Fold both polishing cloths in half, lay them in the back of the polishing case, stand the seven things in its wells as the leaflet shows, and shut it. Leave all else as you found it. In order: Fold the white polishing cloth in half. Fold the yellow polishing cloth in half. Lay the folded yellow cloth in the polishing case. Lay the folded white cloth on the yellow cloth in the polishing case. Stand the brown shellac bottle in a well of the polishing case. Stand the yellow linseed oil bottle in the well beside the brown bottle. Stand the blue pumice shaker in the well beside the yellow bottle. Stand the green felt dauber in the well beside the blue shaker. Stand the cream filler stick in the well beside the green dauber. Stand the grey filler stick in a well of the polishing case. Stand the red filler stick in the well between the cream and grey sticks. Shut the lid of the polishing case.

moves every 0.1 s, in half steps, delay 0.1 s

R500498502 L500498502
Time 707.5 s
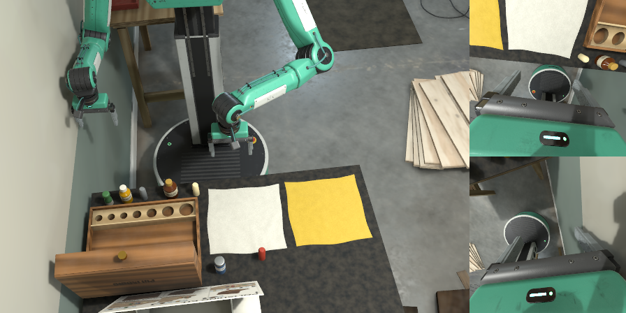C553 R369840543501600499400501497110e358817630 L485837505500600500400500497110e554793566

R516504496496504500500
R542512488490508500500
R570520476484512500500
R596526466478516500500
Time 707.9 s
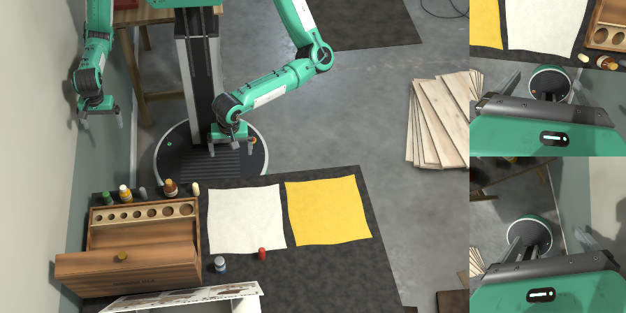C553 R375842541501600495400501501110e362817631 L485837505500600500400500497110e554793566

R610530456474518500500
R612530448472516498493
R608528438474510498500
R604524428476504498483
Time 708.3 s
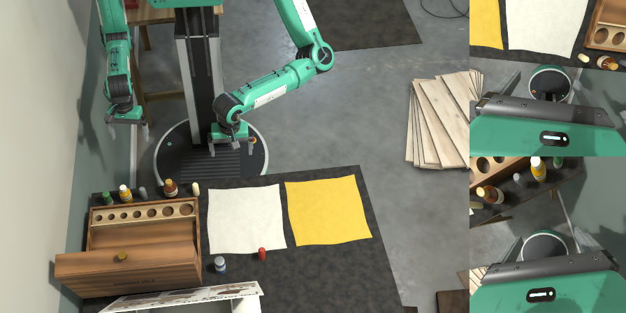C553 R399849530500597476401503513103e377820632 L485837505500600500400500497110e554792566

R596518416478494496500
R586512404480484492487
R572504396486474490500
R560496390492462490489
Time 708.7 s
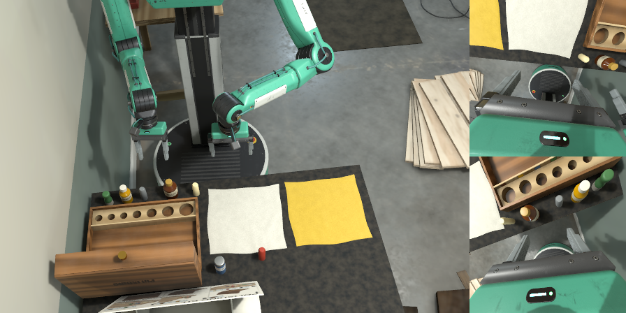C553 R420853511506592462401509506079e389821621 L485837505500600500400500497110e554792566

R548488392496454488500
R536482398498448488490
R526480410500446490500
R522478420502448492489
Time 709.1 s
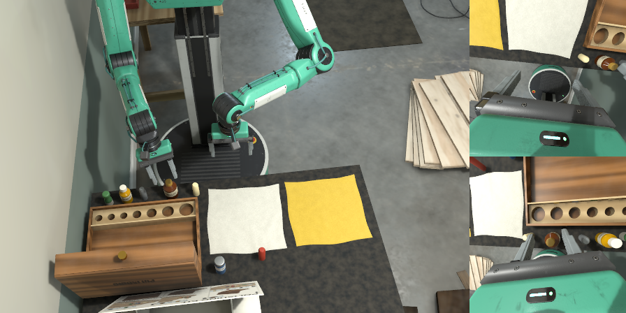C553 R431851488526590466406516471058e387819596 L485837505500600500400500497110e554793566

R526476428502446494500
R532478436500446494491
R544480448498448494500
R560480456494450494500
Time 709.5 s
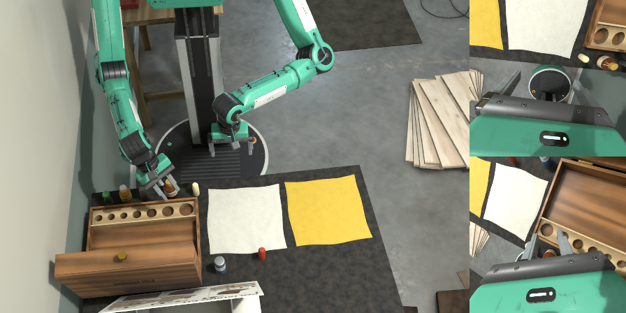C553 R438847472541589480426520436038e384810573 L485837505500600500400500497110e554793566

R580484470490454492500
R600490486484460488500
R598494498484472488500
R574496504488484490500
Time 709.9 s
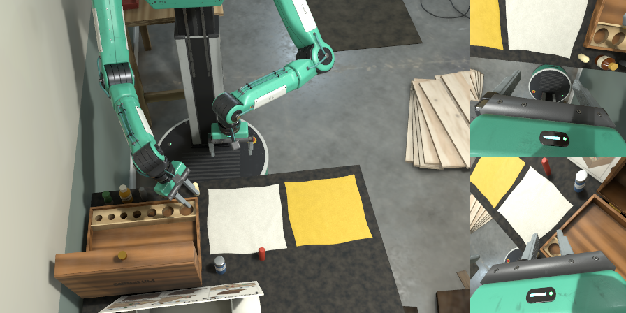C553 R457844466552585488452517414038e391801560 L485837505500600500400500497110e554793566

R544500504492492492500
hold
R500498502
hold
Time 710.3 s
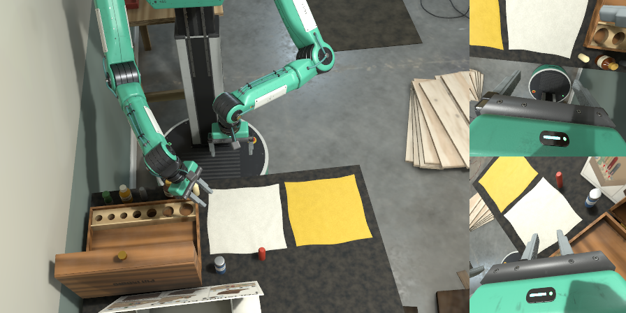C553 R465844467556582487457515411038e397801560 L485837505500600500400500497110e554793566

hold
hold
R498498504
R496496506
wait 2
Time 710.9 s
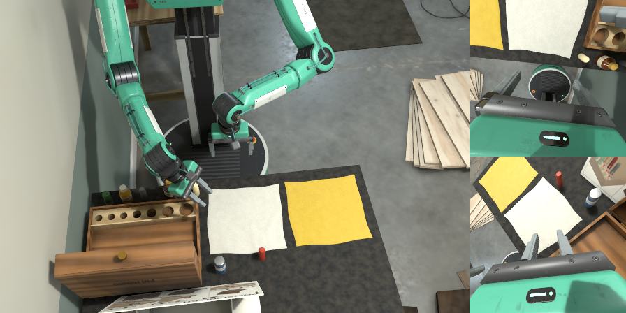C553 R465844467556582487457515411038e396801560 L485837505500600500400500497110e554793566

hold
B503502500
B510509500
B519517500
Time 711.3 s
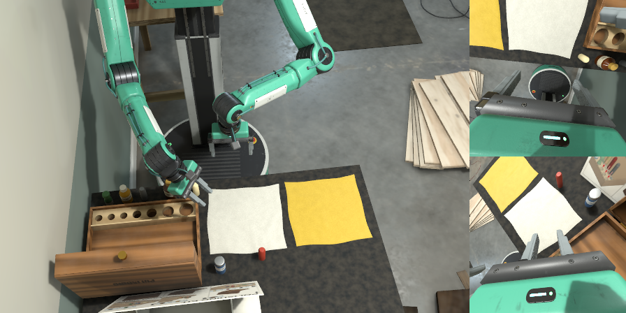C553 R465844467556582487457515411038e397801560 L485837504500600500400500497110e554793566

B528525500
R508502496 B535532500
B541537500
B544540500
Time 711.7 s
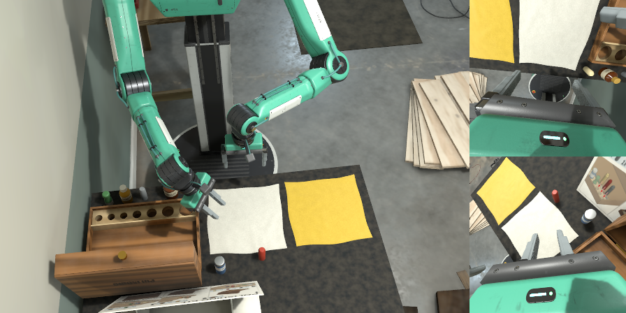C553 R478844453556582487457515411038e407801548 L498837491500600500400500497110e565792554

B546542500
B546542500
B544540500
B538535500
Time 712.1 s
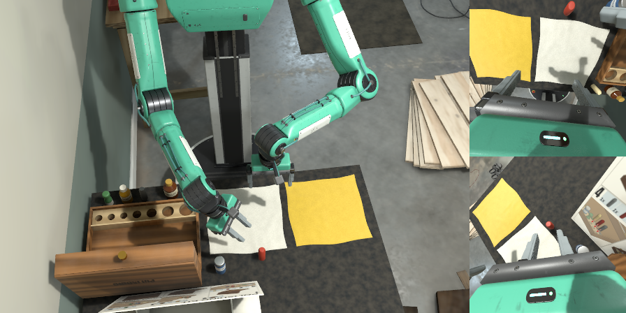C553 R497844433556582487457515411038e426801529 L517837471500600500400500497110e584793535

B533529500
B525522500
B516515500
B507507500
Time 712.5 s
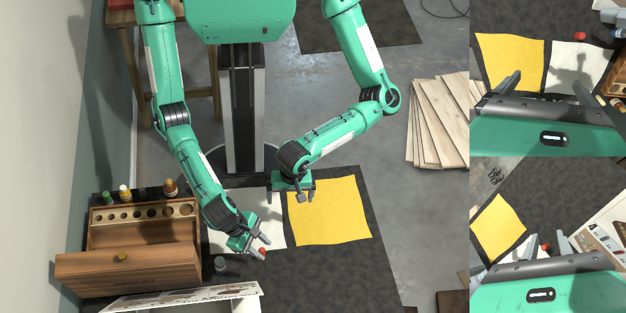C553 R510844420556582487457515411038e439801515 L530838458500600500400500497110e597793521

hold
hold
hold
hold
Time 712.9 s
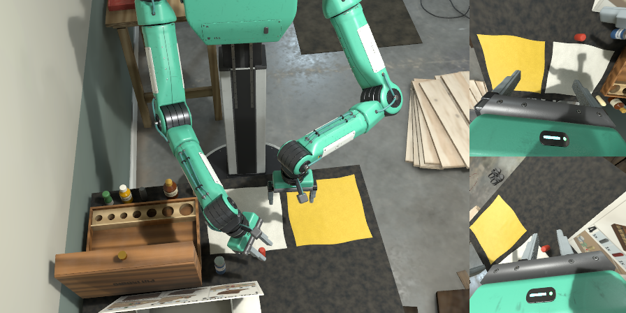C553 R510844420556582487457515411038e441801513 L530837458500600500400500497110e599793519

hold
hold
hold
hold
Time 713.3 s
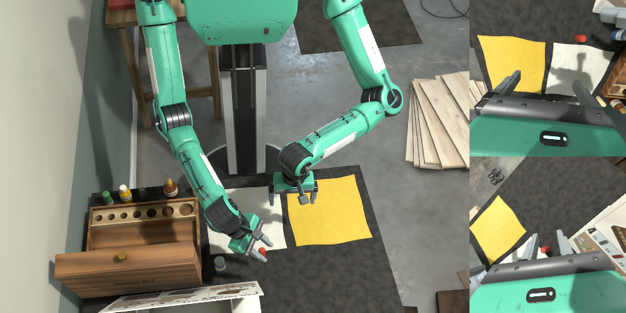C553 R511844419556582487457515411038e442801512 L530837457500600500400500497110e599793519

hold
R472510516502492508500 L504510490502520502500
R442522530506482518500 L510524478504542506492
R418536550508474528500 L512530476504550506500
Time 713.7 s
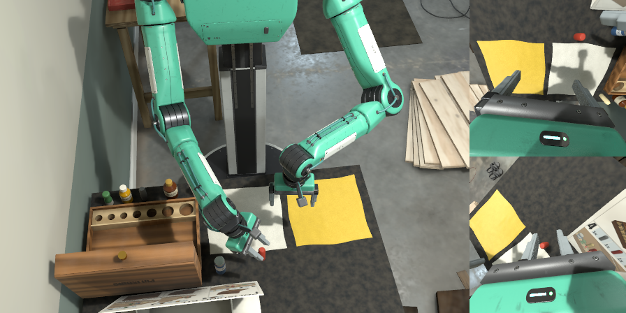C553 R506846422553584490460514409038e440801513 L531839455499600501400499508110e599792518

R404546566508468534500 L508532478502552504479
R402552574506464538500 L504532480502552504500
R406552568502462540500 L498532484502550504486
R410558554500462540500 L494534484500552504500
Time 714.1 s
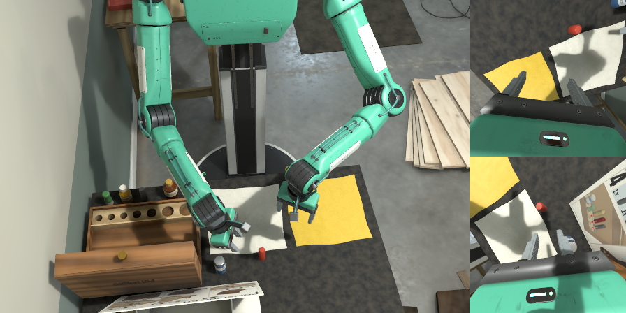C553 R486857435529595504480510402038e428803515 L533847450496600505411494546078e600789515

R418560536498464538500 L490538486500552502486
R442558518496470530500 L488540488500552500500
R466552506496478522500 L484538490498552502486
R484528500498488512500 L480538492498552502500
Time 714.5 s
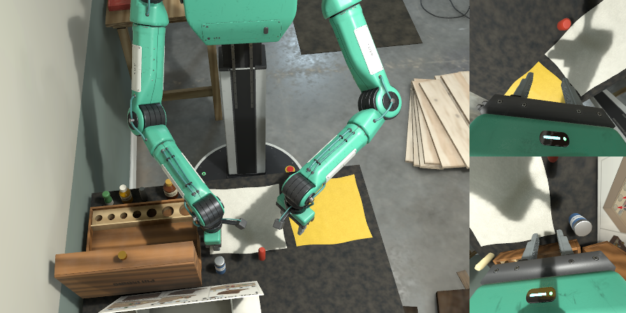C553 R471870441503600506503506400038e420804517 L531856447497600507436493577050e596788511

R496506502 L478542494498552500492
L476542494496550500500
L474542496496550502500
L480544500498546502500
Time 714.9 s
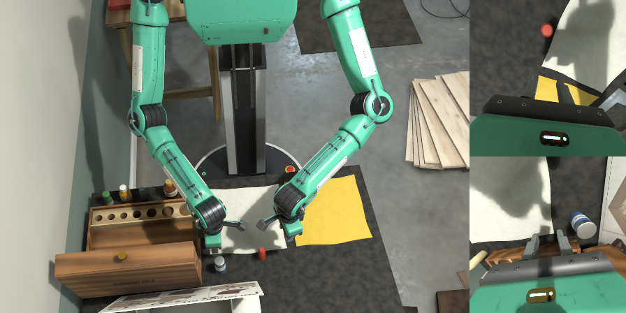C553 R470872441499600506506506400038e420803516 L526865445499600506470494595038e589788508

L488542500498540500500
L494524502498522500500
R500498502
hold
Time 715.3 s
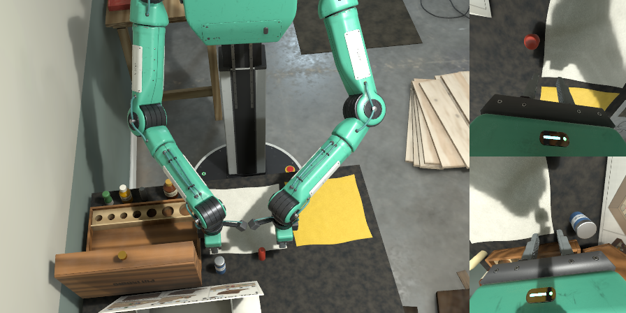C553 R470873441500600506506506400038e420803516 L523873445500600505494495600038e584789507

L500496502500500500500
hold
R498502502 L500502500
R498518500498500500500 L500518500
R498534498 L502536498
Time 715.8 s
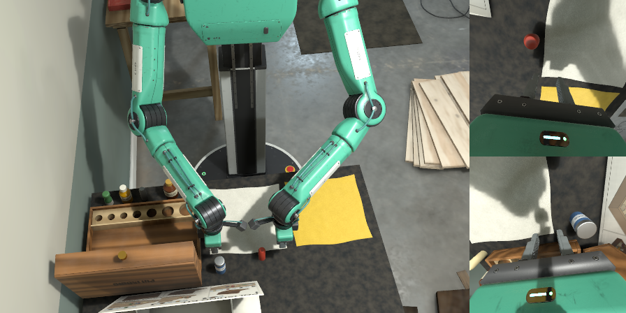C553 R470873441500600506506506400038e420803516 L523873444500600505494495600038e584789507

R500538498 L502542498
R500534500 L500536500
R500522502 L500522502
R500510504 L500510504
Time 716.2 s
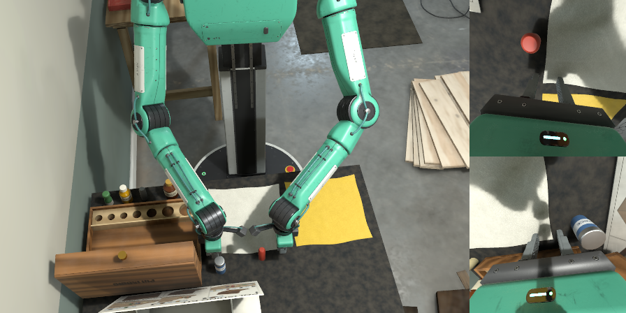C553 R470881440499600505506505400038e423803516 L523881444500600506494494600038e579791507

R500502502 L500504504
R500504504 L500504504
hold
hold
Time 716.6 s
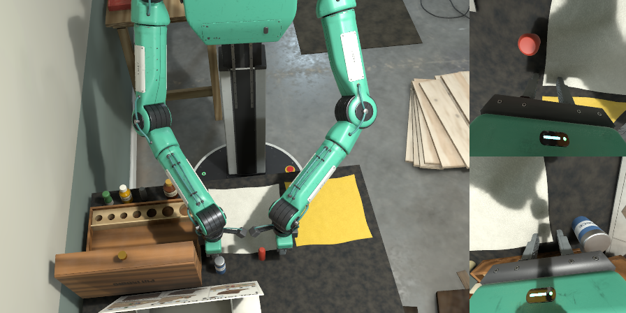C553 R470882440500600504506504400038e424803516 L523883444500600505494495600038e578792508

hold
R500504504 L500504504
R500506510 L500504510
R500504518502500500481 L500504518502500500481
R498504524 L500504524
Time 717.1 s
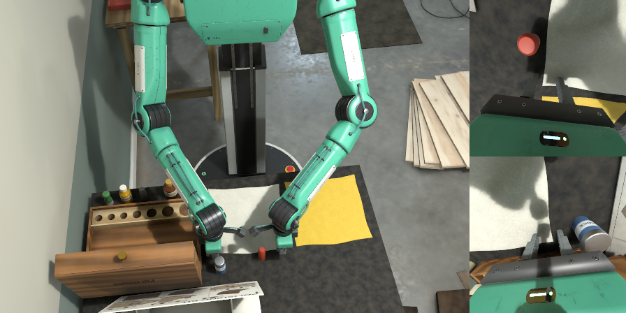C553 R470882441500600503506503400039e423804516 L523883444500600504494496600035e579792508

R498504528502498500467 L500504528502500500476
R498504520 L500504522
R498504508 L500504508
hold
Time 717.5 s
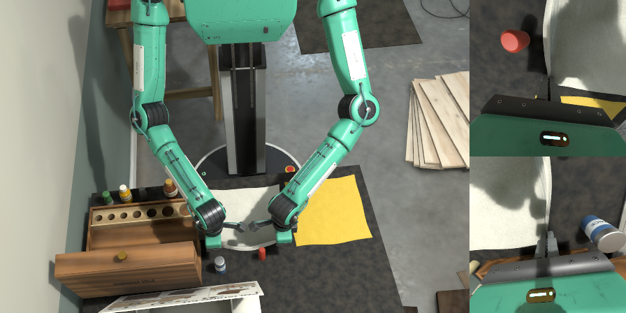C553 R469882445500600504507504400002e421805519 L523883448500600504494496600002e581793510

hold
R498484522494502500500 L500484522492500500500
R498464540486502498500 L498464540484500500500
R498446552478500498500 L498446554478500500500
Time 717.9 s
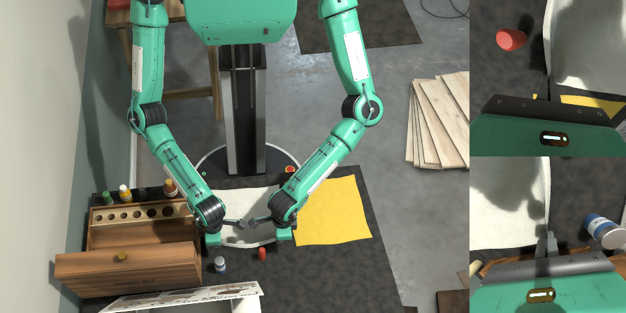C553 R469880447500600501506501400002e419806522 L523881451500600501494499600002e584793511

R498436562472500500500 L498436562474500498500
R498442570470500498500 L498442570472498498500
R498454576470500498500 L498454574470498500500
R498468582470500498500 L496470582470500498500
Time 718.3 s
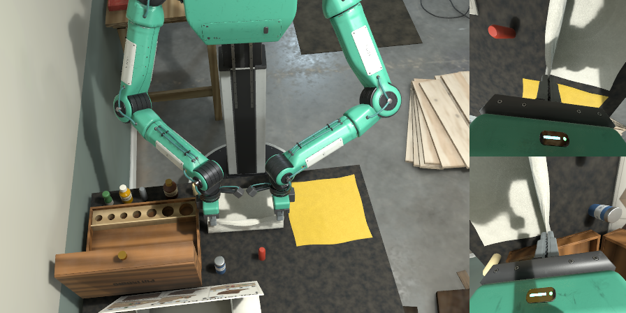C553 R469868461502598480506480402002e405811537 L522868465501598480493520598002e598793519

R498484584472500498500 L496484584472500498500
R498502580476500498500 L496502580476500498500
R498514574480500500500 L498516574480500498500
R498526566488500500500 L496526564488500500500
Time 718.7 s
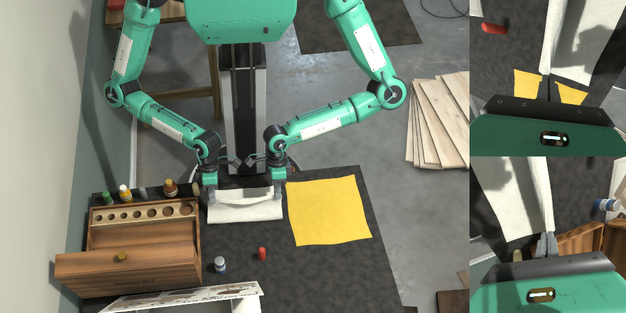C553 R468866479503592462505461408002e394812556 L521866482503592461494539592002e606797531

R498534558 L498534556
R500538552 L498538550
R500540550 L498540550e496512522
R498536544 L498536544
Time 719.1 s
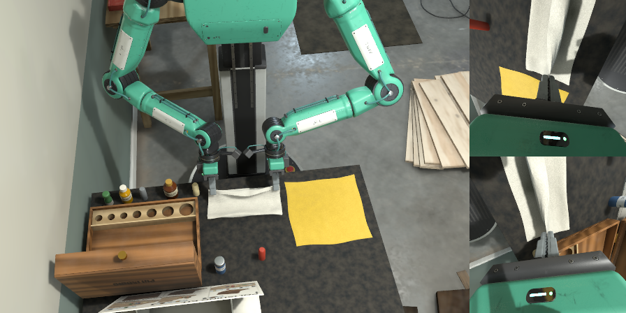C553 R468874491503591458505458409002e391812567 L521874495503591459494542591002e606801540

R498530538 L498530536
R500516522 L500518522
hold
hold
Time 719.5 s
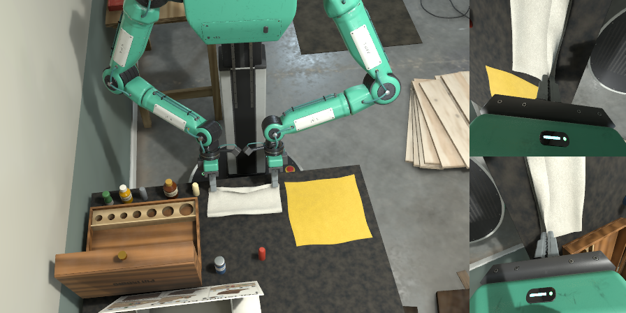C553 R467879498503591459505458409002e390812573 L520880501502591458494542591002e605803543

hold
hold
hold
L500498504
R502500500
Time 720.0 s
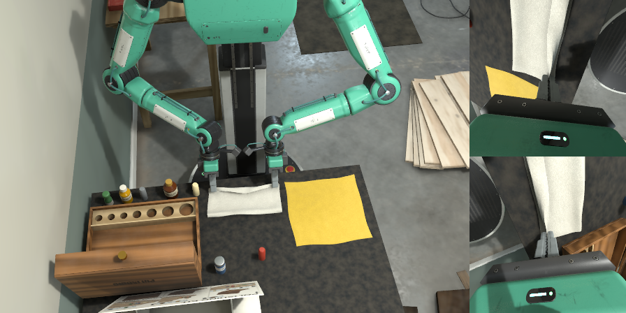C553 R467879498503591459505459409002e390812573 L521880500502591459494542591002e606803543

L500498502
hold
hold
hold
R500498502500500500523 L500498502500500500523
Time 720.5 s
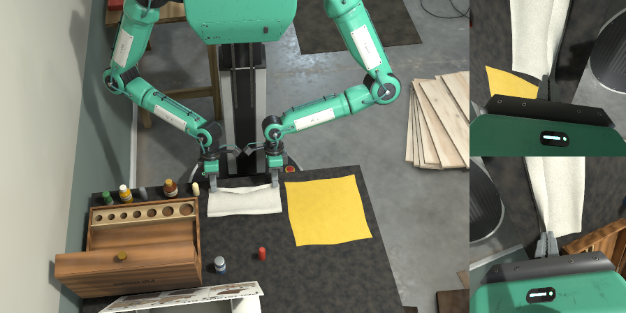C553 R467879497503591459505459409002e391812572 L521880501502591459494542591002e606803543

hold
hold
hold
R498490506 L500490506
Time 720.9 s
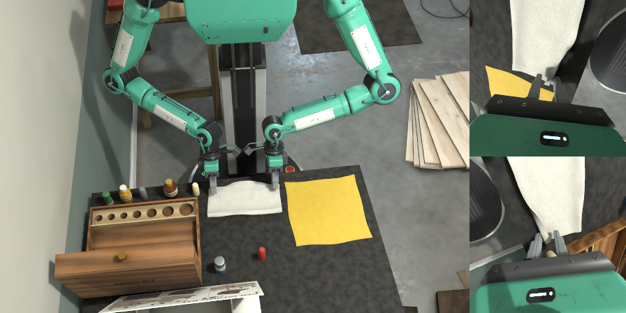C553 R467879497503591459505459409025e391812572 L521880501502591459494541591025e606803543

R498472516 L498470514
R502452520498500498506 L498452516500500498500
R510438516496502496500 L498438506504500492500
R518438506496502494507 L498442476510500484506
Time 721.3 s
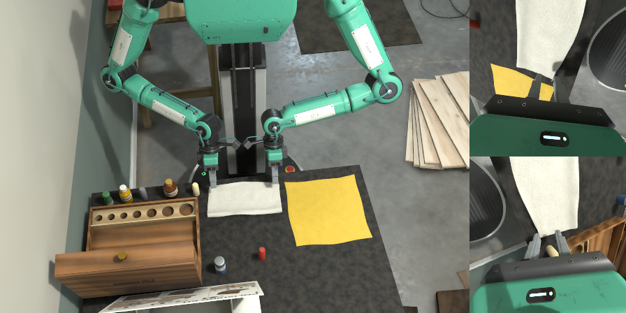C553 R468872500504591458505458410031e389811574 L520872503504591459495541591025e607802544

R524450492492502490500 L498466432516500476500
R520468486492502490500 L498484406520498470512e436492416
L500482402520496468500e430486414
R502496500498500500500 L502478420518498472500
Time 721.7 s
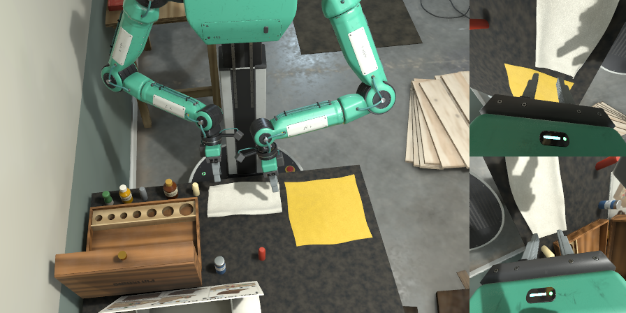C553 R472862499509588454500454411038e389811575 L520865487521593471501529596038e598801531

L504478444514498478500
L504486468510498488500
L502492488504498496500
L502496498
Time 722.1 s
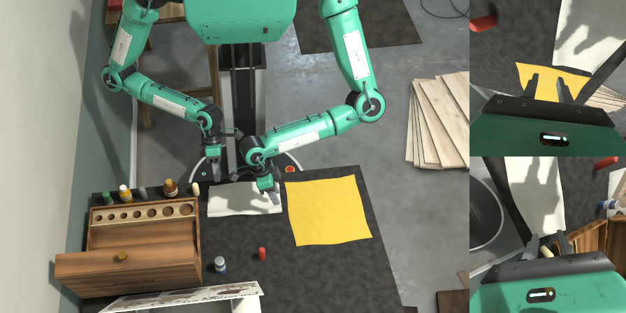C553 R472862499509588453501453412038e389812575 L521862476534592481502519598038e588798519

hold
hold
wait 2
B500506501
B498518503
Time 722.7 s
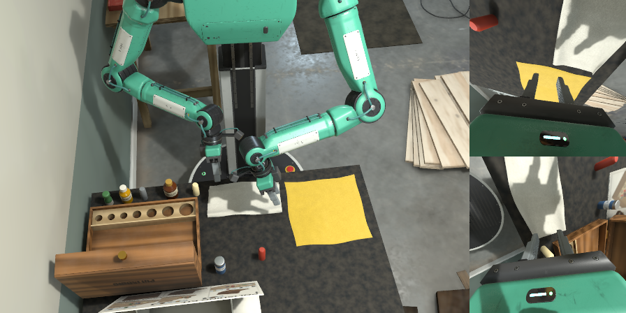C553 R472862499509588453501453412038e389812575 L521861476535592481502519598038e588798519

B497531505
B496542507
B495551509
B494557510
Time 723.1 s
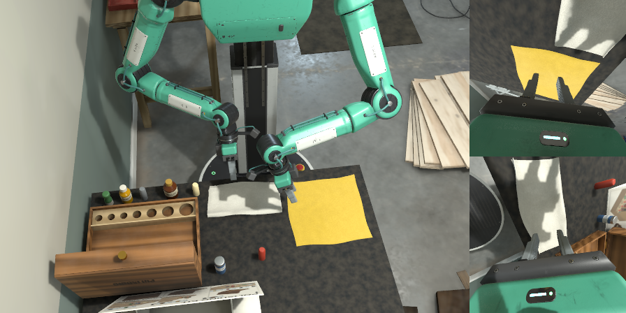C553 R489862500510588454502453412038e402812575 L538861478535592482500519598038e602798522

B493560510
B493560510
B494557510
B495551509
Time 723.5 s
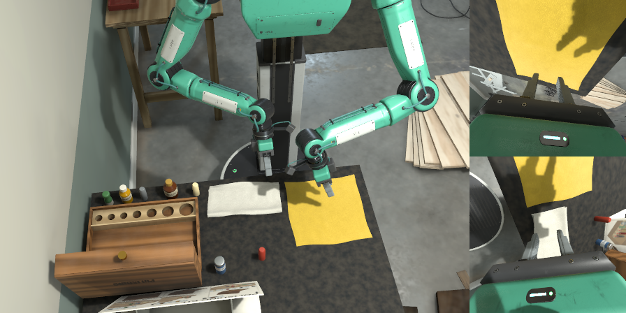C553 R518862504511588454505453412038e428812576 L568861484535592483497519598038e629798529

B496542508
B497531506
B498519503
hold
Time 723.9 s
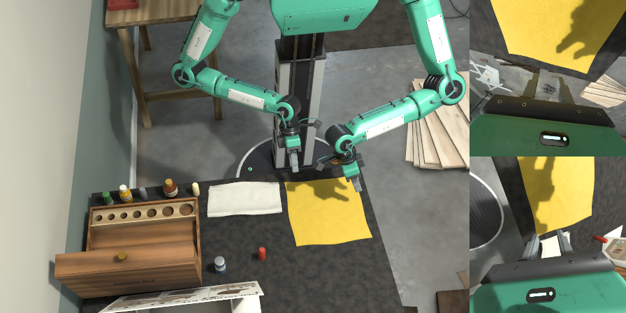C553 R538862507511588454507453412038e448812576 L588862487535592484495519598038e650798534

hold
hold
hold
hold
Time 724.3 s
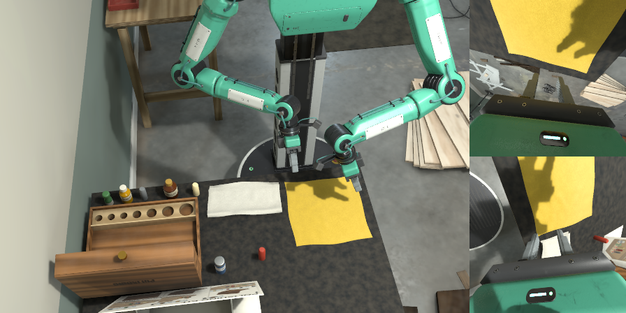C553 R537862507512588454507453412038e449812577 L587861487536592484495519598038e651798535

hold
hold
hold
R500502476508500504500 L502504476506498506500
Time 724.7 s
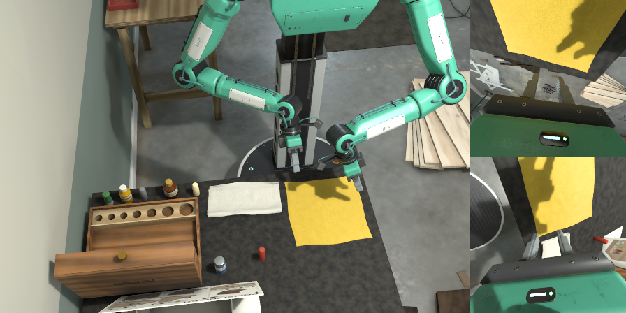C553 R538862507512588454507453412038e450812577 L588861487536592484495519598038e652798535

R502506448516500508500 L506512448512496514500
R506514420524500510500 L508522420518496522500
R508520400530502512500 L508528400522496528500
R510520392532502512500 L510524394518496532500
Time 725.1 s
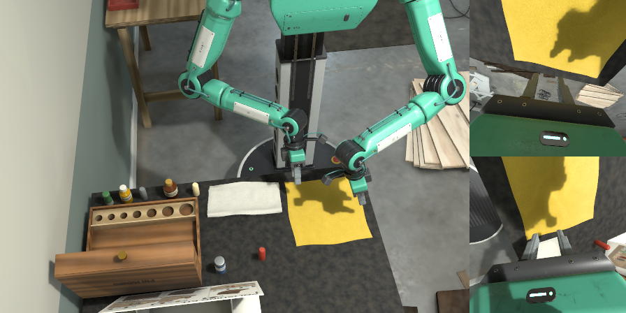C553 R538865493506594467510466406038e456813566 L589865474524597495491508599038e650796532

R508516390532500510500 L510518398514498532500
R504506392530500506500 L510522428508502528500
R502500388526500502500 L508524456504502520500
R498498390522500500500 L504516484502502510500
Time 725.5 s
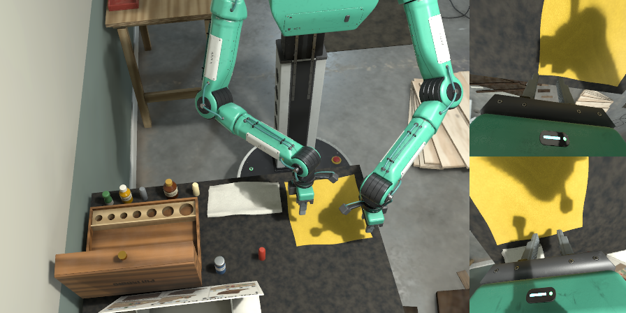C553 R540868468499599490511490401038e471812541 L592871454503600505489495599038e645793525

R494500398520500500500
R492514430514502500500
R494526462510502500500
R496520488
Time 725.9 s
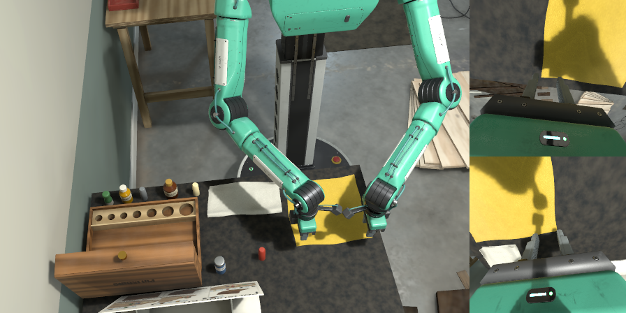C553 R539871449499600504510504401038e483804522 L592873453500600505490495599038e643792524

hold
hold
R498498502 L500498502
hold
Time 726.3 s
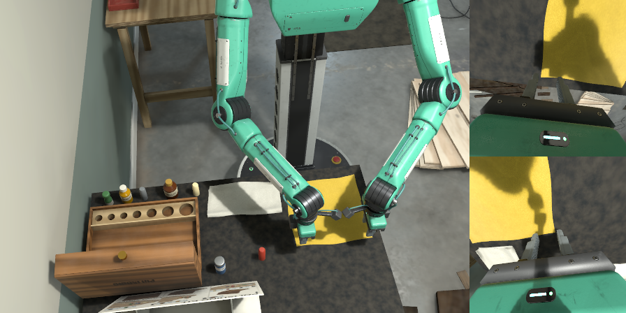C553 R539872448499600505510505401038e485803520 L592873453500600505490495599038e643792524

hold
R500510500 L502510500500498502500
R502530496500498498500 L504532498
R504542494 L504544498500498500500
R502542496500498500500 L502544498
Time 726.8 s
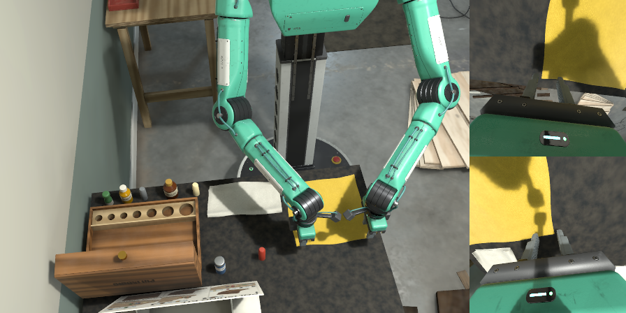C553 R539876447500600505511505401038e487803520 L593876453499600505489494599038e642793524

R500532500 L502534500
R500516502 L502518502
R500506504 L500506504
hold
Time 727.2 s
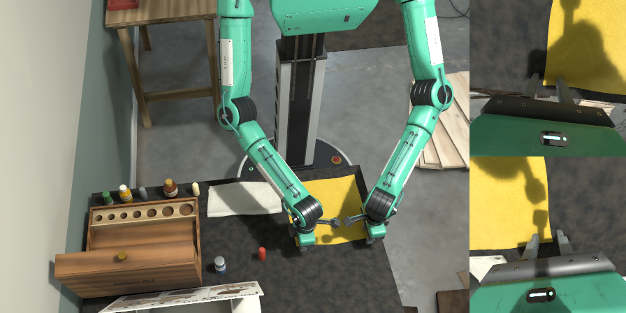C553 R539882446500600505511505401038e490802519 L593883452499600505489495599038e638794524

R500504506 L498504506
R500504514 L498504514
R498504520502500500480 L498504522502500502480
R498504528 L498504528
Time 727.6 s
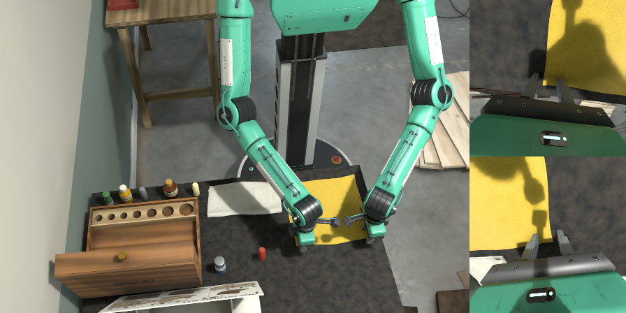C553 R539882446500600504511504401039e489803519 L593883452500600504489496599039e639794524

R498504528504500502461 L498502528502500500461
R498502520 L498502522
R498502506500500500500 L498502510
hold
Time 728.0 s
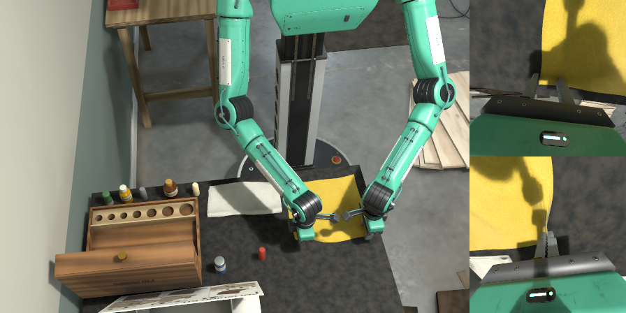C553 R539882450499600505511505401002e488804522 L593883456499600504489496599033e641796527

hold
hold
hold
hold
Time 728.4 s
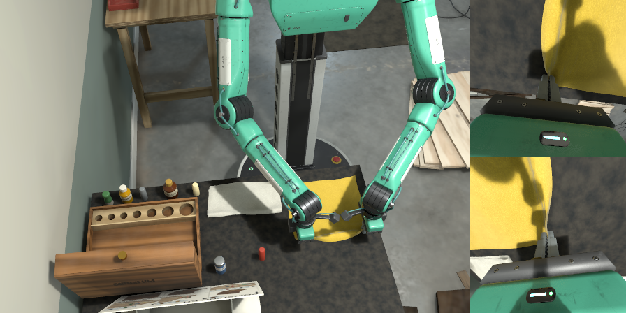C553 R539882450500600504511504401002e487804522 L592883457499600505489495599002e641796527

hold
R498484520494500500500 L502484516492500500500
R496464538486500498500 L500466534482500498500
R496446552476500498500 L500448550476500498500
R494436562472500498500 L498436564472500498500
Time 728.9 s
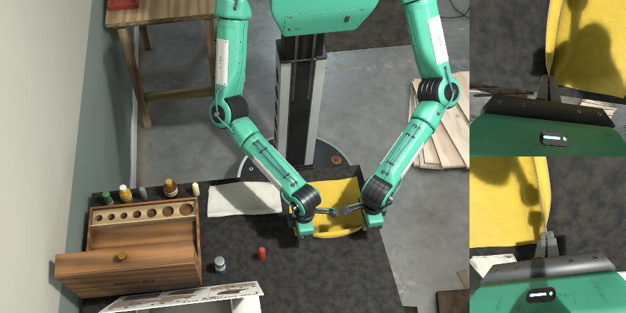C553 R539879454500600500511500401002e482807527 L592880460500600499489501599002e647797531

R494440570470500498500 L496440572470502498500
R494452576470500498500 L494452574470500496500
R494468582470500496500 L494468578470500496500
R494484582472500496500 L494486582472500498500
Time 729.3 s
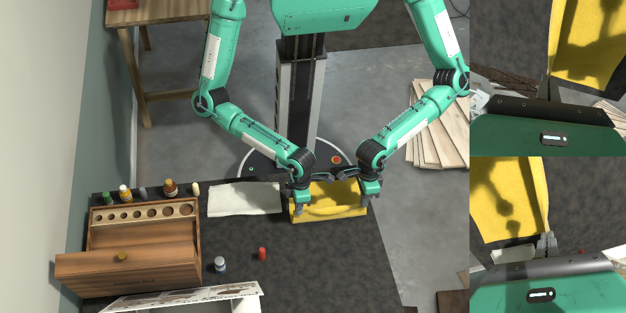C553 R538867469502597478511477403002e467812543 L591867474502597477489523597002e662799544

R496500582474500498500 L494502580474500498500
R496514574480500498500 L496514574480500498500
R496526564488500498500 L496526564488500498500
R496534556 L494534556
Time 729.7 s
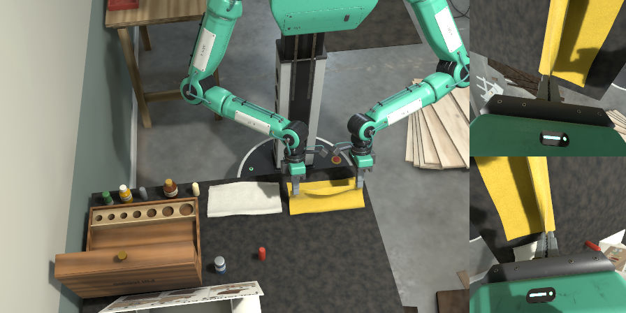C553 R537867486505592460510460409002e457813560 L590867492504591459490541591002e668802558

R496538554 L496538550
R496540550 L498540546
R496536544 L496536542
R498530536 L496530536
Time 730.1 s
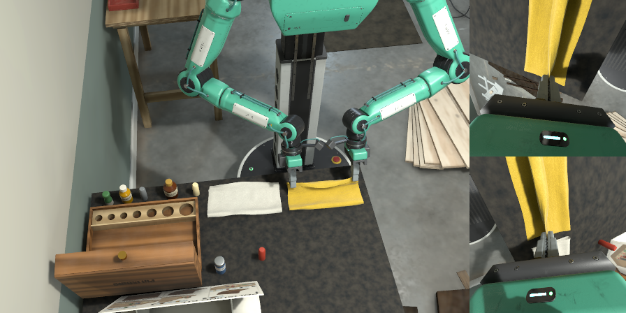C553 R535875497505591458510458410002e454813569 L589876503504591458490542590002e667805566

R498516522 L498516520
L500504508
hold
hold
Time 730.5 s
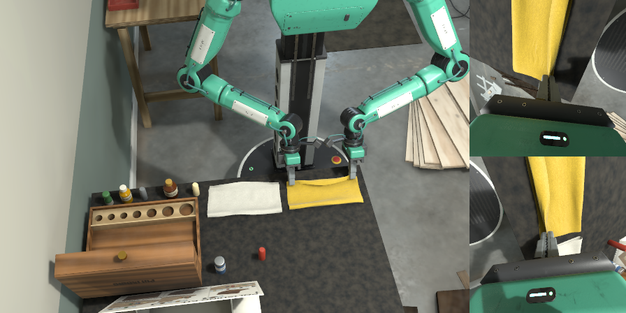C553 R535879503505591458510458410002e454813573 L588880508504591458490542590002e667806569

hold
hold
hold
R500500502500500500523 L500500502500500500523
hold
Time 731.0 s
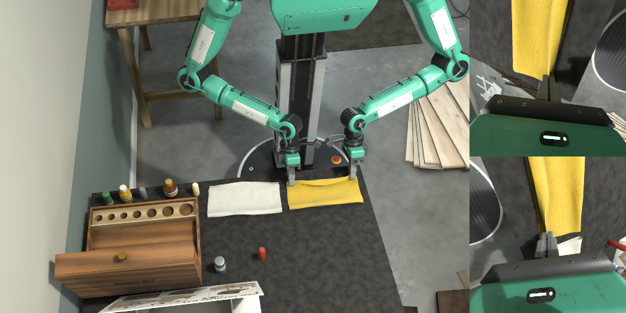C553 R535879502505591458510458410002e454813573 L588880508504591458490542590002e667806569

hold
hold
R500488506 L498488506
R498470514 L498470514
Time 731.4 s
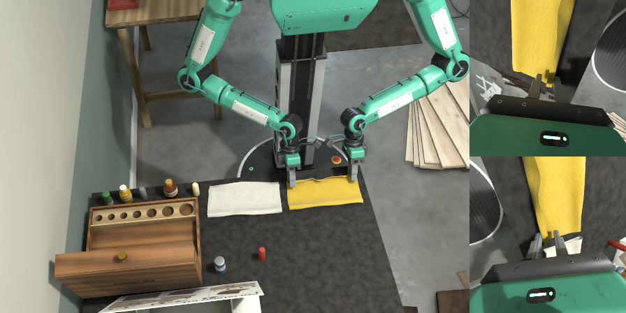C553 R535879502505591459510458410025e454813573 L588880508504591458490542590025e667806569

R500454516504500502500 L498454516504500500500
R502446506512502504500 L496442508512500496500e506490476
R506462478522502508506 L494456480522498494506
R512498438534502510500 L492492440536498492500
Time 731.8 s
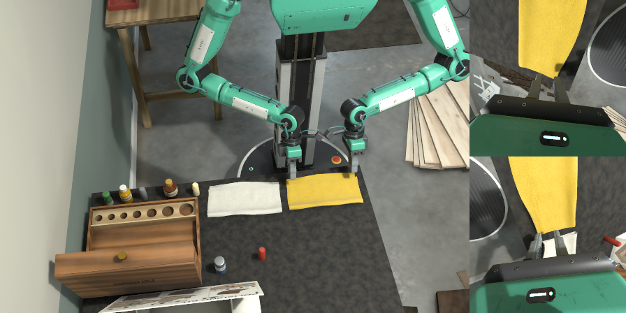C553 R535869504503593464510464407029e453813572 L587869509506593464491537593025e668804567

R514516414542502508507 L498512412542500496509
R508508408542502502500 L508508406542500506500
R502500424538502498500 L516504422538498512500
R500504454528500496500 L516506454528498514500
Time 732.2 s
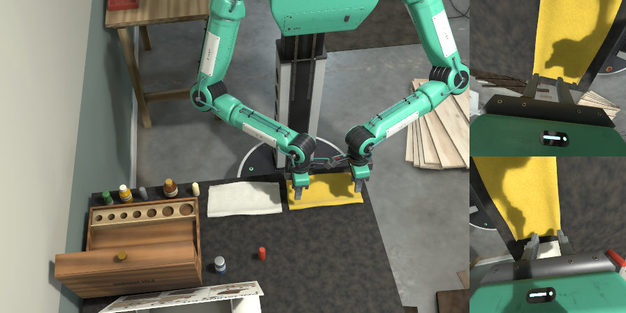C553 R538871485498600494510494401038e466814552 L589871490505600494490507599037e660803550

R498506476518500498500 L512508480518500510500
R498504492 L506504496
hold
hold
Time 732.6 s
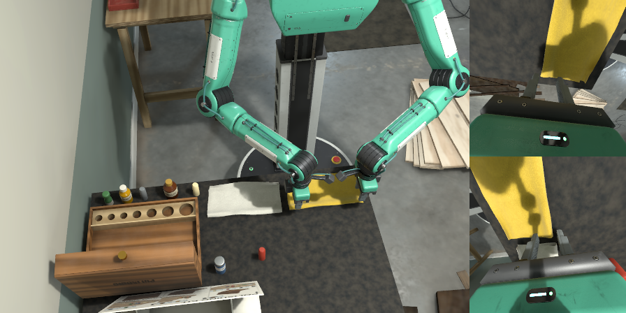C553 R538873480499600505510506401038e472813543 L591872486499600505490495599037e658801545

L500500500
hold
hold
R498500500
hold
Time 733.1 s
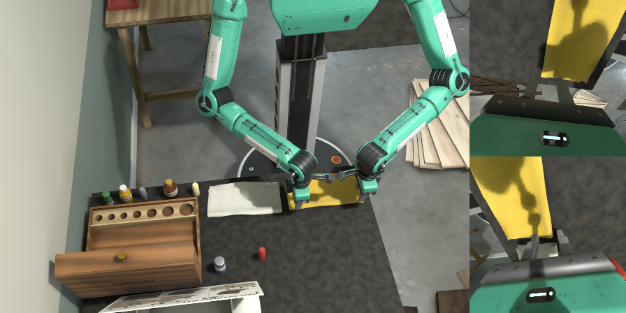C553 R538873480499600505510505401038e472813543 L591873486499600505490495599037e658801545

hold
hold
R498506502500502500500 L498508500
R492526504500504498500 L496528496500504500500
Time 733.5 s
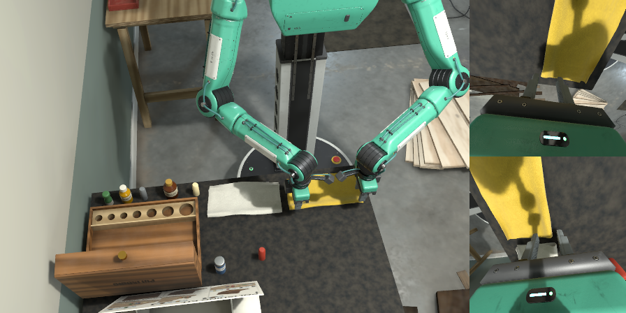C553 R537873480499600505510505401038e472813543 L591873485499600505490495599037e658801545

R490540504500504498500 L494544496
R492542502 L496544496500502500500
R496534502 L498534500
R500518504 L500518502
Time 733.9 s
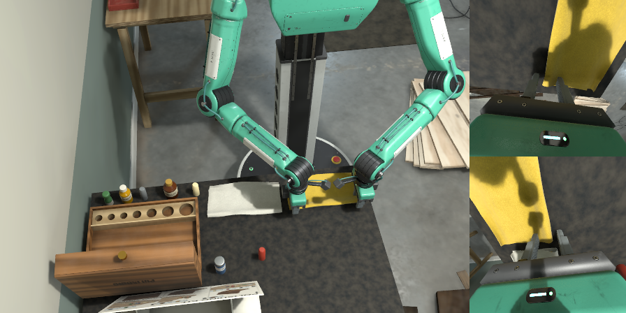C553 R536881480500600505508505400038e472813544 L590882484500600506492494599037e655802544

R500506504 L500506502
hold
R500506506 L500506506
R500506514 L500504512
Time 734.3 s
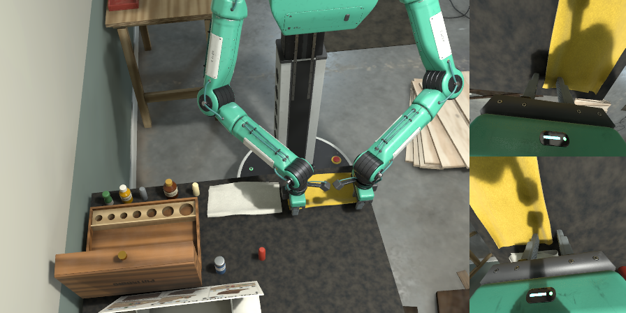C553 R536882480500600505508505400038e472813544 L590883484500600505492495600037e654803544

R498504520502500500481 L500504520502500500481
R498504526 L498504526
R498504524500500500469 L498504526502500500465
R498504514 L500504514
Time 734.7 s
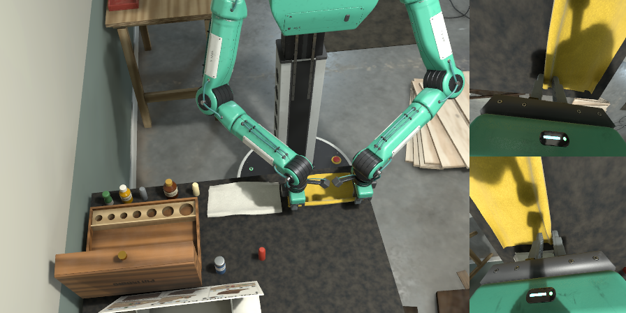C553 R536882484500600505508505400011e471814546 L589883488500600505492495600011e655803546

R498504506
hold
L504504506500500500500
hold
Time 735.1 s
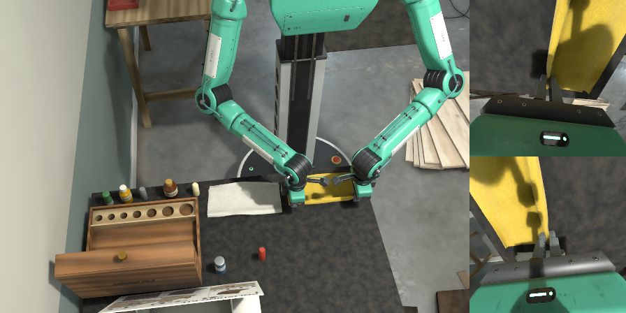C553 R536882484500600505508505400009e471814547 L589883488499600505492495600007e655803546

hold
R498482516498500502500 L502482516498500500500
R496458526496500502500 L502458526496500498500
R496438530494498502500 L502438530492500498500
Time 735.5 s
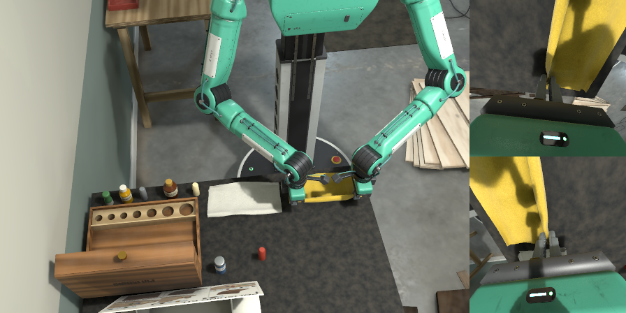C553 R535880486500600504508504400008e470814548 L589880490499600504492496600007e656803547

R498428530492498500500 L498426532492500500500
R498426530490500500500 L498424532492500500500
R498426528490500500500 L498424530490500498500
R498424528492500500500 L498424528490500498500
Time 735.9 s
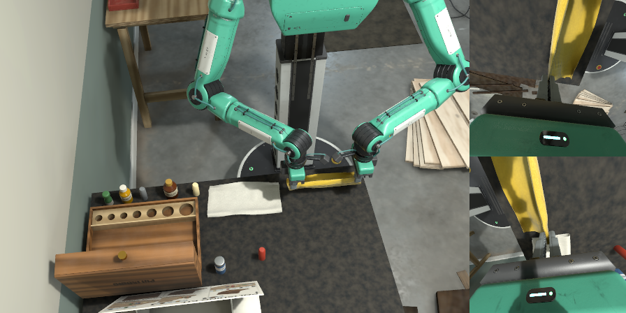C553 R535864492500600497508497400008e463814552 L589864497500600497492503600002e664801551

R494424522492500500500 L496426522492500500500
R482432492490500504500 L482432494490498504500
R468446458490498508500 L468446462490498508500
R456466430490498510500 L454466434490498508500
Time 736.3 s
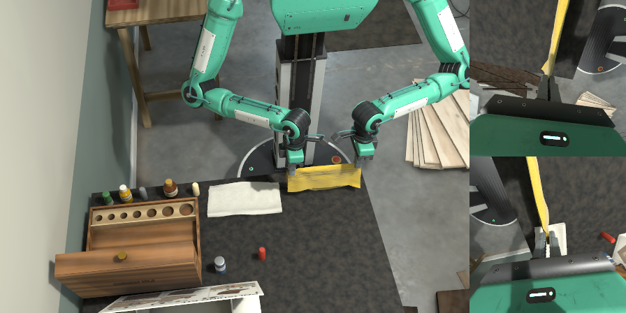C553 R532849493498599489509490401008e459812553 L586849497498599489491511599002e667799551

R450484416490498510500 L448482420488498510500
R446488410488496510500e486480458 L448486416488496510500
R450482412488494510500 L450482418488496510500
R452476416488496510500 L450478420488496510500
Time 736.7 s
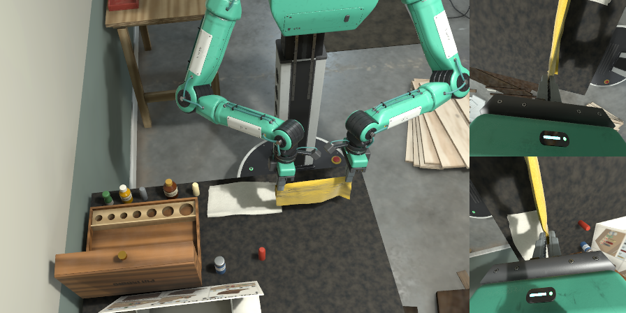C553 R521845474491598482512483402008e456808543 L575845479492598482488517598002e658800542

R452474418488496510500 L452474422488496510500
R460478432490496508500 L462476434488496508500
R472482452492498506500 L472482454492498506500
R486488476 L486490476494500504500
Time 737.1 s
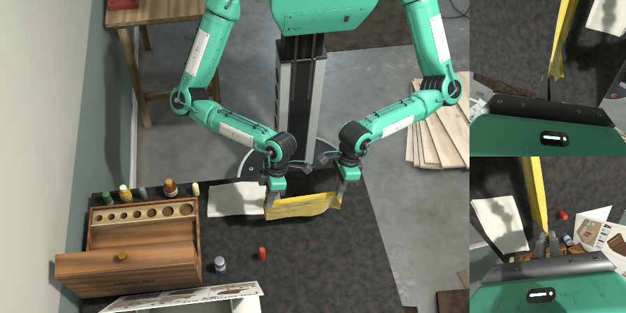C553 R512840457485595474516476404008e453802534 L566840463486595474484524596003e648798533

R498494496498500502500 L498496496
hold
hold
hold
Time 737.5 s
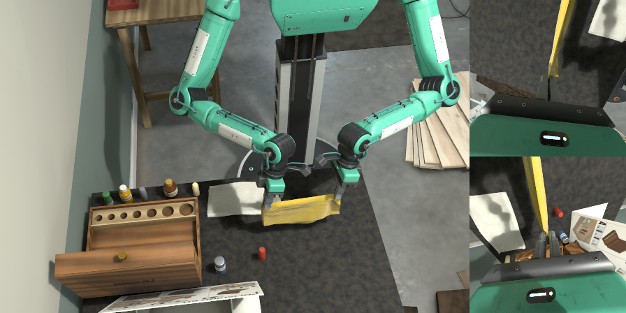C553 R511839455484595472517475405008e452801533 L565839461485595472484526595003e647798532

hold
hold
R500498502 L502500502
hold
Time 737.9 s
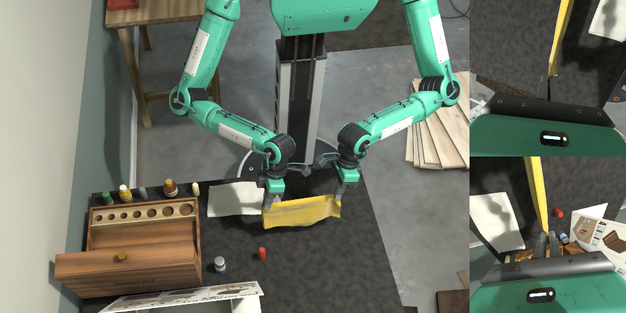C553 R511839455484595473517475405008e452801533 L565839461485595472484525595003e647798532

hold
hold
B501498497
B504492486
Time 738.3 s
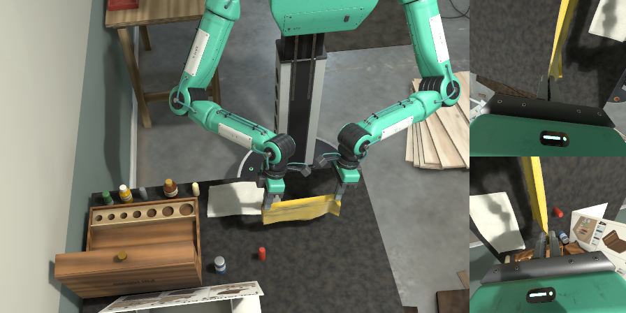C553 R511839455484595473516475405008e452801533 L565840461485595472484525595003e647798532

B508482471
B513472456
B516465445
B517460437
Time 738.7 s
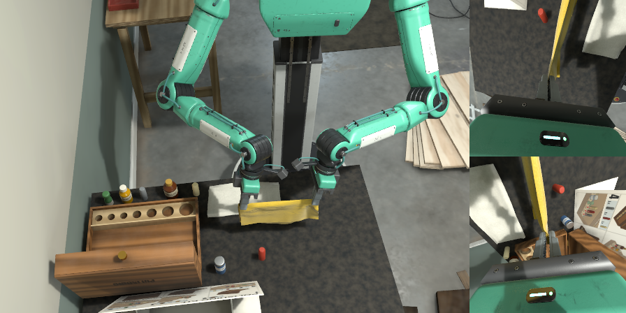C553 R488839455481595474507475403008e440801537 L542840456482595474494525597003e634798520

B518457432
B518458434
B516462439
B513468448
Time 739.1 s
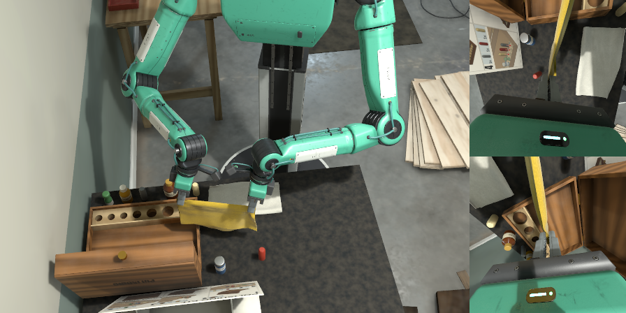C553 R440839462477595479487475404008e411801553 L494840452478595478513525596002e598798497

B510476461
B507486476
hold
hold
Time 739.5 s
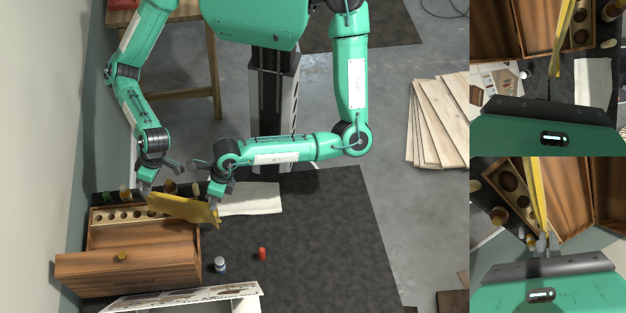C553 R418839470475595481477475406008e396801565 L470840455476595480523526594002e575798487

hold
hold
hold
hold
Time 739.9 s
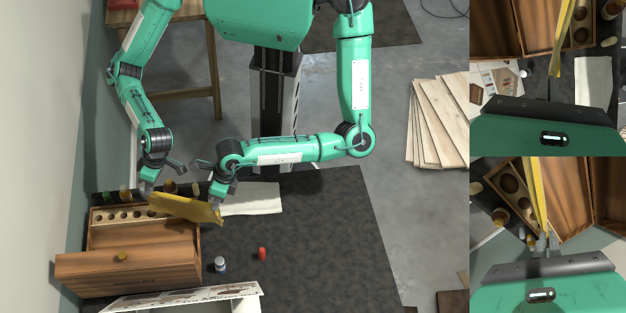C553 R419839470474595481477475406008e396801565 L471840455475595480523526594002e575798487

hold
hold
hold
hold
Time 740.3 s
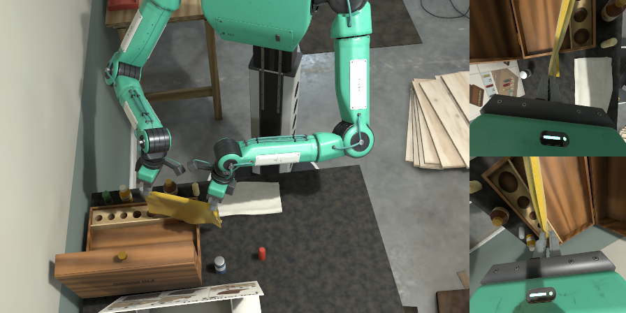C553 R419839470475595481477475406008e396801565 L471840455475595480523526594002e574798487

hold
hold
hold
hold
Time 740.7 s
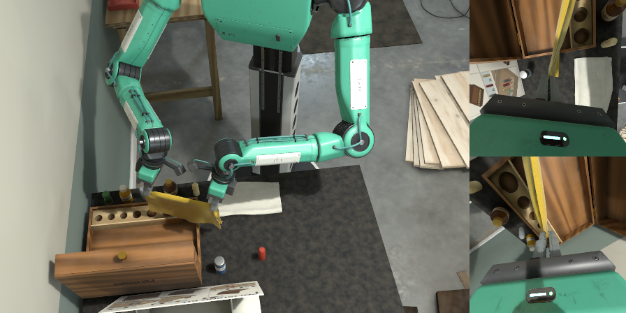C553 R419839470475595481477475406008e396801565 L471840455475595480523525594002e575798487

hold
hold
hold
R480500480498492504500 L484498492498492504500
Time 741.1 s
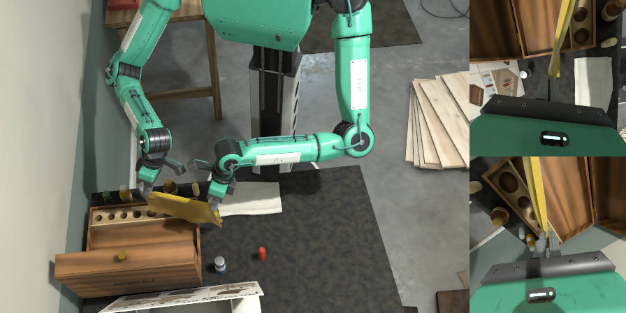C553 R419839470475595481477475406008e396801565 L471840455475595480523525594002e575798487

R458502456494484506500 L466498482496484508500
R442504434492476510500 L450502474494478512500
R432506422490472514500 L442504468490472514500
R428504420490472514500 L438504464490472514500
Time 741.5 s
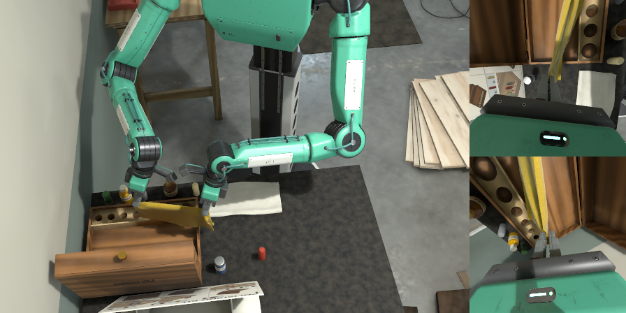C553 R409840458472592473492470405008e393798561 L463840450472592474509530595002e569799488

R428502420490472514500 L432502464490472514500
R426500422490474512500 L428500462488474514500
R428500422490476512500 L430500460488476512500
R448508420492480510500 L448508450492480510500
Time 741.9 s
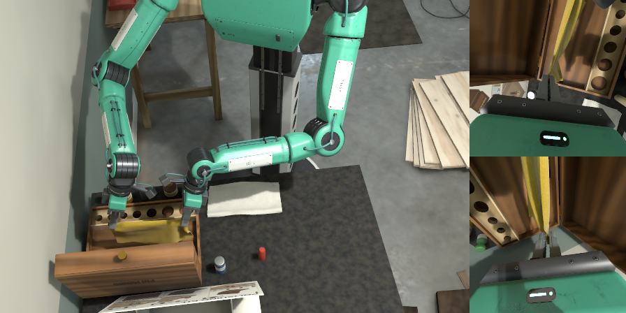C553 R393841440470587461514464408008e389791554 L447842441470587461486536592002e554800491

R472520418494484508500 L470518440494484508500
R492532424496492506500 L492532434496492506500
R504540442 L506540444
R506544484 L508544484
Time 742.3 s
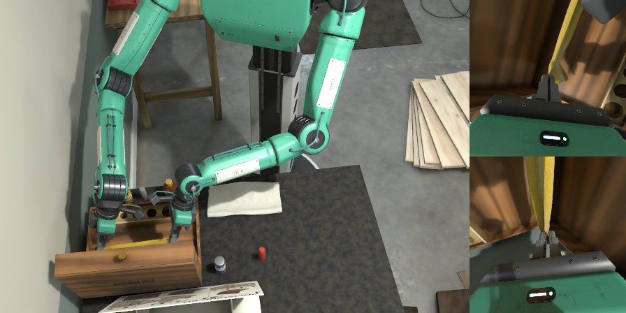C553 R387847423470584455524461411008e394788541 L441847428470584455476539589003e543796490

R502542528 L502542526
R496536554 L498534552498498500500
R496530560 L498528558
R498530554 L500530552
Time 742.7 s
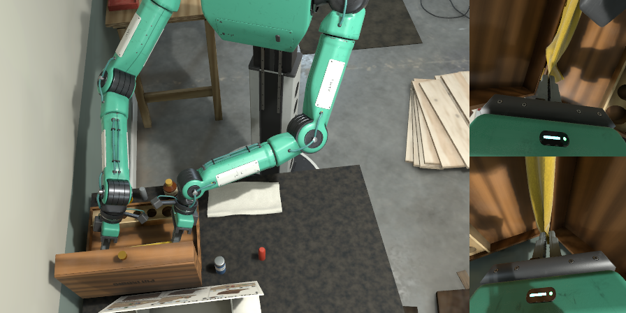C553 R386856428470584455524461411008e396791543 L440856434470584455476539589003e542799494

R500532546 L500534544
R500534540 L500536540
R498534538 L500534538
R498534538 L500534538
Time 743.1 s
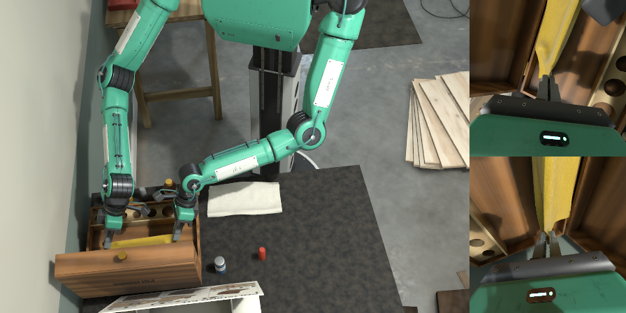C553 R386864438470584455524461411008e393794552 L440864443470584455476539589003e542803500

R498534538 L500534538
R500536536 L500534536
R500534534 L500534534e494506514
R500532534 L502532534e494504514
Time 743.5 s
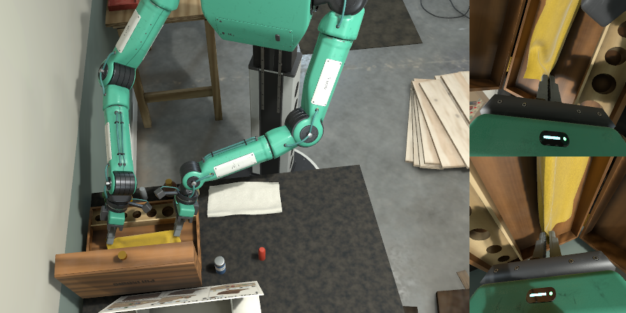C553 R385872446470584455524461411008e393796558 L439872451470584455476539589003e541805505

R498526528 L500526528
R500514518 L500514518
R502502506
R502498500500498500500
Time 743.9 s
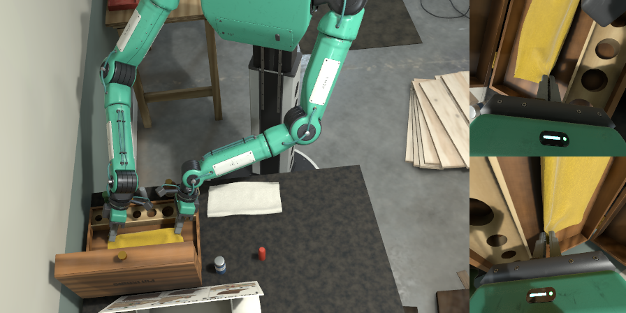C553 R385877451470584455524461411008e393798563 L438877456470584455476539589003e541807508

hold
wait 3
R502496502
hold
R502496502
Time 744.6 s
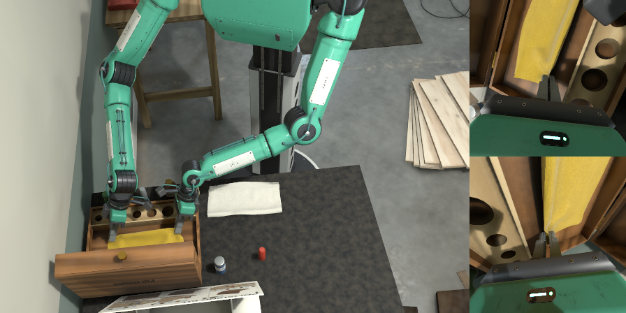C553 R385877451470584455524461411008e393798563 L438877456470584455476539589003e541807508

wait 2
R502498502500500500517 L504500500500500500522
hold
L502498502
hold
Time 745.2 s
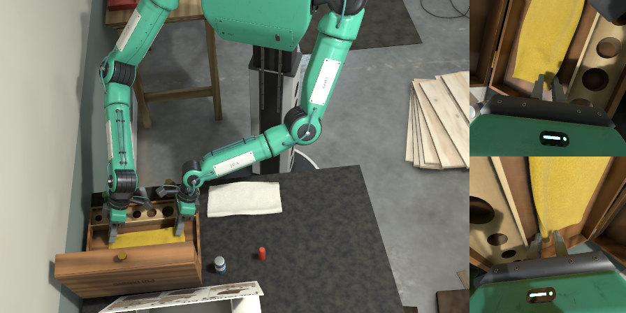C553 R384877451470584455524461411025e392798563 L439878456470584455476539589025e541807508

R506494502 L502492504
R512474514 L510474514
R522450526500502500500 L522454524
R540428530506504498500 L544436530506502496500
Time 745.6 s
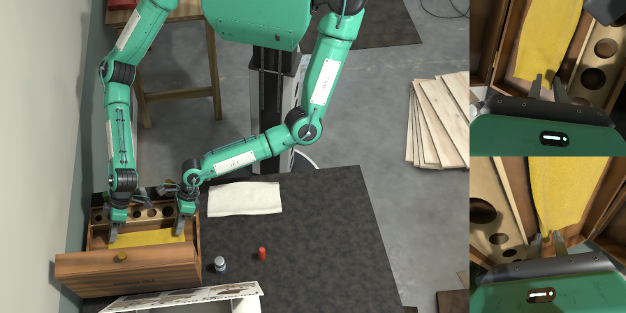C553 R386874453470584455524461411025e390797567 L440874458470584455476539589025e545808508

R564422528512506492503 L566432530512506492503
R594448528518508488500e514510492 L596466528518508488500
R622484528522508486500 L620504526520508486503
R636504528522508486503 L632522524522506484500
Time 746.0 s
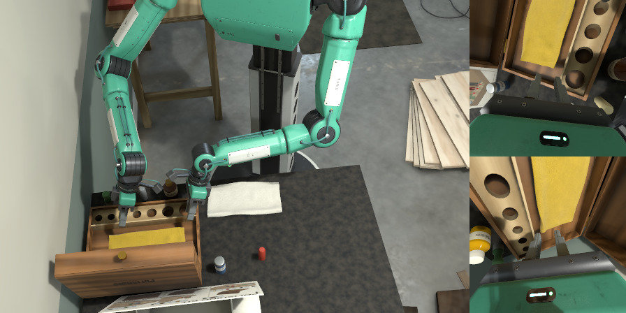C553 R399862459473589463519467407028e389797568 L453864464473589463481533592028e558810507

R636508528522508486506 L632524526522506484503e598498492
R634508530522506486500 L630516528522506484500
R632506530522504486503 L632508528522506484503
R632504530522504484500 L632500526522504486500
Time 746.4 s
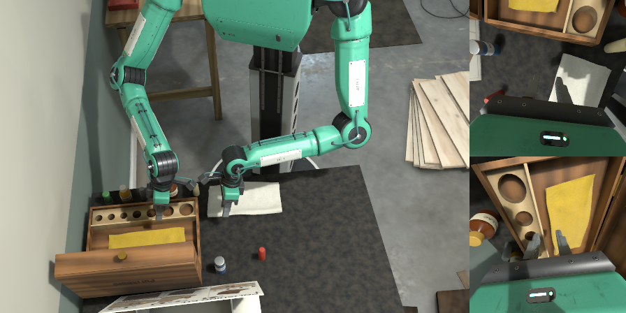C553 R428863465481596480511482402034e401804562 L481868470483596479488519597033e580810506

R634504530520504484500 L634496528522504486500
R628512528520504484500 L628498526522504484500
R616524526520504484500 L620504524522502484500
R580536518516502488500 L584520518518502488500
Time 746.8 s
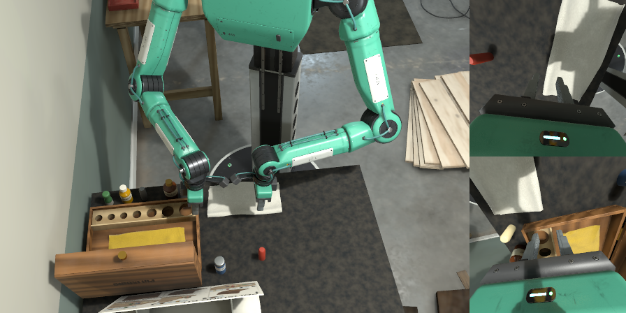C553 R457865472493600497507497400037e416809556 L510868476492600495493504600036e602806507

R540540512510500492500 L546534512512502492500
R514526506504500494500 L518526506506500494500
R502508504
hold
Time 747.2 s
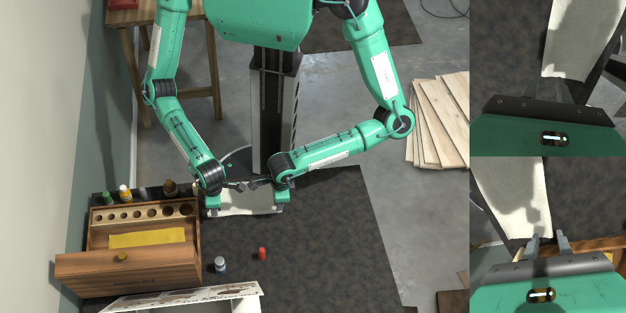C553 R469873474499600505506505400037e425811554 L522873478499600506494494600036e608804508

hold
hold
hold
L498498502
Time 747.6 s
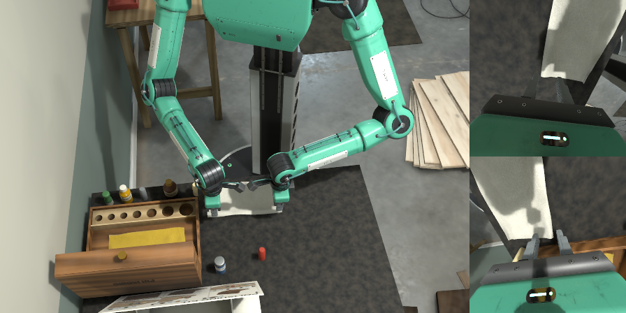C553 R469873475500600505506505400037e425811554 L522873478499600505494495600036e608804508

R498500502 L496498502
hold
R498498502 L500498502
hold
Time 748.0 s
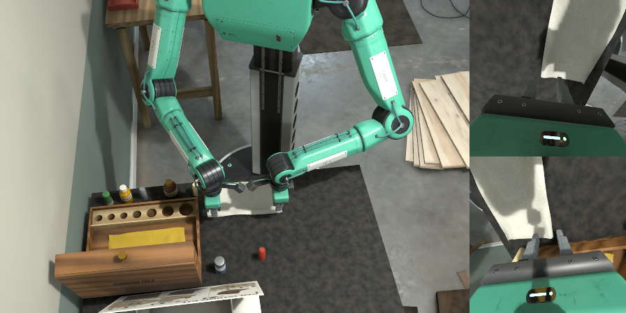C553 R469873475500600505506505400037e425811554 L522873478499600505494495600036e608804508

hold
R496510502 L500510500
R490528500500502500500 L498528496500502500500
R488540502 L498540496500504498500
R492540502 L498542498
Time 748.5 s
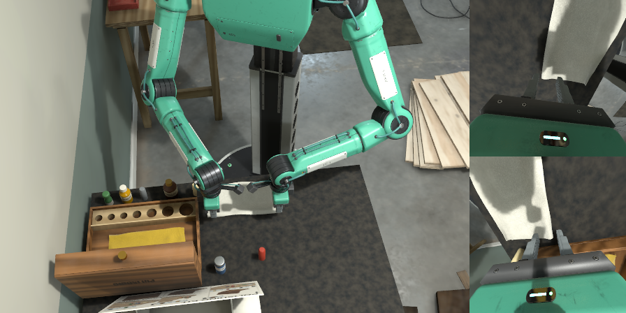C553 R468876474500600505505505400037e425811554 L522876478499600506494494600036e607804508

R496532502 L498532502
R498516502 L500516502
R500506504 L500504502
L500504502500500500503
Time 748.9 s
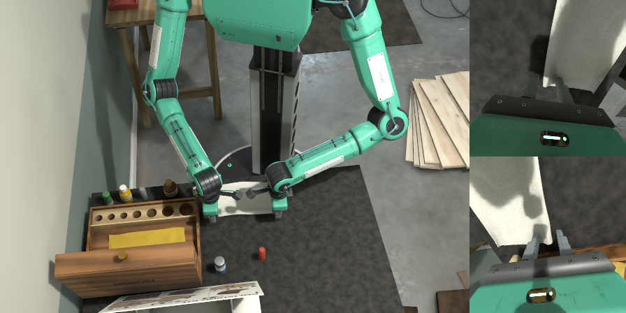C553 R466882474500600505505505400037e426811554 L522883477500600505495495600036e605806509

R500504508 L500504506
R498504514 L500504510
R498504522502500500482 L500504518500500500480
R498504526 L500502526
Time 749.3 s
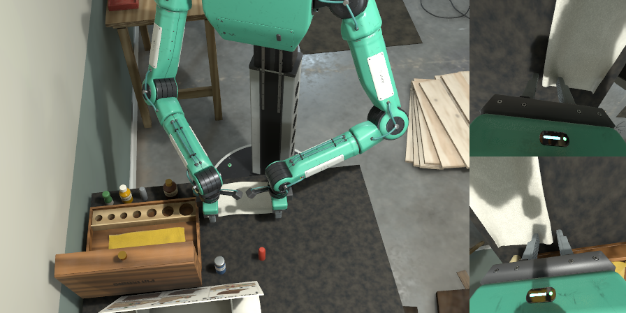C553 R466882475500600504505504400037e425812555 L522883478500600505495495600039e605806509

R498504522502500500473 L500502520500500500474
R498504514 L500502512
hold
hold
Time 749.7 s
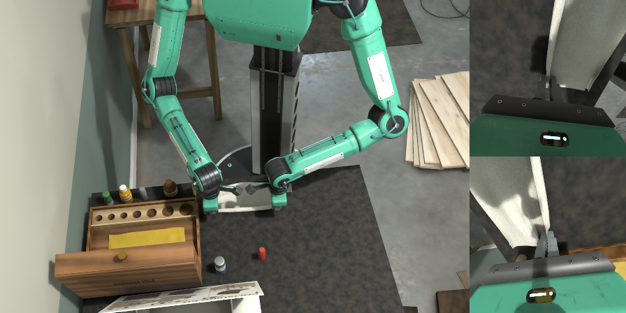C553 R466882478500600505505505400003e424812557 L521883481500600505495495600008e605806511

hold
R496478518496500500500 L502478518496498500500
R496452528492500500500 L502450530494498500500
R496430534490500502500 L500428534492500498500
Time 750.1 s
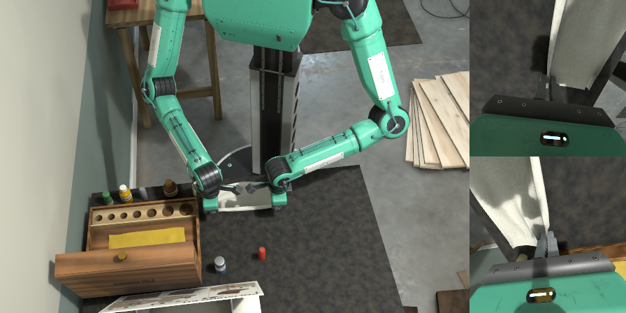C553 R466881479500600504505504400003e423813559 L521881482499600504495496600008e607806511

R498422536490500502500 L498418534490500498500
R498418534490500500500 L500416532490500498500
R498416530490500500500 L500416532490500500500
R494412526490500502500 L496414528490500500500
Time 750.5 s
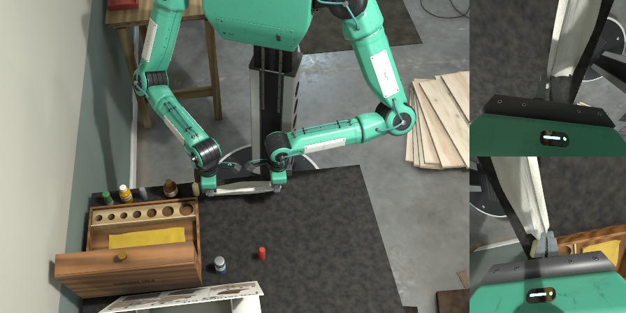C553 R466862488500600495505495400003e414812569 L521862490500600496495504600008e612804512

R486412516490500502500 L488414516490500502500
R460428486490498506500 L460430486490500506500
R428448454488498512500 L430450458488498510500
R410470436488498512500e464474476 L410472440488496510500
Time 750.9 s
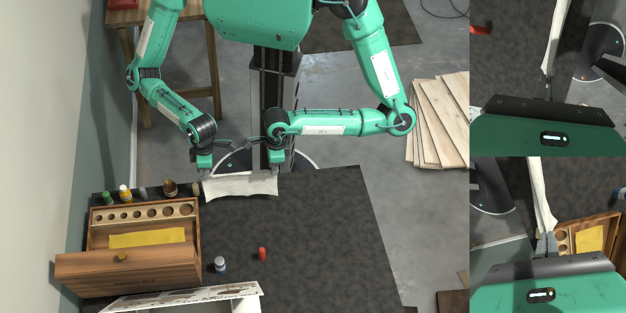C553 R462847489497599488506488401003e409810569 L517846491497599488494511599008e609804510

R404488432490498512500 L404488436490498510500
R406496434490498512500 L406496438490498512500
R406496436488498512500 L408498438488498512500
R408496438488496510500 L408498438488498512500
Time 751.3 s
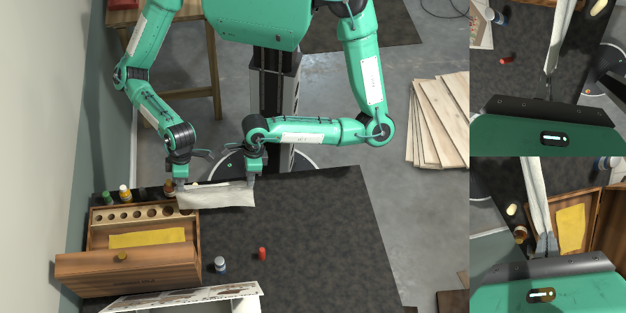C553 R441843473489597481509482402003e401804563 L496843477490598481491518598008e592807503

R406498438488496510500 L408498438488498512500
R404496436488498512500 L406498438488496512500
R402494436488498512500 L404496438488496512500
R406492440488496512500 L406494440488496512500
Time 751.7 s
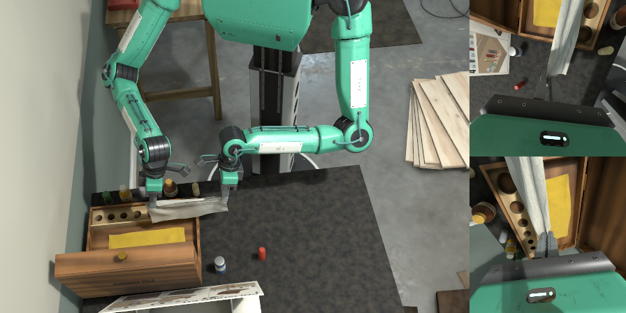C553 R421843459482594472513474404003e394798560 L476843463483594472487526596008e575806498

R404490440486496512500 L406492440488496512500
R404488440486496514500 L406492440488496512500
R406490438486494514500 L408492438486496512500
R420500430488494514500 L422500432486494514500
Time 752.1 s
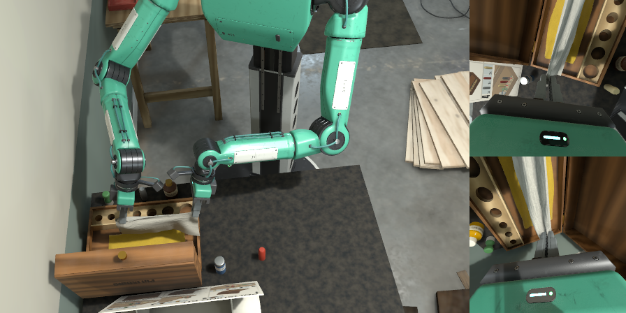C553 R399841444476590463518467407003e389792555 L454841449476590464482533593008e556802494

R438510422488494512500 L440512424488494514500
R472526420492496508500 L474528418492496508500
R498538426 L502540424
R508546462 L510550462
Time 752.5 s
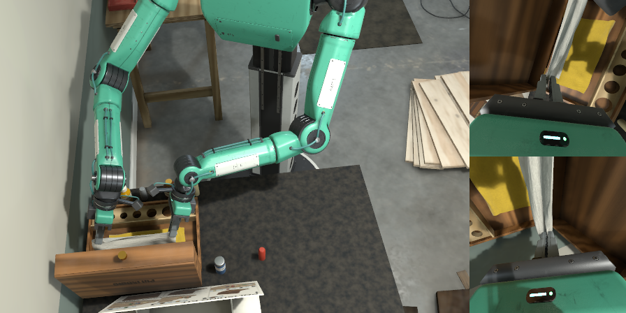C553 R386844428471585455524461411003e392788545 L440844432471585455476539589007e543797491

R504548506 L508550504
R498542542498500502500 L504542540
R496534560 L500536558
R496532560 L500534558e504518522
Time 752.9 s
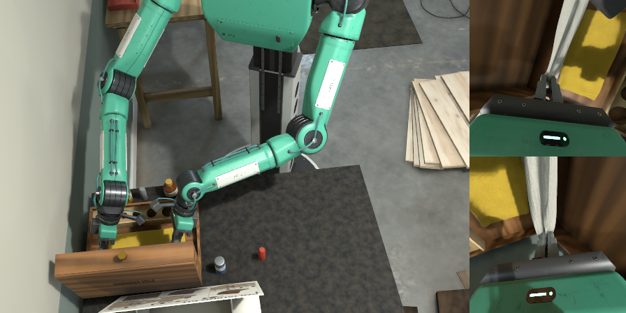C553 R386854425470584455524461411003e396790543 L441854431471584455476539589007e542798493

R498536554 L502536552e504514520
R500538548 L506540546
R500538544 L506542542
R500538542 L504542542
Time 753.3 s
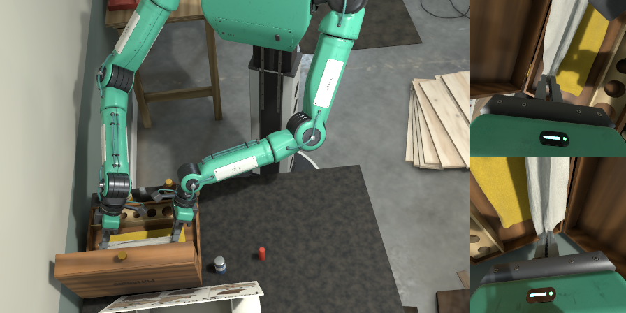C553 R385862437470584454524461411003e393794553 L439862442471584455476539589007e542802498

R500538542 L502540542
R498540542 L504540540
R500538540 L504540538
R500534536 L504538536
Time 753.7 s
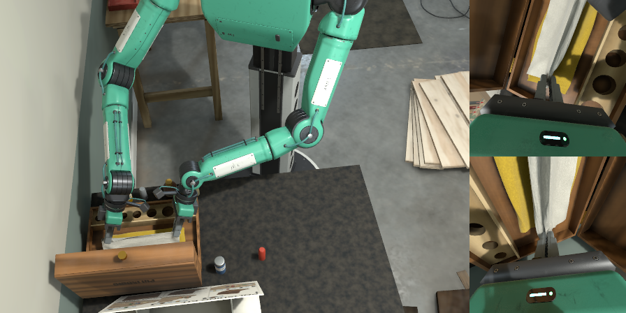C553 R384870445470584455524461411003e392796559 L438871450471584455476539589007e541805504

R500530532 L506534532
R502518520 L506520520
hold
hold
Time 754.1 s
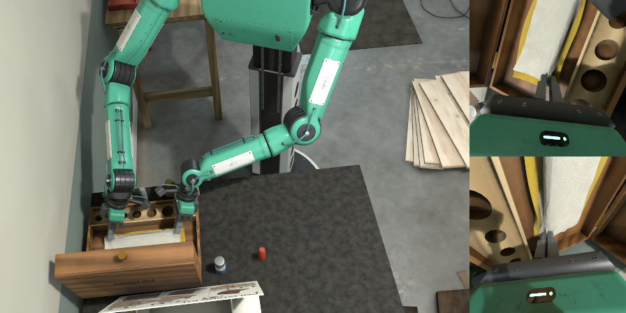C553 R383877451470584454524461411003e393798564 L438877456470584455476539589007e540807508

hold
R504496514510504502500 L508502502
R504490524518508502500
R504488524520508502500
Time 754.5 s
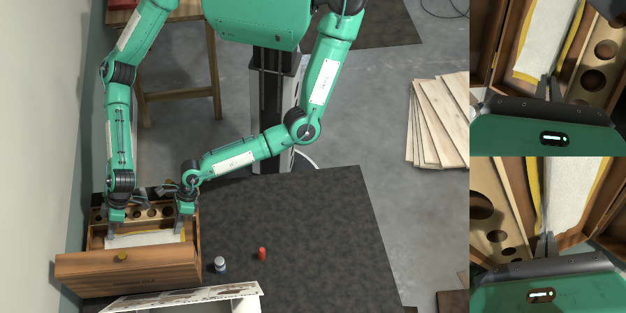C553 R383877452469585457523463410003e392798563 L438877456470584455476539589007e540807508

R506490522520508502500e510500484
R506492514514506502500
hold
R502498504
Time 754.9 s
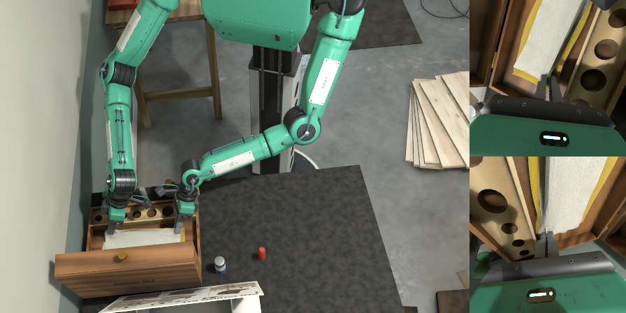C553 R384875456467589470519476405003e393798561 L438877456471584455476539589007e540807508

hold
R502498504500500500514 L504500502500500500517
R502498502
hold
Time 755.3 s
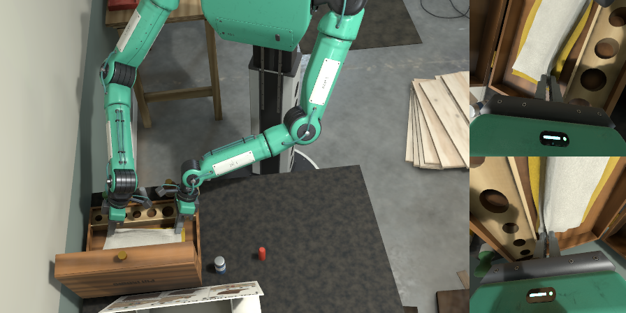C553 R384875456467590471519476405016e393798561 L438878456471584455476539589017e540807508

hold
R504492502 L504494502
R514470504 L510478512
R526448510500502498500 L516458520
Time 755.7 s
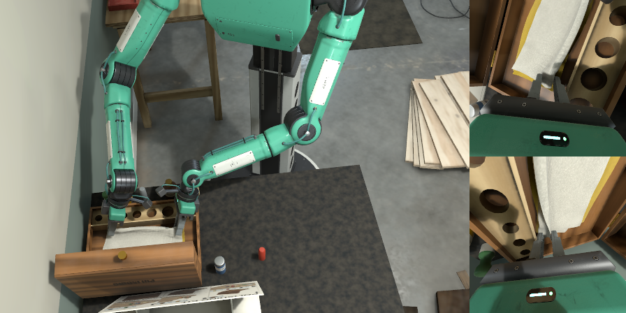C553 R384875456467590471519476405017e393797561 L439877456471584455476539589024e541807508

R544434528504510488500 L526438516504496502500
R560434548510518476510 L536428500508490502509
R580454570514524464500 L554440468512484502500
R594478588516526456511 L568460438518478502519
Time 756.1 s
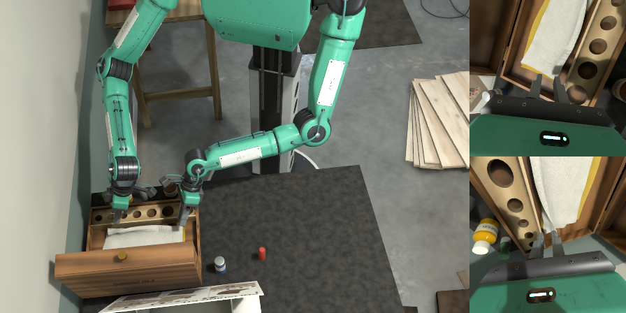C553 R392862462473593476510478403025e390796566 L444865459472585457472536589026e549809508

R598480596514526452500 L578466424522474502500e536488462
R600472596512526452507 L578464426522472502507e534486462
R600466596510524452500 L576462432520472504500e530486466
R594468590506520452500 L568464440520476504500
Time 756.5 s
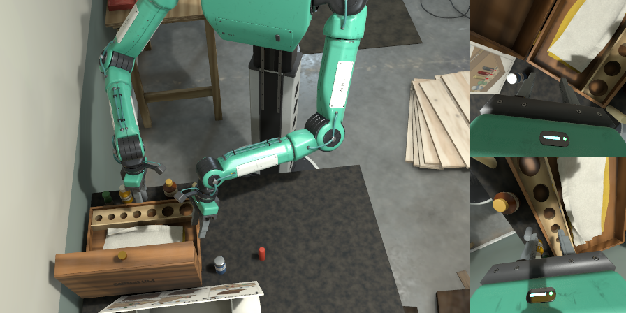C553 R415855485507599489483491402043e390800584 L462856442478592467452520586051e560806499

R572490564504516460500 L554472452516482504500
R548512536502512472500 L536482466510486504500
R526514514502506484500 L518492482
R510506504
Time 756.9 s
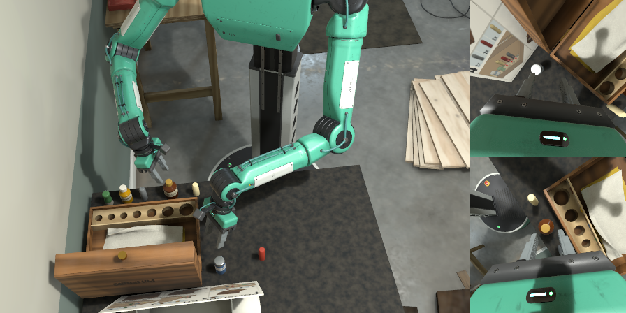C553 R428854496530595490471498404043e392802593 L472851433479594473442510581051e563805496

R502500502 L502500502500500500500
hold
hold
hold
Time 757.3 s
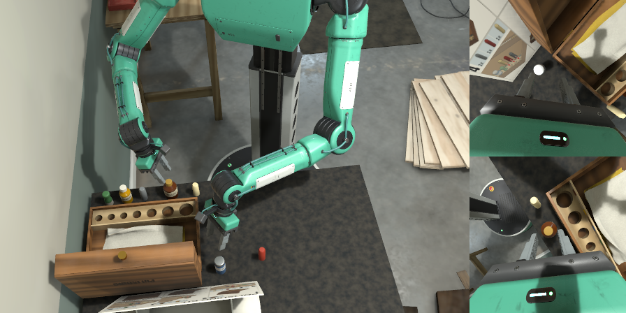C553 R429855497532594490471500404043e393802594 L472851432479594474441509580051e563805496

R504498502 L504498502
R506498502
L504498502
hold
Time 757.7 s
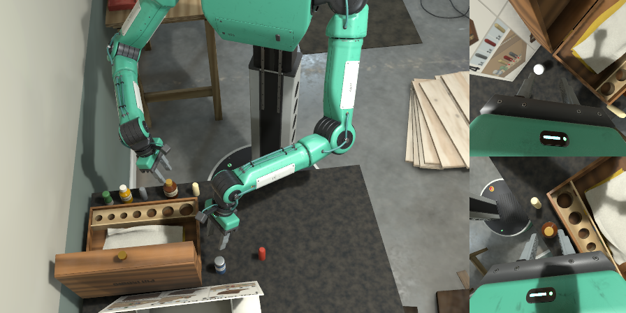C553 R429855497532594490471500404043e393802594 L472851432479594473441509580051e563805496

hold
R502498500
R504510498
R506532496
R508544496500498500500
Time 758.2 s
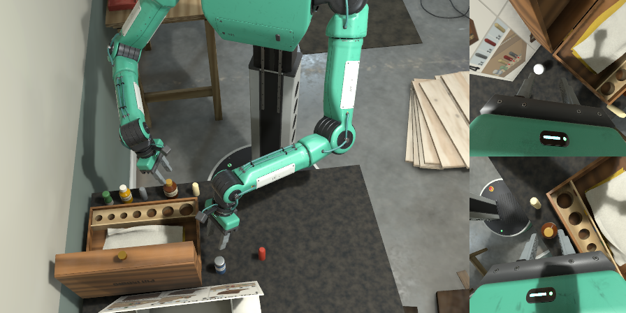C553 R430857496532594490471500404043e393803594 L472851432479594473441509580051e563805496

R510546498
R508534500
hold
R502500502
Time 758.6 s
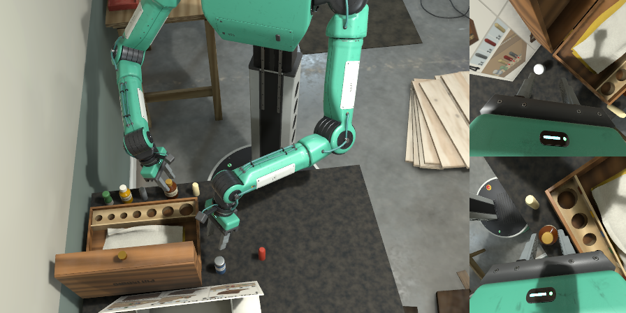C553 R431866496533594491472500404043e396805592 L472851432479594473441509580051e563805496

R502498502498500500470
hold
hold
R502498500
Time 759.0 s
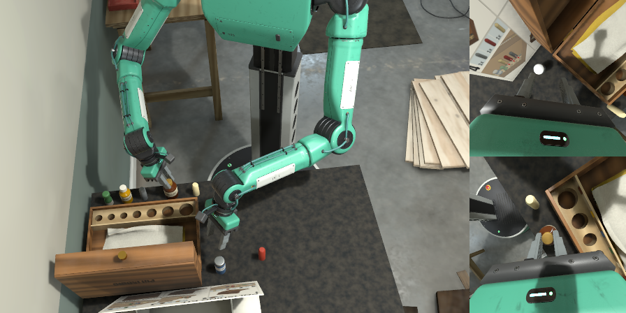C553 R431866496533594490472500404022e396805593 L472851432479594473441509580051e563805496

hold
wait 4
R502498498
hold
hold
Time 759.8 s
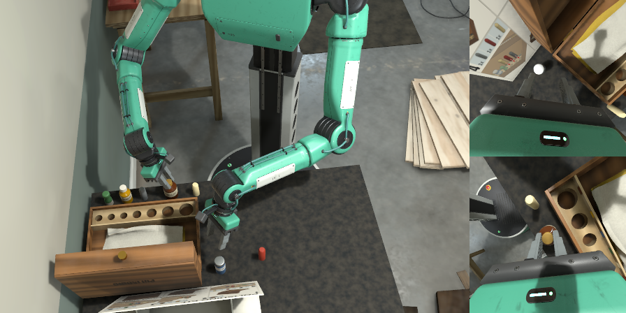C553 R431866496533594490472500404022e396805592 L472851432479594473441509580051e563805496

R502498502
R500494502
R498474502500502500500
R502448500502506500500e496498498
R524432482502518498500
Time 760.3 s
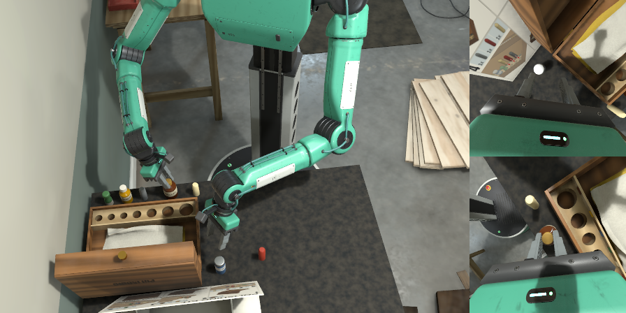C553 R431864496533594490471500404022e395804593 L472851432479594473441509580051e563805496

R550432458504530498500
R560452432502538500500
R558480418498540500500
R542504434498532502500
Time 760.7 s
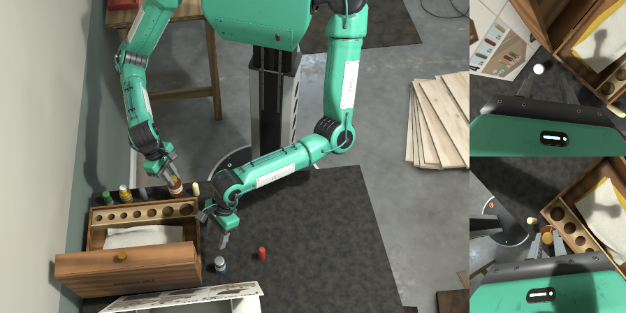C553 R439851487531594485452502412022e401808585 L472851433479594473441509580051e563805496

R526514460498524502500
R512510482
R504502498498504500500
hold
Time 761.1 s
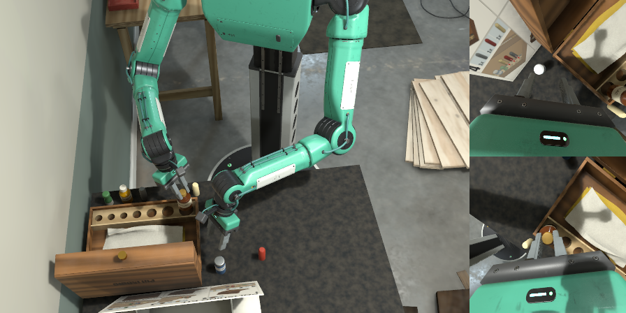C553 R446853476527594479437501423022e410812578 L473851432479594473441509580051e563805496

hold
R500514500
R502528498
R502530500
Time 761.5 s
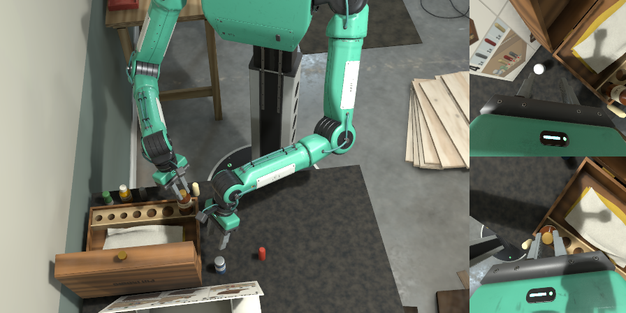C553 R445854476527594478436500423022e410812579 L473851432479594473441509580051e563805496

R502528502
R502528504
R502526502
R502514502
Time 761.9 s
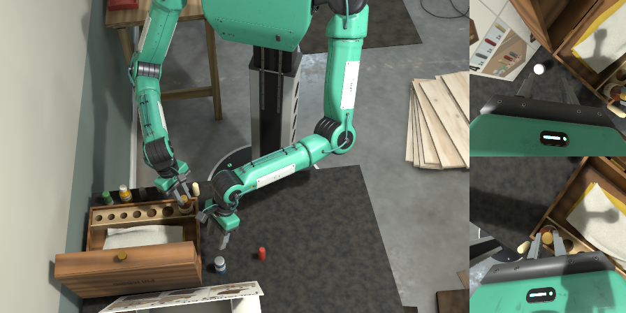C553 R445862476527594478436500423022e411813579 L473851432479594473441509580051e563805496

hold
hold
hold
R502498502500500500513
hold
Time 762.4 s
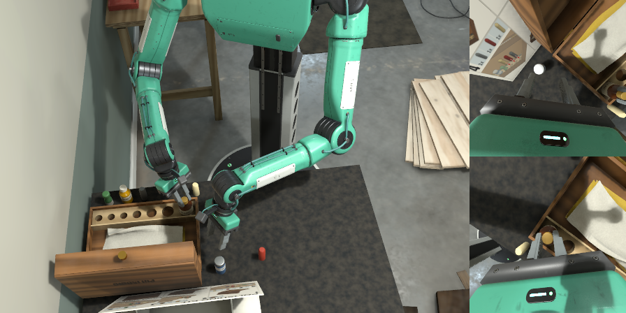C553 R445864476527594478436500423022e412813579 L473851432479594473441509580051e563805496

hold
hold
R500494500
R500472500
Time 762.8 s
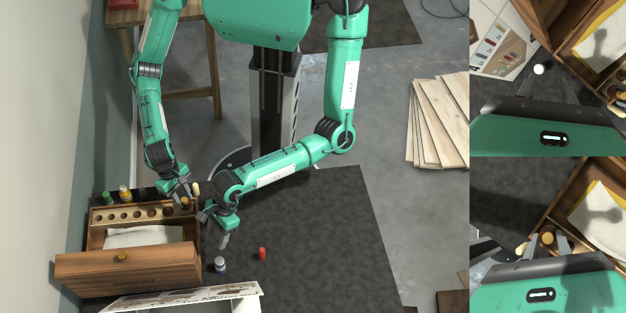C553 R446864476527594478436500423035e412813579 L473851432479594473441509580051e563805496

R492450504500504500500e496498498
R458452516500520500500
R422470530500534500504
R394488538500542500500
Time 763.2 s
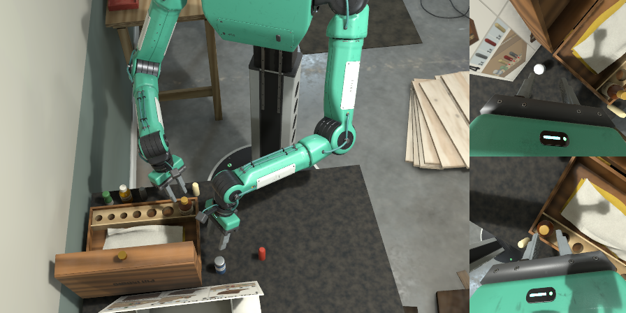C553 R439855478525594476429500430035e410812582 L473851432479594474441509580051e563805496

R384502540502544500500
R382500540502542502500e480488552
R384492540500542502504e484488550
R388484542500542502500e482486546
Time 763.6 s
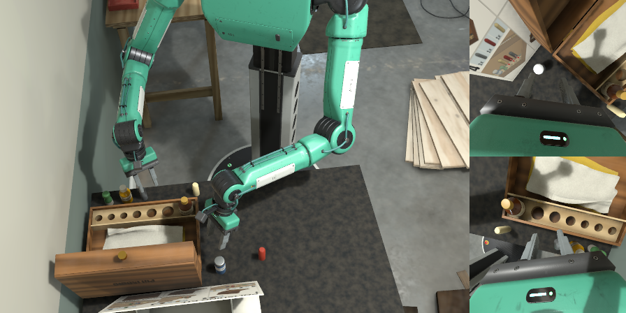C553 R413854486516594470410501456043e404810594 L472851433479594473441509580051e563805496

R396484540500540502500e484486540
R424502528498532502500e498494524
R454520514500522502500
R482518506500512502500
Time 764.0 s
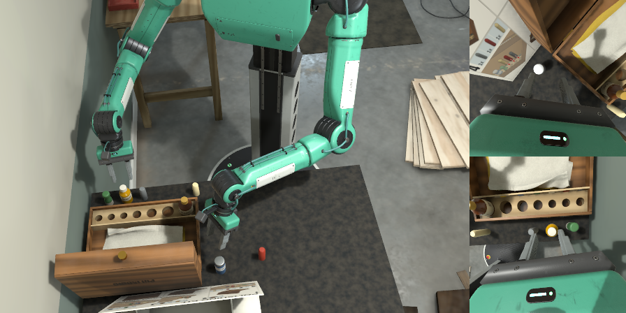C553 R393854493507594466402500482043e401807604 L472851433479594473441509580051e563805496

hold
hold
hold
hold
hold
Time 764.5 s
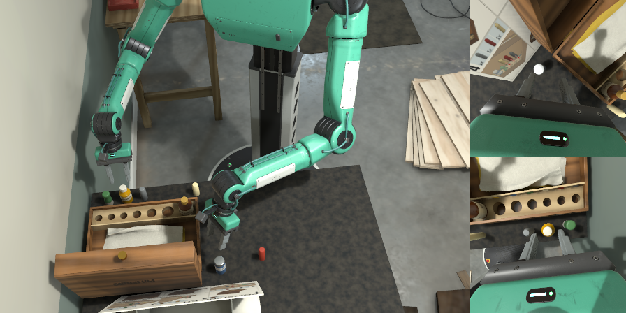C553 R391855493505594466401500486043e402807604 L472851432479594473441509580051e563805496

R504512498
R506526494500502500500
R506534494
R506532494500500500500
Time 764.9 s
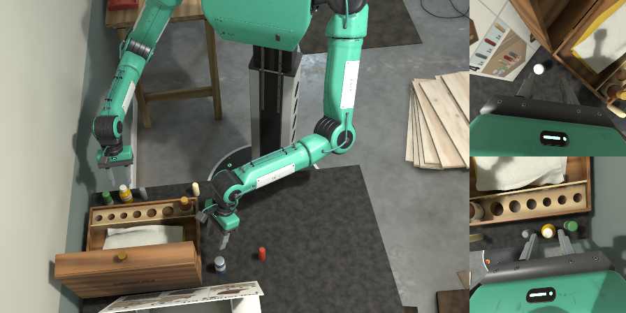C553 R392860492505594466401500486043e403808604 L472851432479594473441509580051e563805496

R504530496
R502526498
R502514500
hold
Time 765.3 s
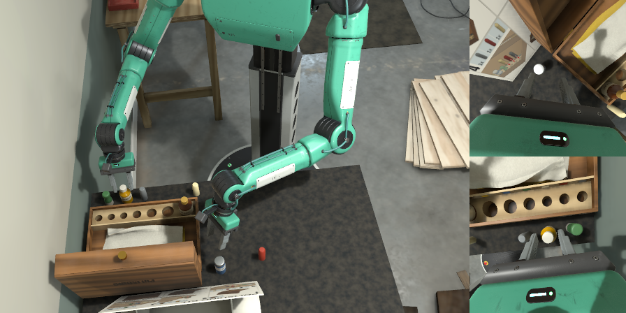C553 R392866491505594466401500486043e405809602 L472851432479594473441509580051e563805496

R504498500
R504498500500500500470
hold
hold
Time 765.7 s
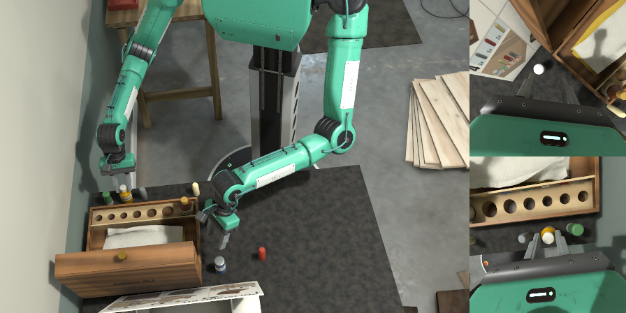C553 R392867491505594466401500486022e405809602 L472851432479594473441509580051e563805496

hold
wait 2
R502468504500502502500 L508518486504496504500
R506438502498506502500 L512538472508490510500
R526422476496518500500 L514542468508490510500
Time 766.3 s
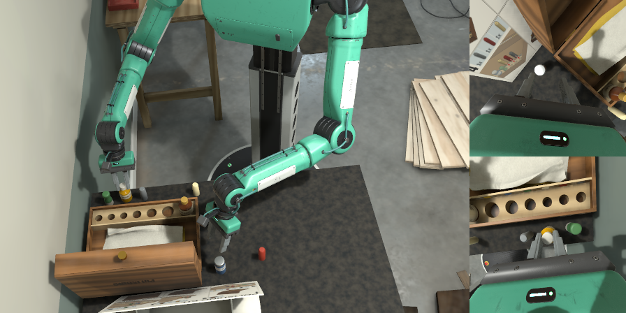C553 R392860491504594466401500488022e404809603 L473855429477594476438505578051e563805496

R554422448496528500500 L514538474508492508500
R586446438498532500500 L510520484504494506500
R608476444500530500500 L506504496500498502500
R618494458502526500500e590534442
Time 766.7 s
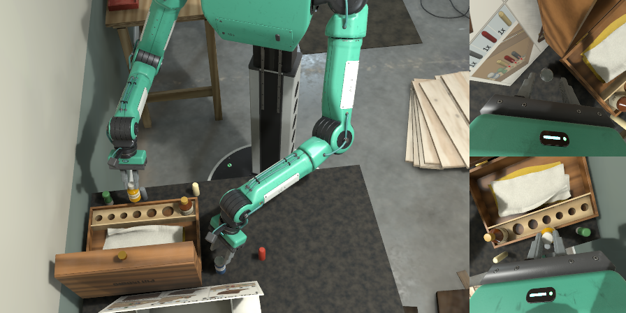C553 R406849481497593464400500508022e412813594 L475861425474594478435499576051e562805496

R616506472502524500500e590528454
R590520482502518500500
R554528490500512500500
R524518498
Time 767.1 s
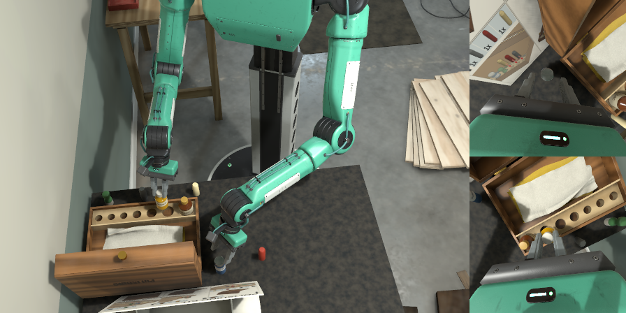C553 R428852475491594467403499524022e429819585 L476860426474594478435500576051e562805496

R508506502500502500500
L500498502
hold
hold
hold
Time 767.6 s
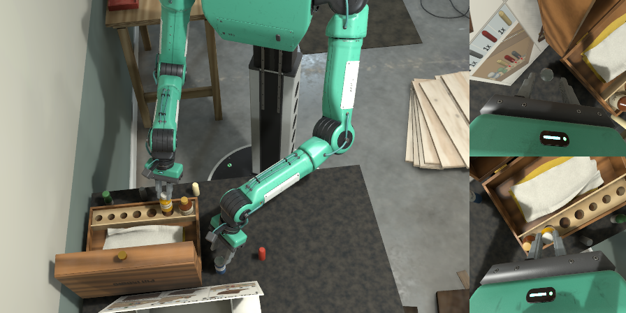C553 R430854475491594467403499526022e432820585 L475861425474594478435500576051e562805496

hold
R498498504
hold
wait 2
R504512500 L498514498
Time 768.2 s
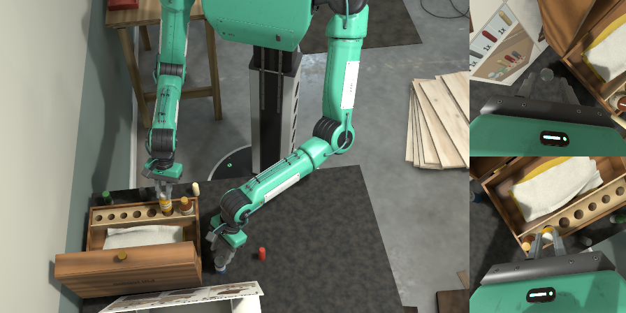C553 R429854475491594467403499526022e432820585 L475861425474594478435500576051e562805496

R506526500 L496530496
R504530500 L496536498
R502526500 L498534498
R502526502 L498532498
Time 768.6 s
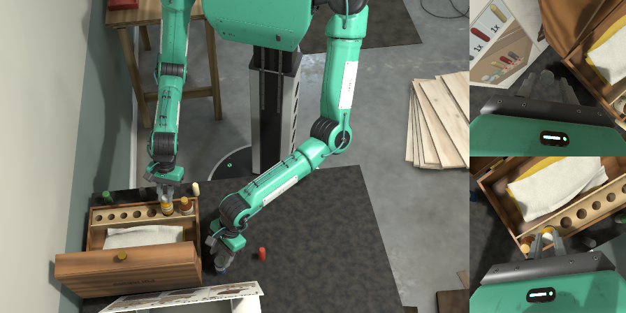C553 R430859474491594467403499526022e433820585 L474866425474594478435500576051e560805496

R502524502 L498526498
R502514504 L498514500
hold
L502498500
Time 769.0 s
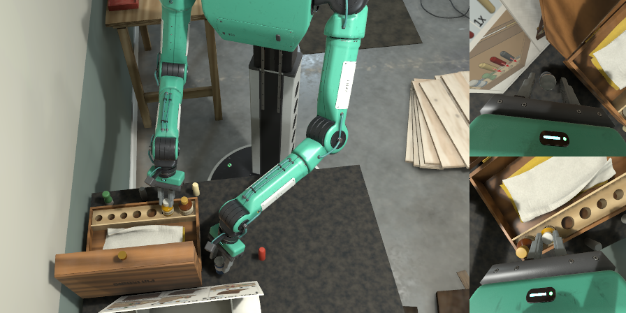C553 R430864474490594467403499526022e434820586 L474872424474594478435500576051e558804497

L502498500500500500475
hold
L502496502
hold
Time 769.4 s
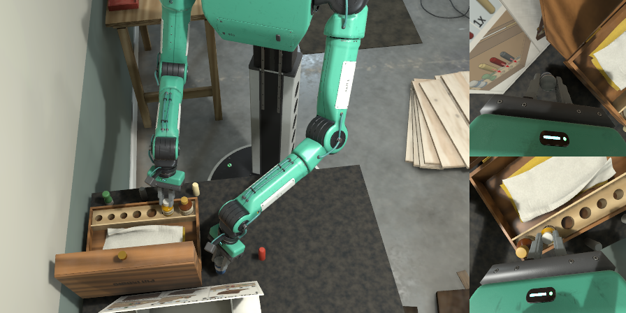C553 R430864475490594467403499526022e434820586 L474872424474594478435500576031e557804496

hold
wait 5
R502498502500500500513
hold
hold
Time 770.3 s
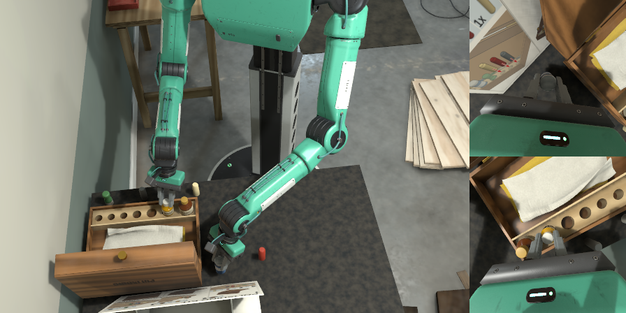C553 R430864475490594467403499526034e434820586 L474872424474594478435500576031e558804496

hold
R502488500 L502488502
R502468500 L504468506
R506450512496502502504 L506452522500498498500
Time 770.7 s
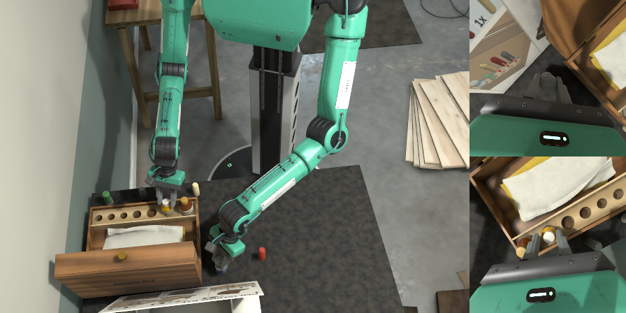C553 R430863475491594467403499526035e433820586 L474870424474594478435500576031e559805496

R516440530488506504500 L506444550
R528440546484508508507 L506442570500498498500
R536444556486506510500 L506444574
R534454552490504508500 L504452564500500498500
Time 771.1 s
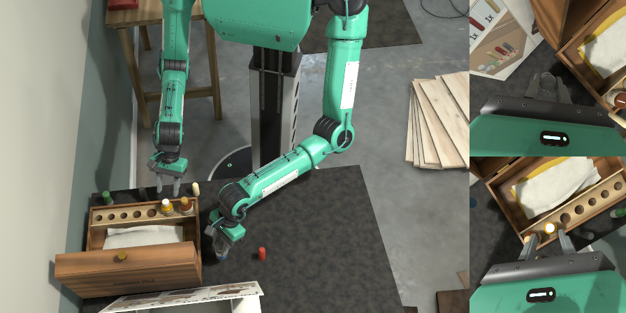C553 R433852480486591461404498529046e436820593 L475860433475594477434501575031e564807500

R524468538494504504500 L504468546500500498500
R514480522498502502500 L502482528
R506492508 L500494512500500500500
L500498504
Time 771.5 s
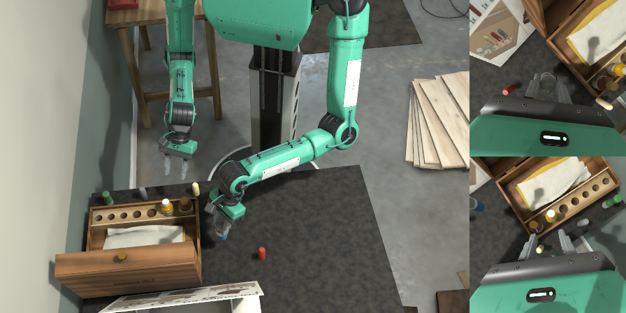C553 R439844489482588456405496532046e439820602 L475852444476594477434502575031e567810504

hold
hold
hold
B500499499
B501492497
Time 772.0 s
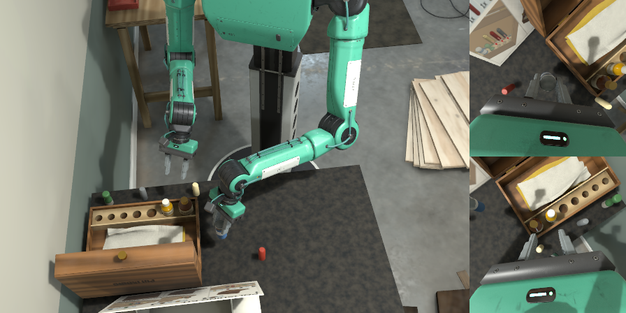C553 R439844489482588457405496532046e439820602 L475852444476594477434502575031e567810505

R500498502 B503479493
B504465489
B505454485
B507446482
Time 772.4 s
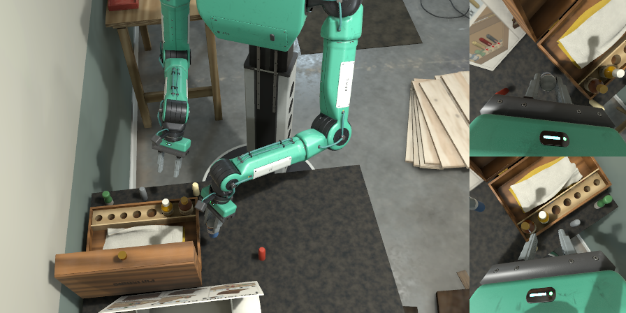C553 R430844492480588457406496534046e431820605 L465853446475594478435501576031e557810505

B507443481
B506444481
B506450483
B505459486
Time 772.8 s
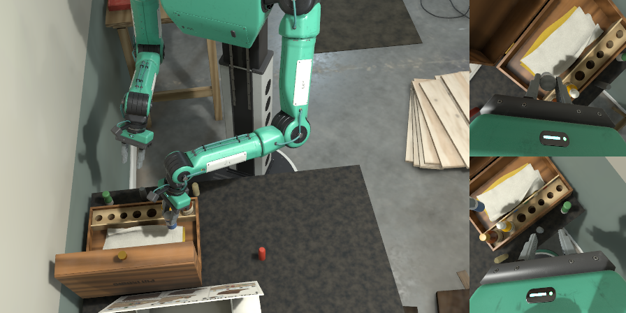C553 R398844502479588458408496539046e408820615 L431853455475594479440502580031e528810508

B504471490
B502485495
hold
hold
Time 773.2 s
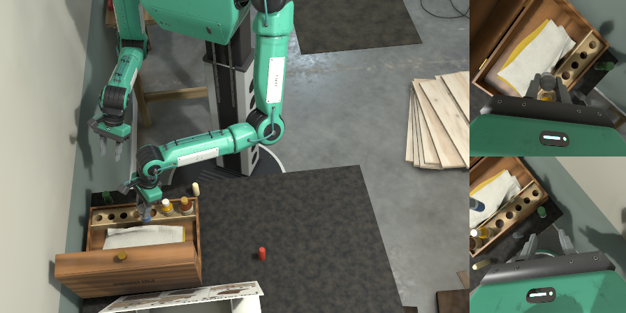C553 R382844509478588459409497542046e396820621 L413853460475594479442502581031e513810510

hold
hold
hold
hold
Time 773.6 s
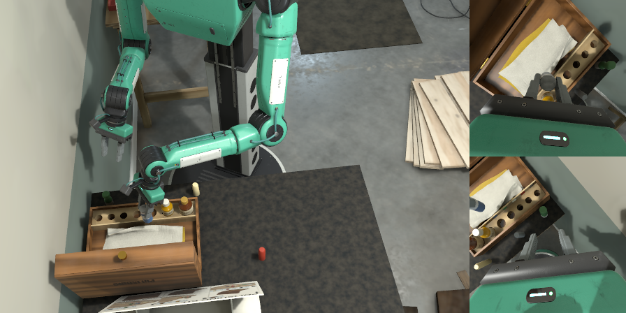C553 R384844509477588459409496542046e396820621 L415852460474594480442502582031e513810510

hold
hold
L504504516
L504512534502498500500
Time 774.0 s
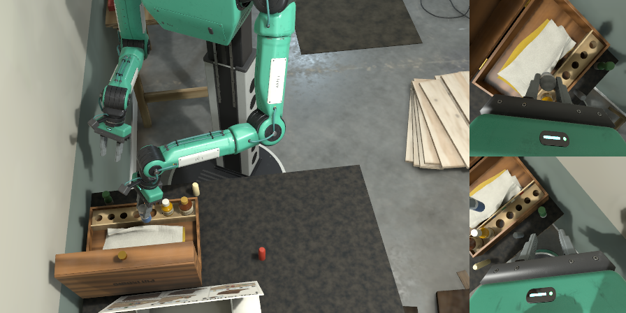C553 R383844509477588459409496542046e396820621 L414852460474594480442502582031e513810510

L506518548502498502500
L506522554500498502500
L506520546500496502500
L504516532500498502500
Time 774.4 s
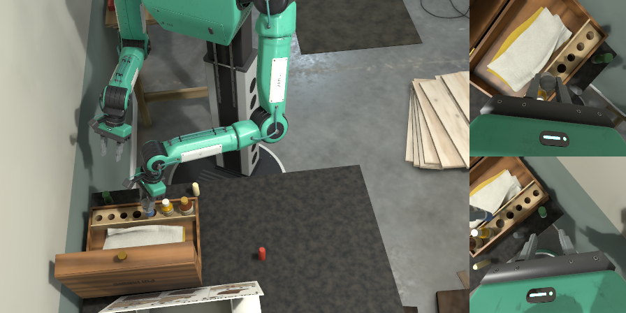C553 R383844509477588459409496542046e396820621 L415857469474594480441501581031e515813516

L502510516500500502500
hold
hold
hold
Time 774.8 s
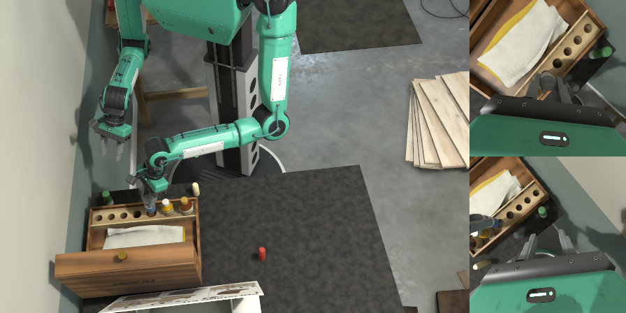C553 R383844509477588459409496542046e396820621 L415859473473594480440500580031e516814519

L500514502
L498530500
L498534500
L500532502
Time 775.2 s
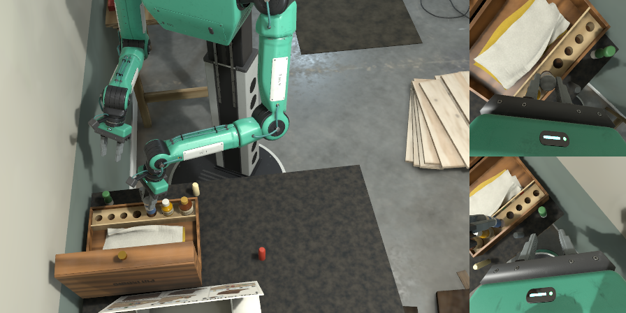C553 R383844509477588459409496542046e396820621 L415863473473594480440500580031e516815520

L500530502
L500526502
L502514502
L502504502
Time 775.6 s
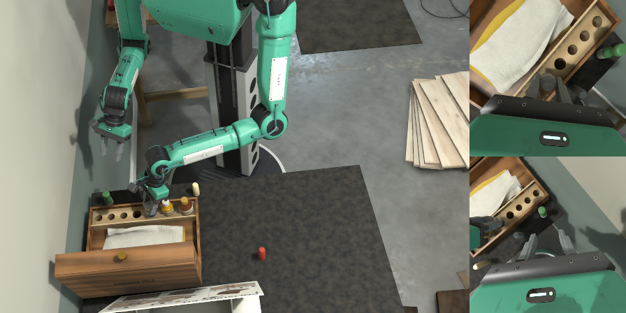C553 R383844509477588459409496542046e396820621 L415870473473594480440500580031e515815521

hold
hold
L500498502500500500513
hold
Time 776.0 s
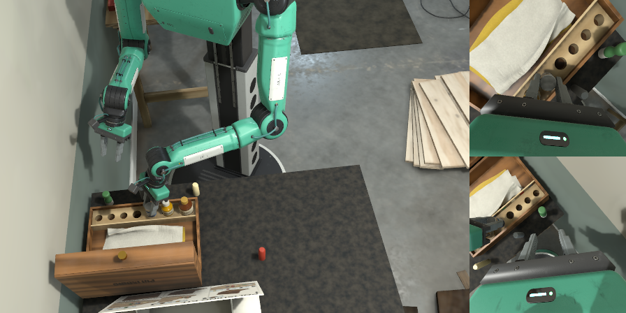C553 R383844509477588459409496542046e396820621 L415870473473594480440500580031e515815521

hold
L502498500
R496508490502500498500 L502482500
R486524472504498494500 L504456502500498500500
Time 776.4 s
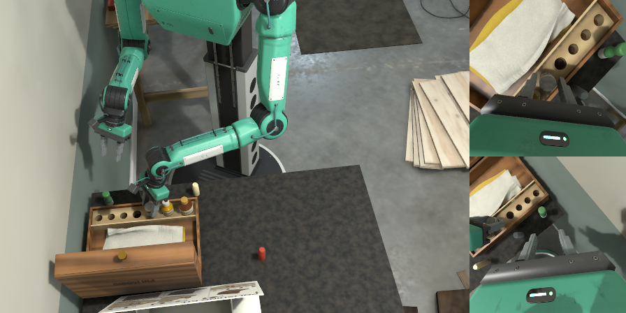C553 R383844508477588459409496542046e396820621 L415870473473594480440500580044e515815521

R478540450508498490500 L522438516500494500500
R476554428512500490500 L556436540500486500500
R480556428512502492500 L586452562500480500500
R488546448508502494500 L604476576500476498500
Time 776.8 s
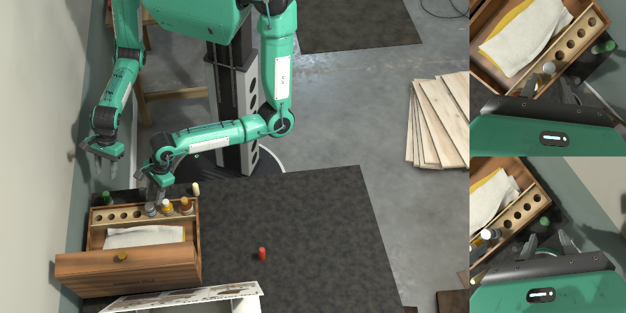C553 R378855495484592466409499541046e393821609 L423857479474594478434500575044e521816523

R494528472504500496500 L612496578500474498500
R498510492 L612510574500472500500e600500572
R500500500500500500500 L592522554500478500500e584494560
L562532532500484500500e554492544
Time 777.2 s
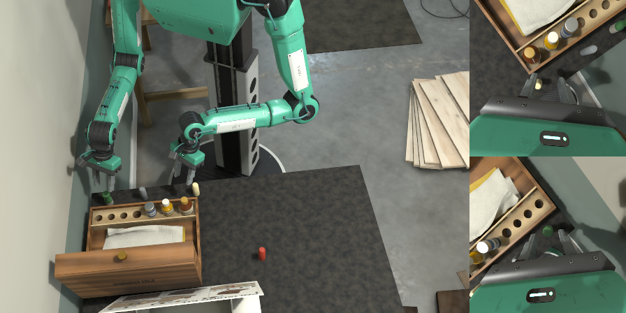C553 R377860490486594469409500542046e393820599 L446857495479594473421500562044e542818539

L534530514500490500500
L514514504
R500498502
hold
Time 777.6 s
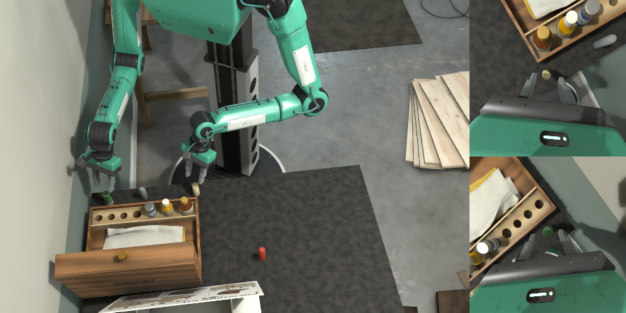C553 R377860489486594469409500542046e393820599 L452862498480594472418500557044e550817546

hold
hold
hold
L498500502
hold
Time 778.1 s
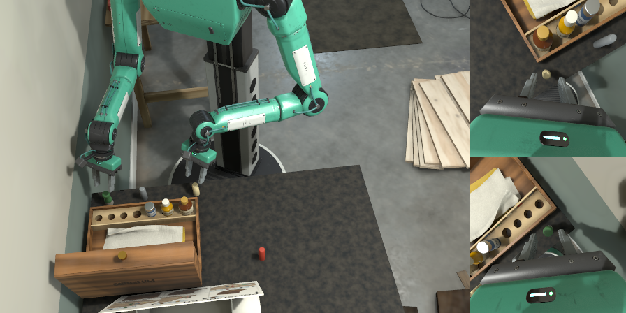C553 R377860490486594469409500542046e393820599 L452862498480594472418500557044e550817546

hold
hold
R500514500 L502514498
R500530496 L502530496500498500500
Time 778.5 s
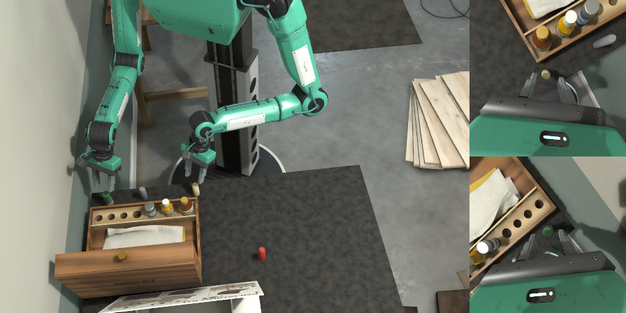C553 R377860490486594469409500542046e393820599 L452862498480594472418500557044e549817546

R500534494 L500536496
R498532494 L498534496
R498532498 L498532498
R500528498 L498526498
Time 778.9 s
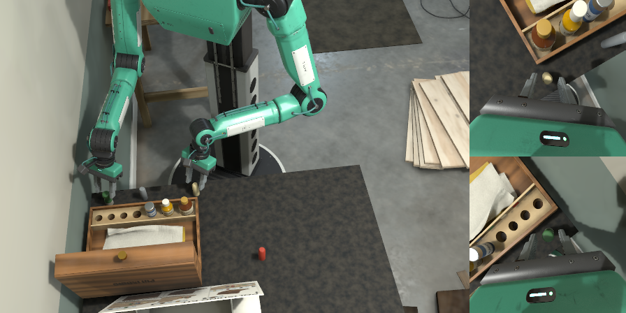C553 R376868488486594469409500542046e393820598 L452871496481594472417500556044e549817546

R500516500 L500514500
hold
L500500502
R502498502500500500475 L500500502500500500473
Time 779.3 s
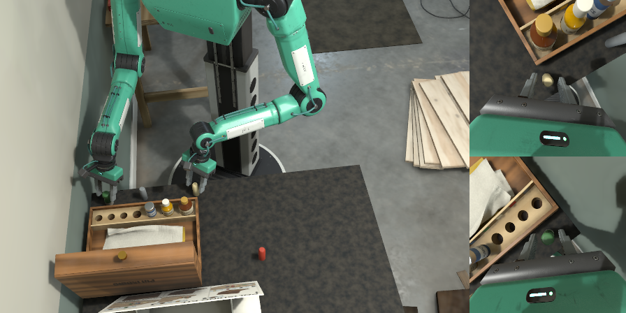C553 R376871488486594469409500542046e393820598 L452873496481594472417500556044e548817547

hold
hold
R500498502
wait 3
R502472506 L502476504
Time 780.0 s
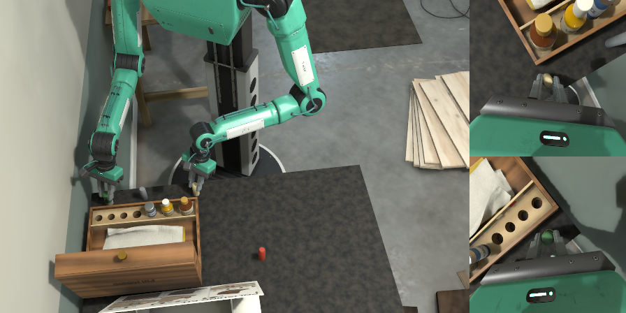C553 R376871488486594469409500542025e393820598 L452874496481594472417500556021e548817547

R504444510 L502454508500504502500
R508426512 L486438518500516508500
R516424506502502500500 L470432524500526514500
R548450476506510498500 L468440522500522514500
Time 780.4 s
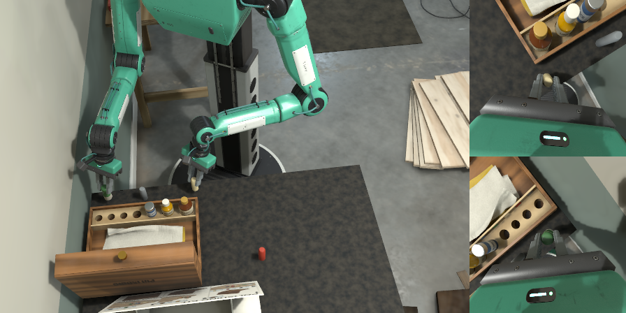C553 R377861489486594469409500542025e393820599 L450865498477593473420497561021e550817546

R580482444508518496500 L474458518500514514500
R596498430504522498500 L486480510500508510500
R596504432498524502500
R574512452494520504500
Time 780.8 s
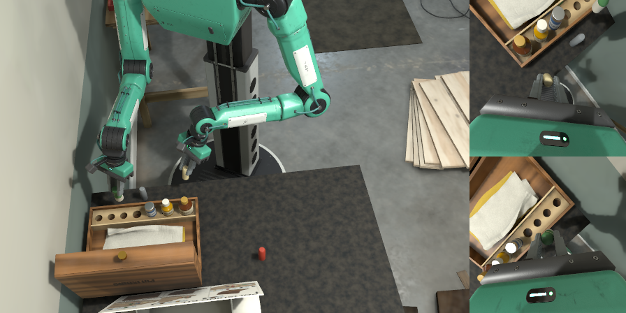C553 R392855480484595474415500552025e404819586 L445856501465591477429491570021e551816544

R546516474494514504500
R522512492
R506504500498502500500 L498498502
R498500502498500500500
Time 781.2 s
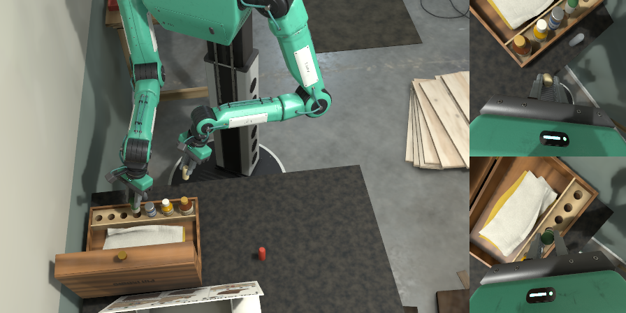C553 R404858472479594474421499561025e413817579 L445856501464590477429490570021e552816544

hold
R500500504
R498514502
R494528500
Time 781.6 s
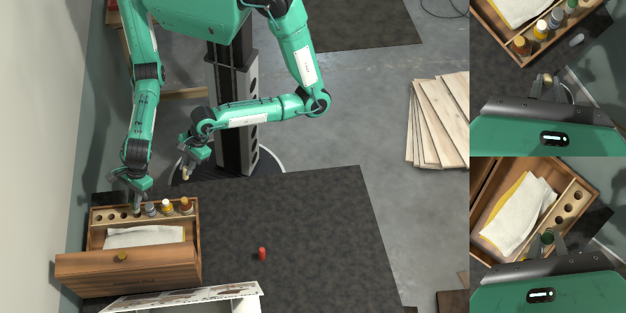C553 R403859472479594473421500561025e413817580 L445856501465591477429490570021e552816544

R494534500
R498530502
R500530502
R500526502e492500498
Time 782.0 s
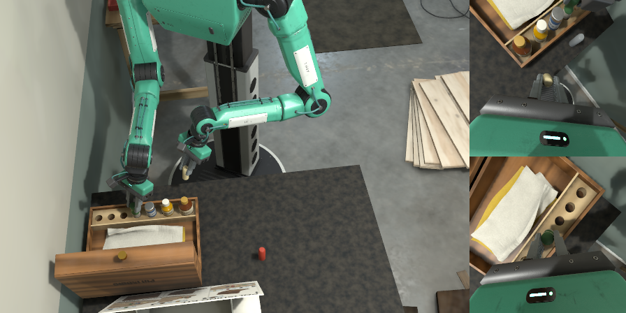C553 R403866472479594473421500562025e413817580 L445856501465591477429490570021e552816544

R500514502e492500498
hold
hold
R500500502500500500513
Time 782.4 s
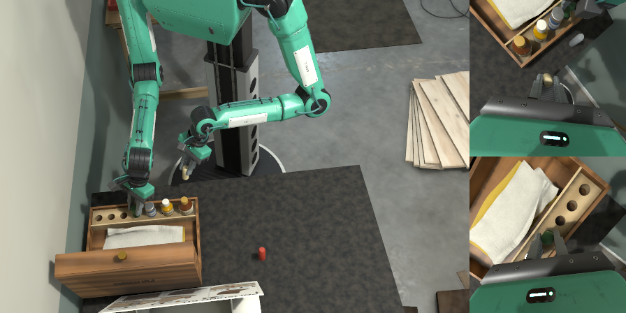C553 R403869472479594473421500562025e412817580 L445856501465591477429490570021e552816544

hold
hold
hold
R500492502
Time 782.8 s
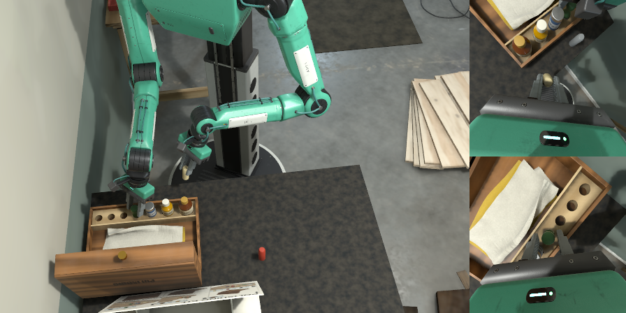C553 R403870472479594473421500562038e412818580 L445856501465591477429490570021e552816544

R500470504
R496448510500498498500 L498496500
R484444540496488496500 L492486484500506498500
R472452576494478496503 L480474464502512498500
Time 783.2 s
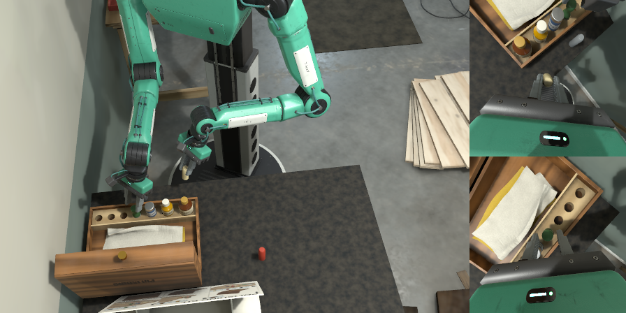C553 R402862473480594472420501560038e412818581 L444855501465591477430490570021e551816543

R474478606496476494500 L462460444502516496500
R486504622500478492500 L446454432502518496500
R498516626500480488500e470504626 L430460430502516494500
R506516620498482486500e470496624 L414470434500512494500
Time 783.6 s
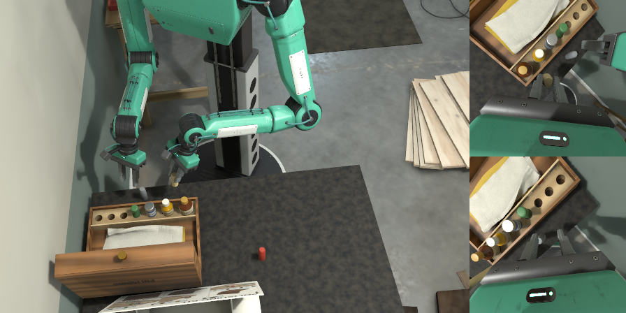C553 R398859497490594467411507545041e405821603 L435847487465592483438491578021e543815529

R504508594496486486500 L402486448498506494500
R498500566494490488500 L394502460496502494500
R498498534496494494500 L392518470496500494500
L394530476496498496500
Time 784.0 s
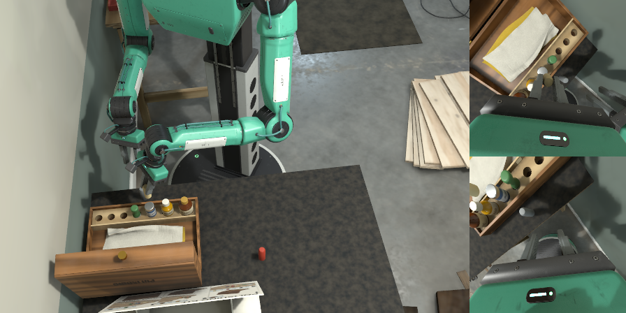C553 R398860515503593464408517536041e399820626 L413846475469594483442495581021e519813516

L404548482494498496500
L422558488494500496500
L450554494
L476544498498500500500
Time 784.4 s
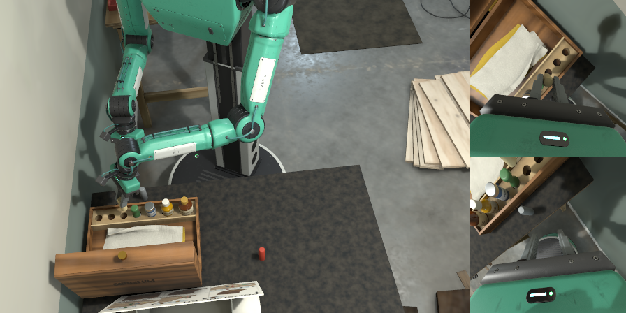C553 R398860515503593464408517536041e399819628 L393857471473594481441500581021e497809514

L496528502
hold
L504500502
hold
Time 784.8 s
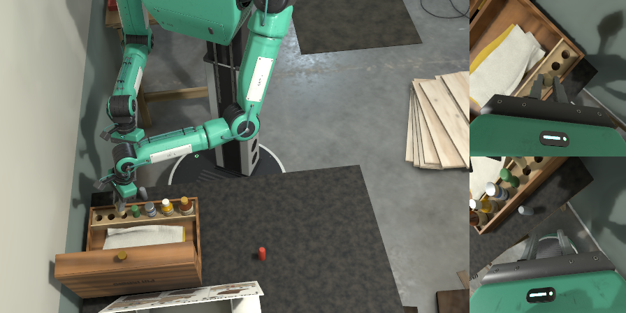C553 R398860515503593464408517536041e399819628 L391862471473594480441500581021e493808515

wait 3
L504498500
hold
hold
L502498502
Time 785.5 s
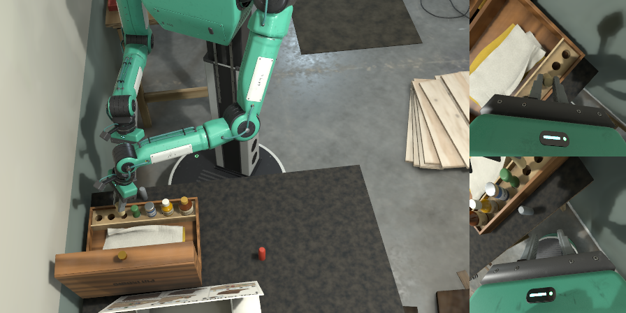C553 R398860515503593464408517536041e399819628 L392862471473594480441500581021e494809515

hold
L502506502
L502520504
L502528504
L502528502e496496496
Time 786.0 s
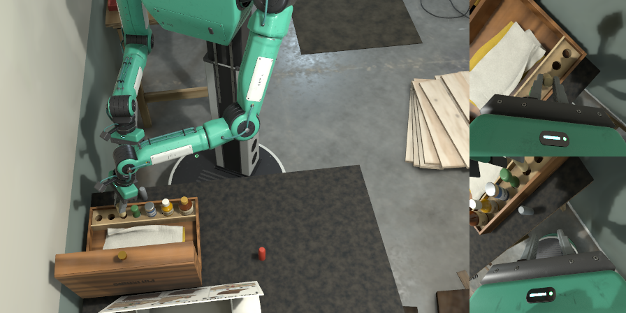C553 R398860515503593464408517536041e399819628 L392865471473594480441500581021e493809515

L502526502
L502526500
L502520502
hold
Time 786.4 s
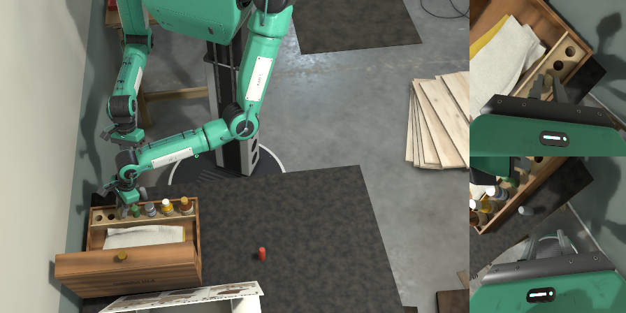C553 R398860515503593464408517536041e399819628 L392872471473594480441500581021e493808515

L502500502
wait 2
L502500502500500500513
hold
R502498502
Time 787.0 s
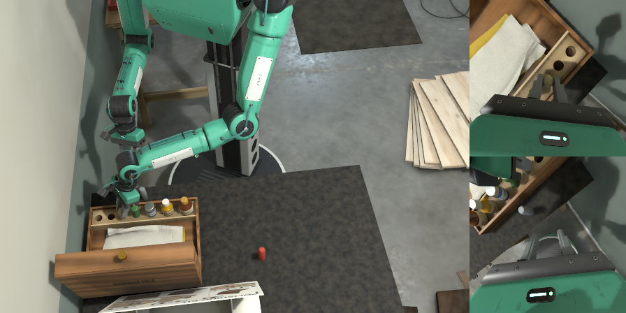C553 R398860515503593464408517536041e399819628 L392872472473594480441500581034e493809516

hold
L502482500
L502456500
R508502488500502502500 L524440492
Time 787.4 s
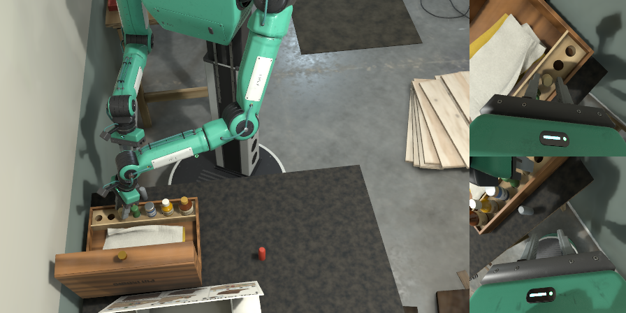C553 R398860515503593464408517536041e399819628 L391871472473594480441500581034e493809516

R516504466500504508500 L558436478
R528502442502504514500 L590448466502502500500
R542498422506506516500 L612474458
R538498422506508516500 L622494456500500500503
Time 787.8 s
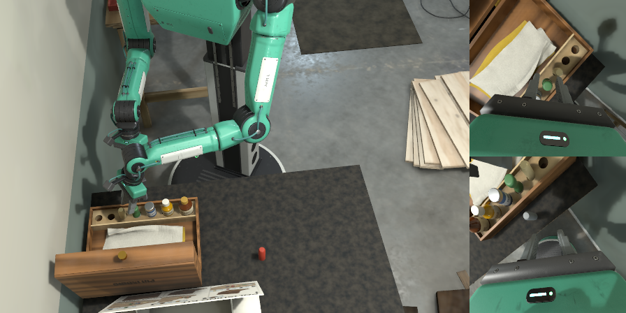C553 R401861508497593464408512538041e402821620 L402858467473594480442500581034e504810512

R526502442506506514500 L624500458
R514504468504504510500 L624498460500500498500
R504502490 L624498462
L624498464500500496503
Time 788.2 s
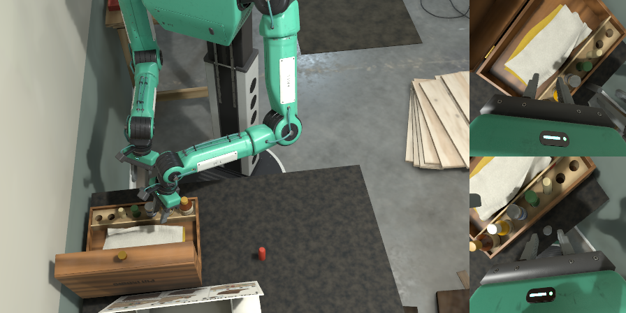C553 R407862494486594469409500542041e409821604 L430857458473594481442500581037e528810511

L626494464
R500498502 L624492464500500498500
L622490464500500498500
L620488466
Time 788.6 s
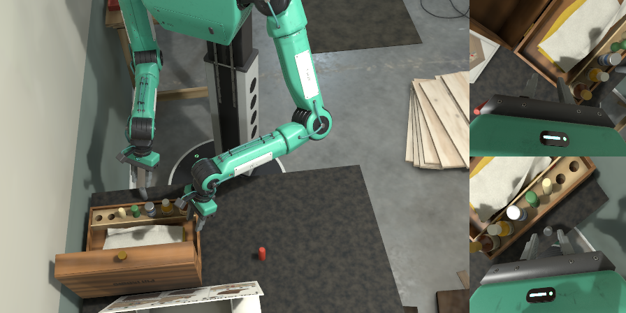C553 R407862494485594469409500542041e409821604 L458856450474595481442501581040e550805511

L616486468
L602488472502500498503
L574490480
L544494488
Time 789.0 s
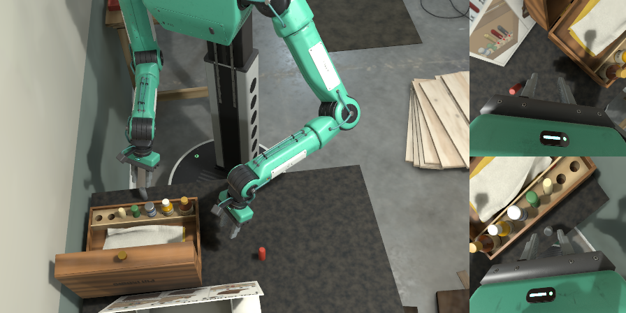C553 R407862494485594469409500542041e409821604 L485854442475595482442501581043e571795512

L516496496
L502498502
hold
hold
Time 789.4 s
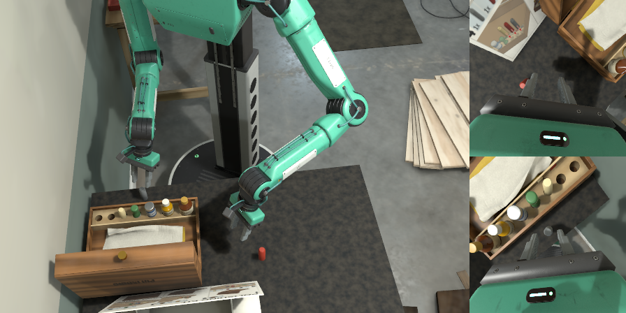C553 R407862494486594469409500542041e409821604 L489853441475595482442501581043e573794512

hold
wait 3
R496500502 L496498504
hold
R498500504
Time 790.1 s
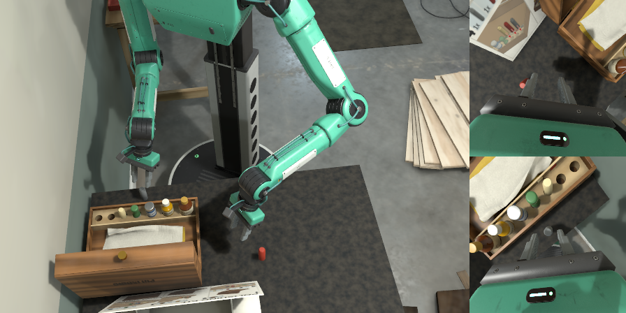C553 R407862494486594469409500542041e409821604 L489853441475595482442501581043e573794512

hold
hold
R500520498500502500500
R498544494
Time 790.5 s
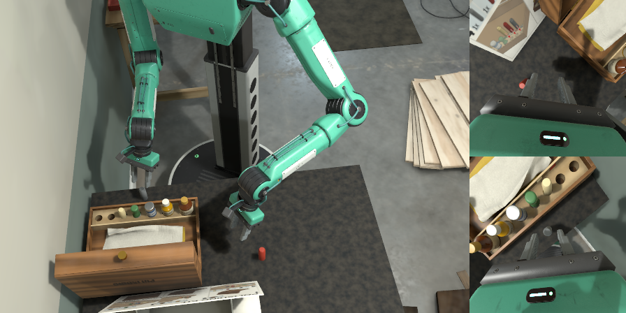C553 R407862494485594469409500542041e409821604 L489853441475595482442501581043e573795512

R496550494
R496542496
R498524498
hold
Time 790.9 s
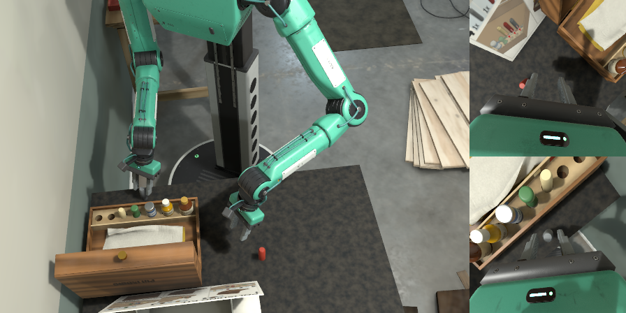C553 R407872493485594469410500543041e409821603 L489853441475595482442501581043e573795512

hold
R500498502500500500476
R498498502
hold
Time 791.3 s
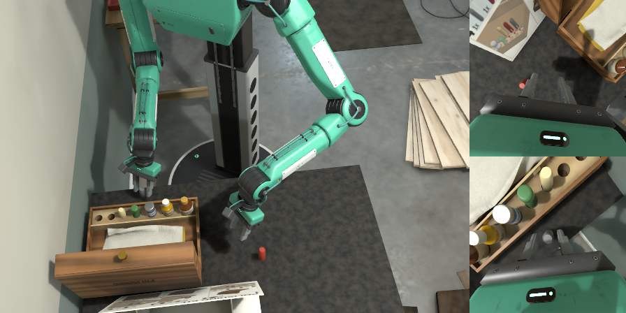C553 R407873492485594469410500543022e409821603 L489853441475595482442501581043e573795512

hold
hold
hold
R500470506500502500500 L520506496496498500500
R492444506500508500500 L544516488494498500500
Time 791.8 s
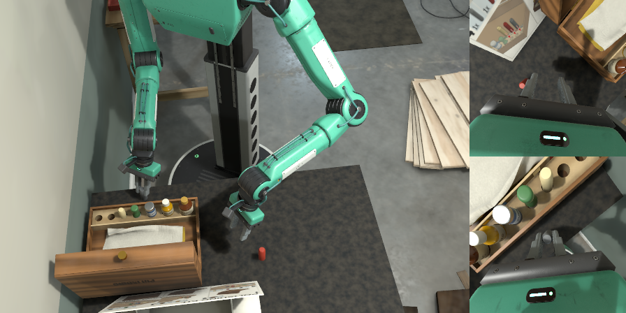C553 R406871493485594469410500544021e409821603 L491854440476595480441502581043e574794512

R458434490500520500500 L566526482496500502500
R422438468502534500500 L574530478498500506500
R400456448502542498500 L560526482500500506500
R392474436502544498500 L540520488502502504500
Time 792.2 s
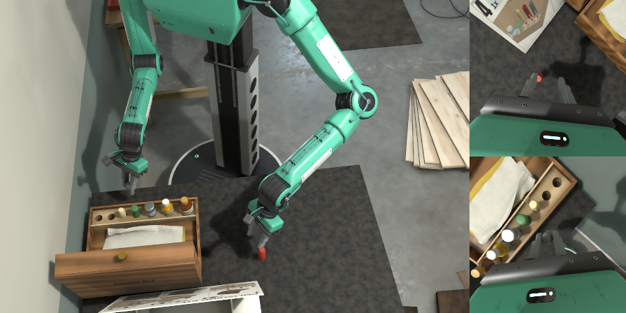C553 R395859488480594473420500560021e409821597 L504860436473594479441501581043e580791515

R398488430500542500500e472480402 L518510494
R410496430498540502500
R434512450498532502500
R464524472498520502500
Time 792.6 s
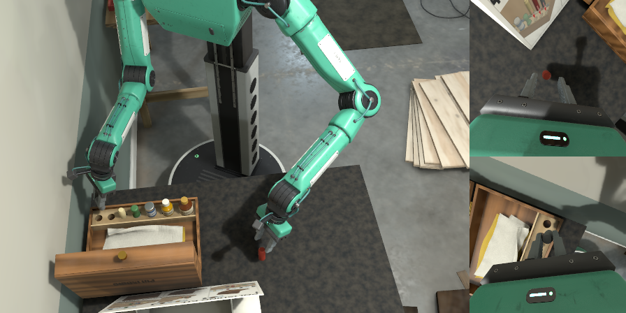C553 R374858472473595481442500582021e404817576 L508862435472594480442500582043e582790515

R484518490498510502500
hold
hold
hold
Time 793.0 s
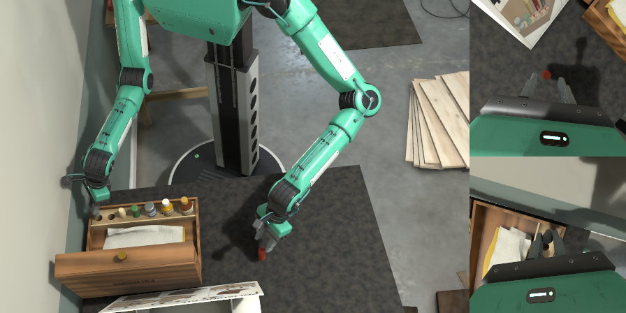C553 R371861469471594483448500586021e404815571 L508862435472594480442500581043e582789516

R500514502 L498514500
R502528502 L496530498
R502532502 L494536498
R500530502 L494534498
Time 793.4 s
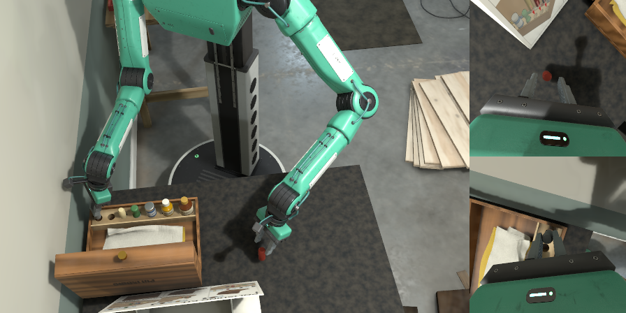C553 R371865469471594483448500586021e404815571 L507867434472594480442500582043e580791516

R498526502 L494530498
R498522502 L494526500
R500514504 L498514502
hold
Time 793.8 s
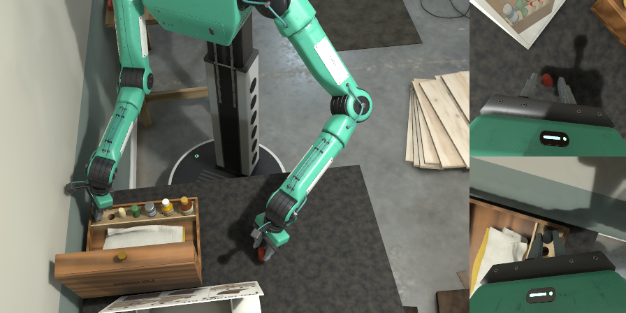C553 R371871469471594483448500585021e404815571 L506874434472594480442500581043e576794515

hold
L500498502500500498474
L498498502
hold
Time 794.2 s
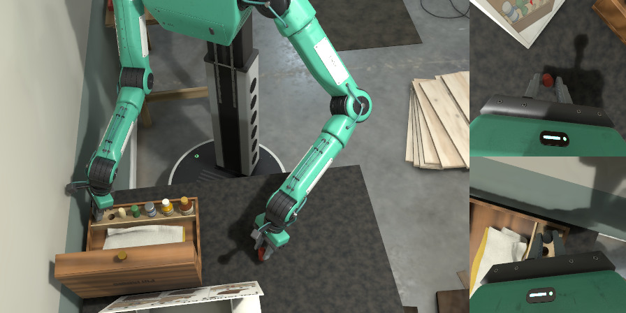C553 R371871469471594483448500585021e404815571 L507874434472594480442500582023e576794515

hold
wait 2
R498498502500500500513
hold
hold
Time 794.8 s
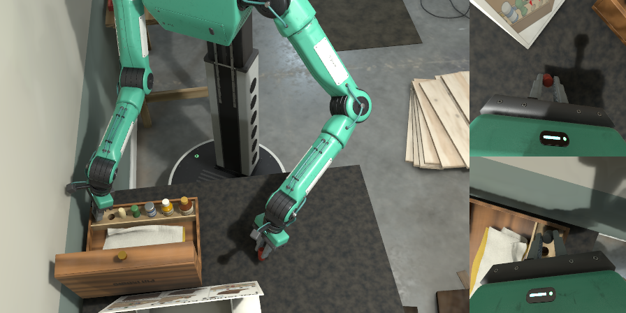C553 R371871469471594483448500585033e404815571 L506874434473594480442500582021e576794515

hold
R500484504 L500482506
R500458504 L502454508
R504440522498494504500 L480436516
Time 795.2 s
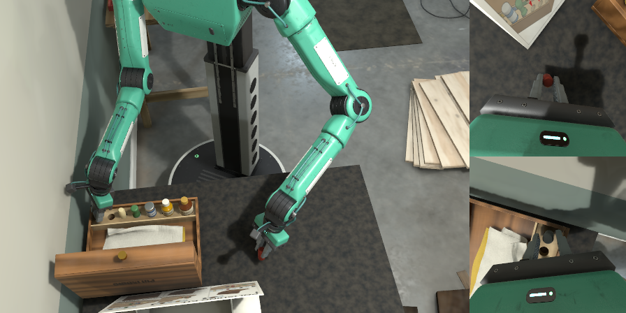C553 R371870469471594483448500585034e404815571 L506872434472594480442500581021e577794515

R510432556496486508500 L436434528502500498500
R514444590496482512500 L398444534504500498500
R514466610494480514500e498528624 L378462534504500498500
R514484622492478516500e492520646 L370476532504500498500
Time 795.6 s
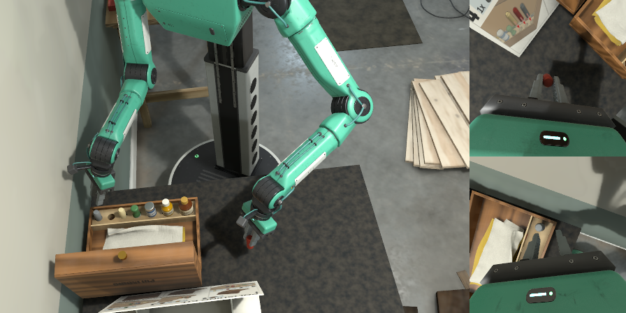C553 R373857480468592478441499581034e405819584 L494860438473595481442500581021e575794513

R514492624490476518500e490508658 L368482532504502498500
R512494624490472518500e482494664 L370484530
R512492622488470518500e472478666 L374484530500500498500
R512490620488468516500e462462666 L372484532
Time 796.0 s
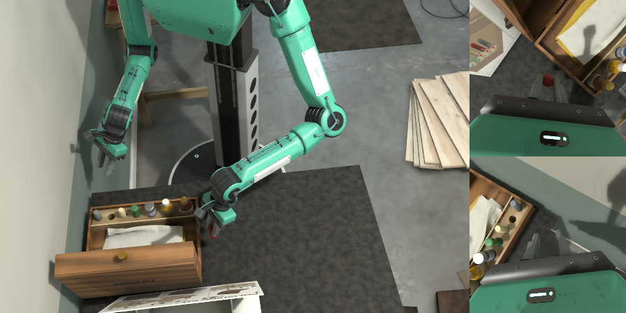C553 R376854506462585465427496569034e402821618 L465856444474595484442498582021e555802508

R514488618490466512500e452444660 L370484534500500500500
R514488600492468506500e450440630 L372486534
R512490576496476502500e458448594 L372488534
R510492546498486500500 L372488536
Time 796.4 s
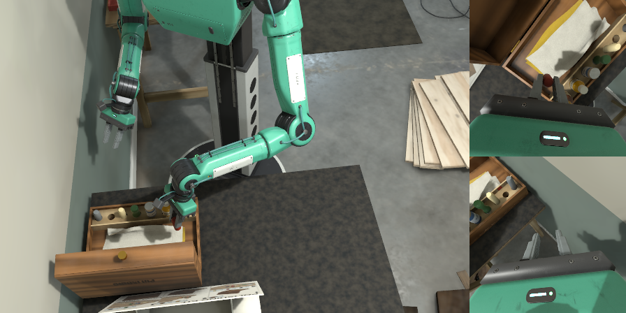C553 R378852531465578449413494549034e392810652 L437853451475596484442499582021e531807505

R504496518500494500500 L374488538498500502500
L376492542
L376496546496500504500
L382508548496500504500
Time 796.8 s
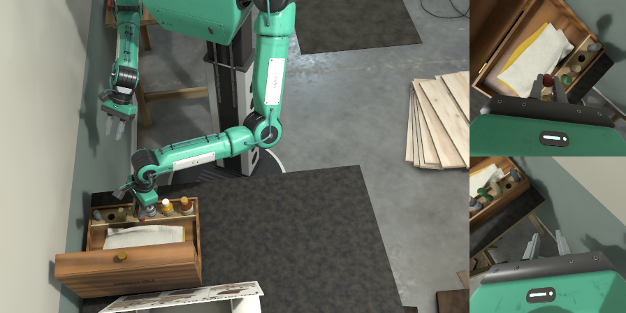C553 R379851537469578446410494543034e388805659 L408851459475595484442499582021e507806505

L390522548496498504500
L412536542496498504500
L448546526
R504498500 L482540512498500502500
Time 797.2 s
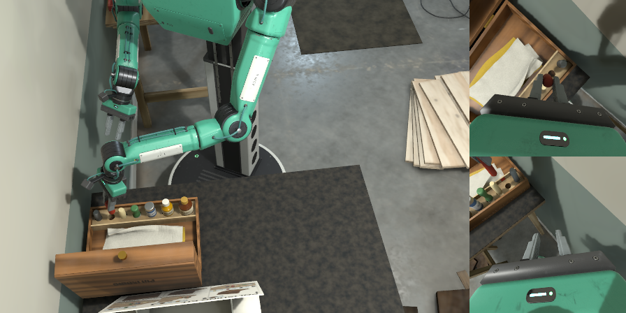C553 R379851537469578446410494544034e389805659 L383856469473594481442500581021e486804511

L500518504
hold
L504498500
hold
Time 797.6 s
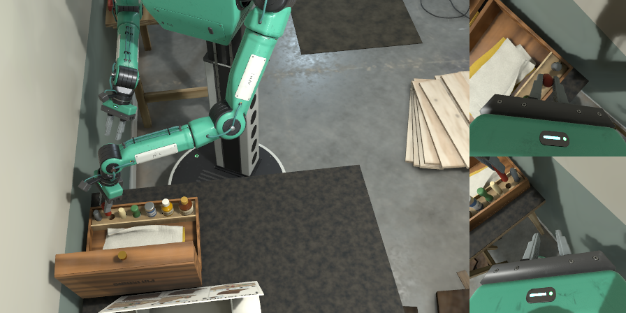C553 R379851537469578446410494544034e389805659 L381861470472594480442500581021e483803513

hold
hold
R506498500 L506498498
hold
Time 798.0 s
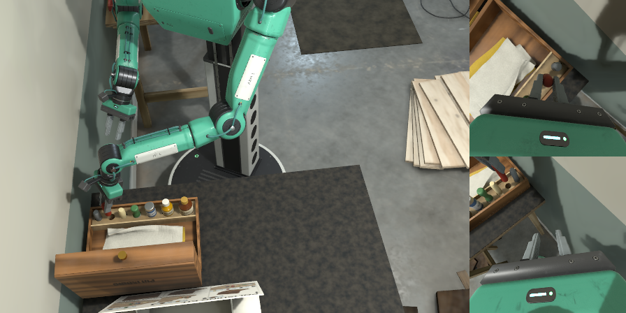C553 R379851537469578446410494544034e389805659 L380861470472594480442500581021e483803513

hold
hold
L504512504
L506528506
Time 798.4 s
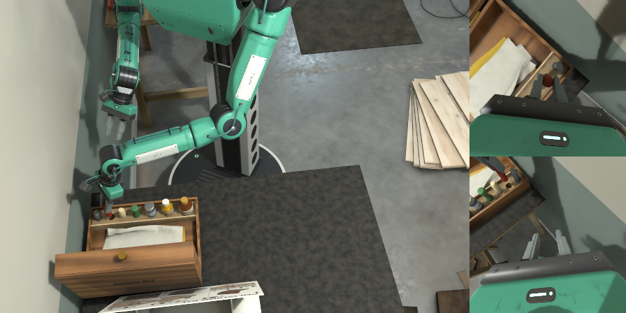C553 R380851537469578446410494544034e389805659 L381861470472594480442500581021e484803512

L504532506e498500500
L502528502e496496498
L504528500
L502524502
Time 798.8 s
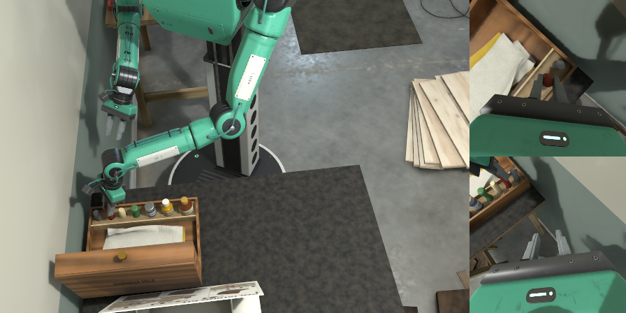C553 R379851537469578446410494544034e389805659 L381868470473594480442500581021e483804513

L502514502
hold
hold
L504498500500500500513
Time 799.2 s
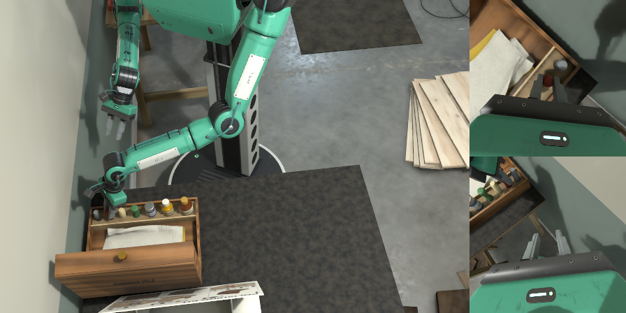C553 R379851537469578446410494544034e389805659 L381872471472594480442500581021e482804514

hold
hold
hold
L502492500
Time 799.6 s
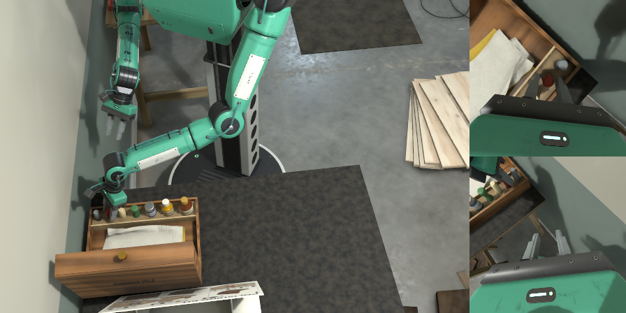C553 R379851537469578446410494544034e389805659 L381872471472594480442500581034e482804514

L502470500
L504444496500496502500
L514420478498484502500
L526406456498472502503
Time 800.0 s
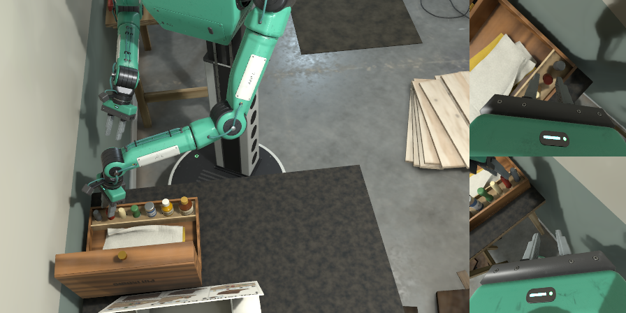C553 R379851537469578446410494544034e389805659 L382864470472594479439500580034e484804513

L536408430498464504500
L544418412496460504500
L548424406496460502500
L550422404496462502503
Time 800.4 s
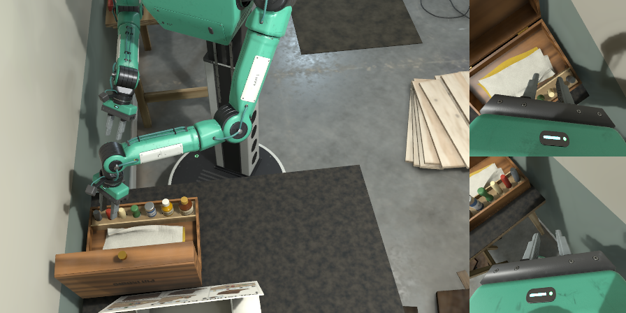C553 R379851537469578446410494544034e389805659 L390845453477593470420500560037e487802508

L548420408496462502500
L548416412496464500500e498466454
L546412416496466500500
L544410420498466500504
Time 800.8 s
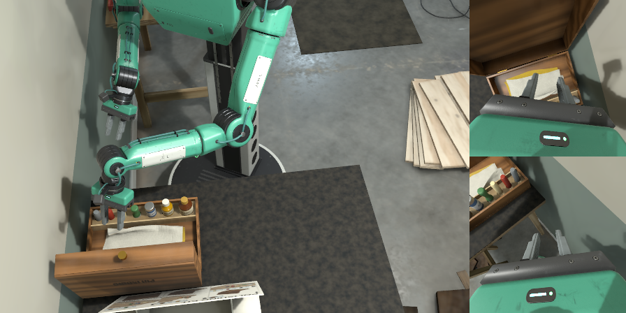C553 R379851537469578446410494544034e389805659 L401827433486591462406500535040e488797499

L544408422498466500500
L544406422498468500500
L544414420498468500500
L542428422498468502500
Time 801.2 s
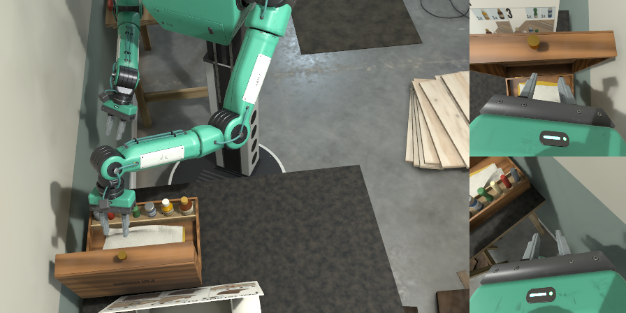C553 R379851537469578446410494544034e389805659 L411805413497591459400500507044e484784487

L532466436498472500500
L522500454498480500500
L510510478500490500500
hold
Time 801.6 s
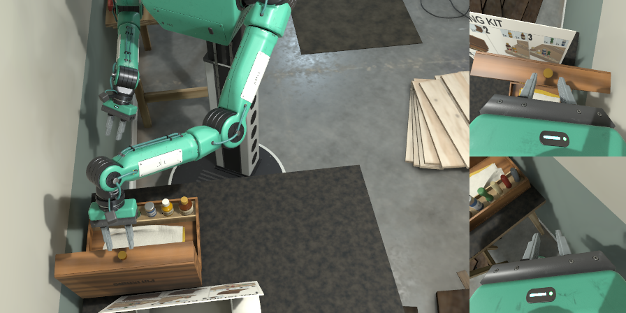C553 R379851537469578446410494544034e389805659 L416802402503591458400500492044e483778483

L502496502498500500500
hold
L502502500
L502514494
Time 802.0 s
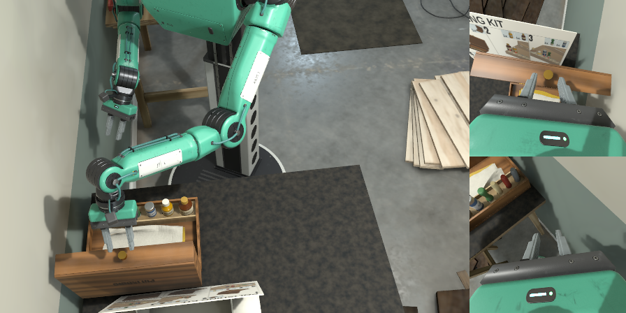C553 R380851537469578446410494544034e389805659 L416801402504591458400500492044e482778483

L502526490
L502530488
L502528490
L502516496
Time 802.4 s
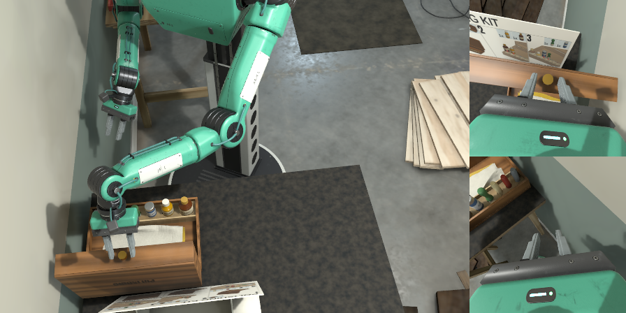C553 R379851537469578446410494544034e389805659 L416808399504591458400500492044e482778483

hold
hold
L502498502500498500460
L502498500500498500460
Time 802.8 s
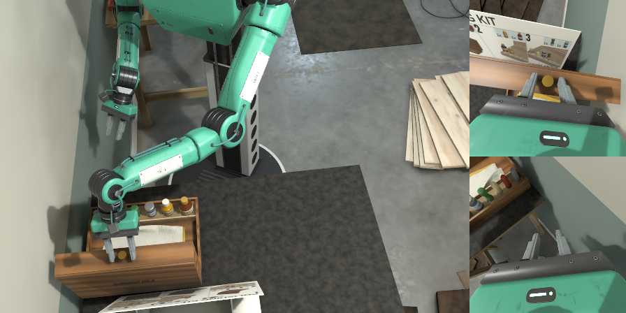C553 R380851537469578446410494544034e389805659 L416809399504591458400500491042e482778483

L502496500500500500468
hold
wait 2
L500492522498502502500
L498486546
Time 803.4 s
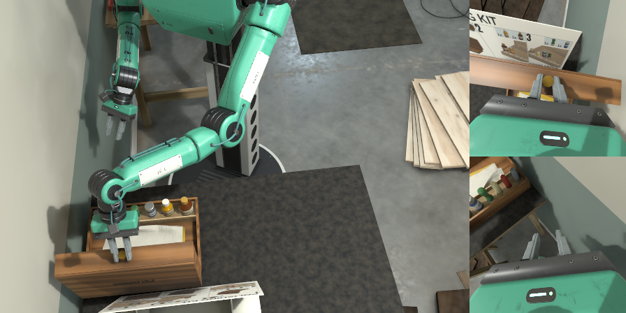C553 R380851537469578446410494544034e389805659 L416809399504591458400500491021e482778483

L496484576e516534522
L494486600
L494496618
R502498502 L492508630
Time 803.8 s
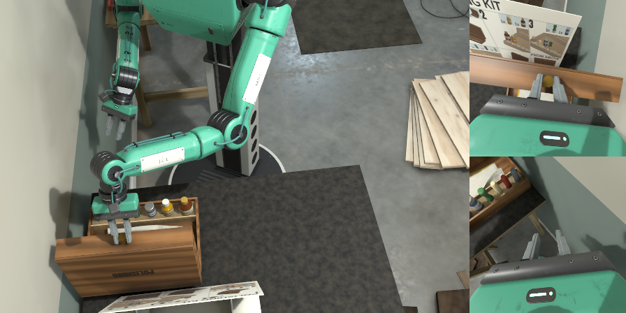C553 R380851537469578446410494544034e389805660 L415807414504590456400500492022e485786489

L492524634
L492538630
L494552622e514552564
L494564616e518548564
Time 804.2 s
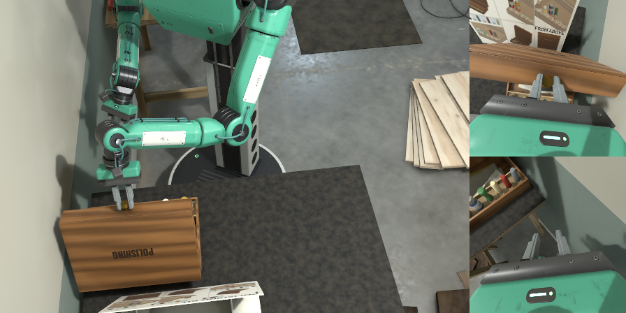C553 R380851537469578446410494544034e389805659 L412811442504590456400500492022e487799502

L494578610
L496590602
L496600590
L498604578
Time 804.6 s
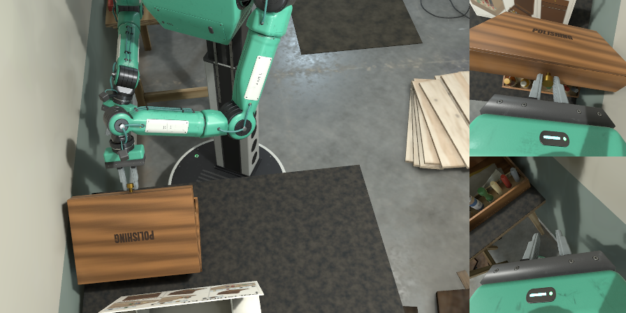C553 R380851537469578446410494544034e389805659 L410826466504590456400500492022e491808517

L498600560e524524546
L500594546
L500580532
L502570522
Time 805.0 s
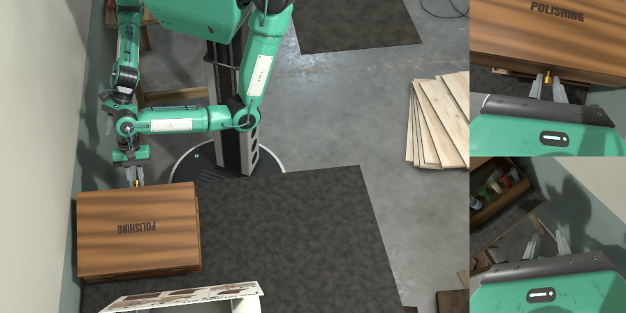C553 R380851537469578446410494544034e389805659 L409847481504590457400500491022e495814528

L502558514
L502546508
L502534504
L502526502
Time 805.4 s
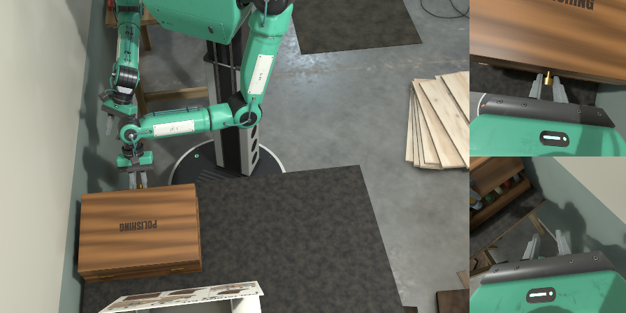C553 R380851537469578446410494544034e389805659 L408860486504590457400500492022e496816533

L502520500
L502516498
L502512498
L502510496
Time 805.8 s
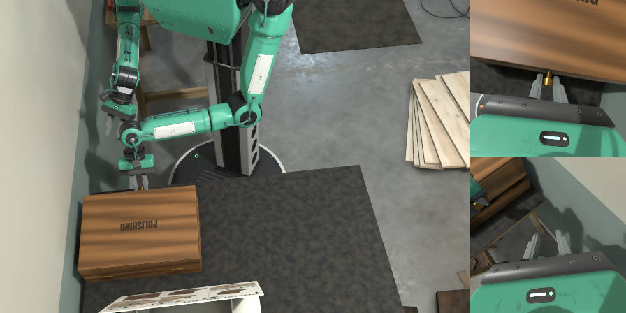C553 R380851537469578446410494544034e389805659 L408865487504590457400500492022e496816534

L502508496
L502508496
L502508496
L502506496
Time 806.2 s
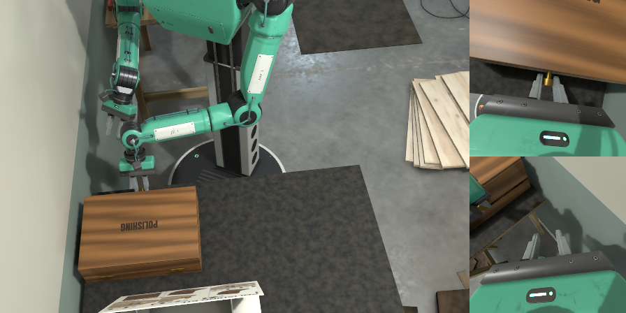C553 R380851537469578446410494544034e389805659 L408868487504590457400500492021e496816535

L502506496
L502506496e502500490
L502506496e502500490
L502506496
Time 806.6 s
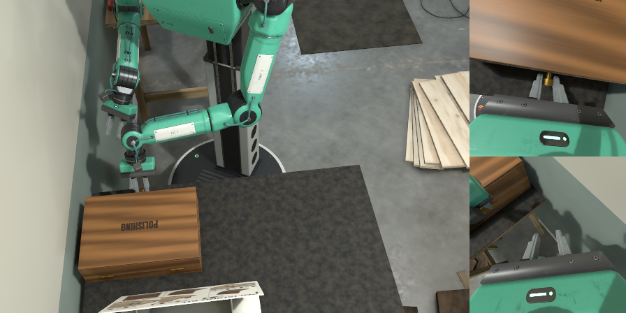C553 R380851537469578446410494544034e389806659 L408869487504590457400500492021e496816534

hold
hold
L502500500
hold
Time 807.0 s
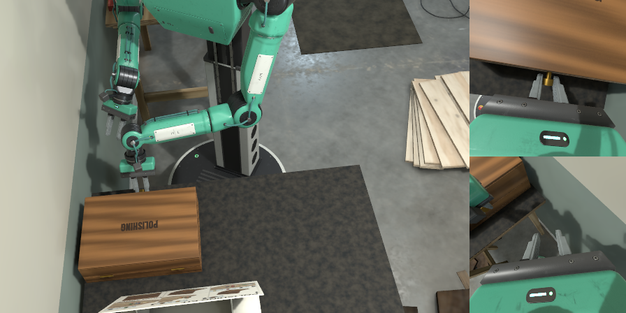C553 R380851537469578446410494544034e389806659 L408869487504590457400500492021e496816534

hold
hold
L502498502
hold
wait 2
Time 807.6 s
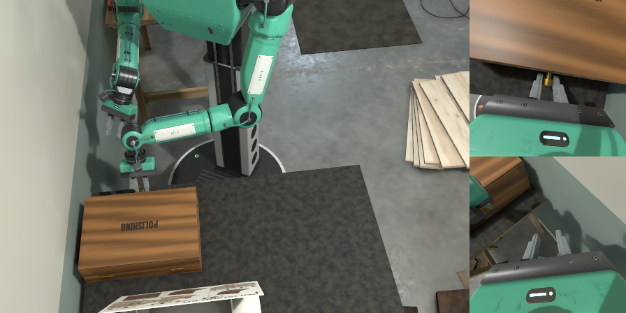C553 R379851537469578446410494544034e389806659 L408869487504590457400500492021e496816534

L502498502500500500519
hold
hold
hold
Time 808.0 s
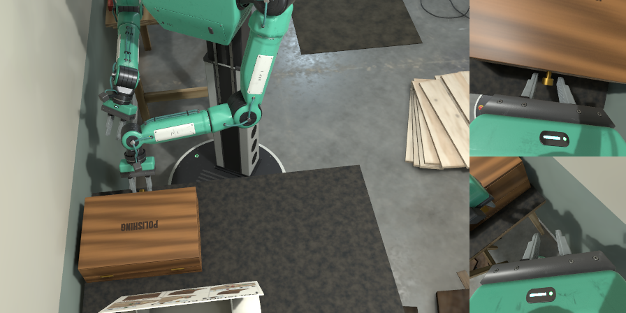C553 R379851537469578446410494544034e389806659 L408869487504590457400500492040e496816534

L502496504
L502482516
L500468530
L500450542500502502500
L510440538504508504500
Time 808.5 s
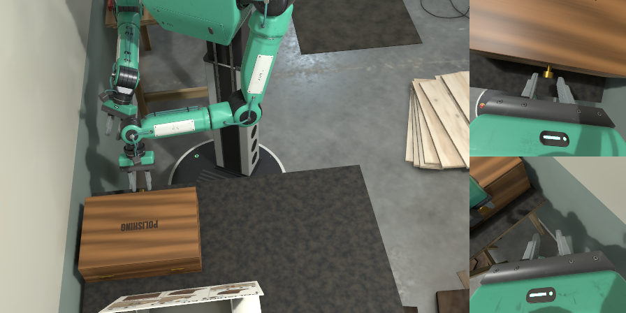C553 R379851537469578446410494544034e389806659 L408864492503590457400500492040e496817536

L538444498510520508500
L566452454514530514500e590506454
L582460432518534516500e606500440
L586464432520532514500e602492446
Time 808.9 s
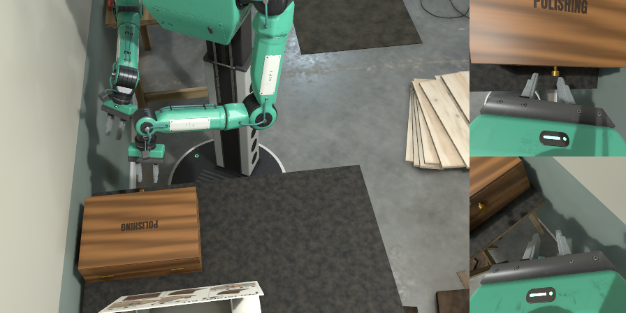C553 R379851537469578446410494543034e389806659 L417852489489593465401492509040e508818534

L580470456520528516500e598488464
L566470478520524520500
L514464492514518524500
L470458490508512526500
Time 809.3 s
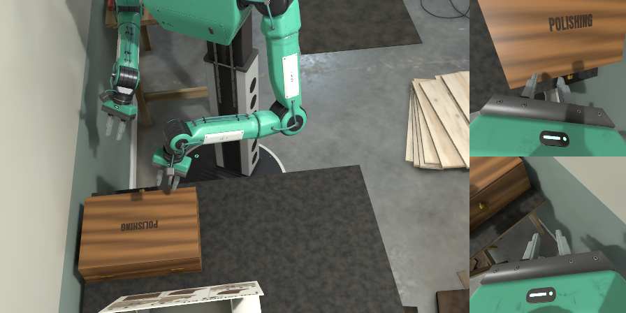C553 R380851537469578446410494544034e389805659 L433846480470594483407475526040e530816525

L470462476506512520500
L490472466504512512500
L502484476502508506500
hold
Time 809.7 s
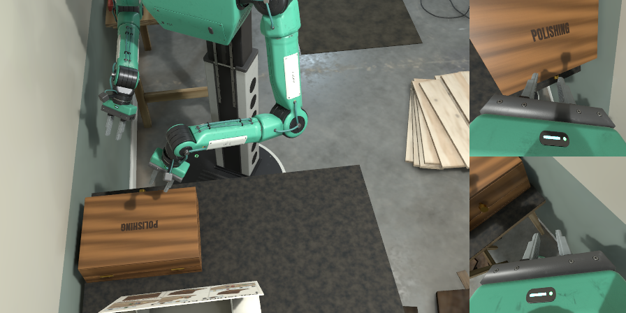C553 R379851537469578446410494544034e389805659 L427838475457590490414462533040e531815521

hold
hold
hold
hold
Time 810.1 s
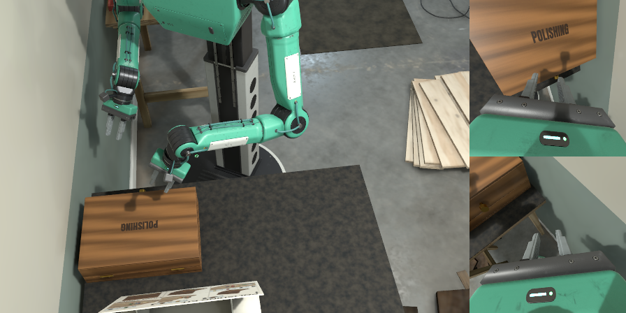C553 R380851537469578446410494544034e389805659 L428838474457590491414462534040e531814520

L500502502
hold
L502500502
hold
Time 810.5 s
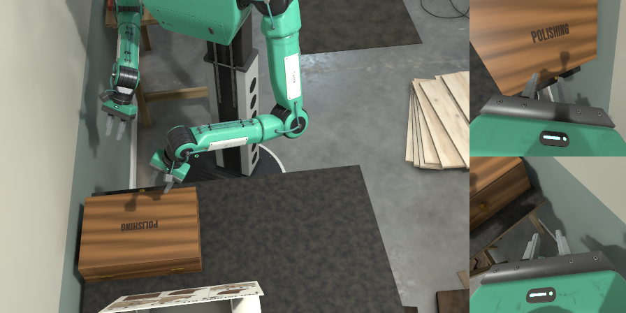C553 R380851537469578446410494544034e389805659 L428839475457590491414462534040e531814520

hold
hold
hold
hold
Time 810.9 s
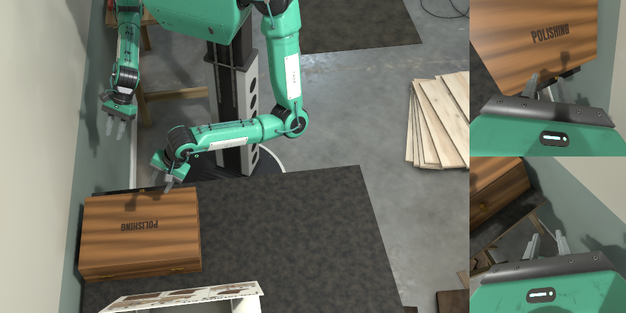C553 R380851537469578446410494544034e389805659 L428839474457590491414462534040e531814520

hold
hold
hold
hold
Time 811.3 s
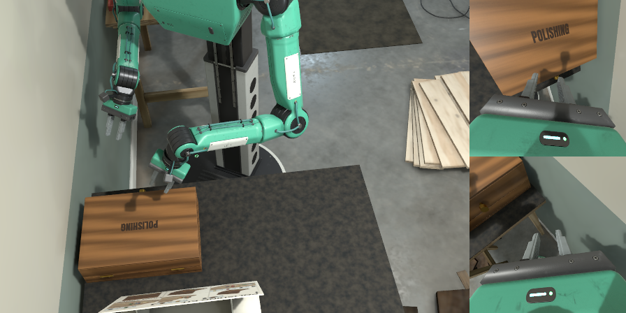C553 R380851537469578446410494544034e389805659 L428839474457590491414462534040e531814520

done
